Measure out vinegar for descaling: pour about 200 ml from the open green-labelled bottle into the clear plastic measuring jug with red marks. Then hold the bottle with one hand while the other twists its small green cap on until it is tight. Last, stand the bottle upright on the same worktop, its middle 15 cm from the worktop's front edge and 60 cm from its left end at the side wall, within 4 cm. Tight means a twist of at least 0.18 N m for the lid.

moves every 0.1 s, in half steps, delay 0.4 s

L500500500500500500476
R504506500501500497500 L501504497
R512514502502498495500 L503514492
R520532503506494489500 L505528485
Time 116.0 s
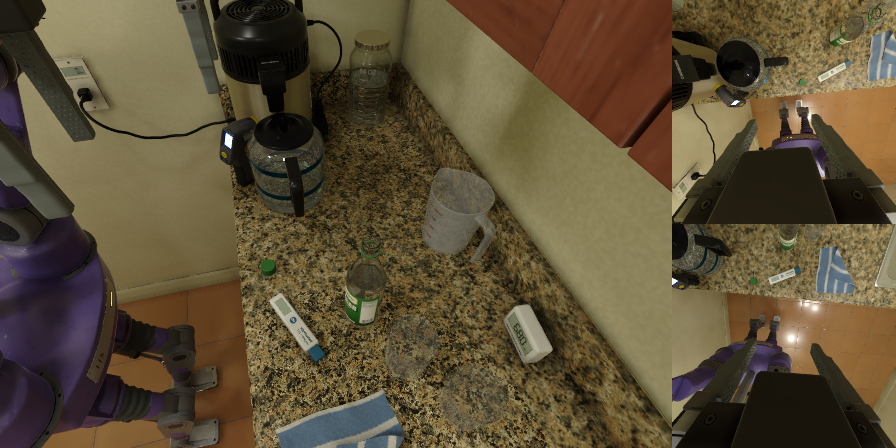C552 R445552305500600500525500403080e376551287 L455565369500600500525500403080e376558369

R531550503510492483500 L507544480
R542566502513490478500 L510562470
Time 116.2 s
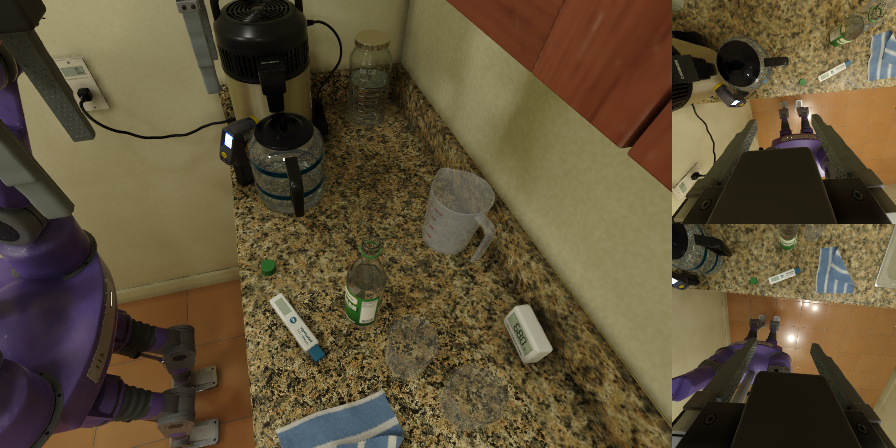C552 R445552305500600500525500403080e376551287 L455565369500600500525500403080e376558369

R552576505515488472500 L513578462
R557582507516486470500 L518588458
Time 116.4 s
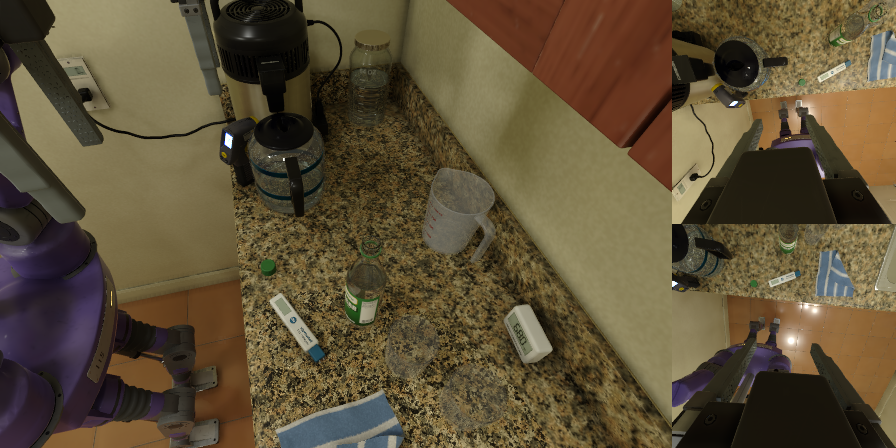C552 R446554305503600501526501403080e374550286 L456567368500600500525500403057e374557369

R557584507518486469500 L519590456
R554584506518486469500 L517592456
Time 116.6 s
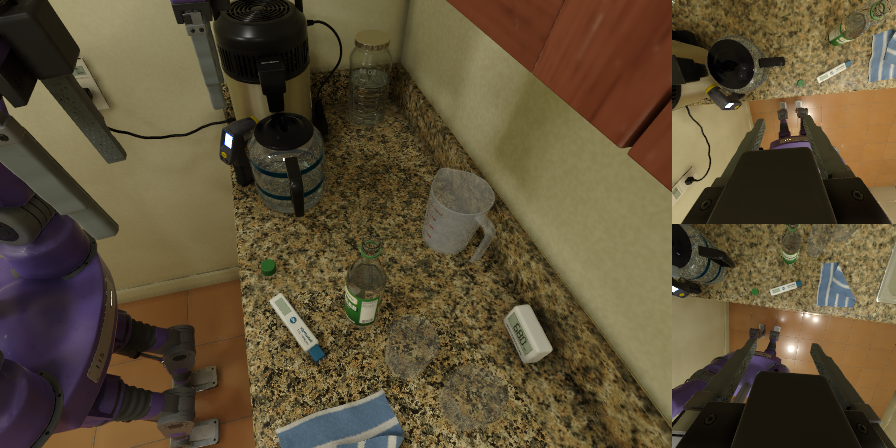C552 R450560306510599506529503404080e366549284 L456573366500600500525500403056e369555369

R554582506518486469500 L516594459
R555580508516486470500 L513596467
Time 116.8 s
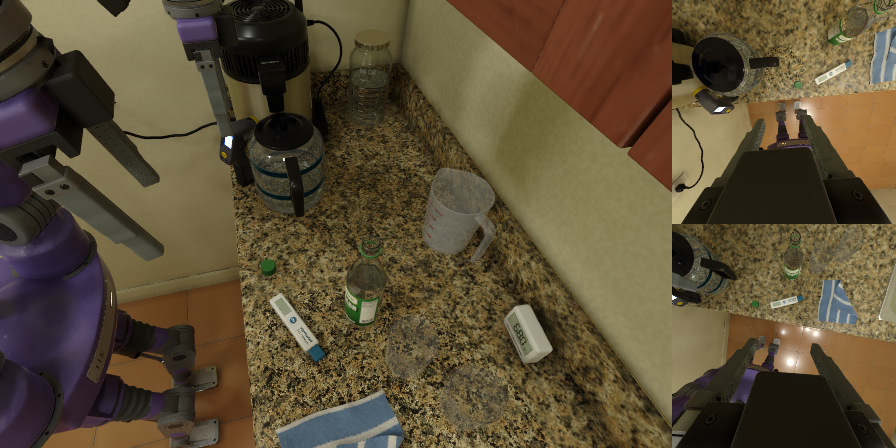C552 R456569306520597512534505406080e357549282 L458582361500600500525500403056e364553369

R557580507516486470500 L511598474
R554580506516486470500 L508600482
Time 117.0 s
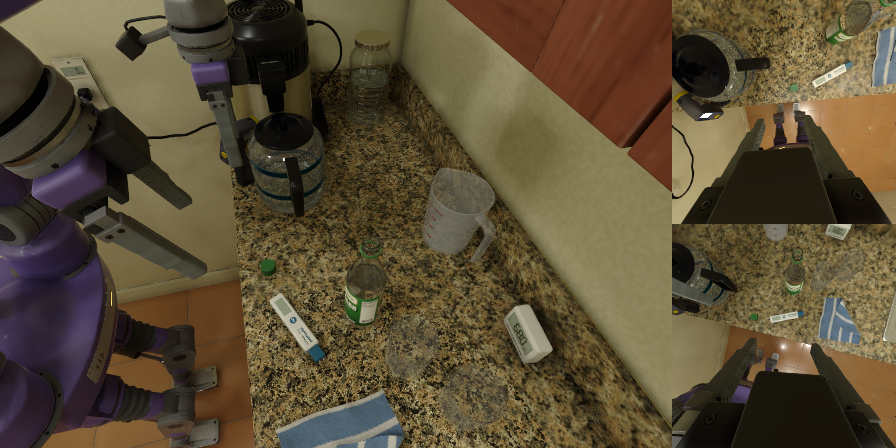C552 R462578307529594520540507408080e349550282 L460592356500600500525500403056e361552369

R554580506516486470500 L504602490
R552580507517486472500 L500600496
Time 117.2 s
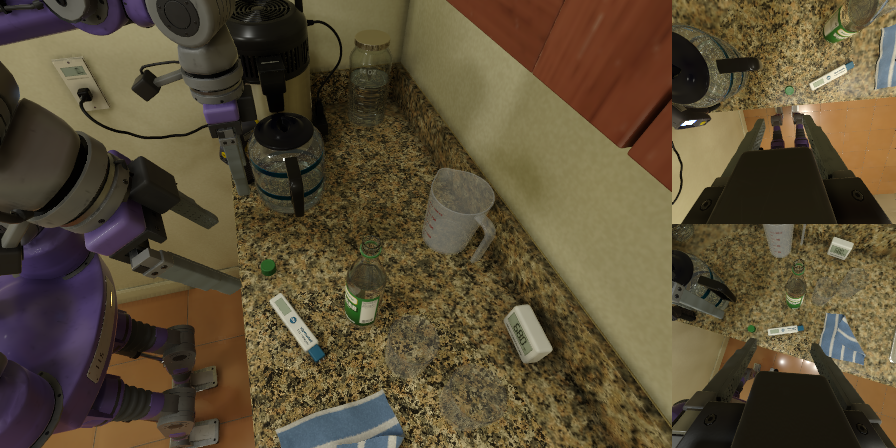C552 R468587308538588527545508411080e344551283 L461602352500600500525500403056e360552369

R552580507517488472500 L501598497
R552578507518488469500 L502588499
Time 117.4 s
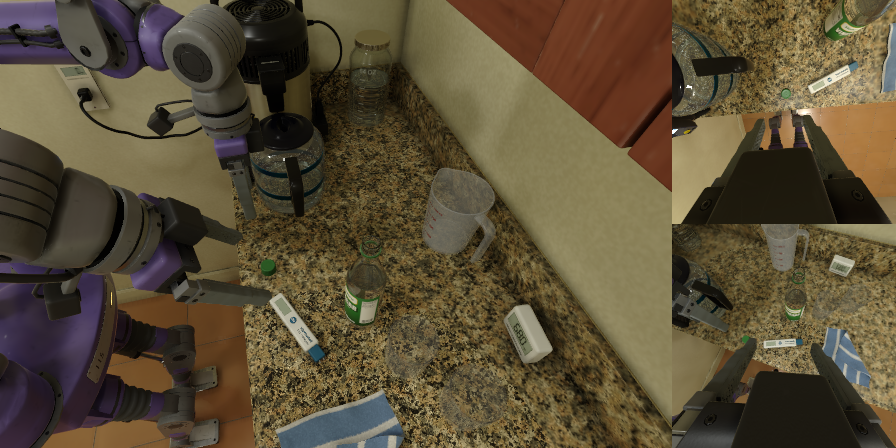C552 R474596309546582535551508414080e342551284 L462613350500600500525500403056e360552368

R552578505516486470500 L500574500
R547572505515486472500 L500554500
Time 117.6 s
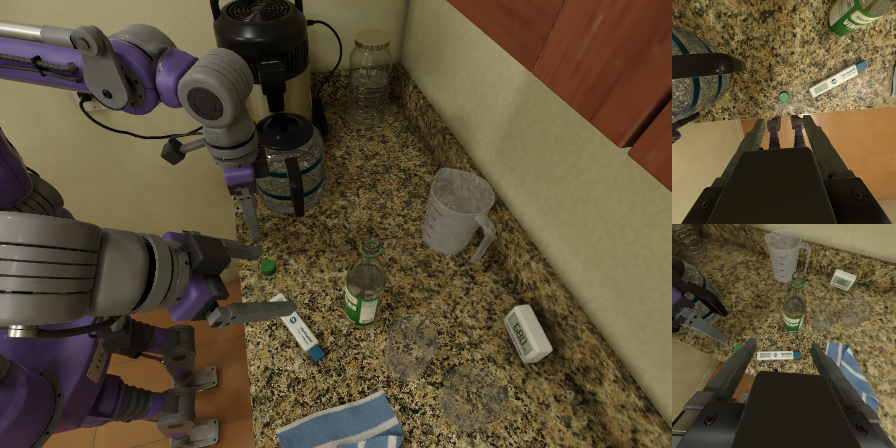C552 R480604309553574542556507417080e342551285 L463624349500600500525500403056e361552368

R541566505514488475500 L500534500
R530550505510492483500 L500518500
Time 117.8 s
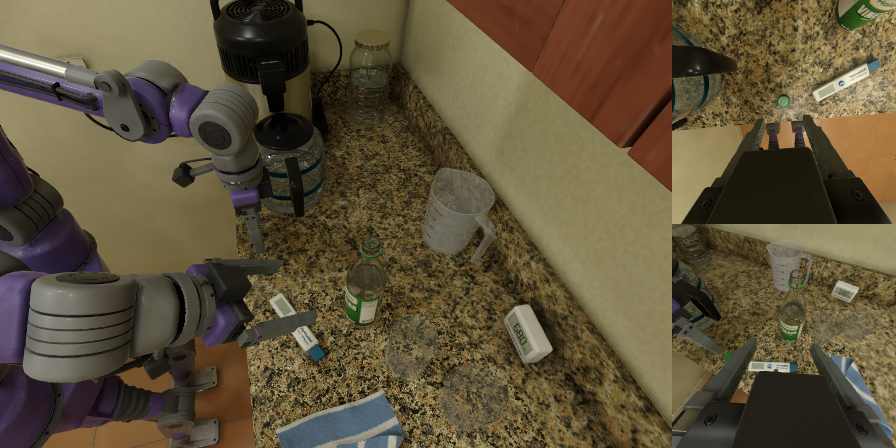C552 R485613310558565549560506420080e346550286 L463634349500600500525500403056e362552368

R520534503506494489500
R511518500
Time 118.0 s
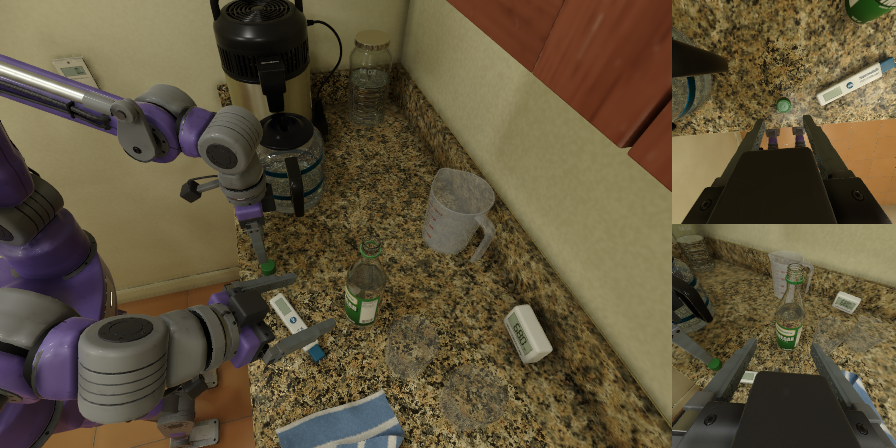C552 R491621311562555556565503424080e354549286 L463642349500600500525500403056e364553368

R504506500501500497500
hold
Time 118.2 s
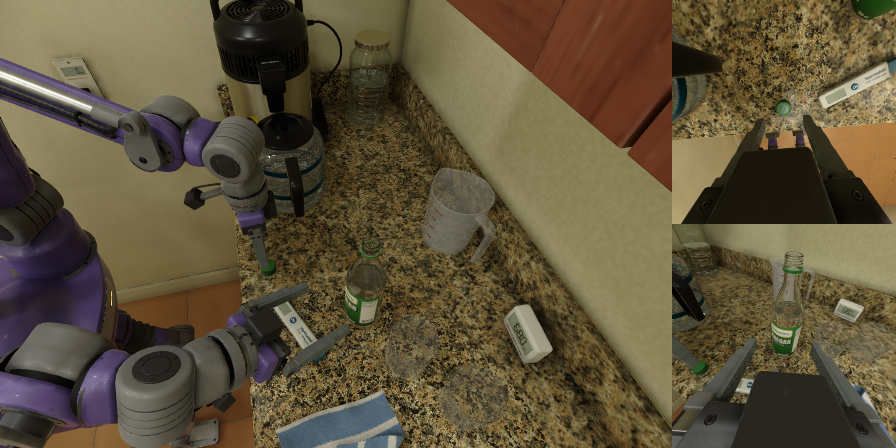C552 R495628311565546561568501427080e364549286 L463645349500600500525500403056e365553368

R498500501
hold
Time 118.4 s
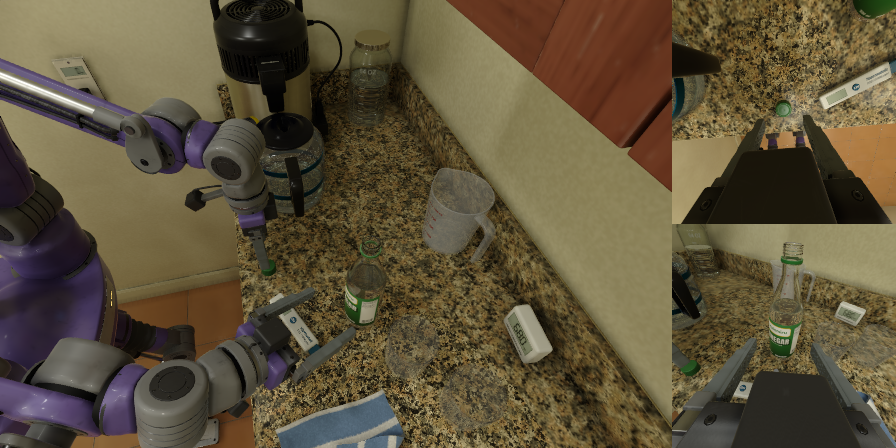C552 R497631311565542563570500428080e371550285 L463645349500600500525500403056e365553367

R503502503 L501506502
R510506509 L501514502
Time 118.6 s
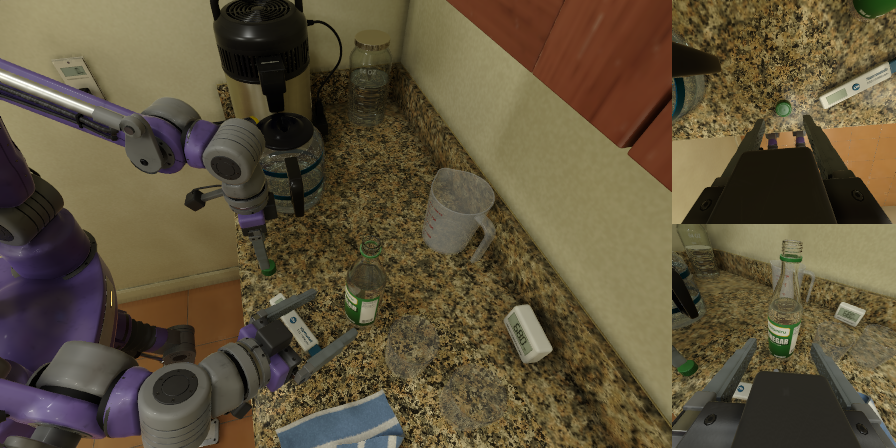C552 R497631311565542563569500428080e373550285 L463645349500600500525500403056e365553367

R521510520 L503526501
R532516532 L505538502
R542522539498498501500 L505542502
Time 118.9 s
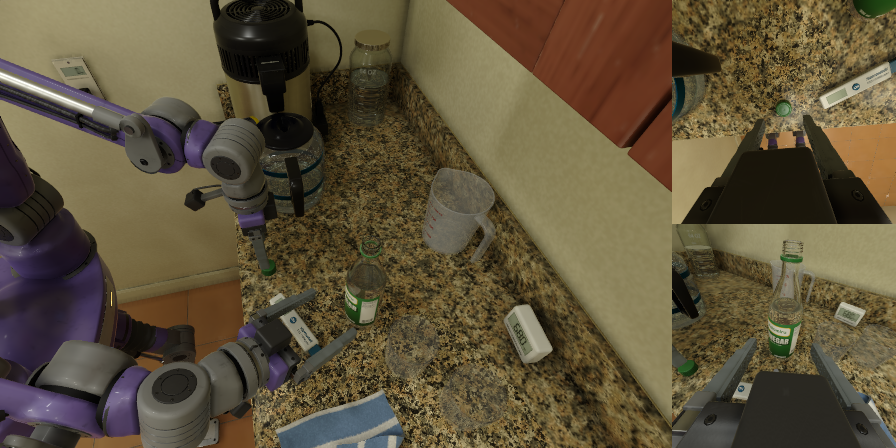C552 R497631311565542563569500428080e373550285 L463645349500600500525500403056e365553367

R542524541 L505540502
R540524540 L503534501
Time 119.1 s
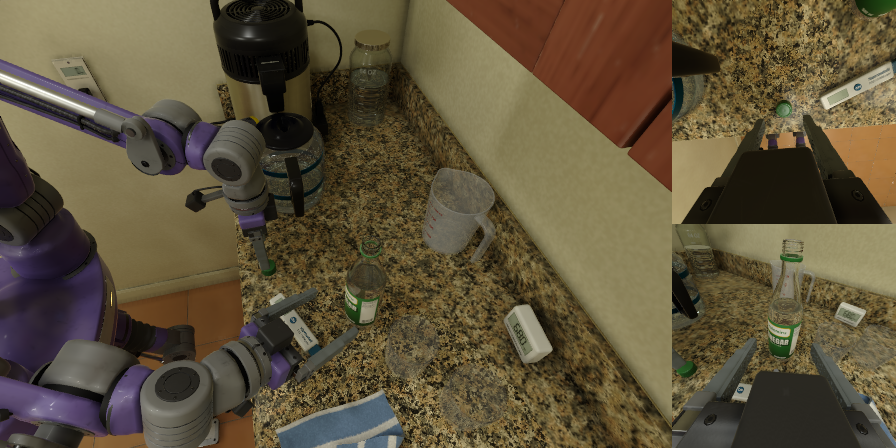C552 R498631312565542563569500428080e374550285 L463646349500600500525500403056e365553367

R537524537 L500528500
R532522532 L500520500
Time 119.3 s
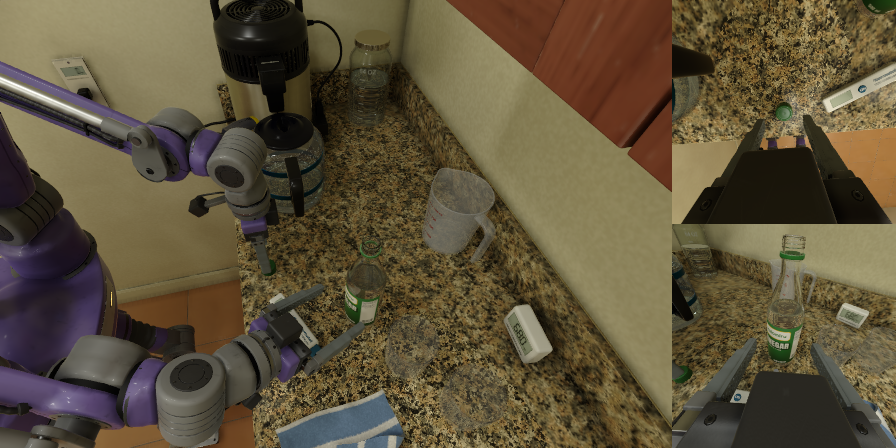C552 R502634317565542563570500428080e380551284 L463651349500600500525500403056e368554367

R527518524 L500512500
R518512517 L500506500
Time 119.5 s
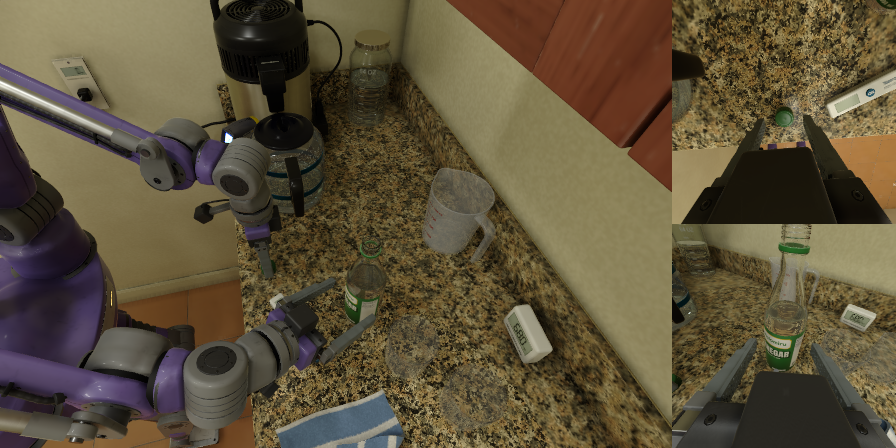C552 R506636320565543563570500429080e383552284 L464655349500600500525500403056e369555367

R511506511
hold
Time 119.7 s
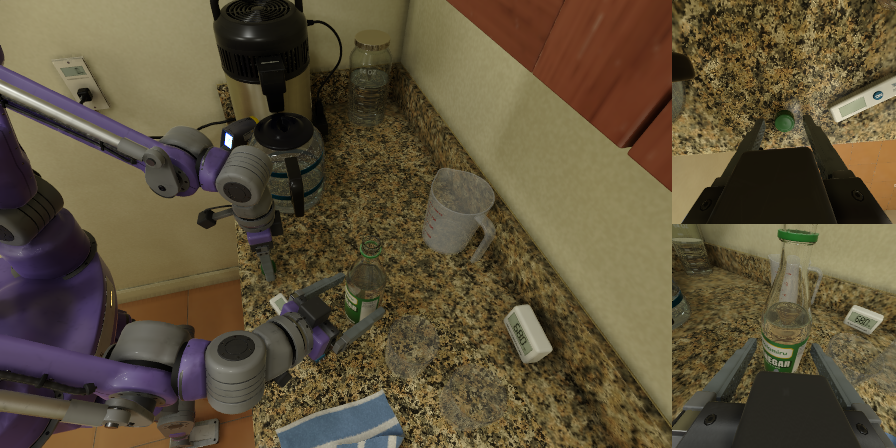C552 R510638324565543563570500429080e388554285 L464658349500600500525500403056e371555367

R503502501 L500500500
hold
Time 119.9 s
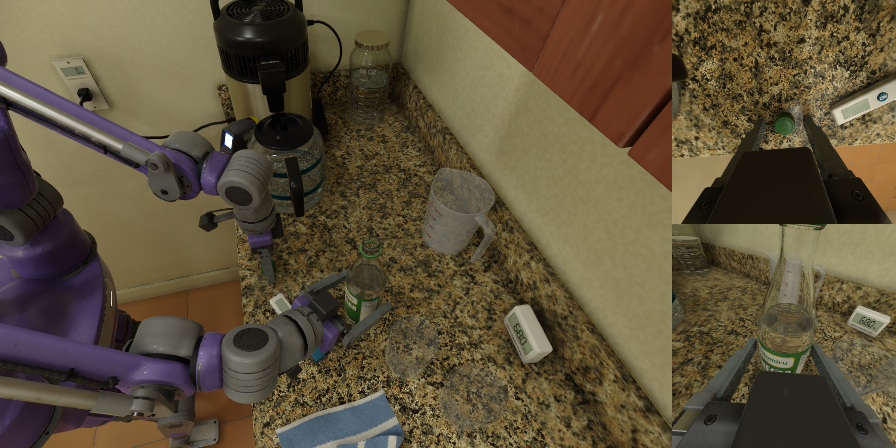C552 R514641327565543563570500429080e392555286 L464659349500600500525500403056e371556366

R500500500
R498498501500500500460 L500500500500500500460
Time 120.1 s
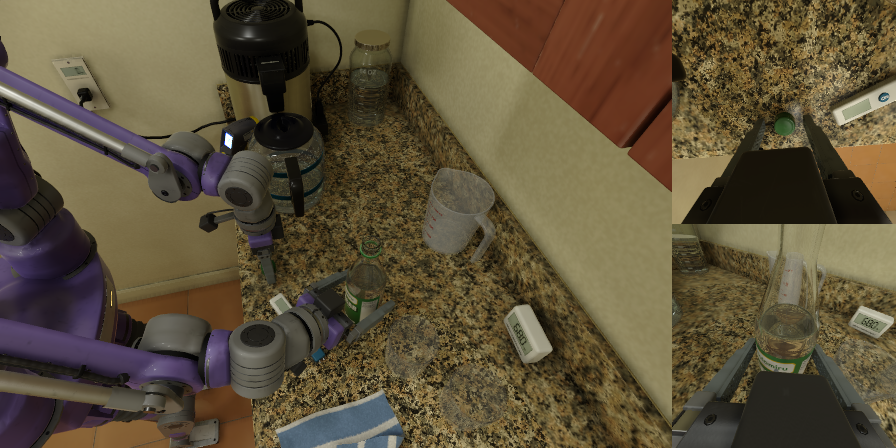C552 R514641328565543563570500429080e393556286 L464659349500600500525500403056e371556366

R500500500500500500460 L500500500500500500460
R500500500500500500460 L500500500500500500460
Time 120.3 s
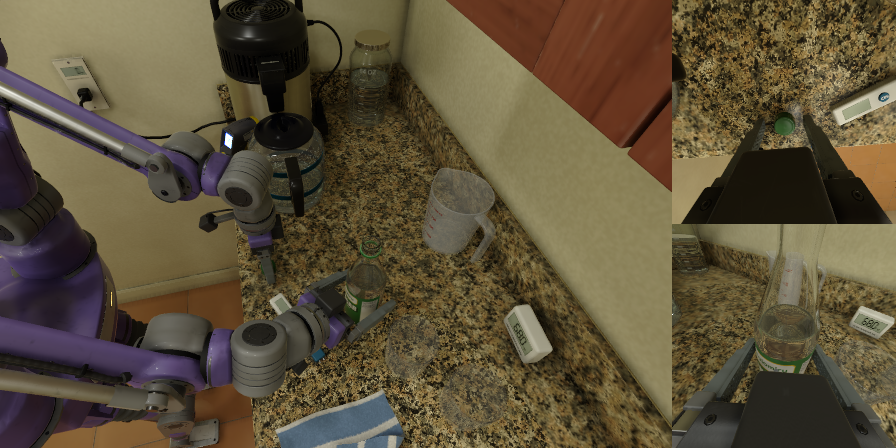C552 R515641328565543563570500429080e393556286 L464659349500600500525500403056e371556366

R500500500500500500460 L500500500500500500460
R500500500500500500490 L500500500500500500469
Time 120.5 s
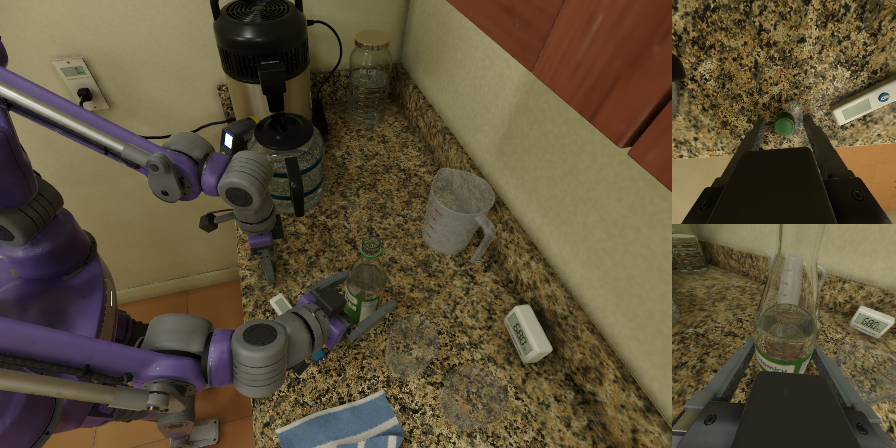C552 R515641328565543563570500429080e393556286 L464659349500600500525500403056e371556366

R500500500500500500490
R500500500500500500490
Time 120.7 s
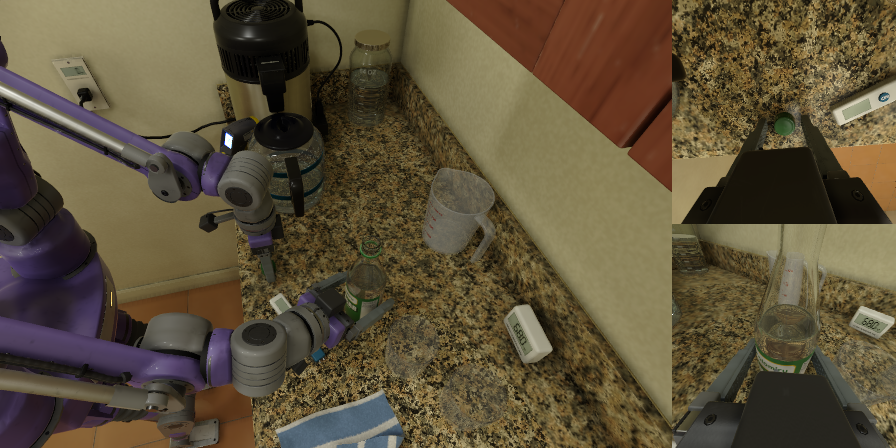C552 R515641328565543563570500429068e393556286 L464659349500600500525500403042e371556366

R500494500 L500494500
R500486500 L500484500
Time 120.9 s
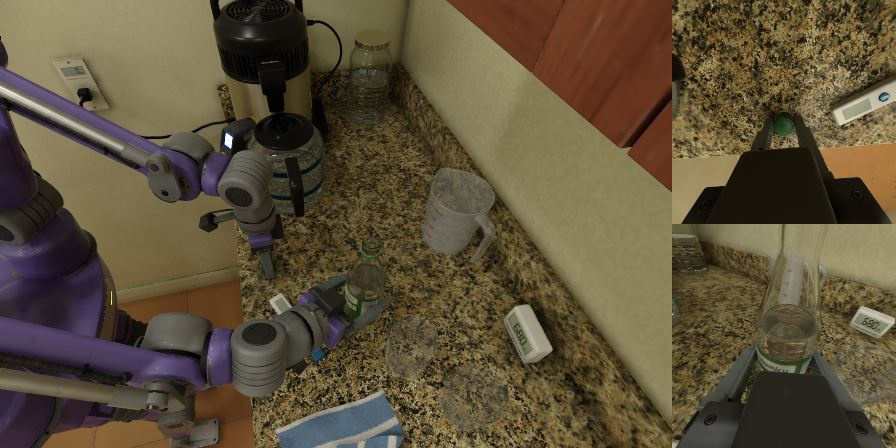C552 R515641328565543563570500429066e393556286 L464659349500600500525500403031e371556366

R499468498 L500466500
R497450499 L497446499500498500500
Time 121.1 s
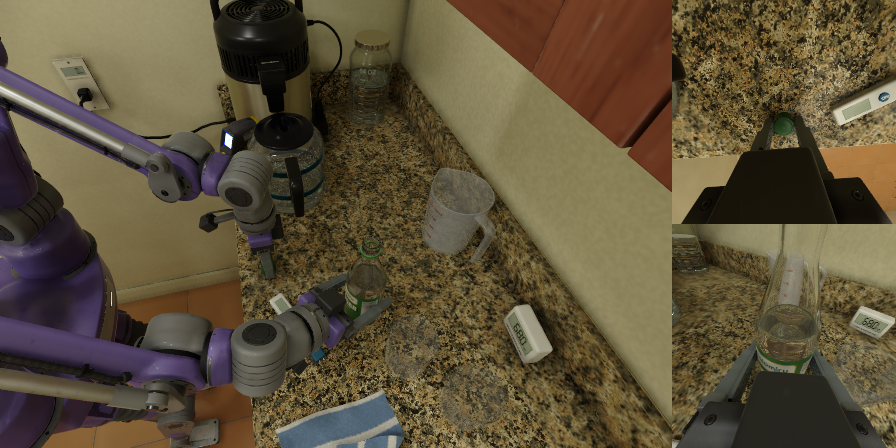C552 R515641328565543563570500429066e393556286 L464659349500600500525500403031e371556366

R497430499 L497424499500492500500
R497414499 L498410501499486498500
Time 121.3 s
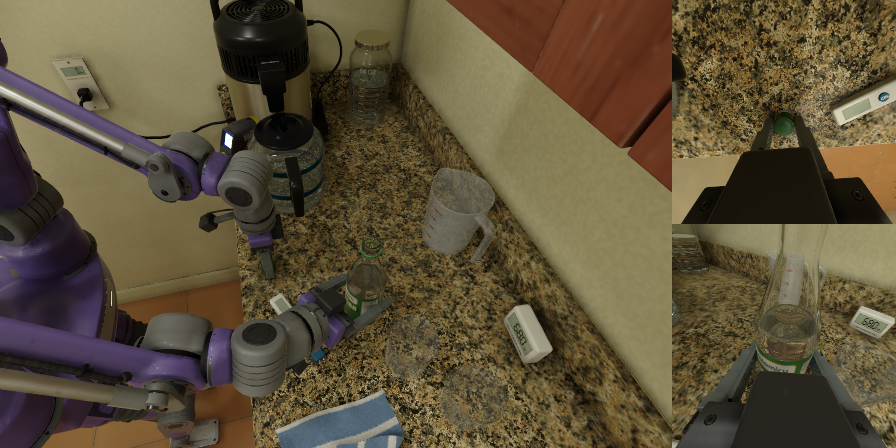C552 R515641328565543563570500429066e392556286 L464659349500600500525500403031e371555367

R504410499501502497500 L498400501499478498500
R513416499499506496500 L500394500500472500500
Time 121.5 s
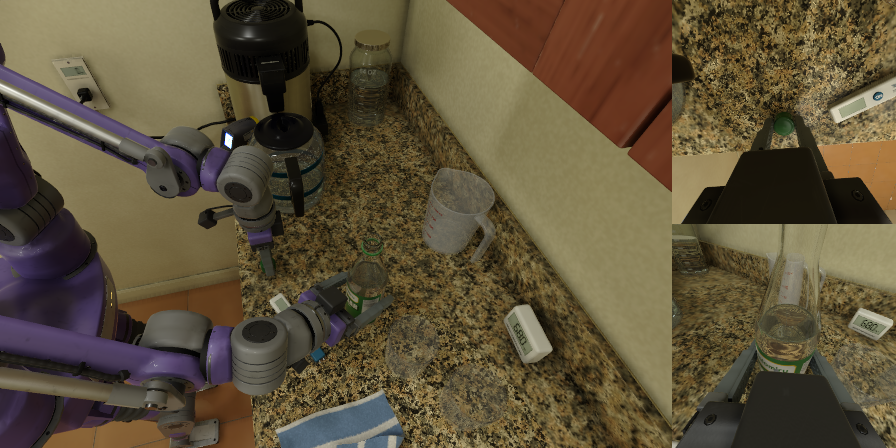C552 R515639328564543563570500429066e391555286 L464656349500600500525500403031e370555367

R526428500496510495500 L500392500500468500500
R539442500493516492500 L500394500500468500500
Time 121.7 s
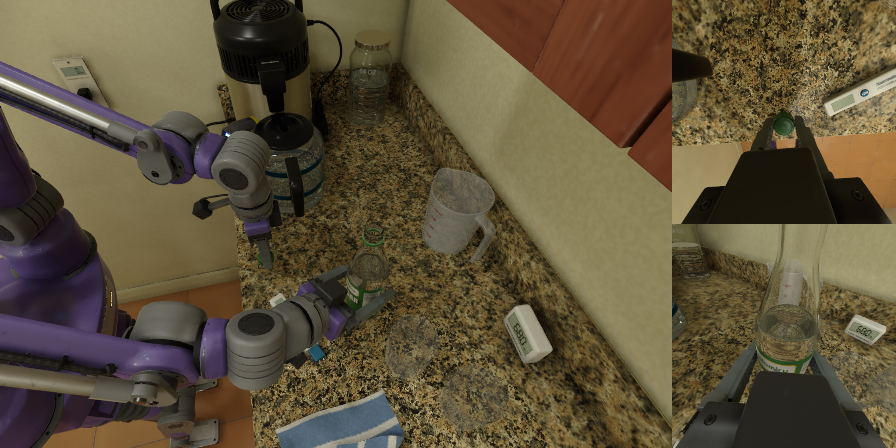C552 R515632328564543563570500429066e387553286 L464648349500600500527500404031e367554367

R551460499487520490500 L499398503500466500500
R559474498482522488500 L497402510500466500500
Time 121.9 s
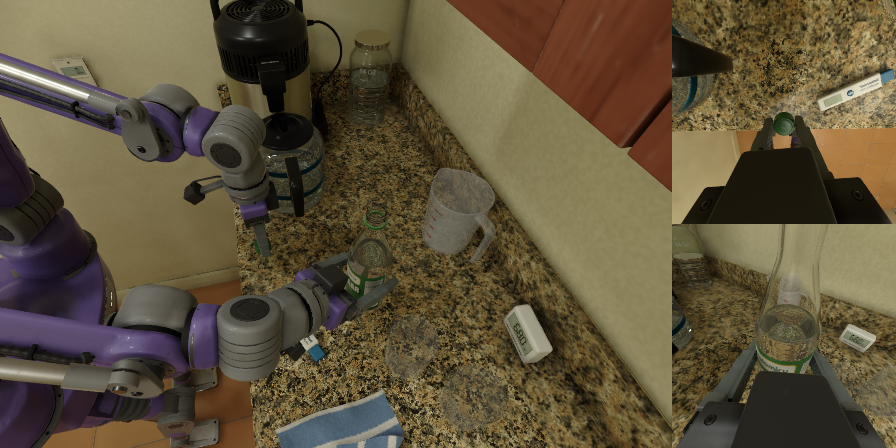C552 R515622328565543563570499428066e382552285 L464637349500600500534500406031e363553368

R561486497478520487500 L494414524500466500500
R561492497475518486500 L492430538500464500500
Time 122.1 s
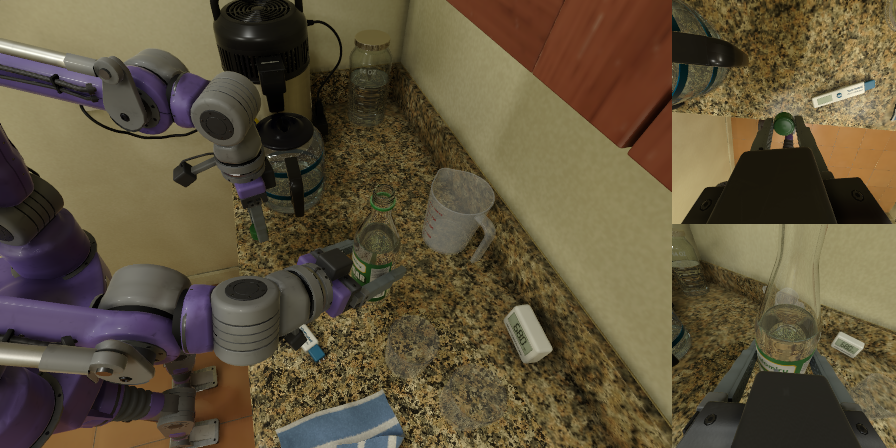C552 R518615328568543560567497426066e379551285 L464626349500600500545500411031e362552368

R557500496471514488500 L487446553500462500500
R551504499470512489500 L485456564500462500500
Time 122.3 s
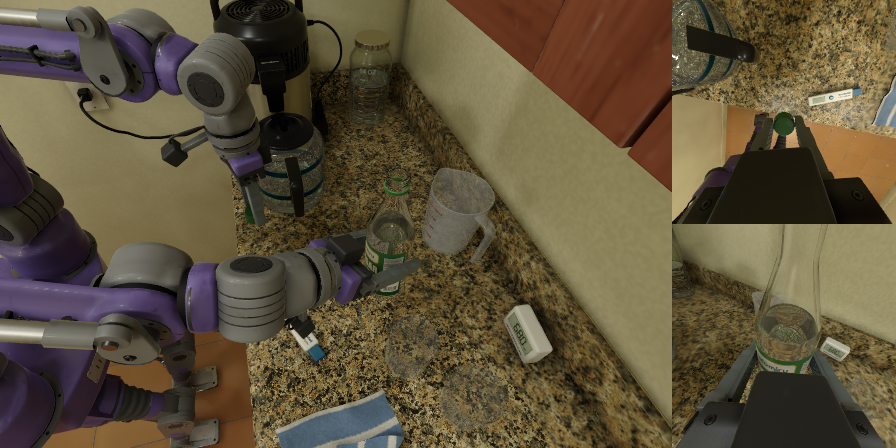C552 R525610328575544550560490421066e380552286 L464612350500600500558500419031e361552368

R549506498467510487500 L485460569500464500500
R549508498465508488500 L485460569500464500500
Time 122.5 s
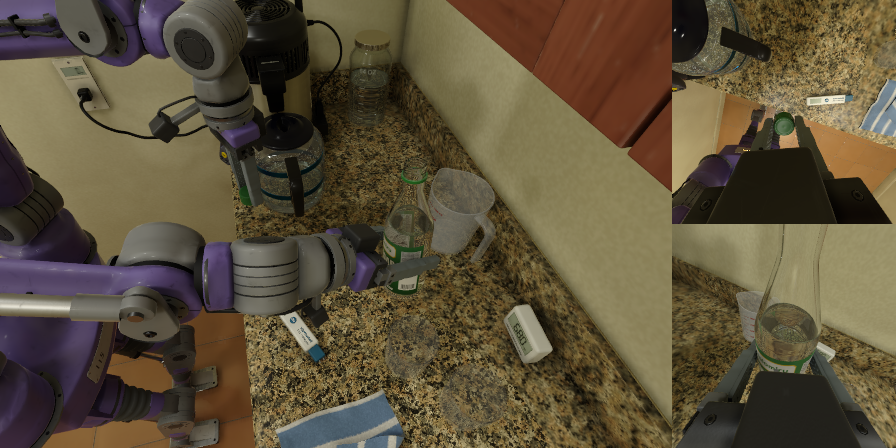C552 R530609328579544543555482418066e382552287 L463605352500600500566500425031e361552368

R549508498466508490500 L483460569500462500500
R546508497466508490500 L483460569502462499500
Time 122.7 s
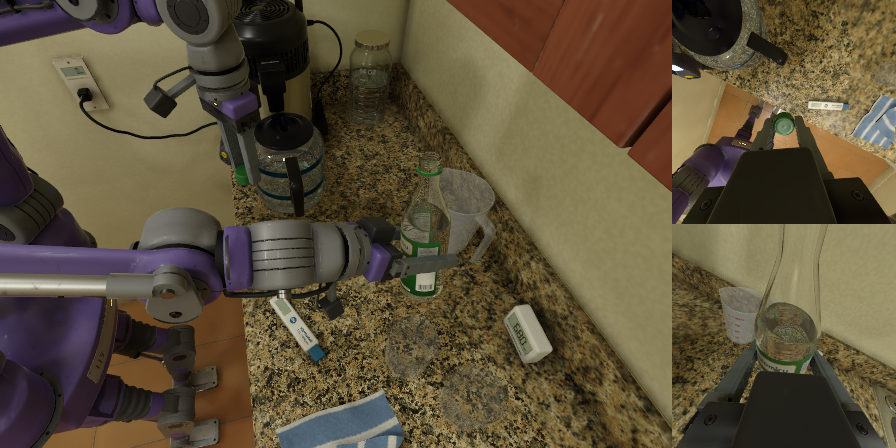C552 R536609327583545534549472418066e386553288 L462599357500600500576500435031e361552369

R540506499470506490500 L485464564502466499500
R533504497475506491500 L486468557500470500500
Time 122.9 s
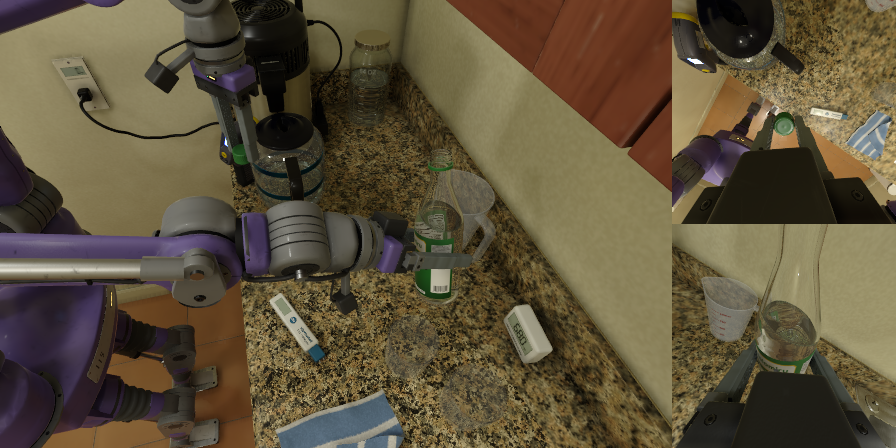C552 R541610327586545526545460420066e390555289 L461594364500600500584500445031e360552370

R525502498480504493500 L487474544500476500500
R514500498488502496500 L490482530502484499500
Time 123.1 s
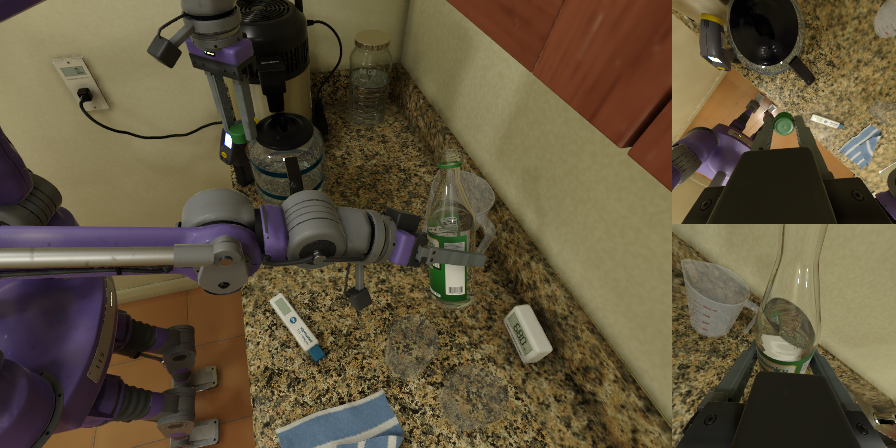C552 R547611327588545517541449425066e394557291 L459590372500600499591500458031e359552371

R506500498495502498500 L493490516502490499500
hold
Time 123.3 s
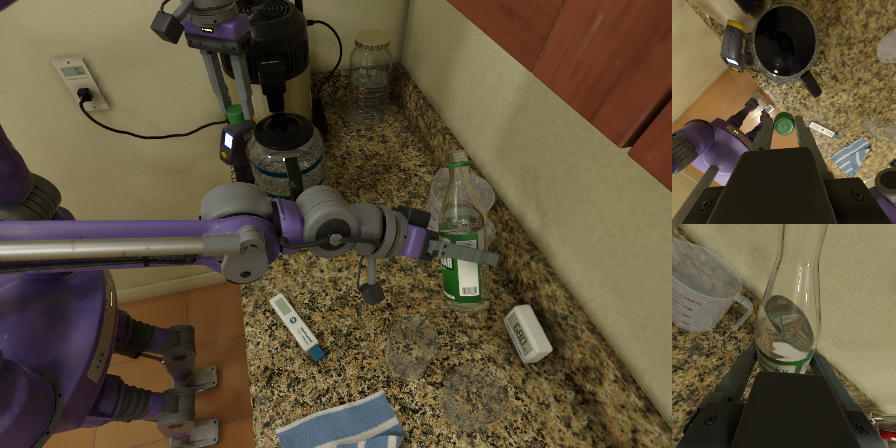C552 R551612327590543510538439430066e398559293 L457586379501600500595499470031e360552371

hold
R500496500497500499500
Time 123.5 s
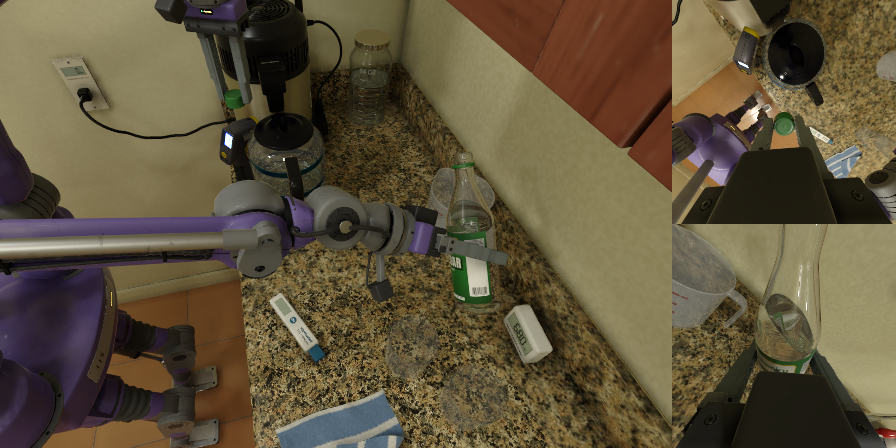C552 R555612327591542506535433435066e401560294 L456583384501600499598499479031e360552372

R508498503493498499500
R519500505487498499500
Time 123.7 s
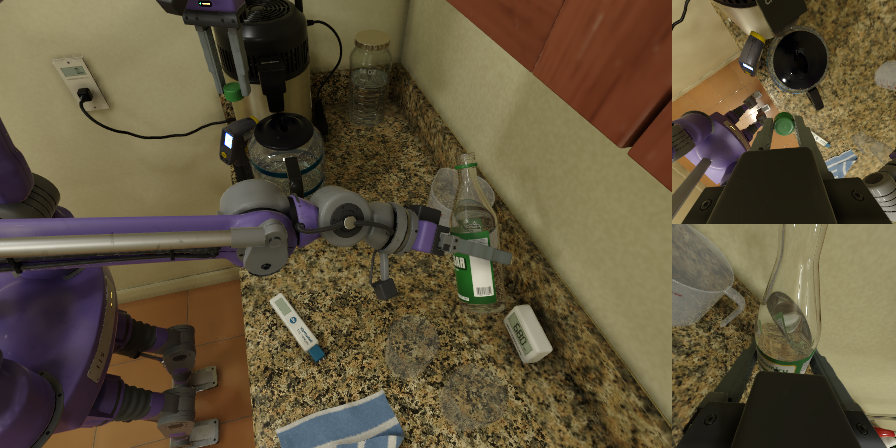C552 R556613326591541504534431436066e402561295 L456582386501600500599499483031e360552372

R538502508478498498500
R552504511471496497500
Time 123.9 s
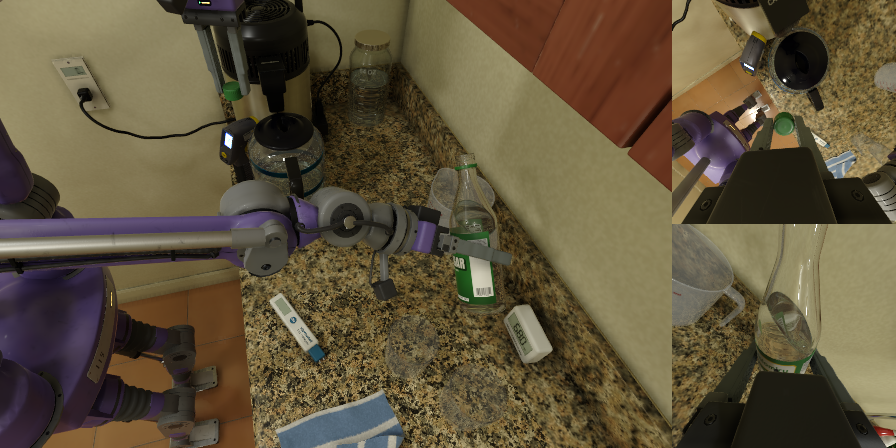C552 R556613326591541504534431436066e402561295 L456582386501600500599499484031e360552372

R560504515466494496500
R561504512464494497500
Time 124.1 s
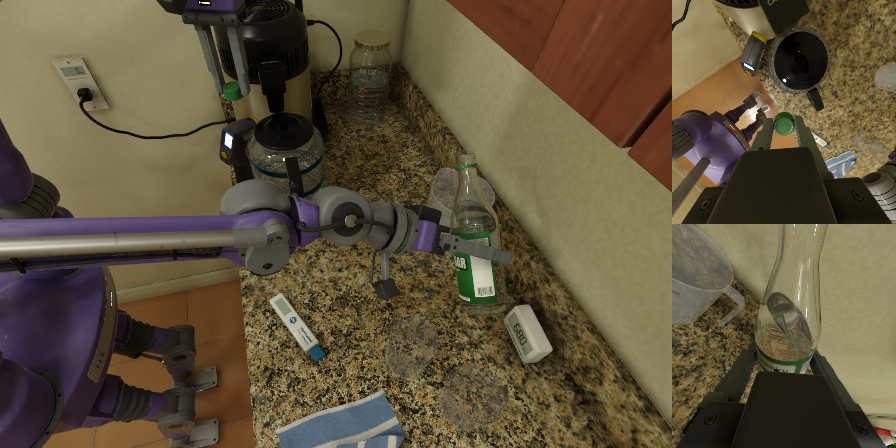C552 R556613327591541503534429438066e403562295 L456582386501600500599499484031e360552372

R553504509464496497500
R541502505464496497500 L498500501
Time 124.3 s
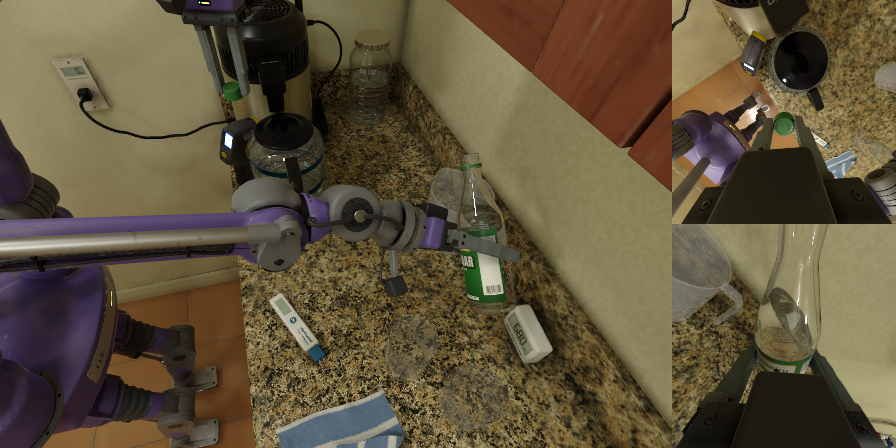C552 R560613327591541501534425444066e407564296 L455582386501600500599499484031e360552372

R523498499462496498500
R510496494462496498500
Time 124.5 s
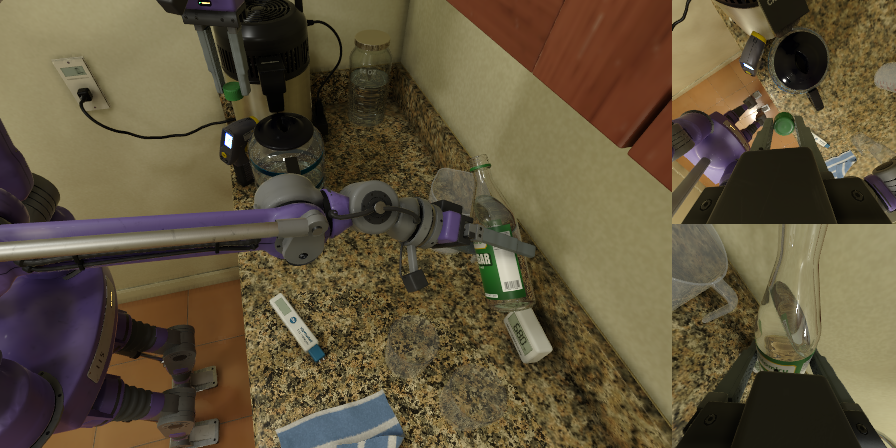C552 R567614329592540498534418454066e412569299 L456582386501600500599499484031e360552372

R501494493467498498500
R500494494473498498500
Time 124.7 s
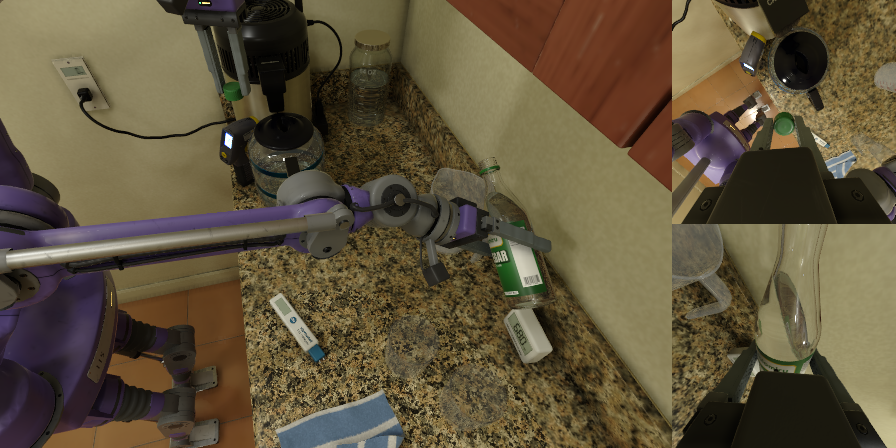C552 R573615330592539494534412466066e418574301 L456582386501600500599499484031e360552372

R499496498482500499500
R497496499488500498500
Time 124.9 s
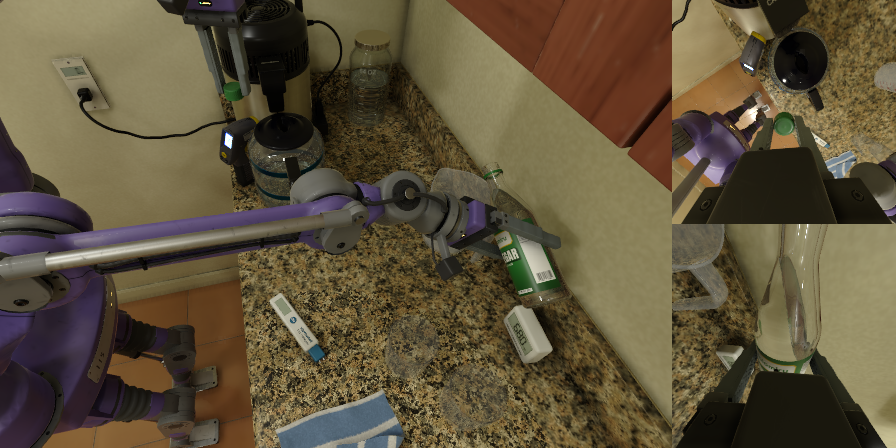C552 R577616330592537490534408479066e421578302 L456582386501600500599499483031e360552372

hold
R497496499497500499500
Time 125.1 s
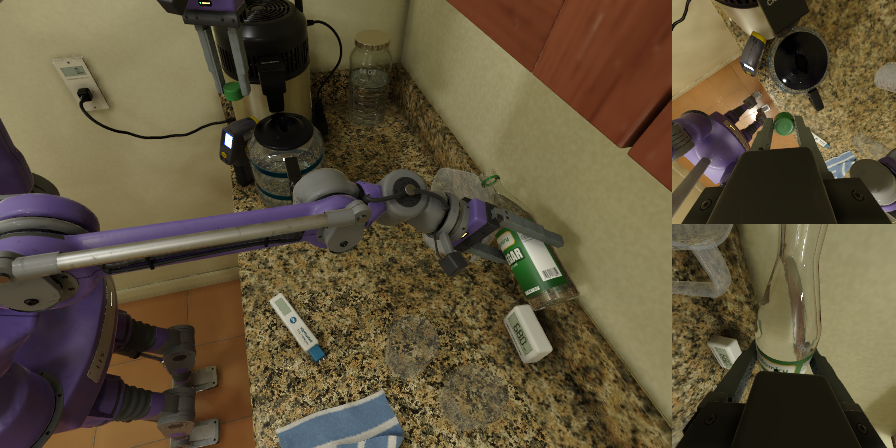C552 R577615329593535486534406492066e422579303 L456582386501600500599499484031e360552372

R499496498498500501500
R498498501498500501500
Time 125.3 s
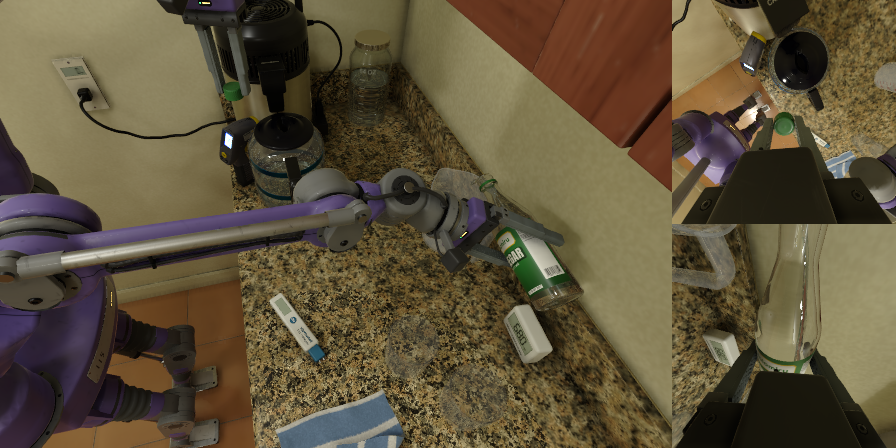C552 R577615328593533484534406499066e422579304 L456582386501600500599499484031e360552372

R498496501497500499500
R498496501496500500500
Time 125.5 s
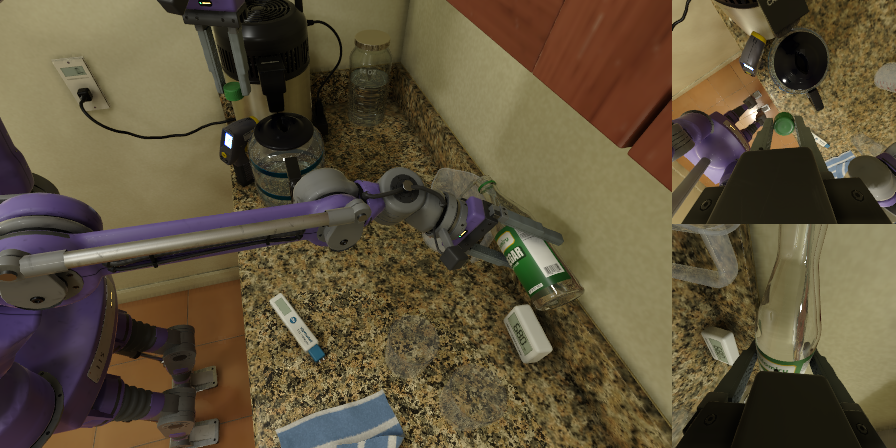C552 R577615328593533484533406501066e422579304 L456582386501600500599499484031e360552372

hold
R497496499497500499500
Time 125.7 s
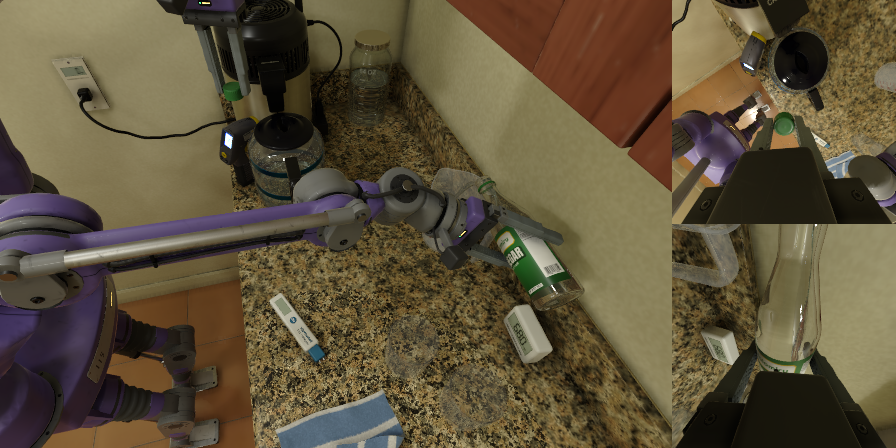C552 R577615328593533483533406502066e422579304 L456582386501600500599499484031e360552372

R497496499497500499500
hold
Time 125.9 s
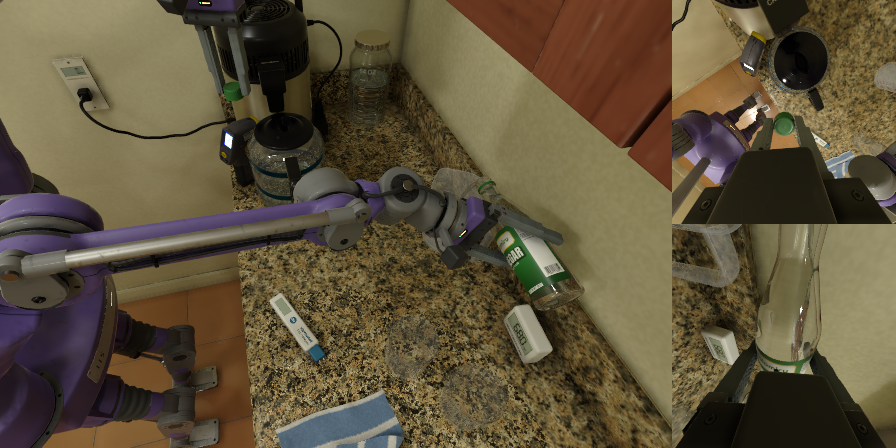C552 R577615329593532483533406503066e422579304 L456582386501600500599499484031e360552372

R498496501498500501500
R498496501497500499500
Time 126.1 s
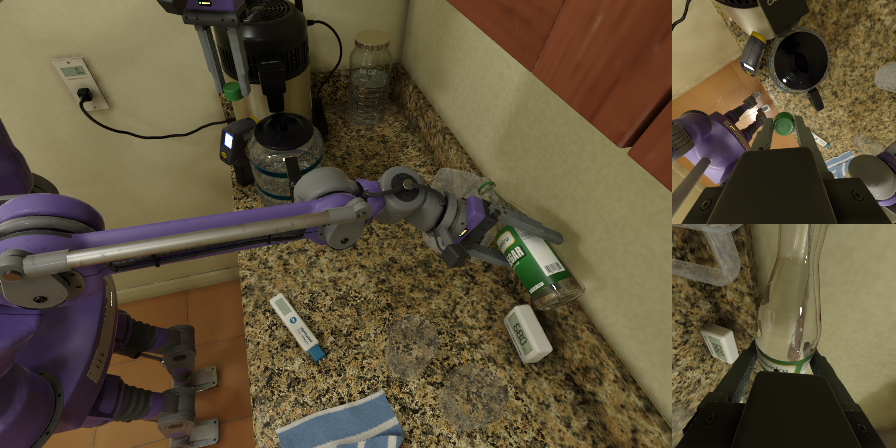C552 R577615328593533482534406504066e422580304 L456582386501600500599499483031e360552372

R498496501497500499500
R497498499497500499500
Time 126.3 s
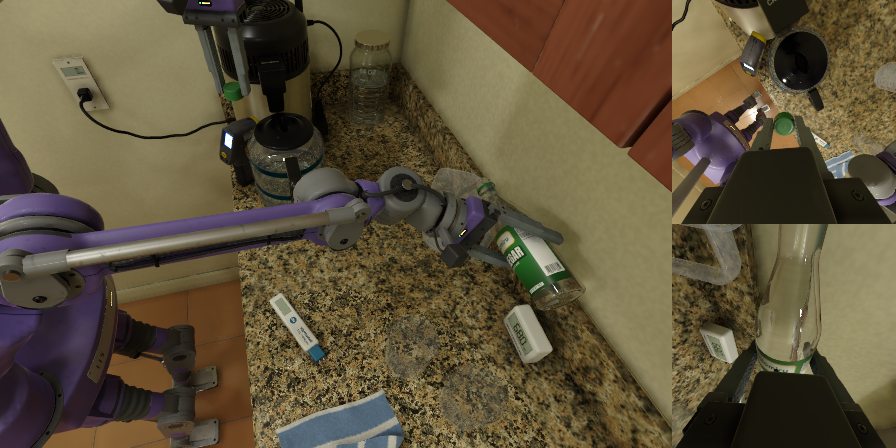C552 R577615328593532482533406505066e422579304 L456582386501600500599499483031e360552372

hold
R498496501497500499500
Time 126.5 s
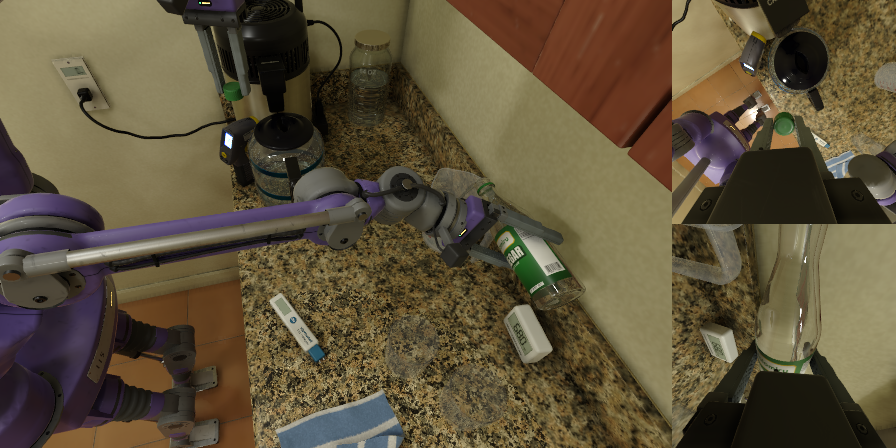C552 R577615328593532482534406506066e422580304 L456582386501600500599499484031e360552372

hold
R498496501498500501500
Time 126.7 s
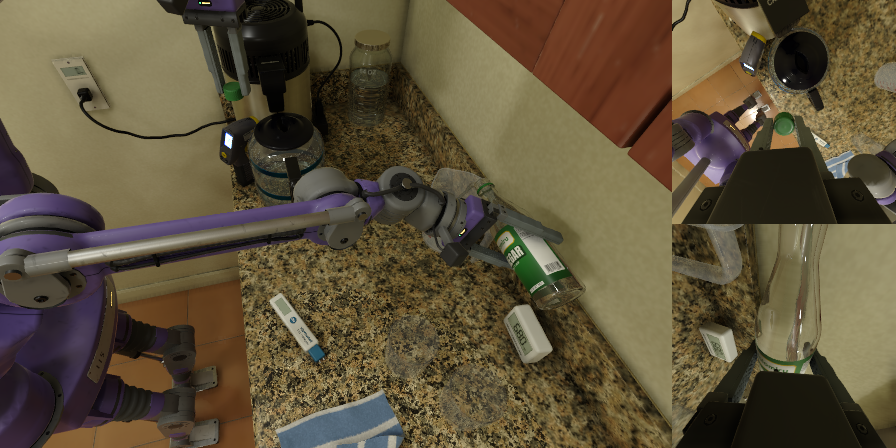C552 R577615328593532482533406506066e422580304 L456582386501600500599499483031e360552372

R499496498498500501500
R499496498496500500500
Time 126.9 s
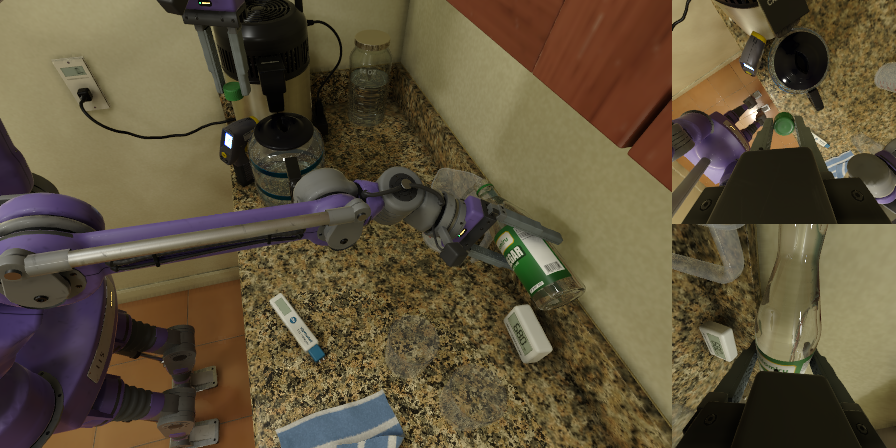C552 R577615328593531481533406507066e422580304 L456582386501600500599499484031e360552372

hold
hold
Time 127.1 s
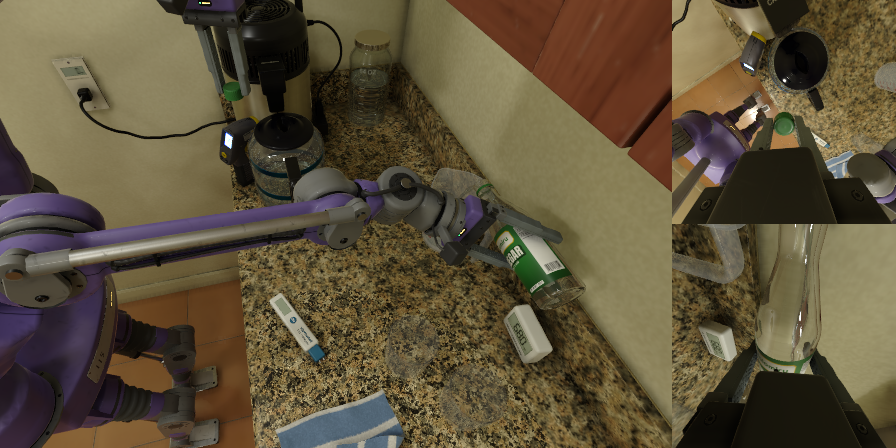C552 R577615328593531481533406508066e422580304 L456582386501600500599499484031e360552372

hold
hold
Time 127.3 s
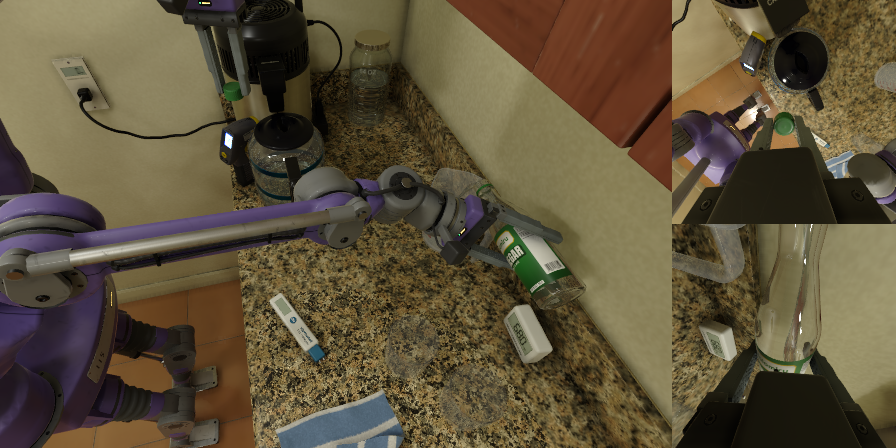C552 R577615328593531481534406509066e422580304 L456582386501600500599499484031e360552372

hold
hold
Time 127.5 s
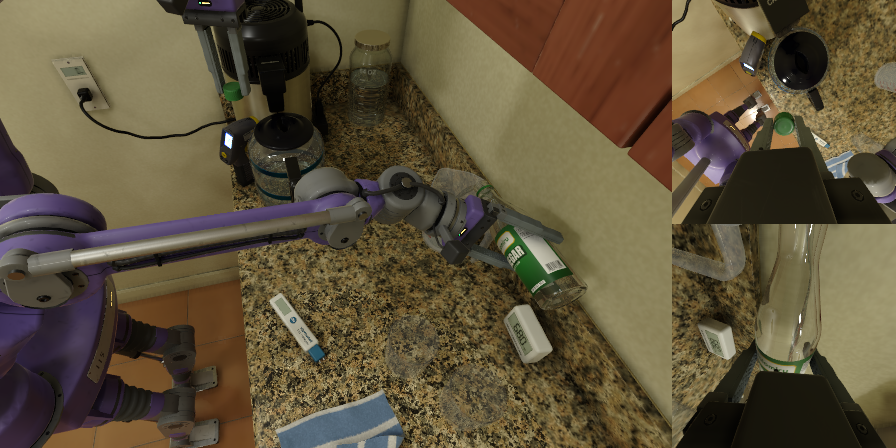C552 R577615328593531480533406510066e422580305 L456582386501600500599499484031e360552372

hold
hold
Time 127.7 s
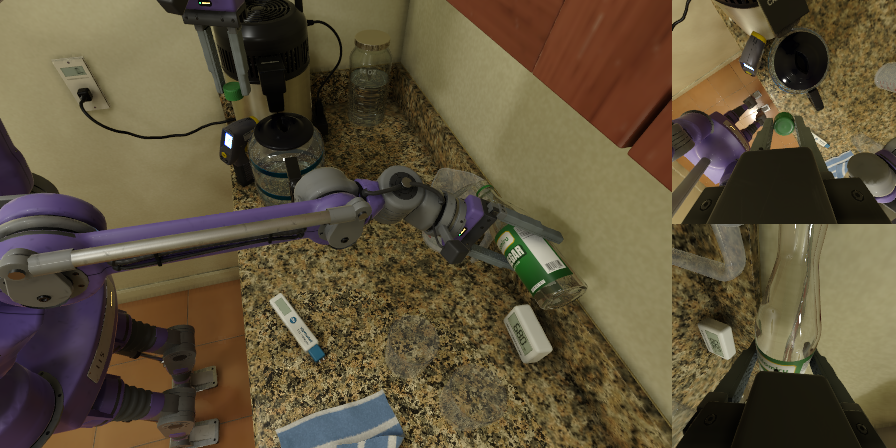C552 R577615328593531480533406510066e422580305 L456582386501600500599499484031e360552372

hold
hold
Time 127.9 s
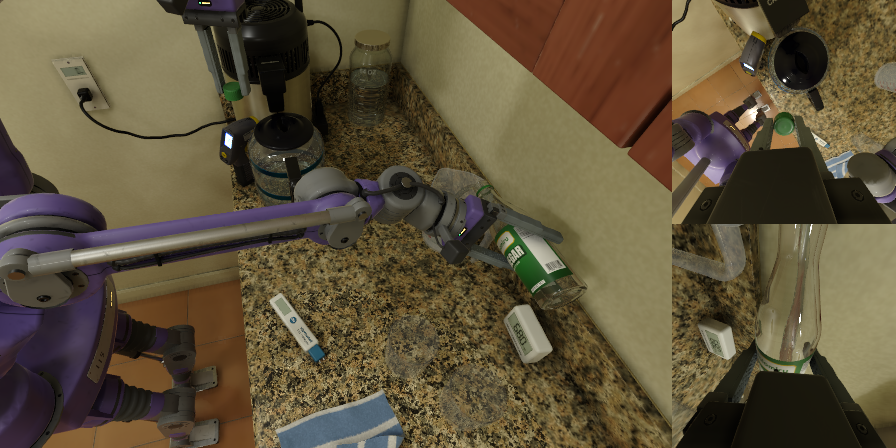C552 R577615328593531480533406510066e422580305 L456582386501600500599499484031e360552372

hold
hold
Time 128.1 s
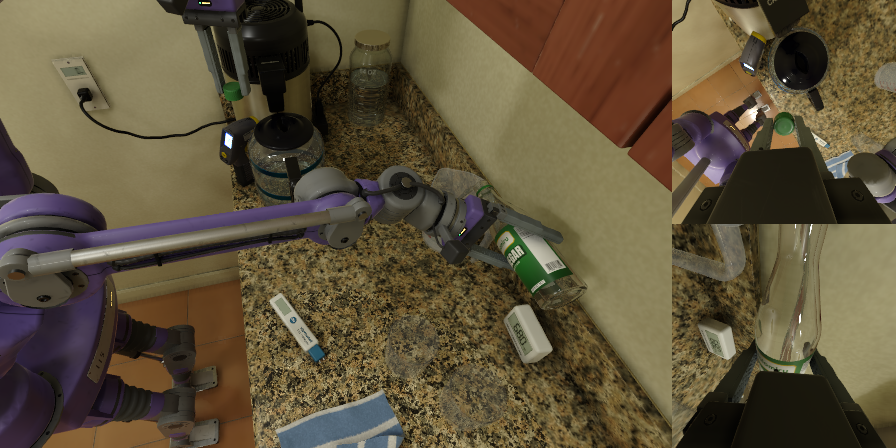C552 R577615328593531480533406510066e422580305 L456582386501600500599499484031e360552372

hold
hold
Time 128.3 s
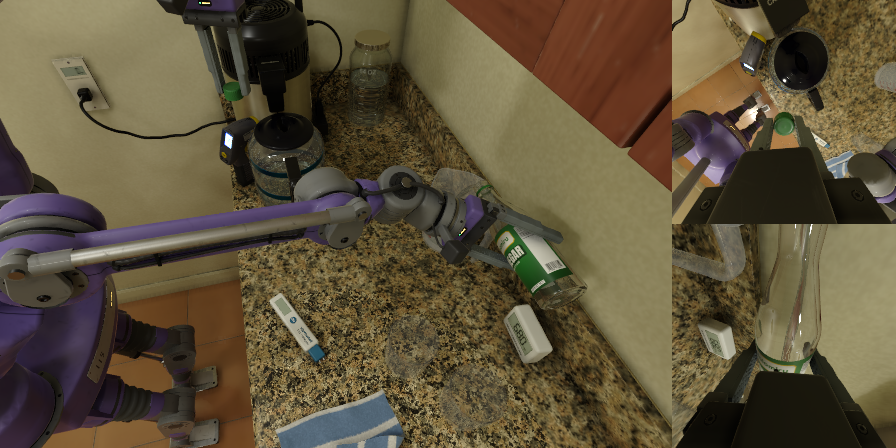C552 R577615328593531480533406510066e422580305 L456582386501600500599499484031e360552372

hold
hold
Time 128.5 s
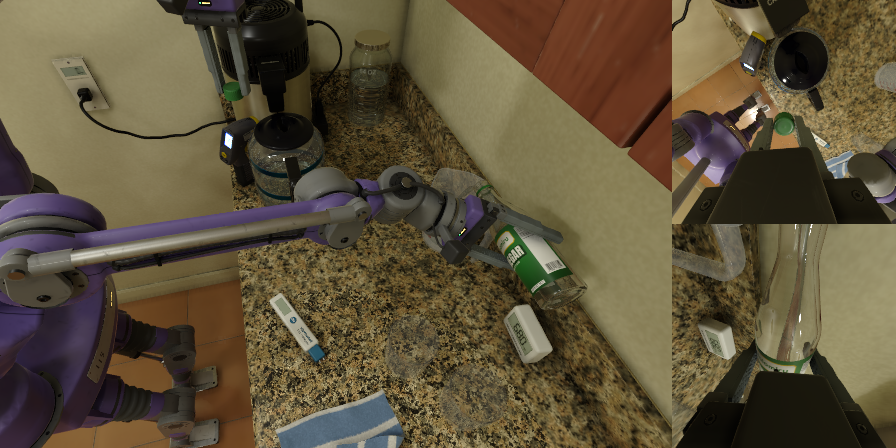C552 R577615328593531480533406510066e422580305 L456582386501600500599499484031e360552372

hold
hold
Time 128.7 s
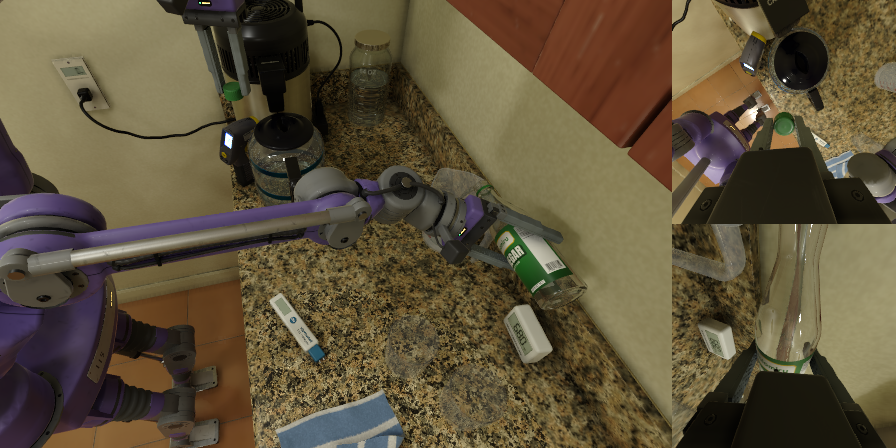C552 R577615328593531480533406510066e422580305 L456582386501600500599499484031e360552372

hold
hold
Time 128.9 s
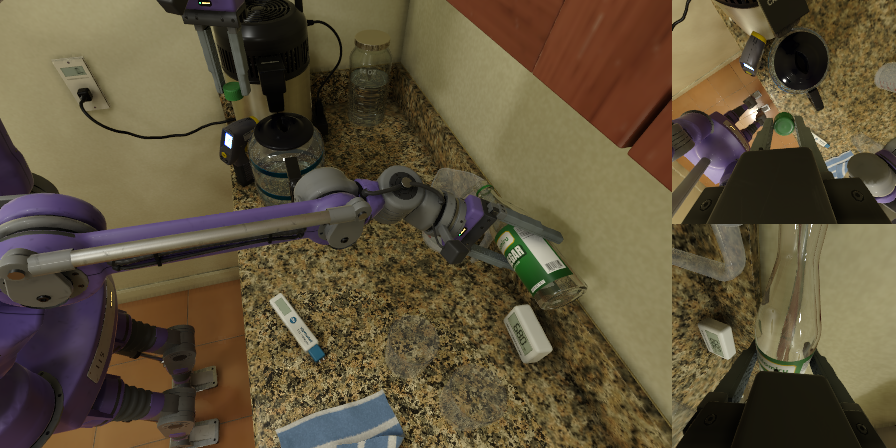C552 R577615328593531480533406510066e422580305 L456582386501600500599499484031e360552372

R498498501508500499500
R499498503517500500500
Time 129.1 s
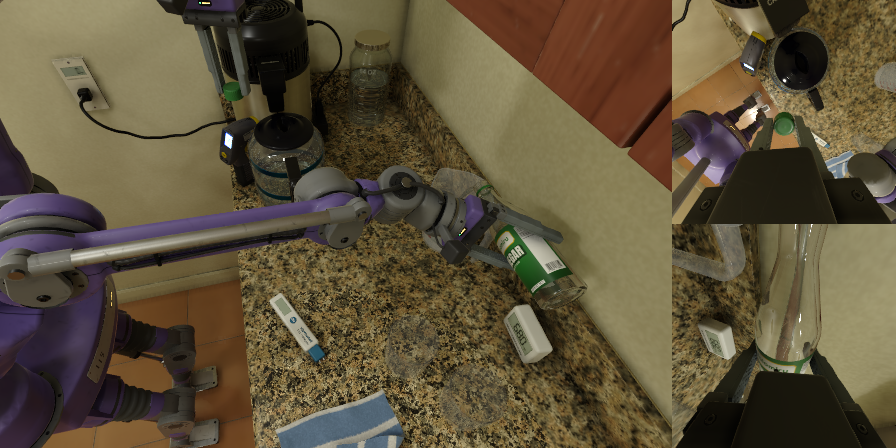C552 R577615328593531480533406510066e422580305 L456582386501600500599499484031e360552372

R497498503526500500500
R497498503533502502500
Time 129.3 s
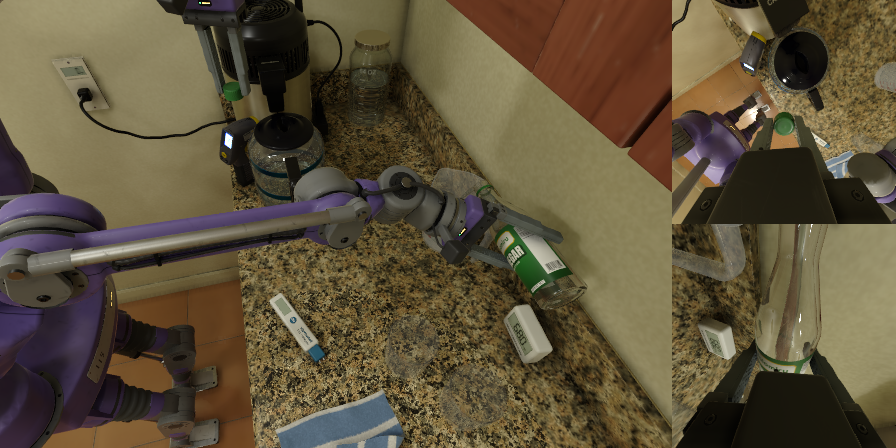C552 R577615328593531480533406510066e422580305 L456582386501600500599499484031e360552372

R496498506538502502500
R492498507538502502500
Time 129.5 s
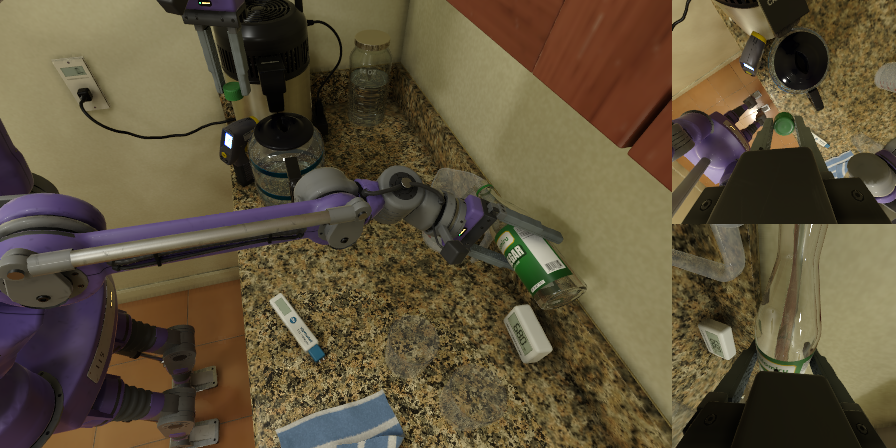C552 R577615328593531481533406508066e422580304 L456582386501600500599499483031e360552372

R478496505537502500500
R463492500537504500500
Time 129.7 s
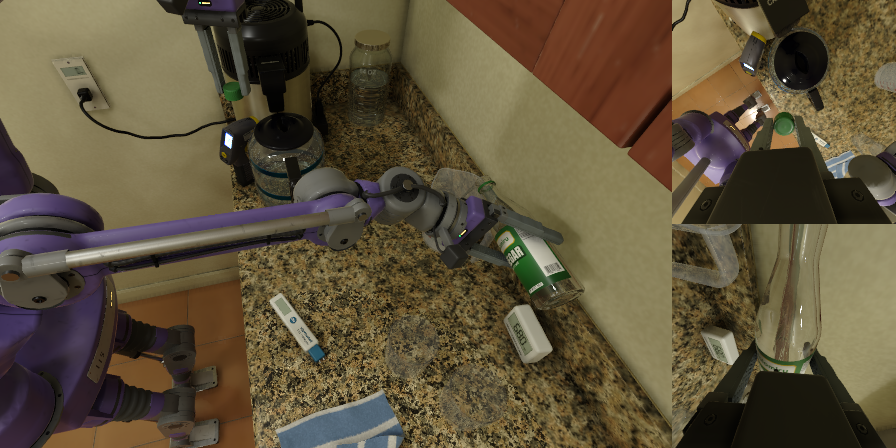C552 R577615329593533484533406500066e422579304 L456582386501600500599499483031e360552372

R448490493538504502500
R439488488536504503500
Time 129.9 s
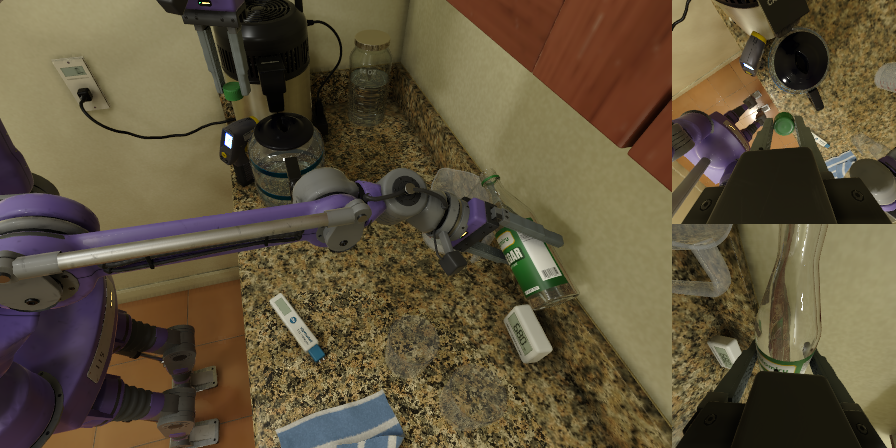C552 R577615329593536488534407486066e421578303 L456582386501600500599499483031e360552372

R436488485536504503500
R438490486533504502500
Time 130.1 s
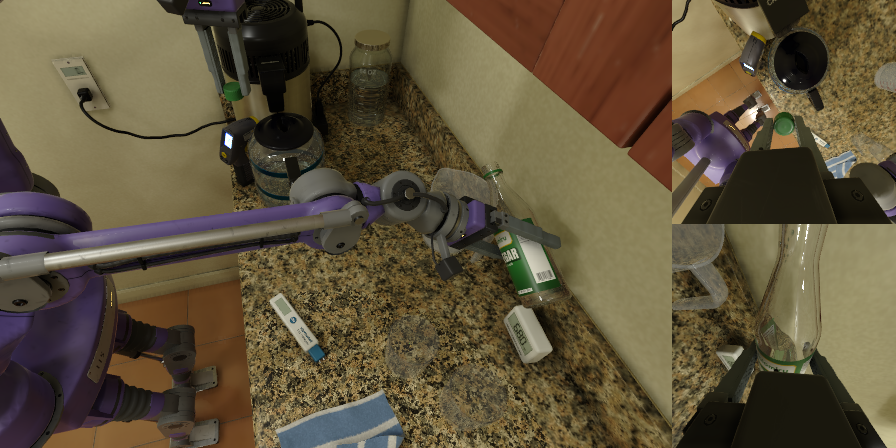C552 R575615330592538492534410473066e420576302 L456582386501600500599499483031e360552372

R453492491526502500500
R469492493515502500500
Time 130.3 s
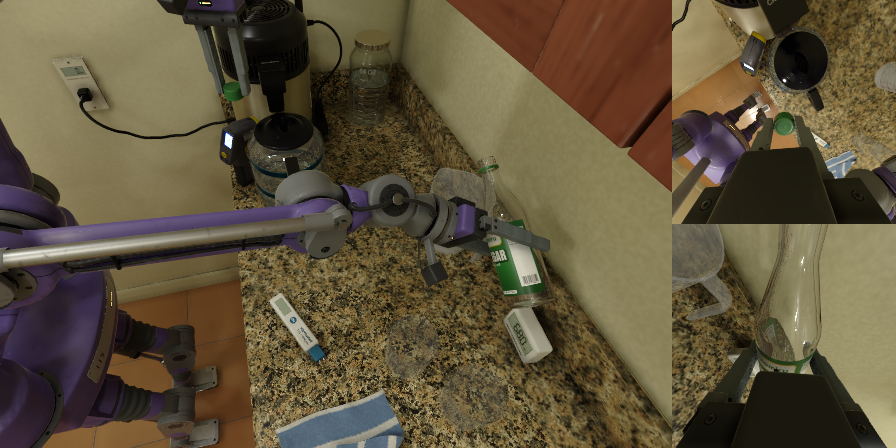C552 R570615329592539496534415460066e415571300 L456582386501600500599499483031e360552372

R486496497507502501500
R496498500
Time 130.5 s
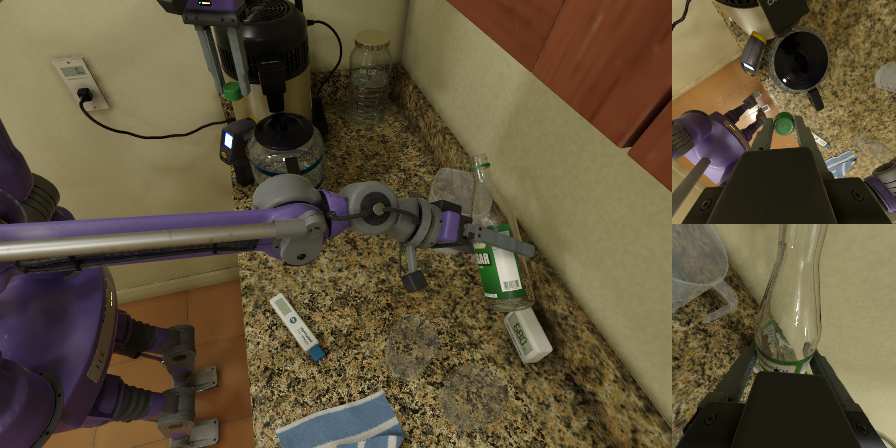C552 R563614328592540500534422448066e409566297 L456582386501600500599499484031e360552372

hold
hold
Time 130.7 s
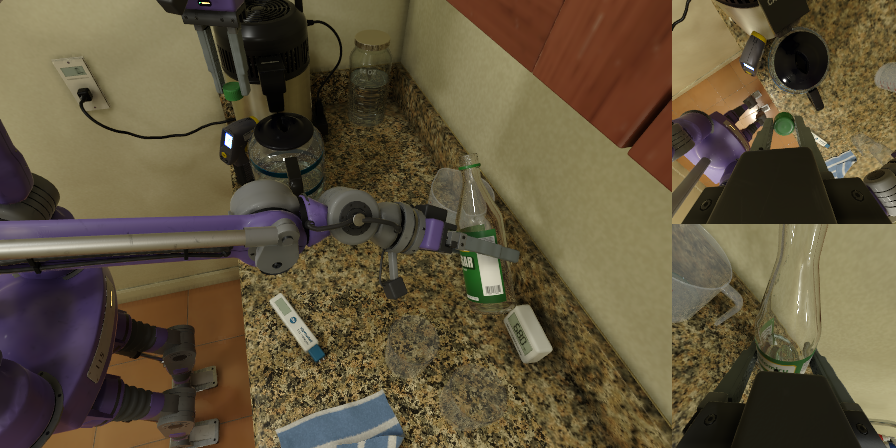C552 R558613327592540504534428440066e404562295 L455582386501600500599499484031e360552372

hold
hold
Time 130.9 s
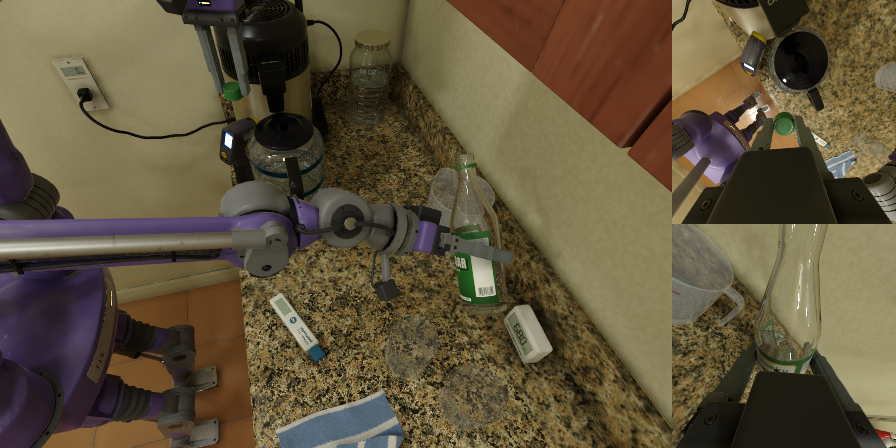C552 R556613326591540504534430437066e402561295 L456582386501600500599499484031e360552372

hold
hold
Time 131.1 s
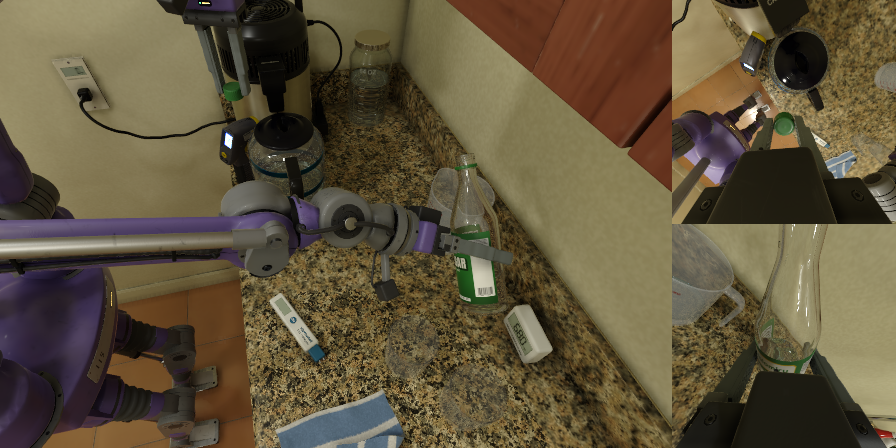C552 R556613326591541504534430437066e402561295 L456582386501600500599499483031e360552372

hold
hold
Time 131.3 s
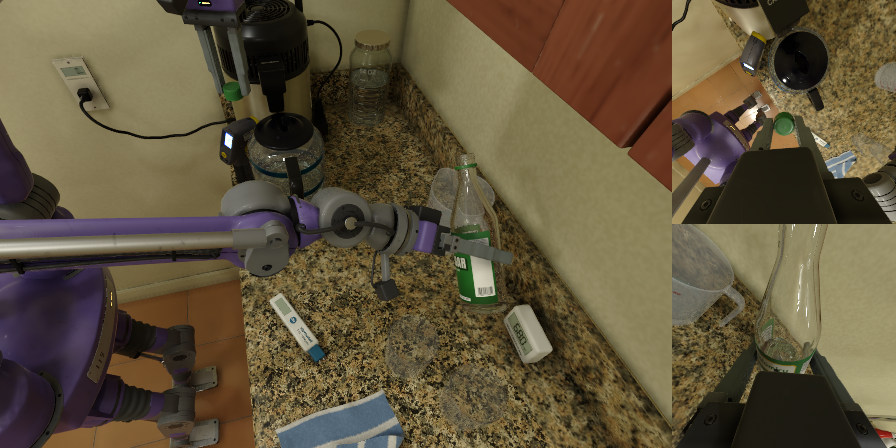C552 R556613326591541504534430437066e402561295 L456582386501600500599499483031e360552372

hold
hold
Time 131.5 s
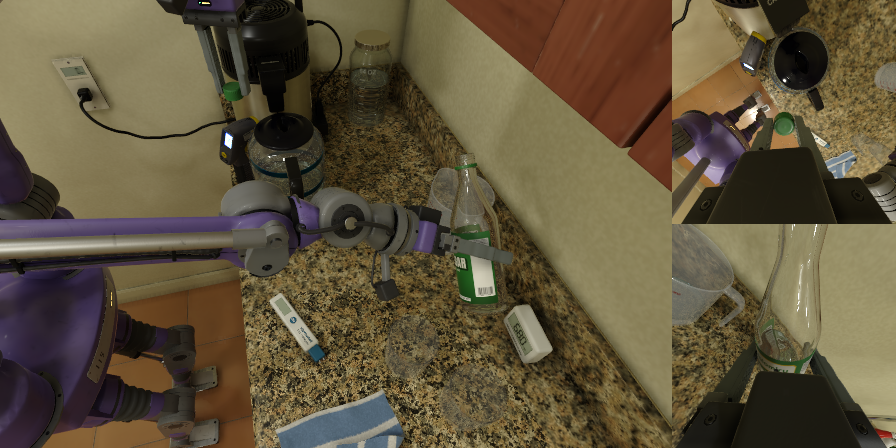C552 R556613326591541504534430437066e402561295 L456582386501600500599499483031e360552372

hold
hold
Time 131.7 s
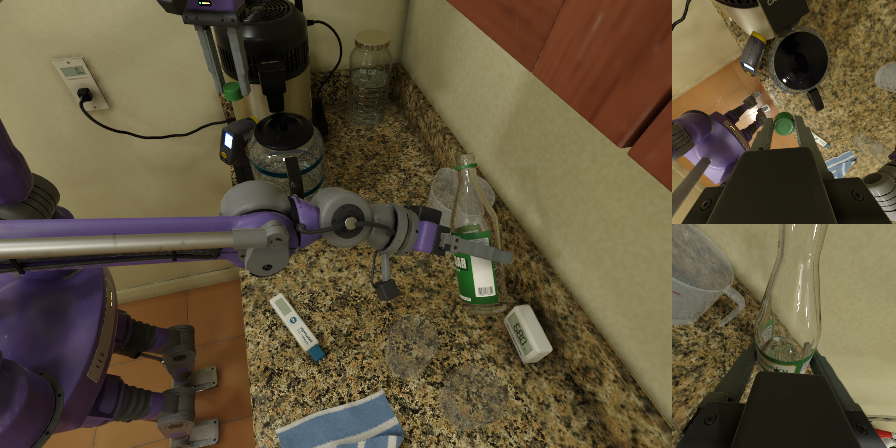C552 R556613326591541504534430437066e402561295 L456582386501600500599499483031e360552372

hold
hold
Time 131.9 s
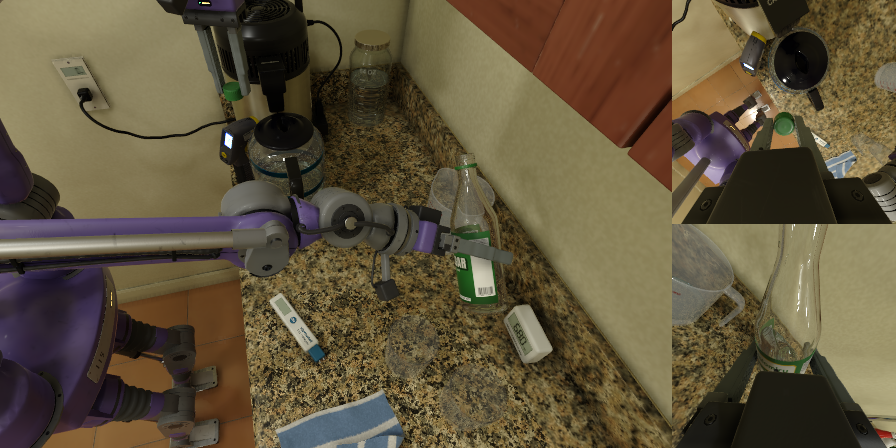C552 R556613326591541504534430437066e402561295 L456582386501600500599499483031e360552372

hold
hold
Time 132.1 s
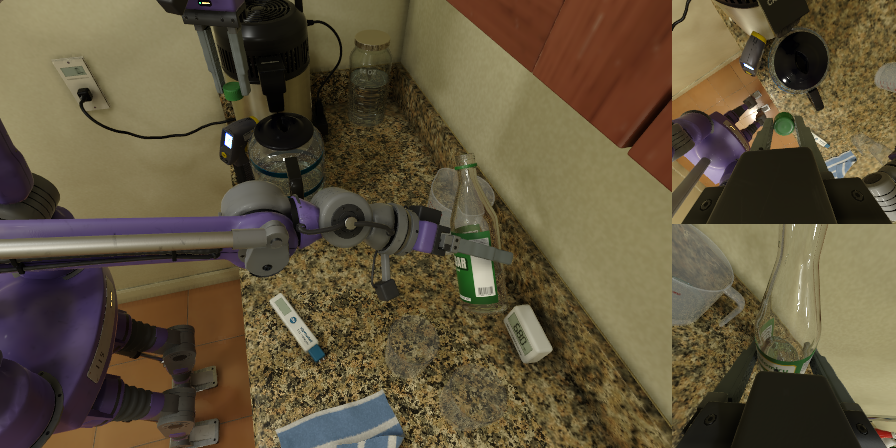C552 R556613326591541504534430437066e402561295 L456582386501600500599499483031e360552372

hold
hold
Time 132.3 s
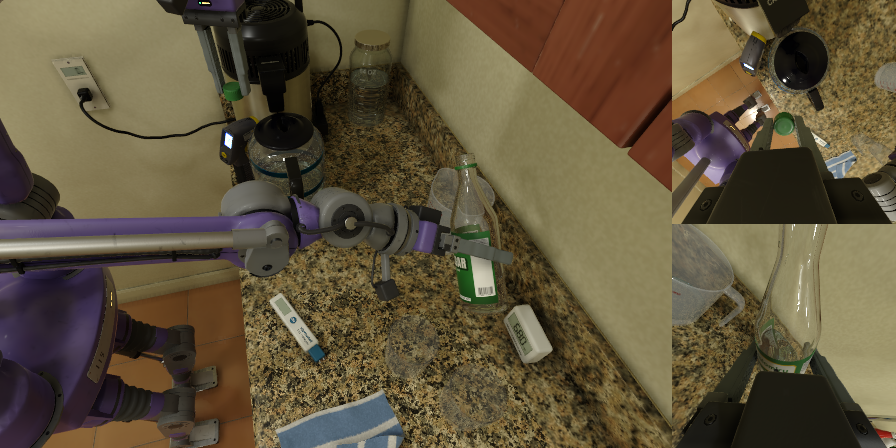C552 R556613326591541504534430437066e402561295 L456582386501600500599499483031e360552372

hold
hold
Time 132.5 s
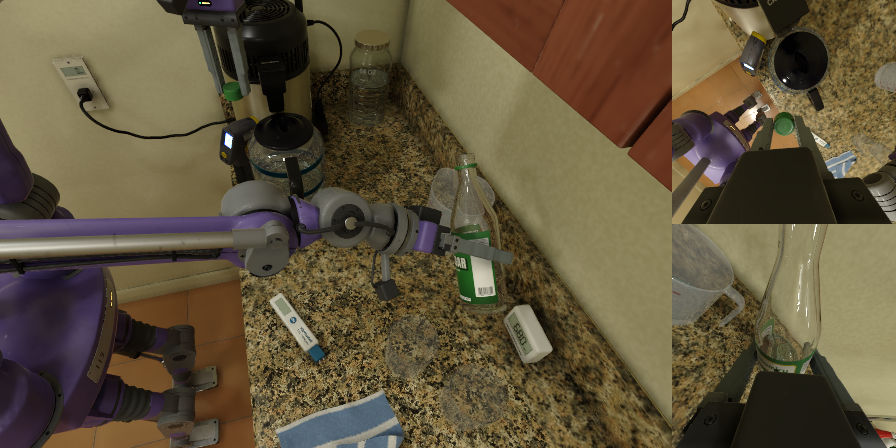C552 R556613326591541504534430437066e402561295 L456582386501600500599499483031e360552372

R488498503504498500500 L499500498500496500500
R477498507508496503500 L501500497500492500500
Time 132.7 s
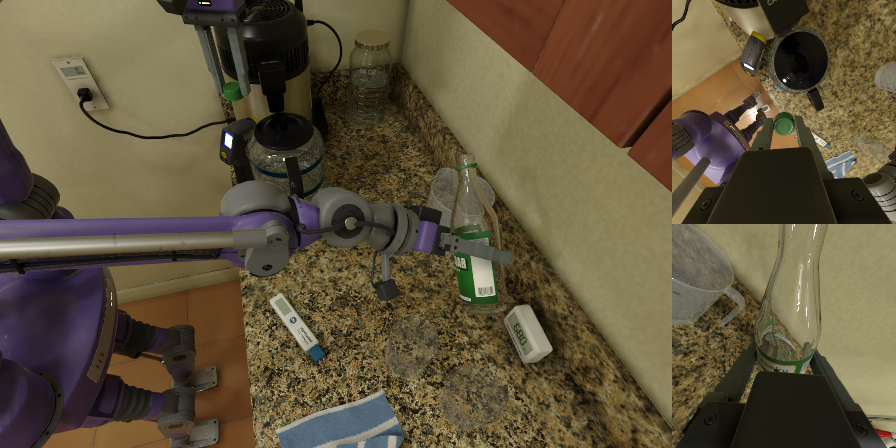C552 R556613326591541504534430437066e402561295 L456582386501600500599499483031e360552372

R458500515515494505500 L502498495500484500500
R441504526522492506500 L503498492500476500500
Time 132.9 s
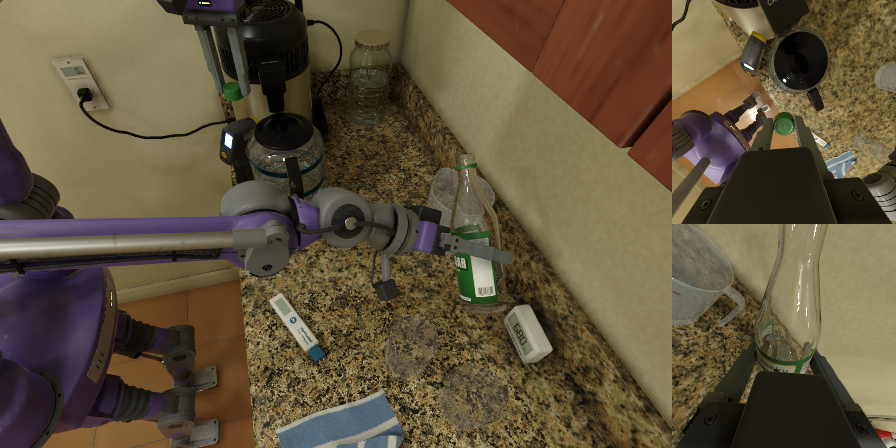C552 R556613326591541504534430437066e402561295 L456582386501600500599499483031e360552372

R427504532527488508500 L504500490498468501500
R418504533530486511500 L504500490498464501500
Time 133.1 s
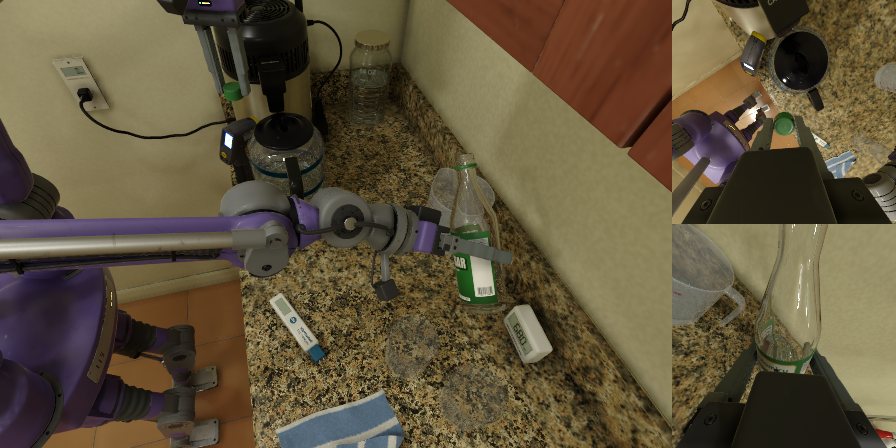C552 R555613327591541505535431436066e402561294 L456582386501600500599499485031e360552372

R415504534531486513500 L504500490500464500500
R414504537532486511500 L506500489500464500500
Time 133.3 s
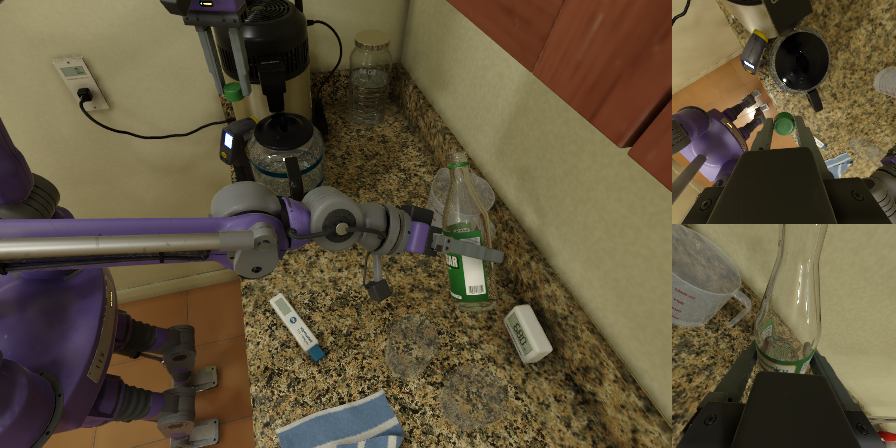C552 R551613328590542509537435434066e399559294 L456582385501600500599499490031e361552372

R414504537532486511500 L506500489500464500500
R415504534532486511500 L506498489500464500500
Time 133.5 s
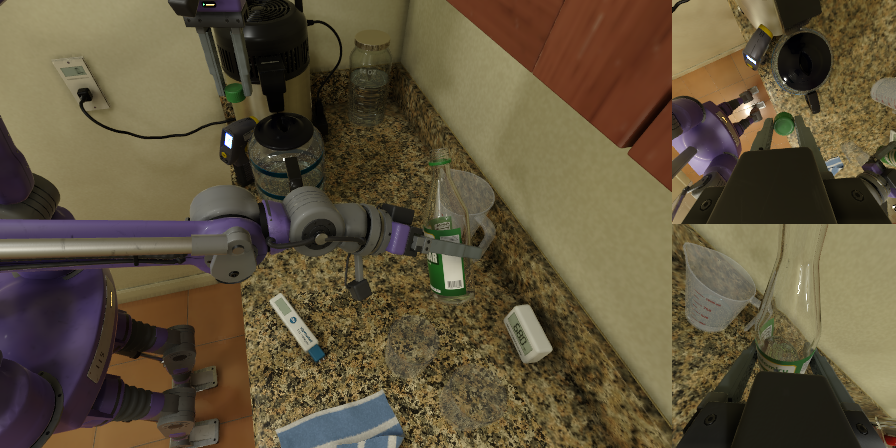C552 R544614332588544517542443429066e394556292 L457582384500600500600500501031e362552372

R415506534529484512500 L506498489500464500500
R413512535527482513500 L506500487500464500500
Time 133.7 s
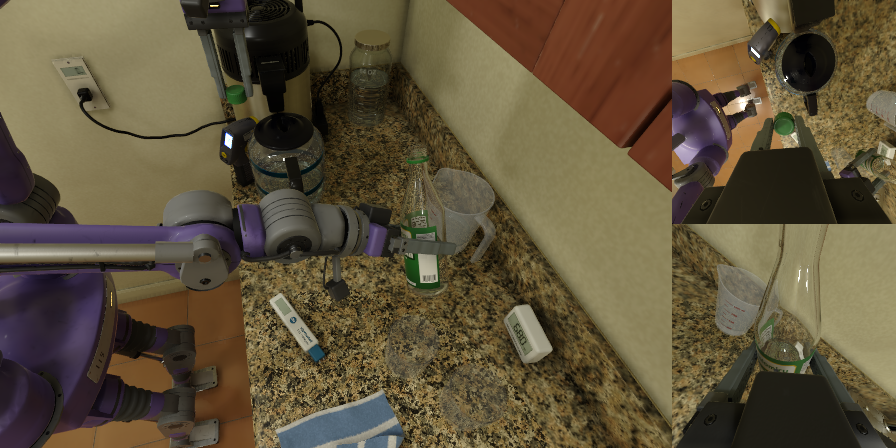C552 R535615335585545527548454425066e387554290 L457582383500600500599500515031e362553372

R412518538522476511500 L506500487500464500500
R411522536517472510500 L507500486500464500500
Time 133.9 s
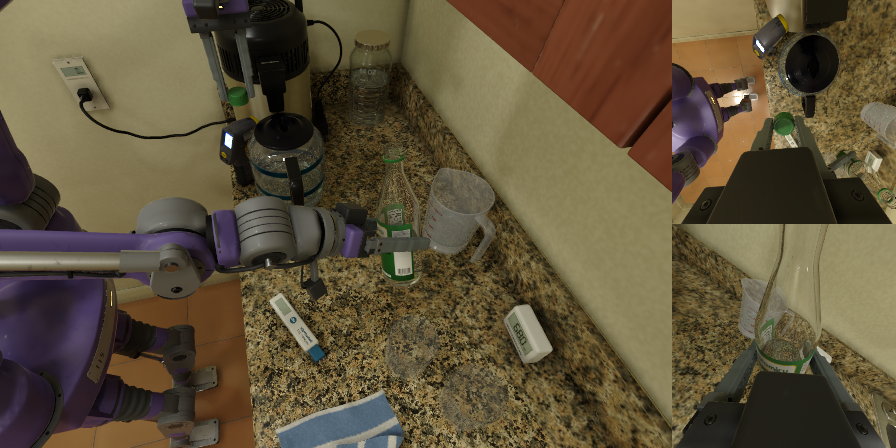C552 R526615339582544536553465423066e382552288 L458582382500600500596500528031e363553372

R411528536511468511500 L511500480500466500500
R411532536508464510500 L518502469500468500500
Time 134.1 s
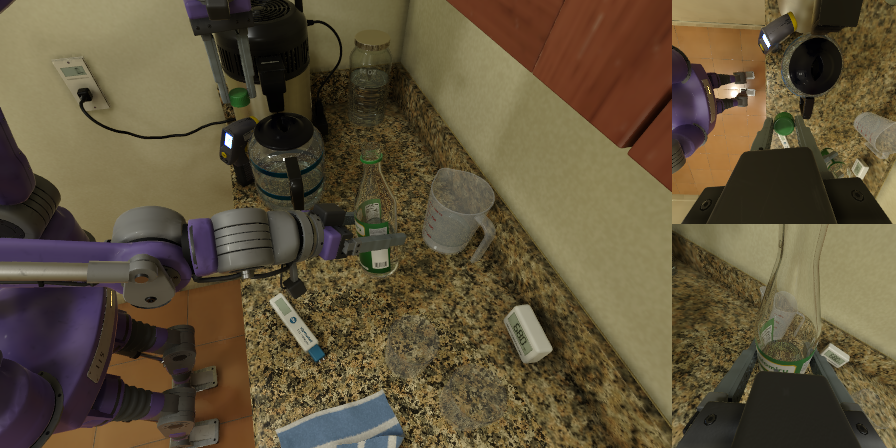C552 R517616343578543546559476423066e376551287 L459582381500600500591500541031e364553372

R413534535507464508500 L527502455500472500500
R419534530507466508500 L534504441497476499500
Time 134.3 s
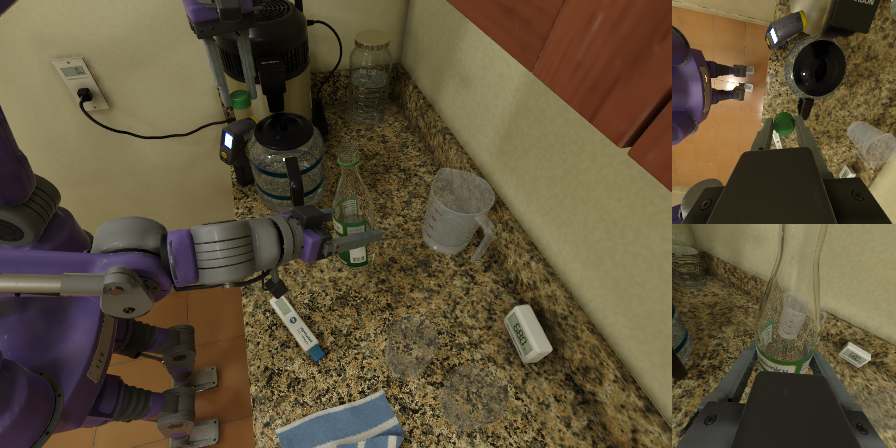C552 R508618347572542555565485426066e373550286 L459582379500600500585500553031e365553372

R434532524505472507500 L540504432497480499500
R453528517502480506500 L543504429500480500500
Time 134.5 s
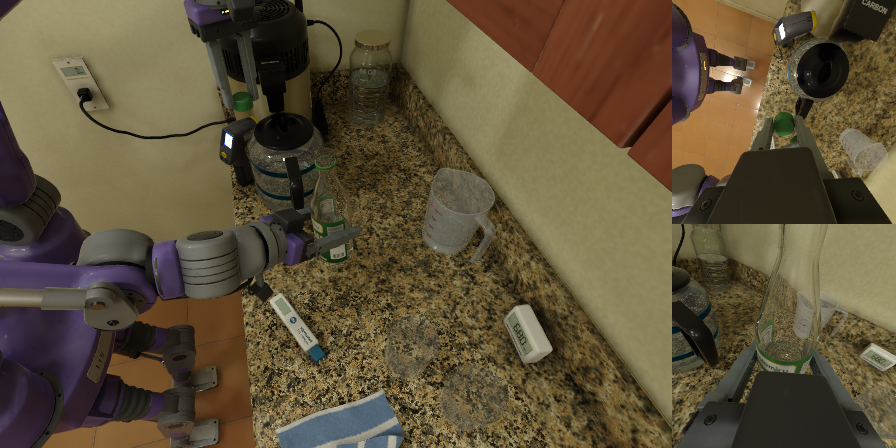C552 R498621350564542565574491433066e370550285 L461582378500600500577500563031e366554371

R472520511501488504500 L538508435500482500500
R489512504 L534514445500486500500
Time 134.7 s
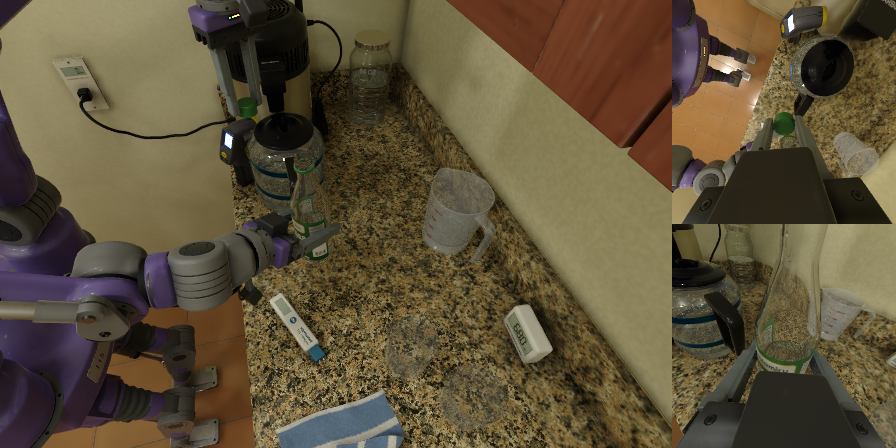C552 R489625354554542573582495443066e370550285 L463582373500600500570500571031e369555371

R496506500 L522516463500490500500
L513516478499494498500
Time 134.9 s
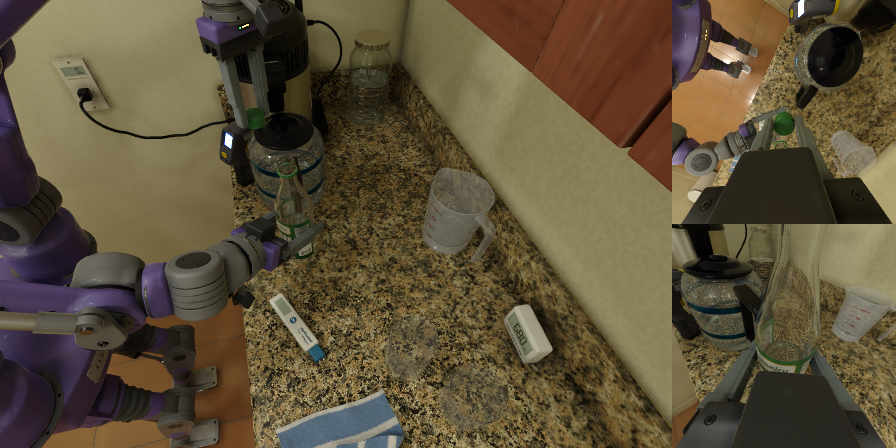C552 R482629357545541579588498452066e371550285 L467583366500600499564500577031e374557369

L504514490
L500510496
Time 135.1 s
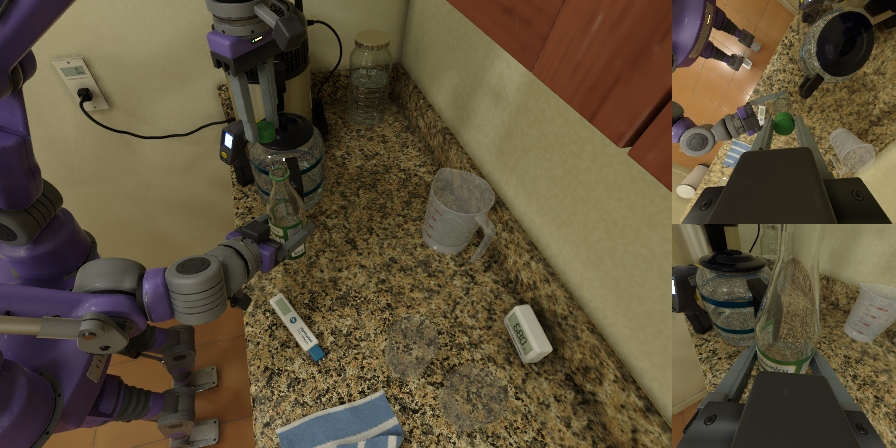C552 R479631358540541582590500456066e372550285 L472583359500600500559500581031e380560367

hold
hold
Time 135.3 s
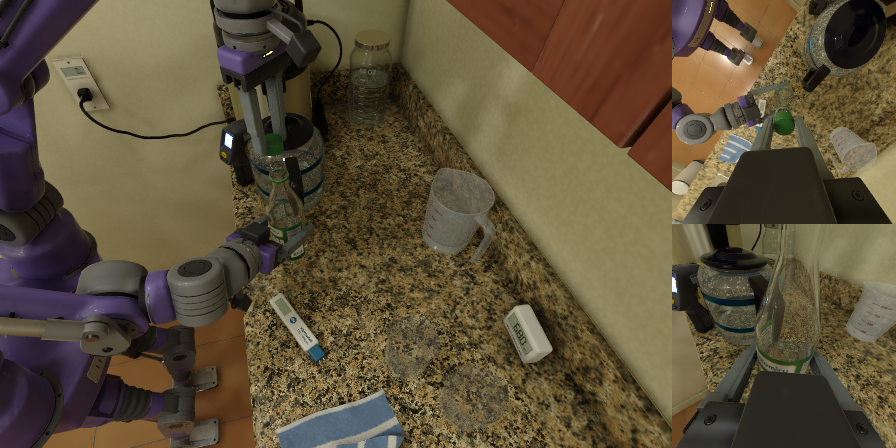C552 R478632358540541582590500456066e372550286 L475585354500600500555500583031e383562365

hold
L499510503
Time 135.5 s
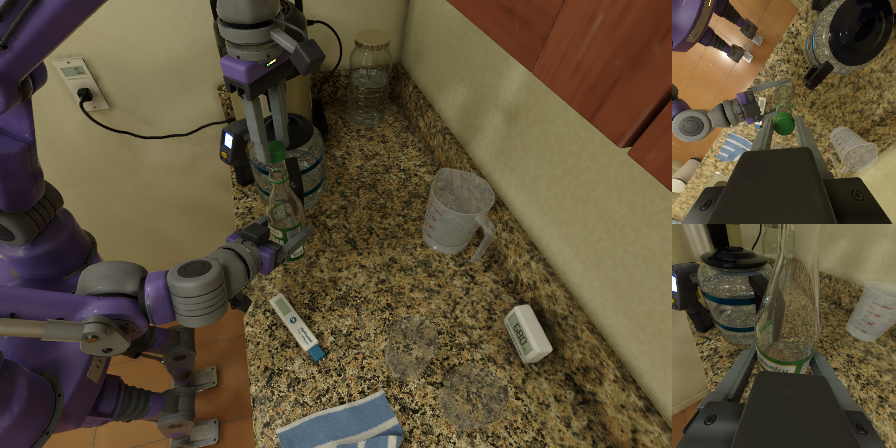C552 R478632358540541582590500456066e373550285 L475587353501600500554500584031e382561365

L499518503
L498518501
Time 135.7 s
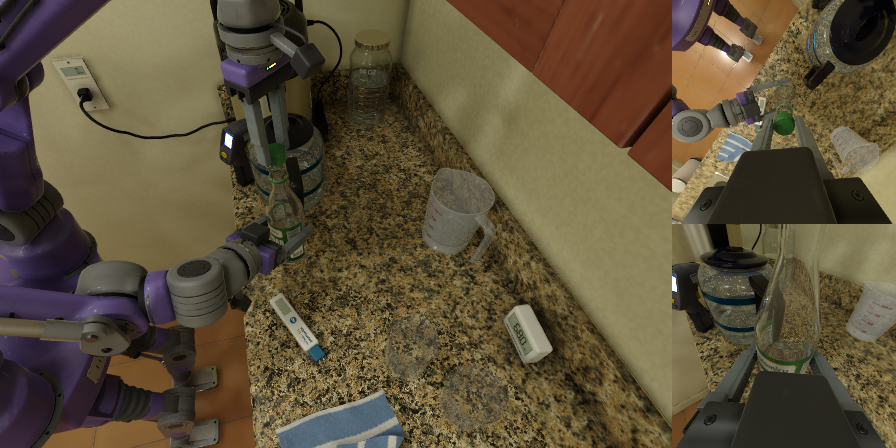C552 R478632358540541582590500456066e372550285 L475587353501600500555500584031e382561365

L498514501
hold
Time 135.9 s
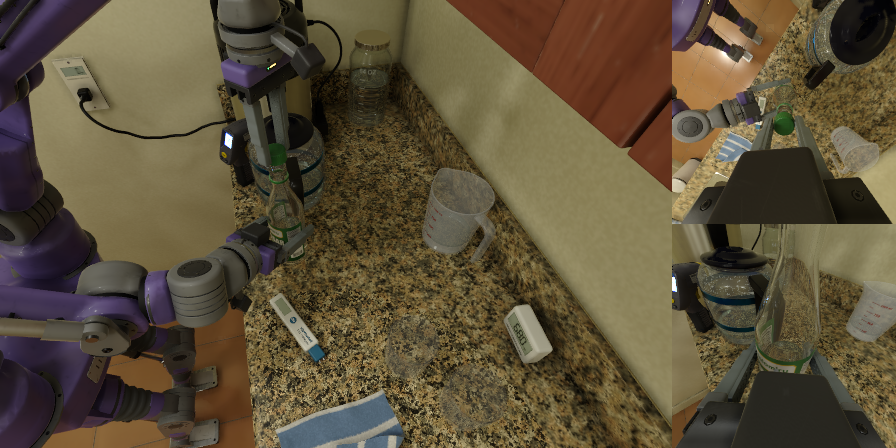C552 R478632358540541582590500456066e372550285 L475587353501600500555500584031e382561365

L500502500
hold
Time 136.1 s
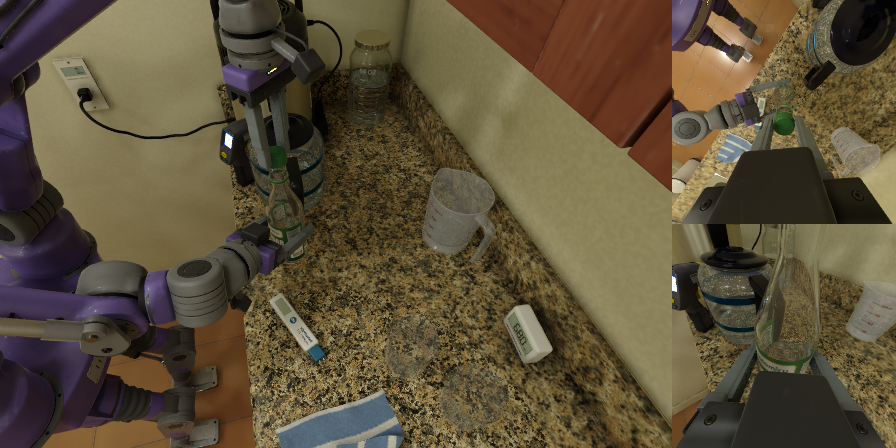C552 R478632358540542582590500456066e372550285 L475589353501600500555500584031e380560365

hold
hold
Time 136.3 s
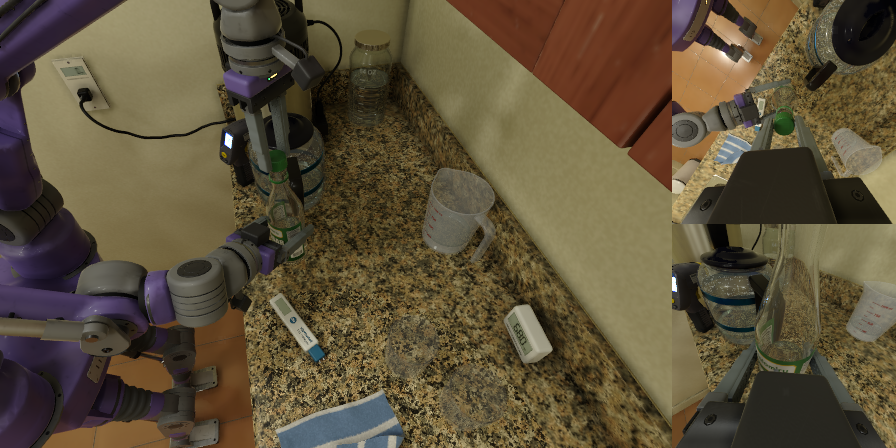C552 R478632358540541582590500456066e372550285 L475591353501600500555500584031e379559366

L498500501
L499502503
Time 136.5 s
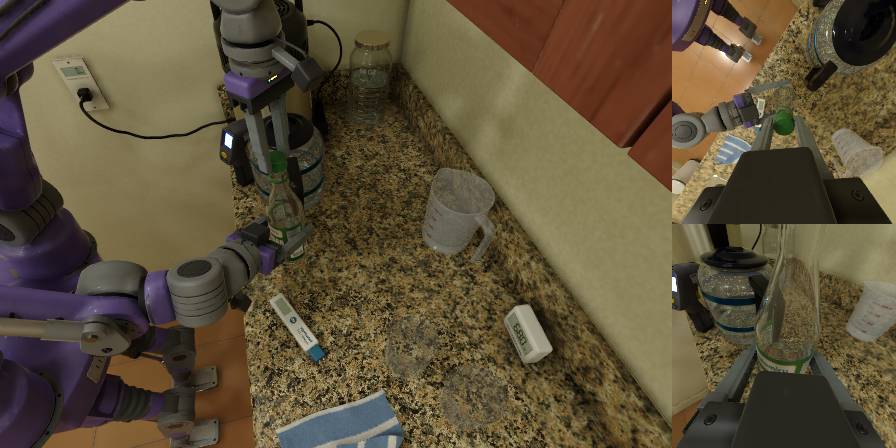C552 R478632358540541582590500456066e372550286 L475591353501600500555500584031e379559366

L499506503
L498508501
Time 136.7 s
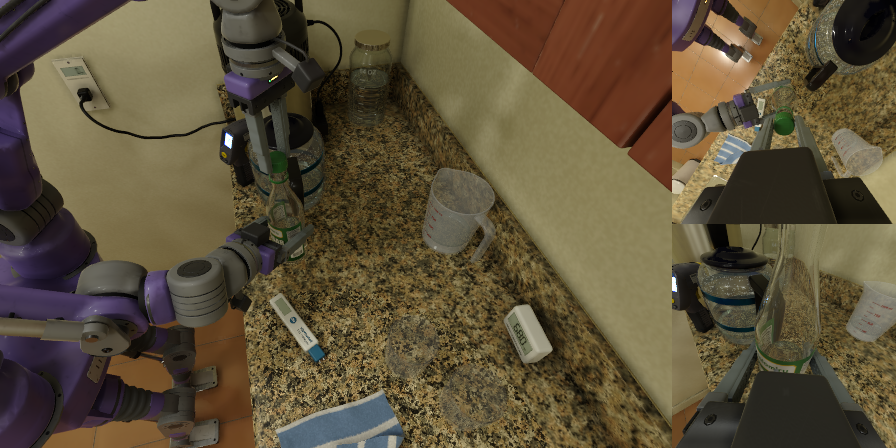C552 R478632358540541582590500456066e372550286 L475591353501600500555500584031e379559366

L500510500
L500510500
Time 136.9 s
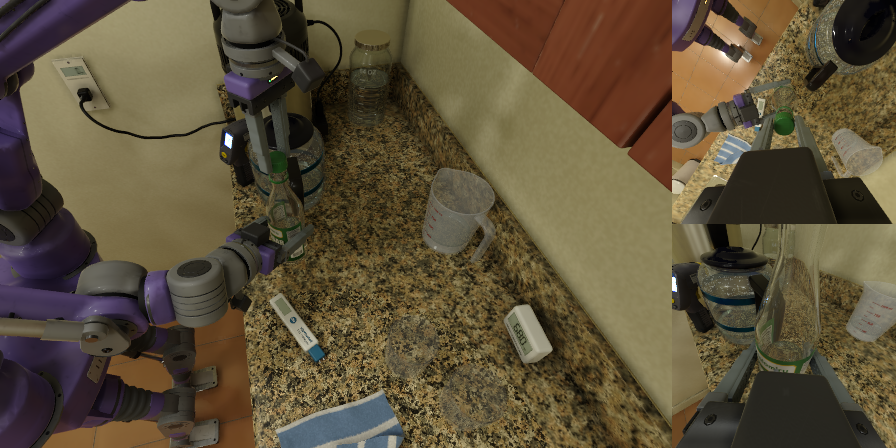C552 R478632358540541582590500456066e372550286 L475591353501600500555500584031e379559366

L500510500501500502500
L498508501
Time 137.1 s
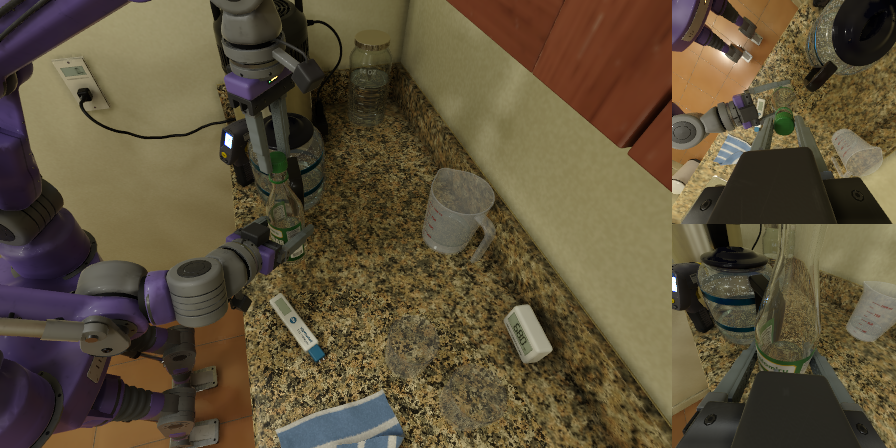C552 R478632358540541582590500456066e372550286 L475592353501600500555500584031e378559366

L500510500
L500510500
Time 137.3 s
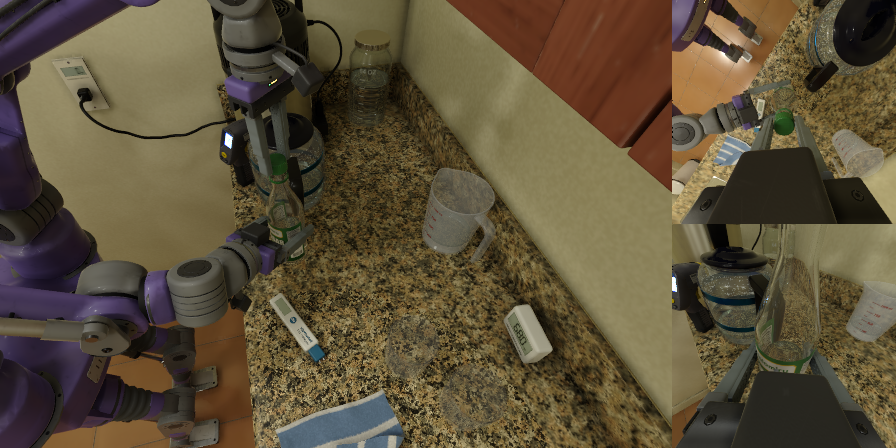C552 R478632358540541582590500456066e372550285 L475593353501600500555500584031e378558366

hold
L500500500
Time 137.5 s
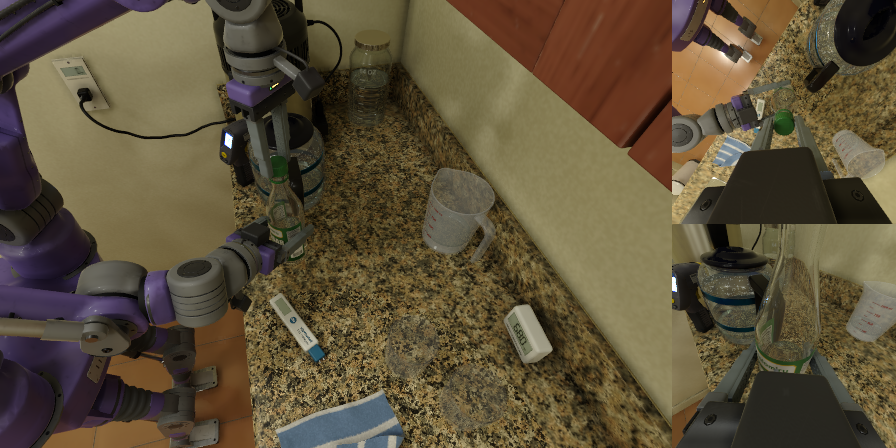C552 R478632358540541582590500456066e372550285 L475594353500600500555500584031e377558366

hold
hold
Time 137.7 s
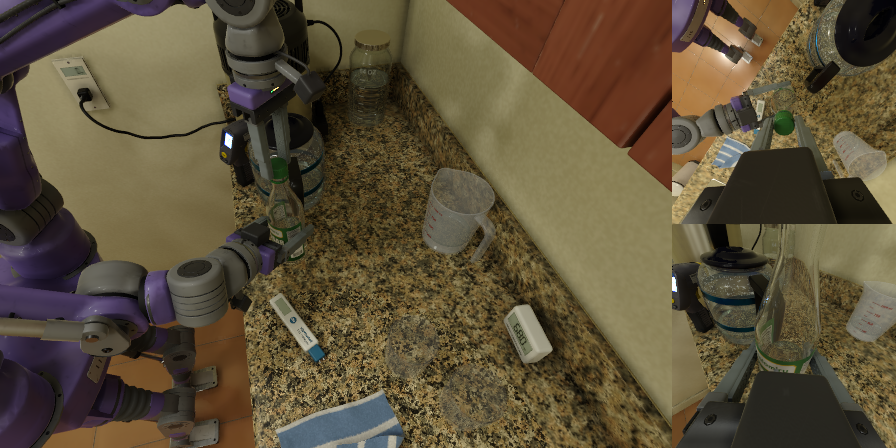C552 R478632358540542582590500456066e372550286 L475595353500600500555500584031e377558366

hold
hold
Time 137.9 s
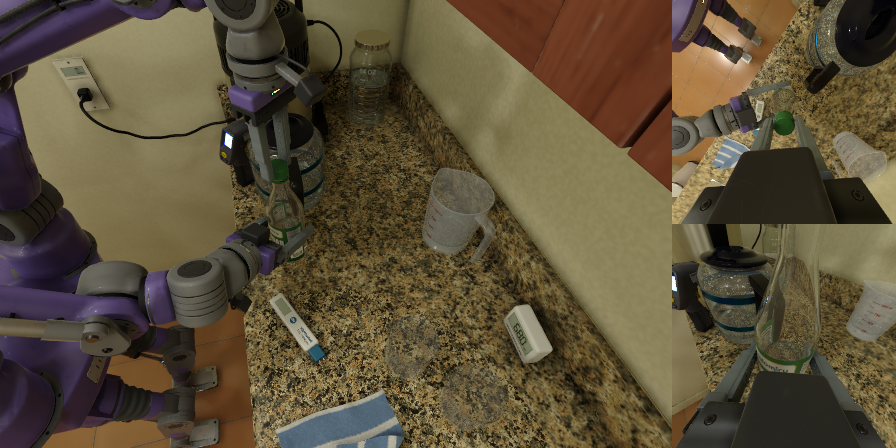C552 R478633358540542582590500456066e373550286 L475595354500600500555500584031e377558366

L499500498
hold
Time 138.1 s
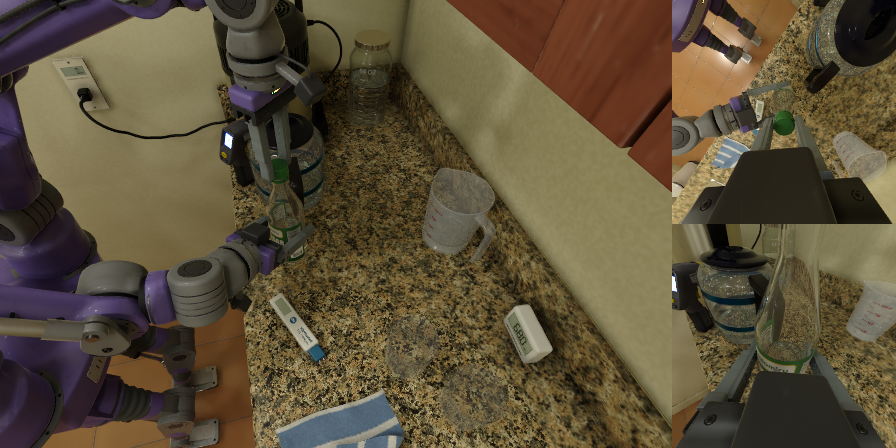C552 R478632358540542582590500456066e373550286 L475595354500600500555500584031e377558366

L499500498498520501500
L499500498498546501500
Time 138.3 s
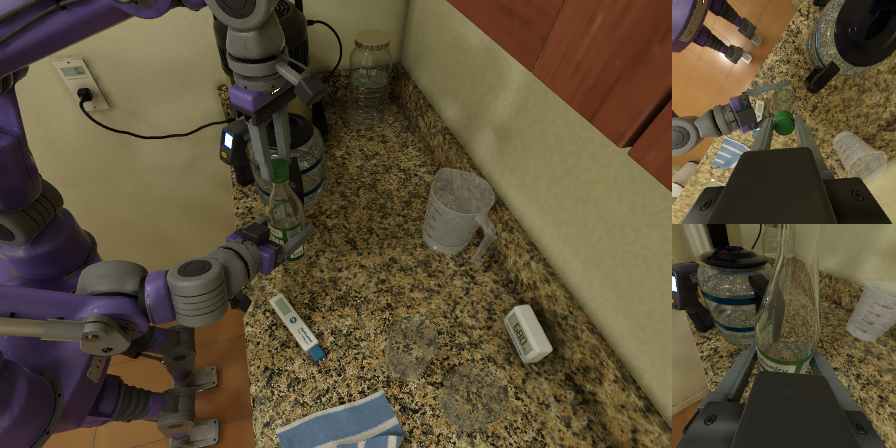C552 R478632358540542582590500456066e373550286 L475595354500600500555500584031e377558366

L499502498498576501500
L497502499498598501500
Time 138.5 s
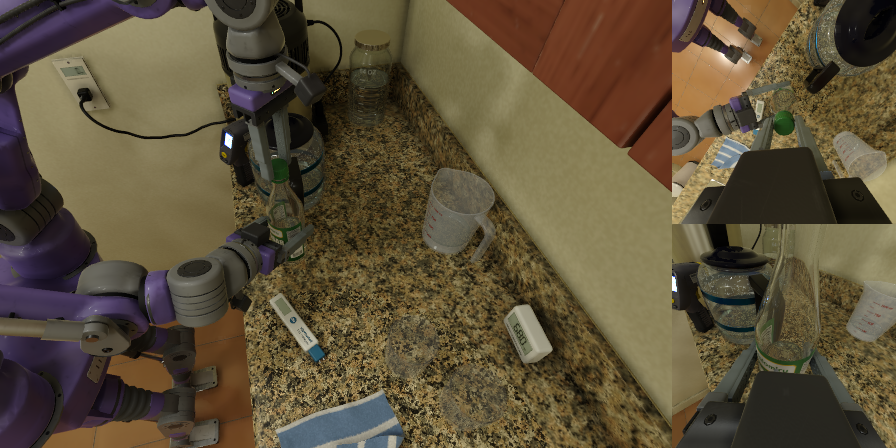C552 R478632358540542582590500456066e373550286 L475595354500600500555500584031e377558366

L497502499498608501500
L497500499498610501500
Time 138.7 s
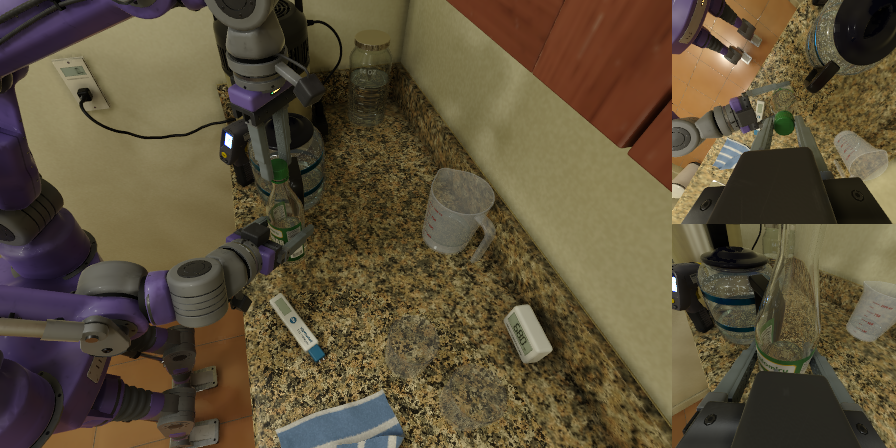C552 R478632358540542582590500456066e373550285 L475595354500600500559500581031e377558366

R500498500 L499500498498610501500
L499502498498612501500
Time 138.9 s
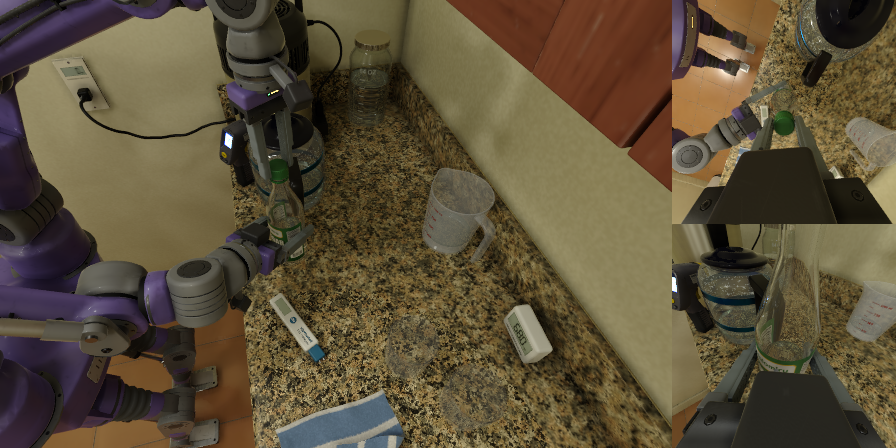C552 R478632358540541582590500456066e372550285 L475595354500600500584500555031e377558366

L497502499499612503500
R500498500 L497500499499610503500
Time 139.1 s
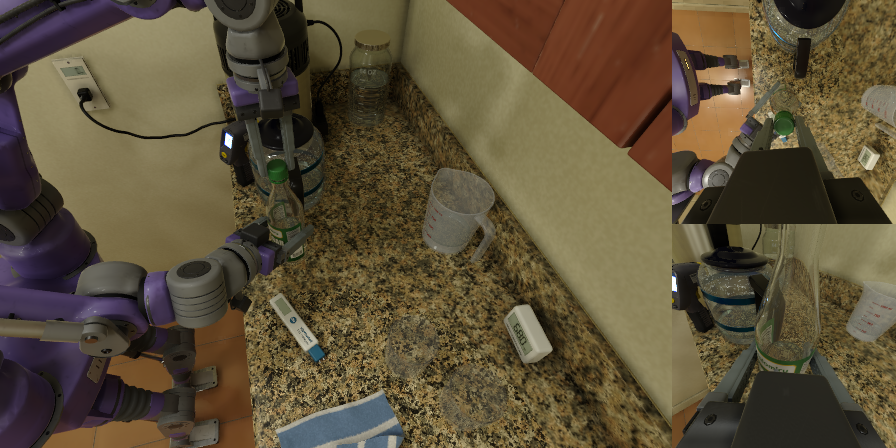C552 R478632358540541582590500456066e372550285 L475595354500600500596500528031e377558366

L497500499500610500500
L497500499500612500500
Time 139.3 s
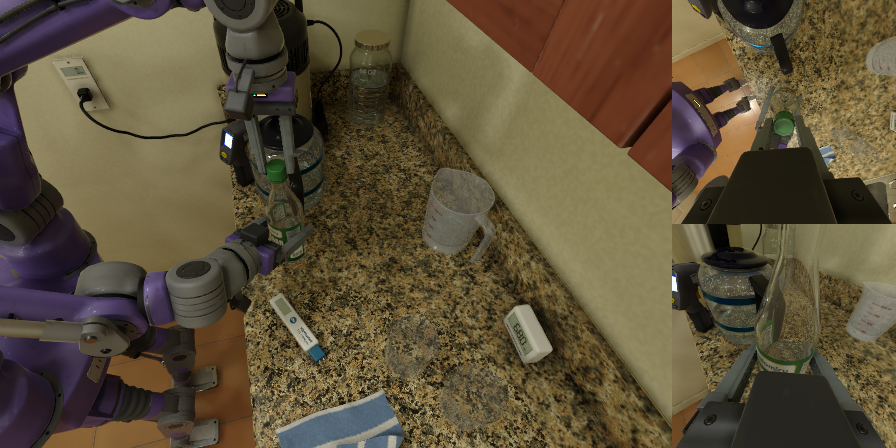C552 R478632358540541582590499456066e372550285 L475595354500600500599500487031e377558366

L498500501501612502500
L498500501501612502500
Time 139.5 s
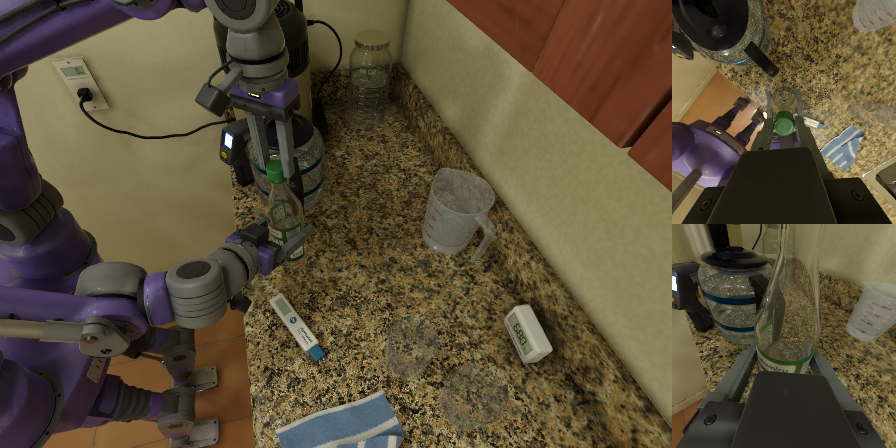C552 R478632358540541582590499456066e372550285 L475596354500600500586500449031e377558366

L498500501500612500500
L496500501500612500500
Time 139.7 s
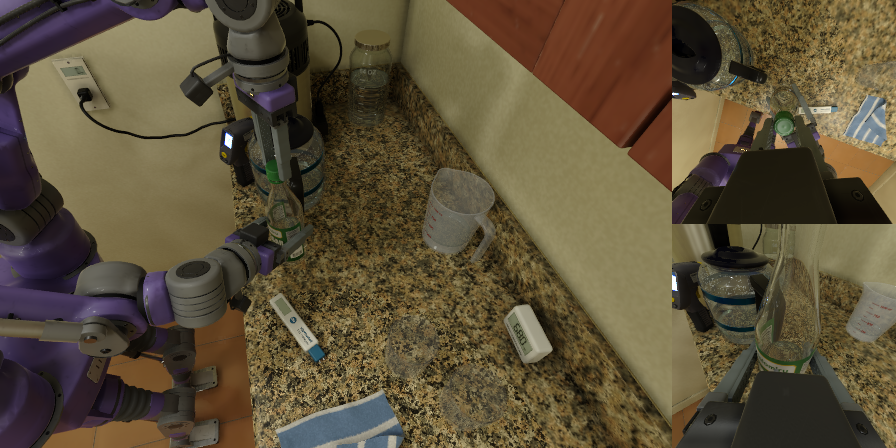C552 R478632358540541582590499456066e372550285 L475596353500600500559500419031e377558366

L496500501501610502500
L498500501501610502500
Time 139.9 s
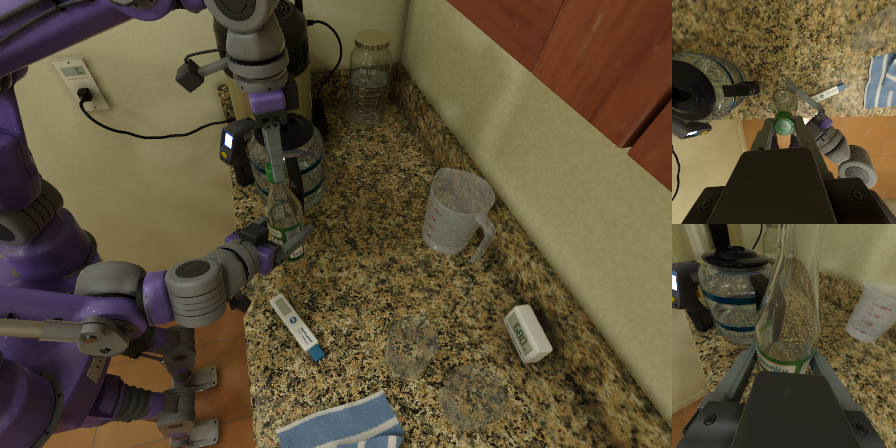C552 R478632358540541582590499456066e372550285 L475596353500600501511501401031e377558366

L498500501500612500500
L498500501500612500500
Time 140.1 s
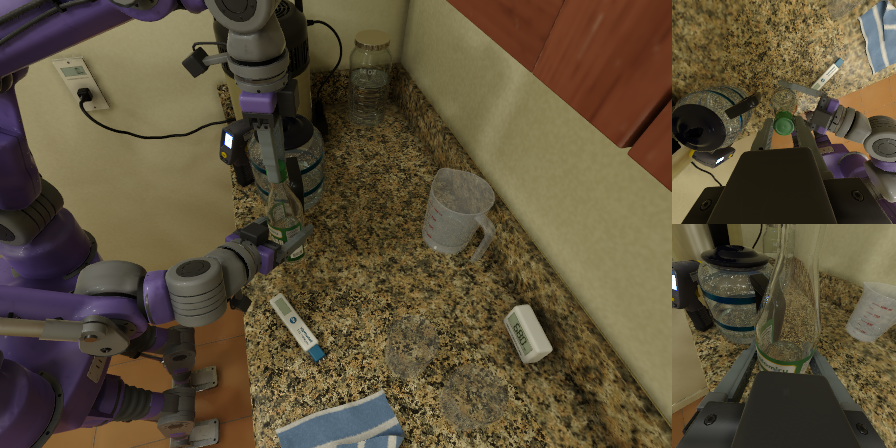C552 R478632358540542582590498456066e372550285 L475596353500600501480501402031e377558366

L498500501501610502500
L498500501501610502500
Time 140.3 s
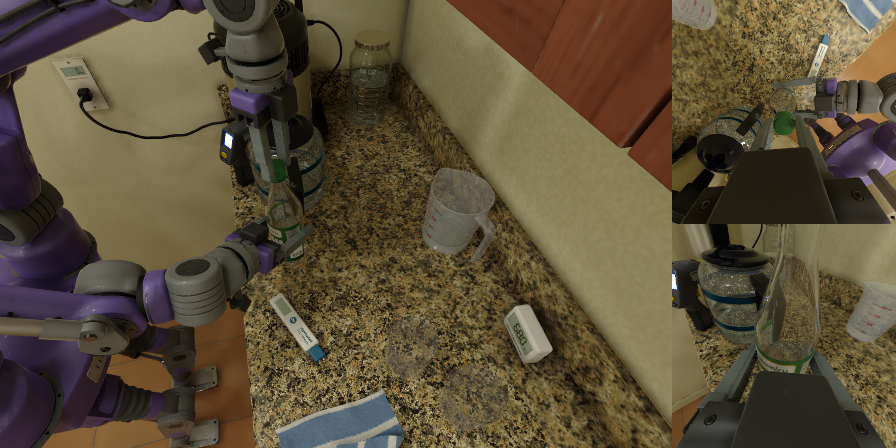C552 R478632358540542581590498456066e372550285 L475596353500600501435501424031e377558366

L498500501500604500500
L498500501500594500500
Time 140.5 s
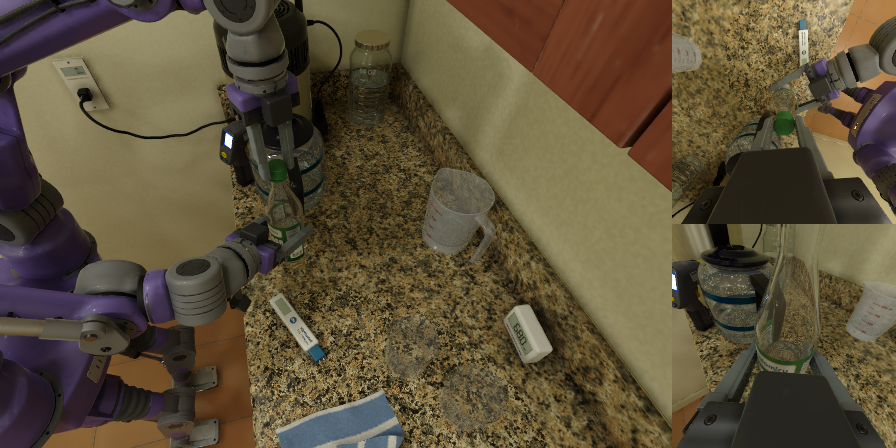C552 R478632358540542581590499456066e372550285 L475596353501600501415501448031e376558366

L498500501501582502500
L498500501501570502500
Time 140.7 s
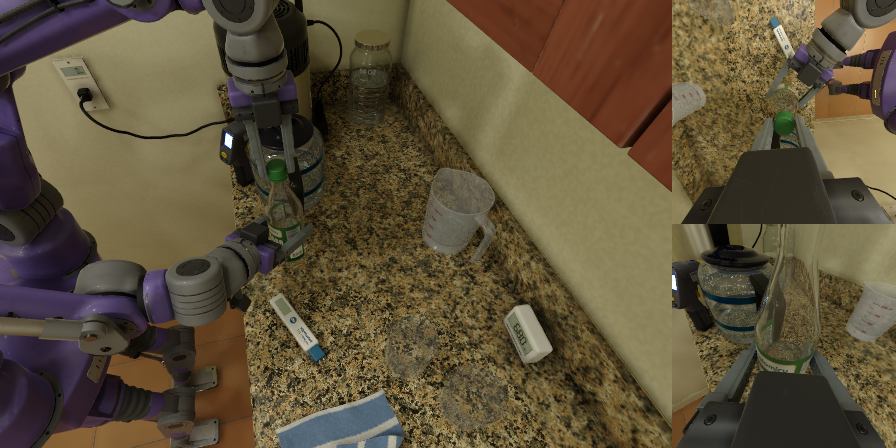C552 R478632358540542581590499456066e372550285 L475596353500600501401501486031e377558366

L498500501500558500500
L498500501500548500500
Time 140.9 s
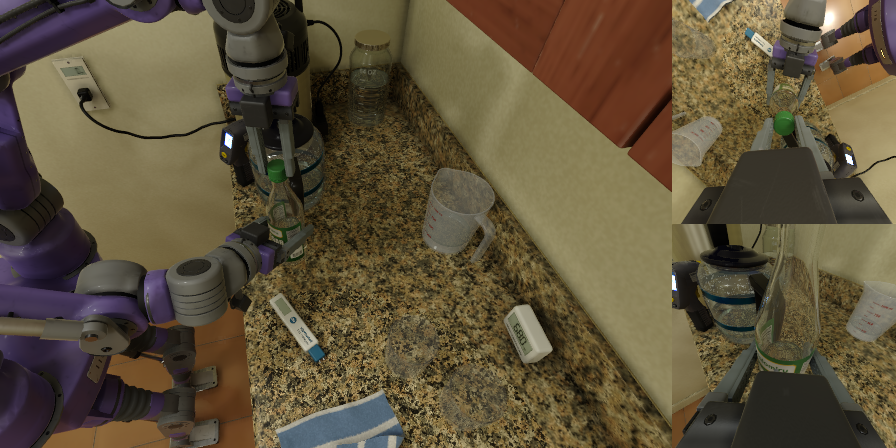C552 R478632358540542581590499456066e372550285 L475596353501600500403501524031e376558366

L498500501501540502500
L500500500501534502500
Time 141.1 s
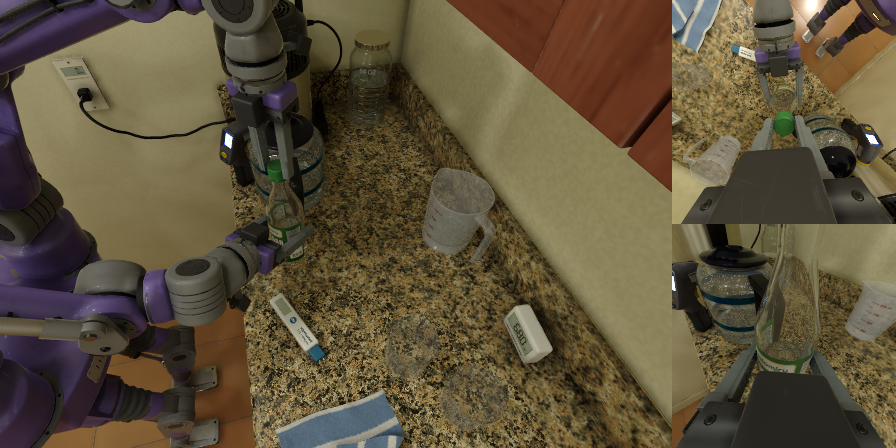C552 R478632358541542581590500455066e372550285 L475596353501600500418500557031e376558366

L500500500500524500500
hold
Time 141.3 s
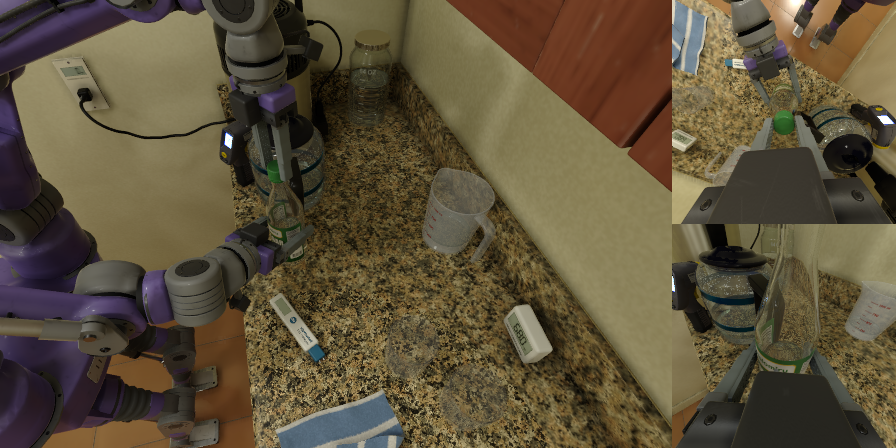C552 R478632358541541581589499455066e372550285 L475596353501600500427501569031e376558366

hold
L498498501501504502529
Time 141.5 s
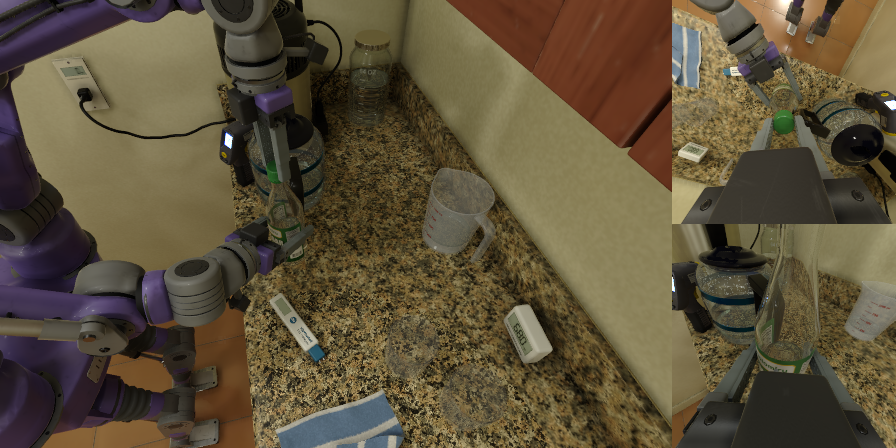C552 R478632358541541581589499455066e372550285 L475596353501600500437500578031e376558366

hold
hold
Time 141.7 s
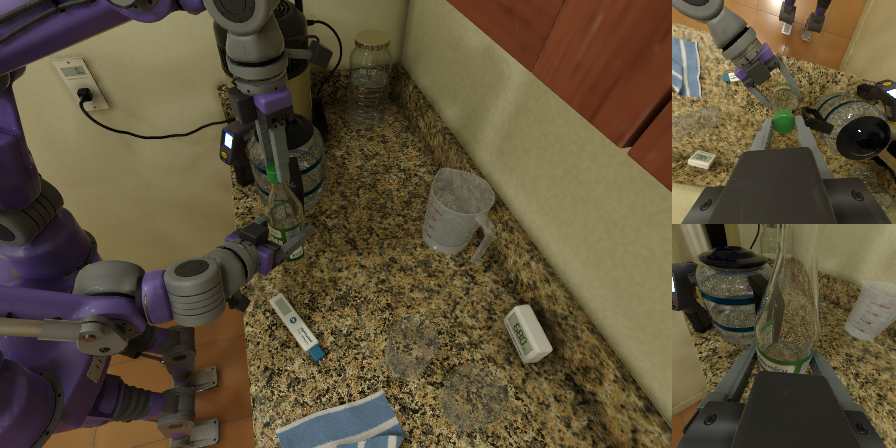C552 R478632358541541581589499455066e372550285 L475596353501600500444500583031e376558366

L498500501500502500500
hold
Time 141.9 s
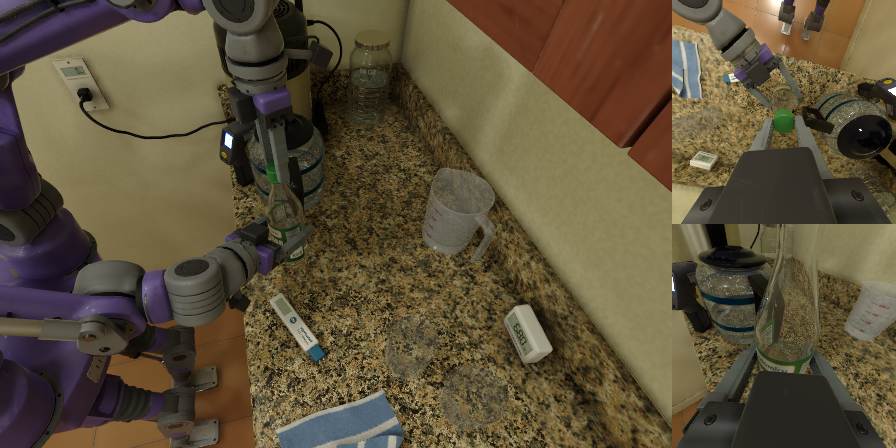C552 R478632358541542581589499455066e372550285 L475596353501600500445500583031e376558366

hold
hold
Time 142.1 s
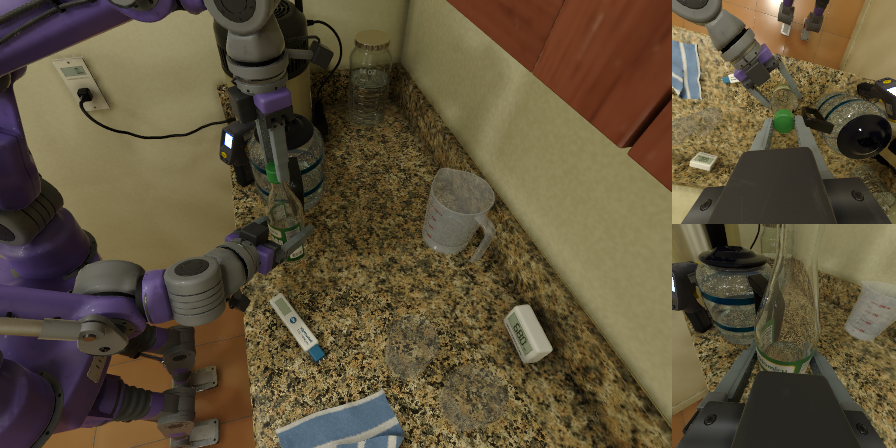C552 R478632358540542581590500456066e372550285 L475596353500600500446500584040e377558366

L499490498
L500476500
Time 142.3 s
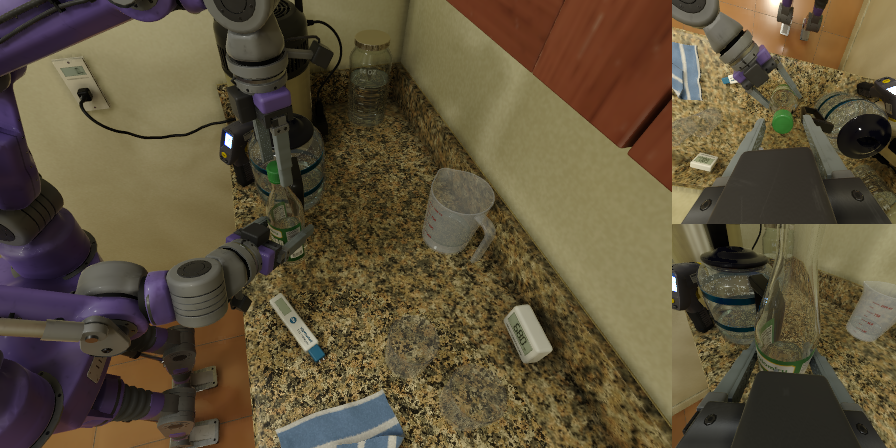C552 R478632358540541582590500456066e373550286 L475596354500600500446500584060e376558366

R506500498 L495460504
R516504496 L487448512
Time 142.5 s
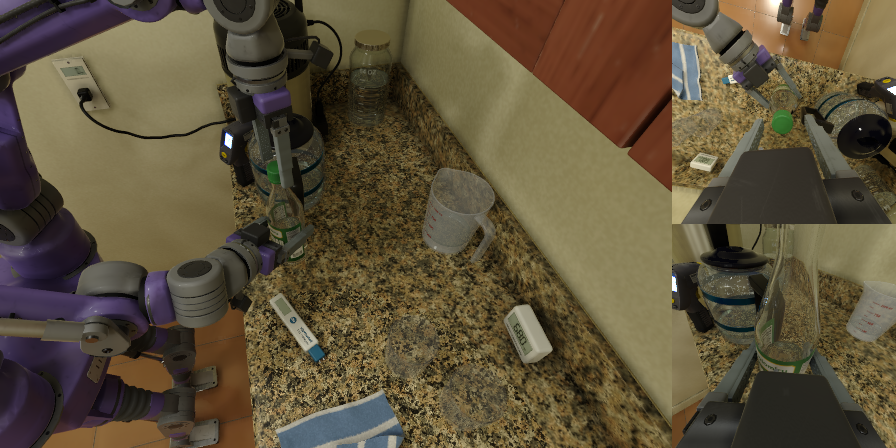C552 R478632358540541582590500456066e373550286 L475596354500600500446500584060e376558366

R532510494500498500500 L471454529
R546516492501498502500 L453468549
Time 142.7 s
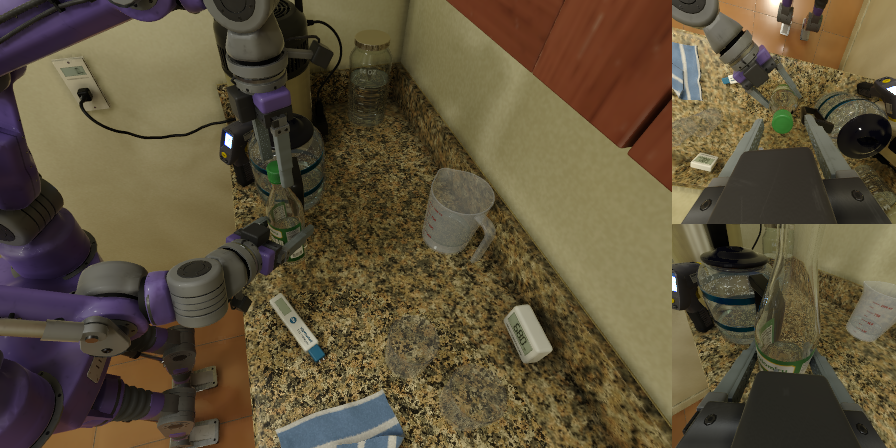C552 R478632358540541582590500456066e373550286 L475595353500600500446500584060e377558366

R543520494 L437482564
R530524494 L431490569
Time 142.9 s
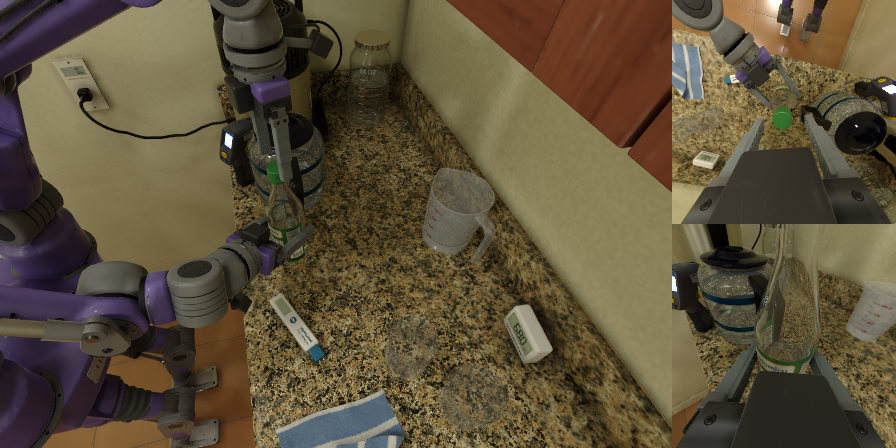C552 R478633358540541582590500456066e373550286 L475591354500600500446500584060e378559366

R516524496498500501500 L428492568
R506520498 L432494566
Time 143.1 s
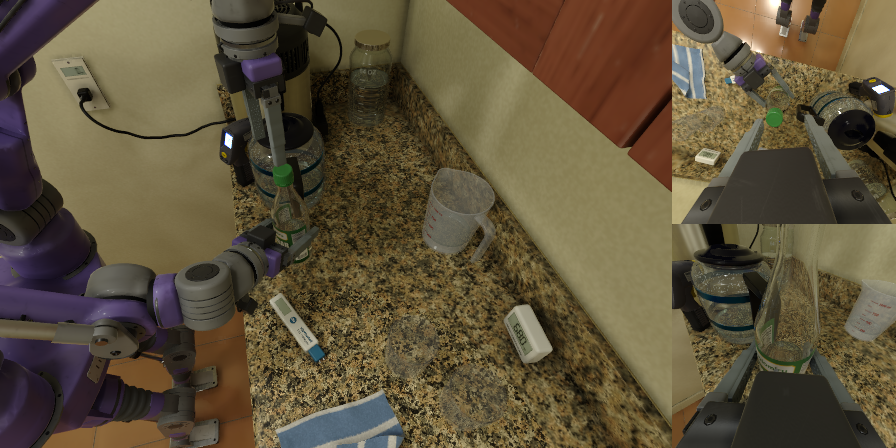C552 R482634357539541582590500457066e377551286 L472586356500600500446500584060e378559366

R499514498 L444494555
R500508500 L461496537
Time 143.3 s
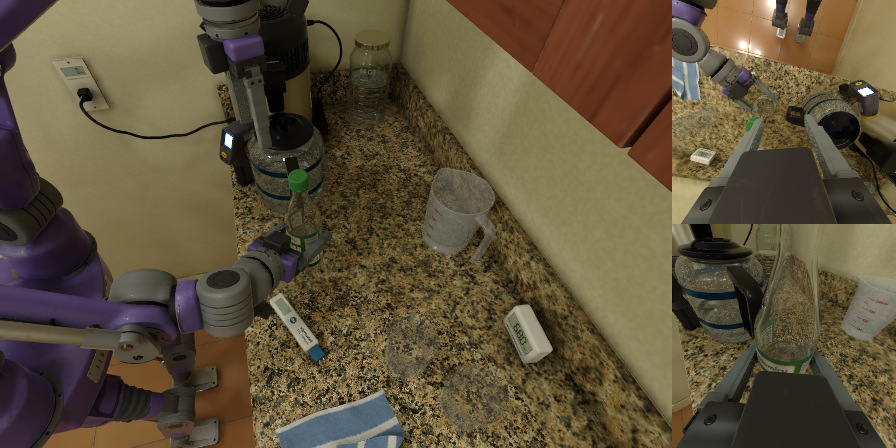C552 R487636357538541582590501457066e383552288 L466584363500600500446500584060e371555369

R500502500 L480498519
hold
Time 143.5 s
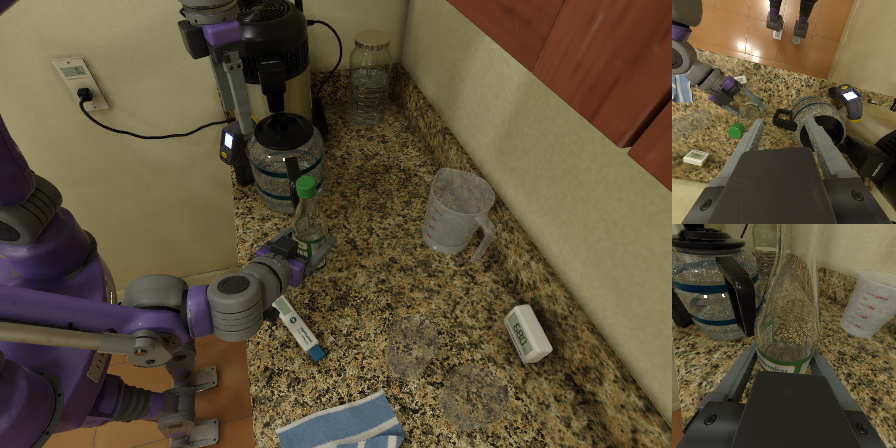C552 R489639356538542582590501457066e386553288 L458583371501600500446500584060e362552370

L501500502
hold
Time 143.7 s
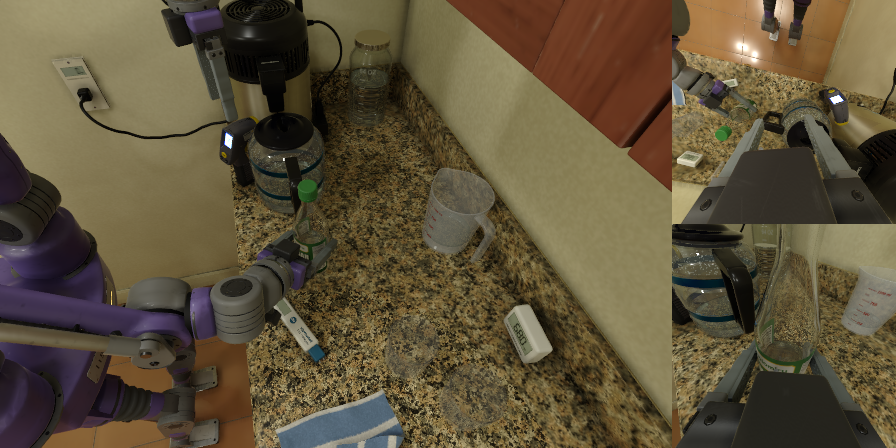C552 R489641356538542582590501457066e388554289 L452583377501600500446501584060e355551371

R500498500 L500500500
hold
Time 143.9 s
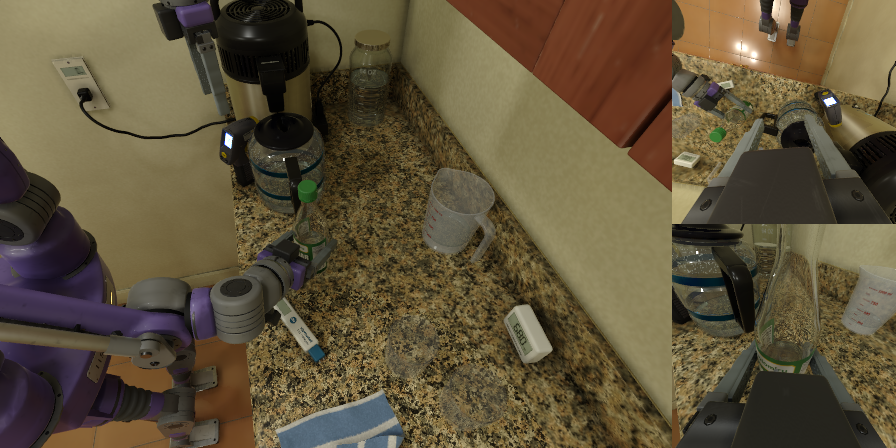C552 R489641356538542582590501457066e388554289 L449582379501600500446500584060e353550371

hold
hold
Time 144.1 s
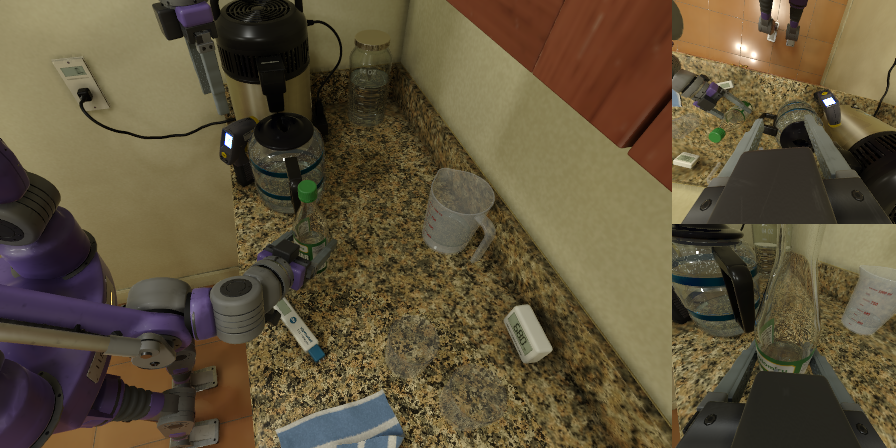C552 R489641356538542582590501457066e388554289 L449582379500600500446500584060e353550371

hold
R500500500500500500514
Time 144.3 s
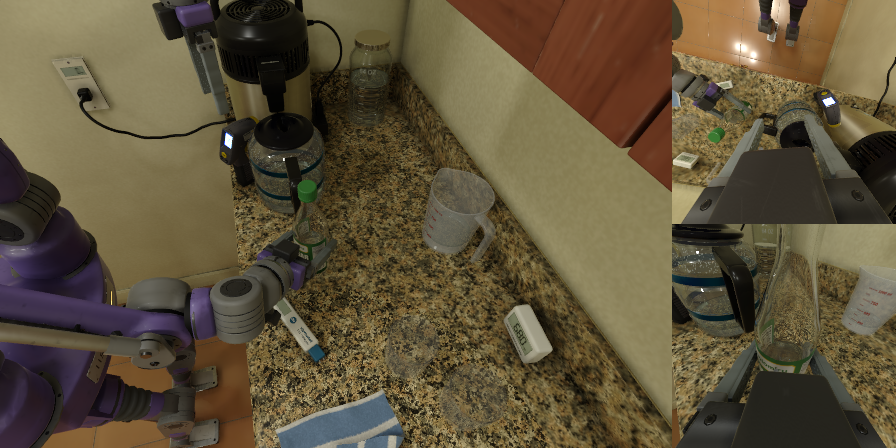C552 R489641356538542582590501457066e388554289 L449582379500600500446500584060e353550371

hold
hold
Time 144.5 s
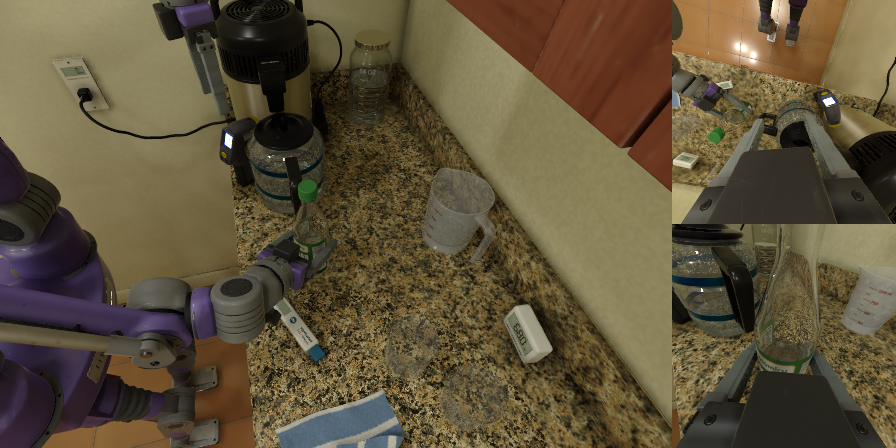C552 R489641356538542582590501457066e388554289 L449582379500600500446500584060e353550371

hold
R498498494
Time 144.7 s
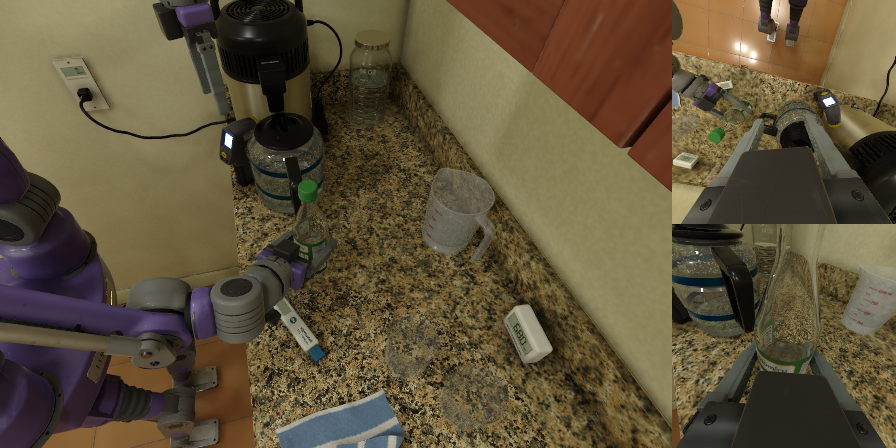C552 R489641356538542582590501457066e388554289 L449582379500600500446500584060e353550371

R492494486
R485486469
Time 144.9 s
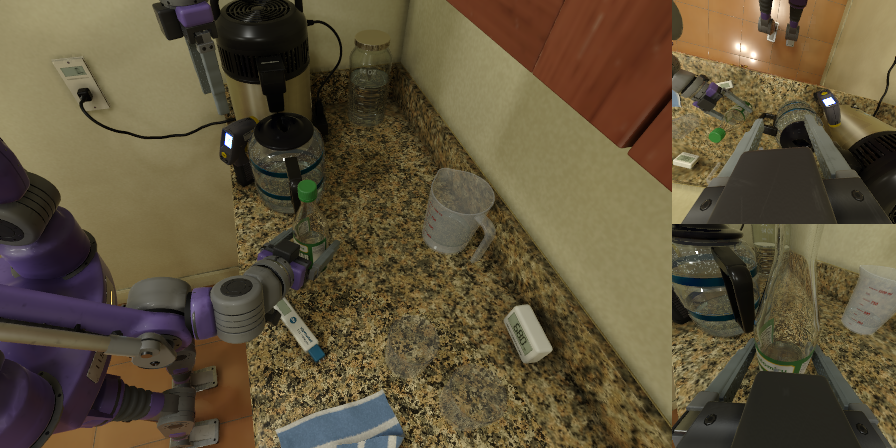C552 R489641356538542582590501457080e388554289 L449582379500600500446500584060e353550371

R479478453
R473470440
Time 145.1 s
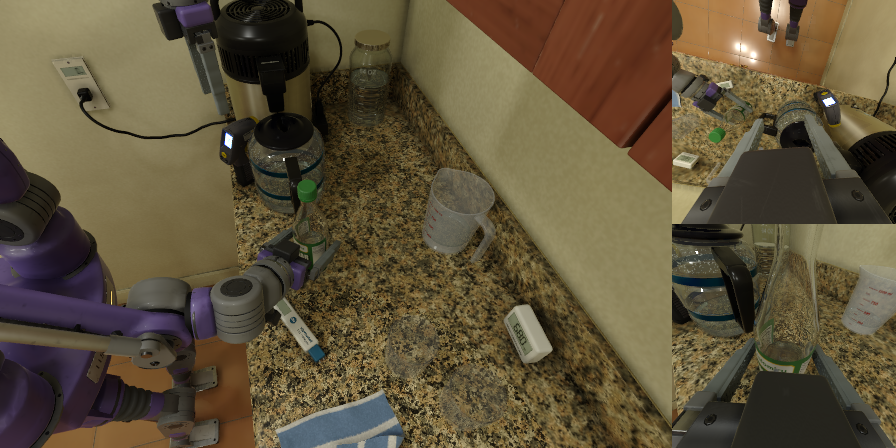C552 R489641356538542582590501457080e388554289 L449582379500600500446500584060e353550371

R469464433
R469464433
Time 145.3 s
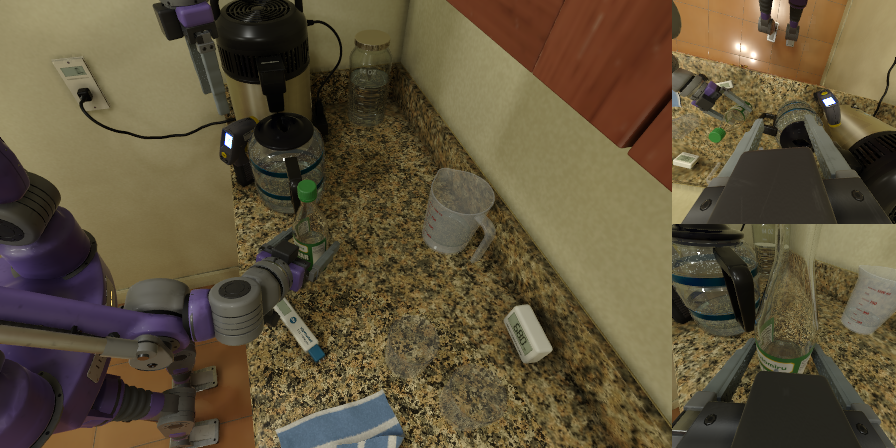C552 R488641355538542582590501457080e387553288 L449582379500600500446500584060e353550371

R470468437502498499500
R476474447
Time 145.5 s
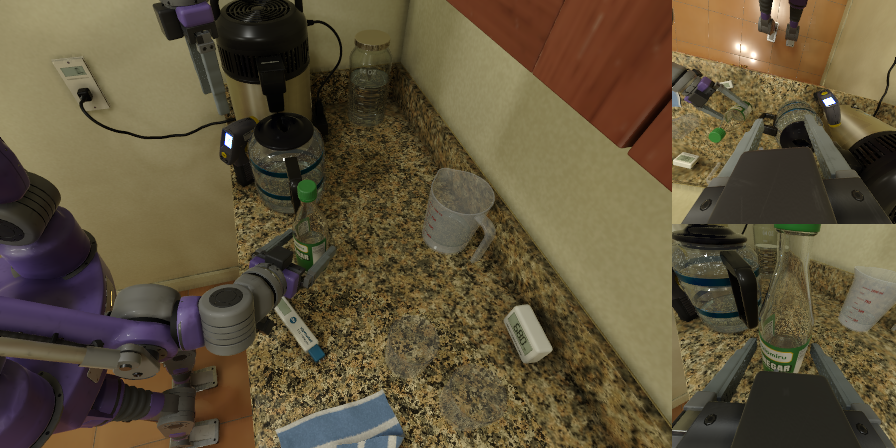C552 R486638350538543582590501457080e383552287 L449582379500600500446500584060e353550371

R483482464500500500500
R490488480
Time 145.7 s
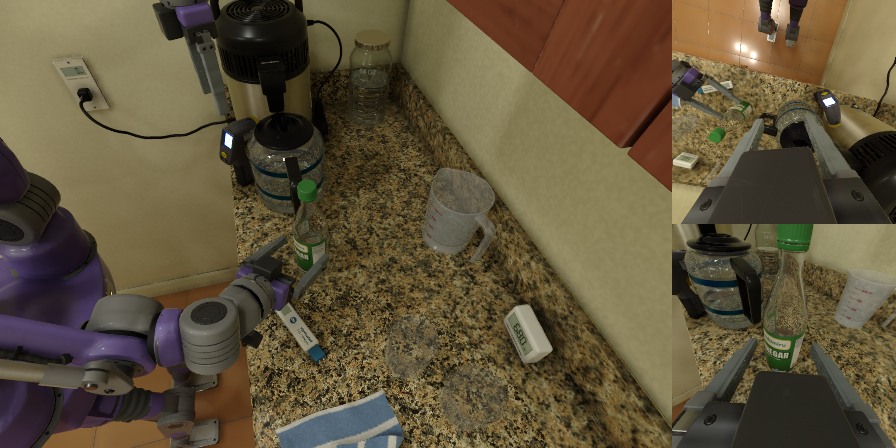C552 R483635343538542582590501457080e376551285 L449582379500600500446500584060e353550371

hold
hold
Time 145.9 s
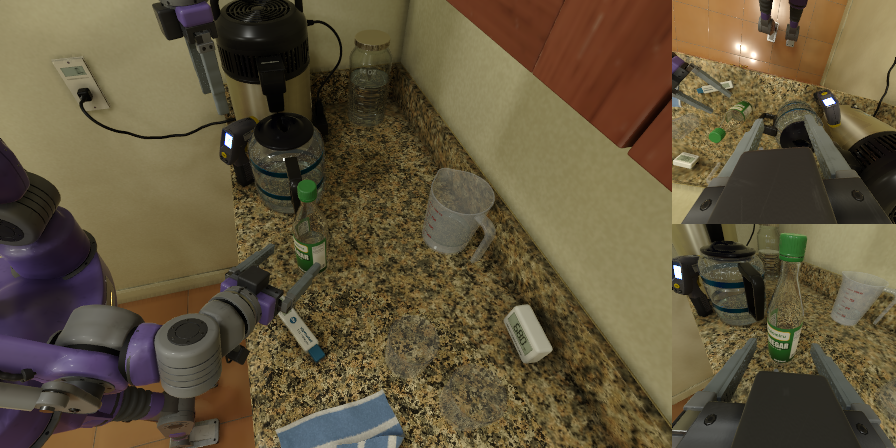C552 R479631336538542582591501458080e371550285 L449582379500600500446500584060e353550371

hold
hold
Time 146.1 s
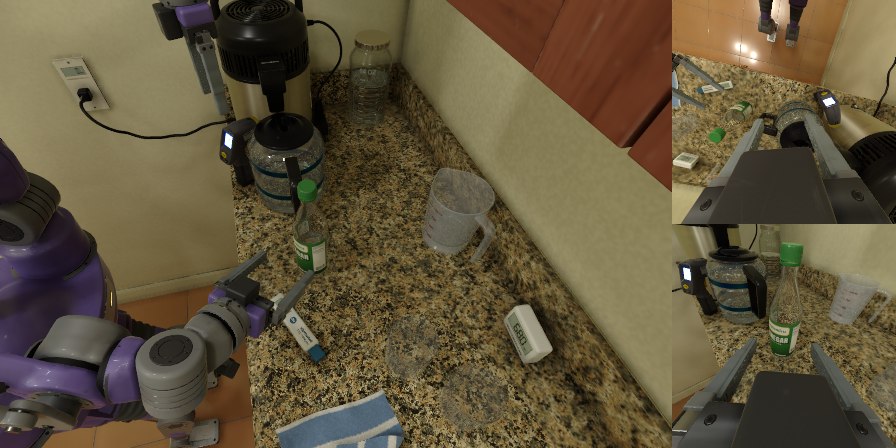C552 R477629331538542582591501458080e368549285 L449582379500600500446500584060e353550371

hold
hold
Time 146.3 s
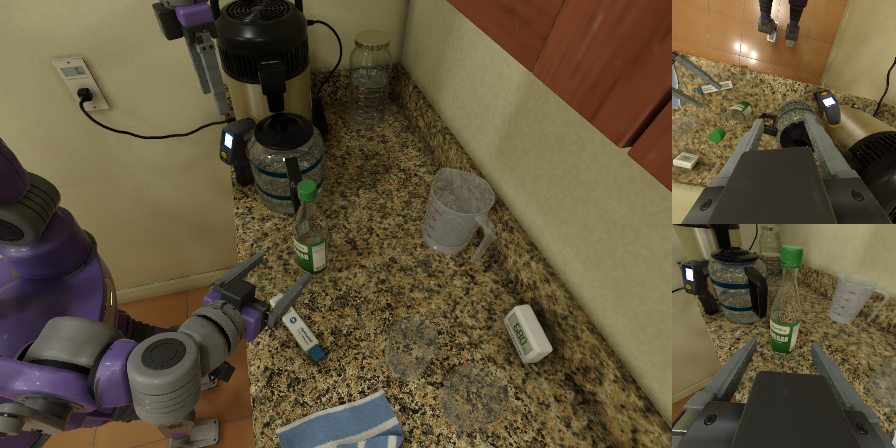C552 R477628331538542582591501458080e366549285 L449582379500600500446500584060e353550371

hold
hold
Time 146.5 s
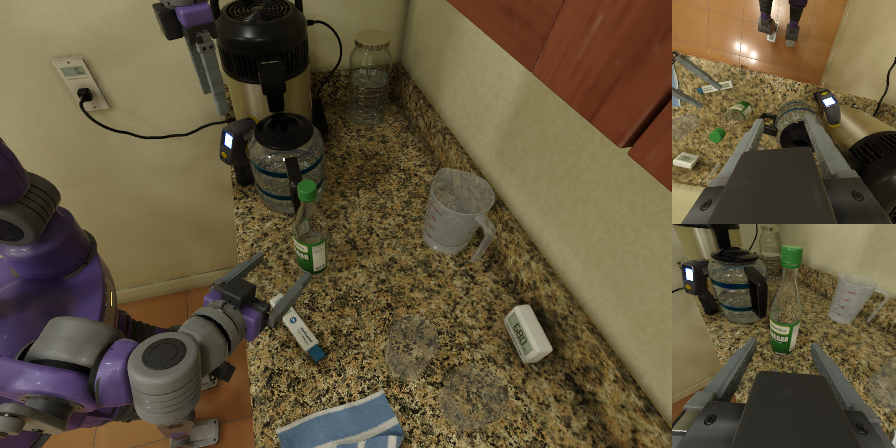C552 R477628331538542582591501458080e367549285 L449582379500600500446500584060e353550371

hold
hold
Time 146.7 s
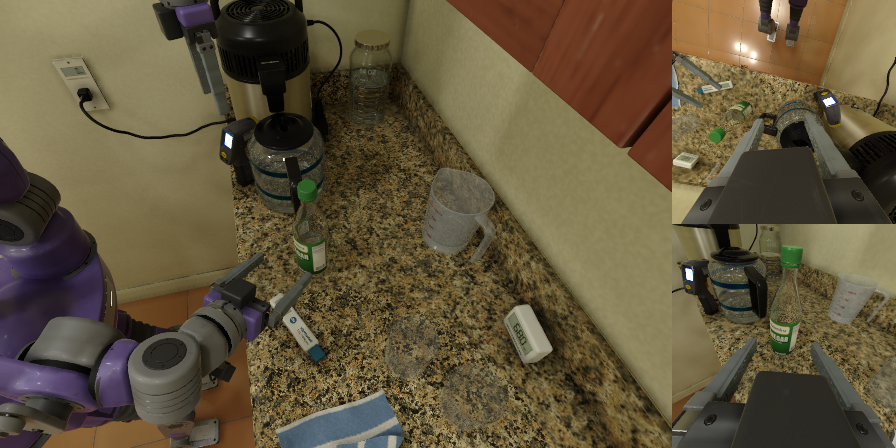C552 R477628331538542582591501458080e367549285 L449582379500600500446500584060e353550371

hold
hold
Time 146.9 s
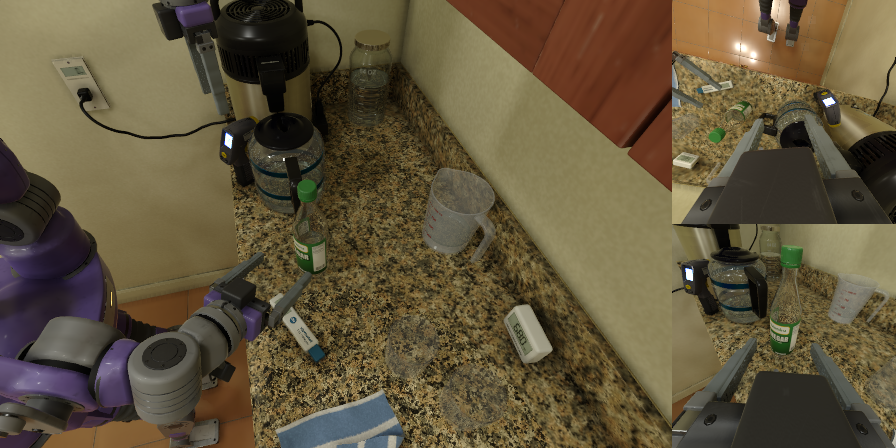C552 R477628331538542582591501458080e367549285 L449582379500600500446500584060e353550371

hold
hold
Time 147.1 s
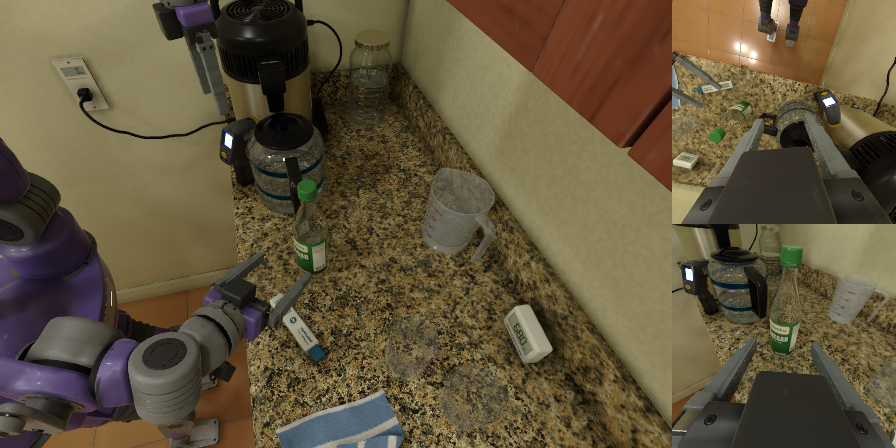C552 R477628331538542582591501458080e367549285 L449582379500600500446500584060e353550371

hold
hold
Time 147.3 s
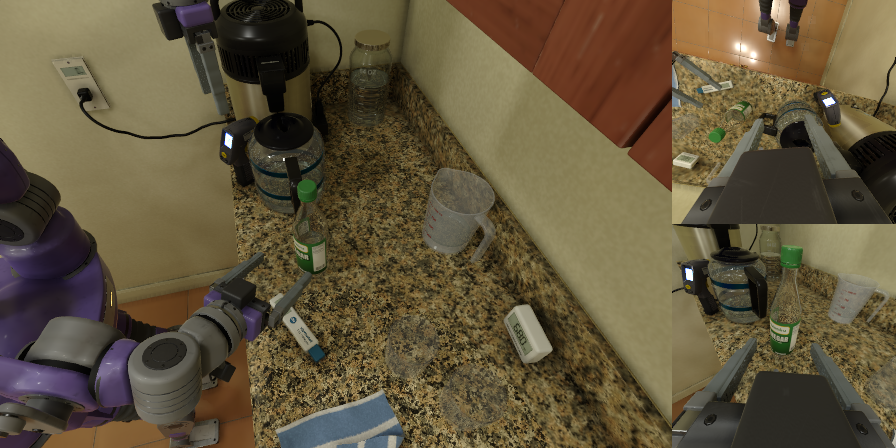C552 R477628331538542582591501458080e367549285 L449582379500600500446500584060e353550371

hold
hold
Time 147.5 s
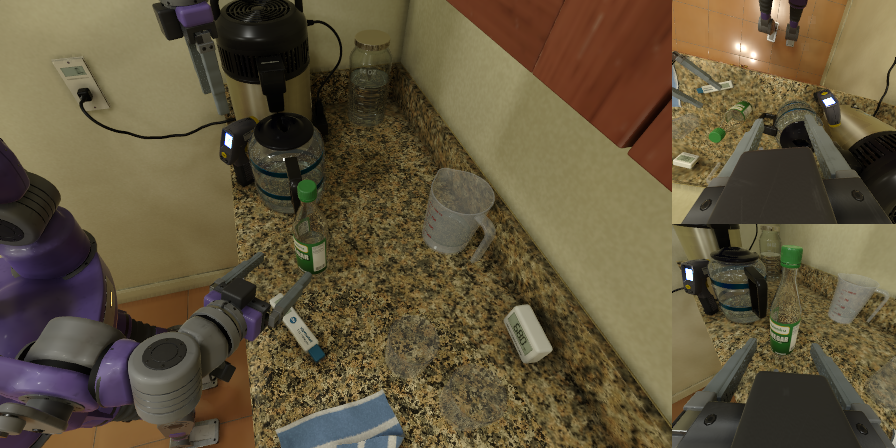C552 R477628331538542582591501458080e367549285 L449582379500600500446500584060e353550371

hold
hold
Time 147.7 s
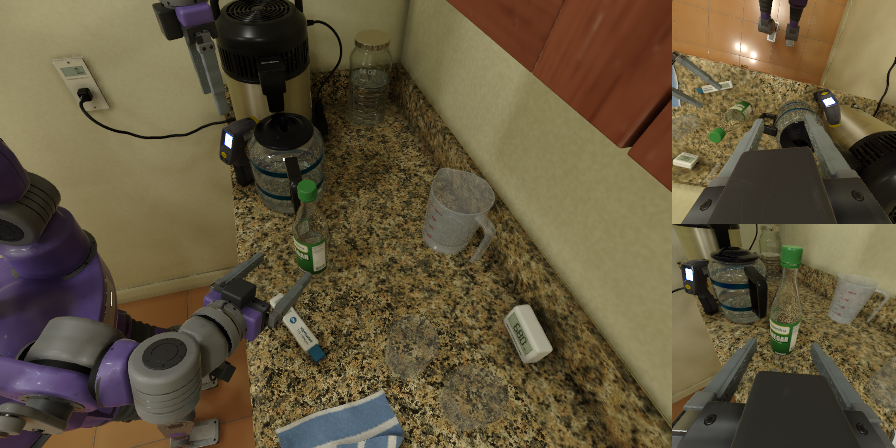C552 R477628331538542582591501458080e367549285 L449582379500600500446500584060e353550371

done
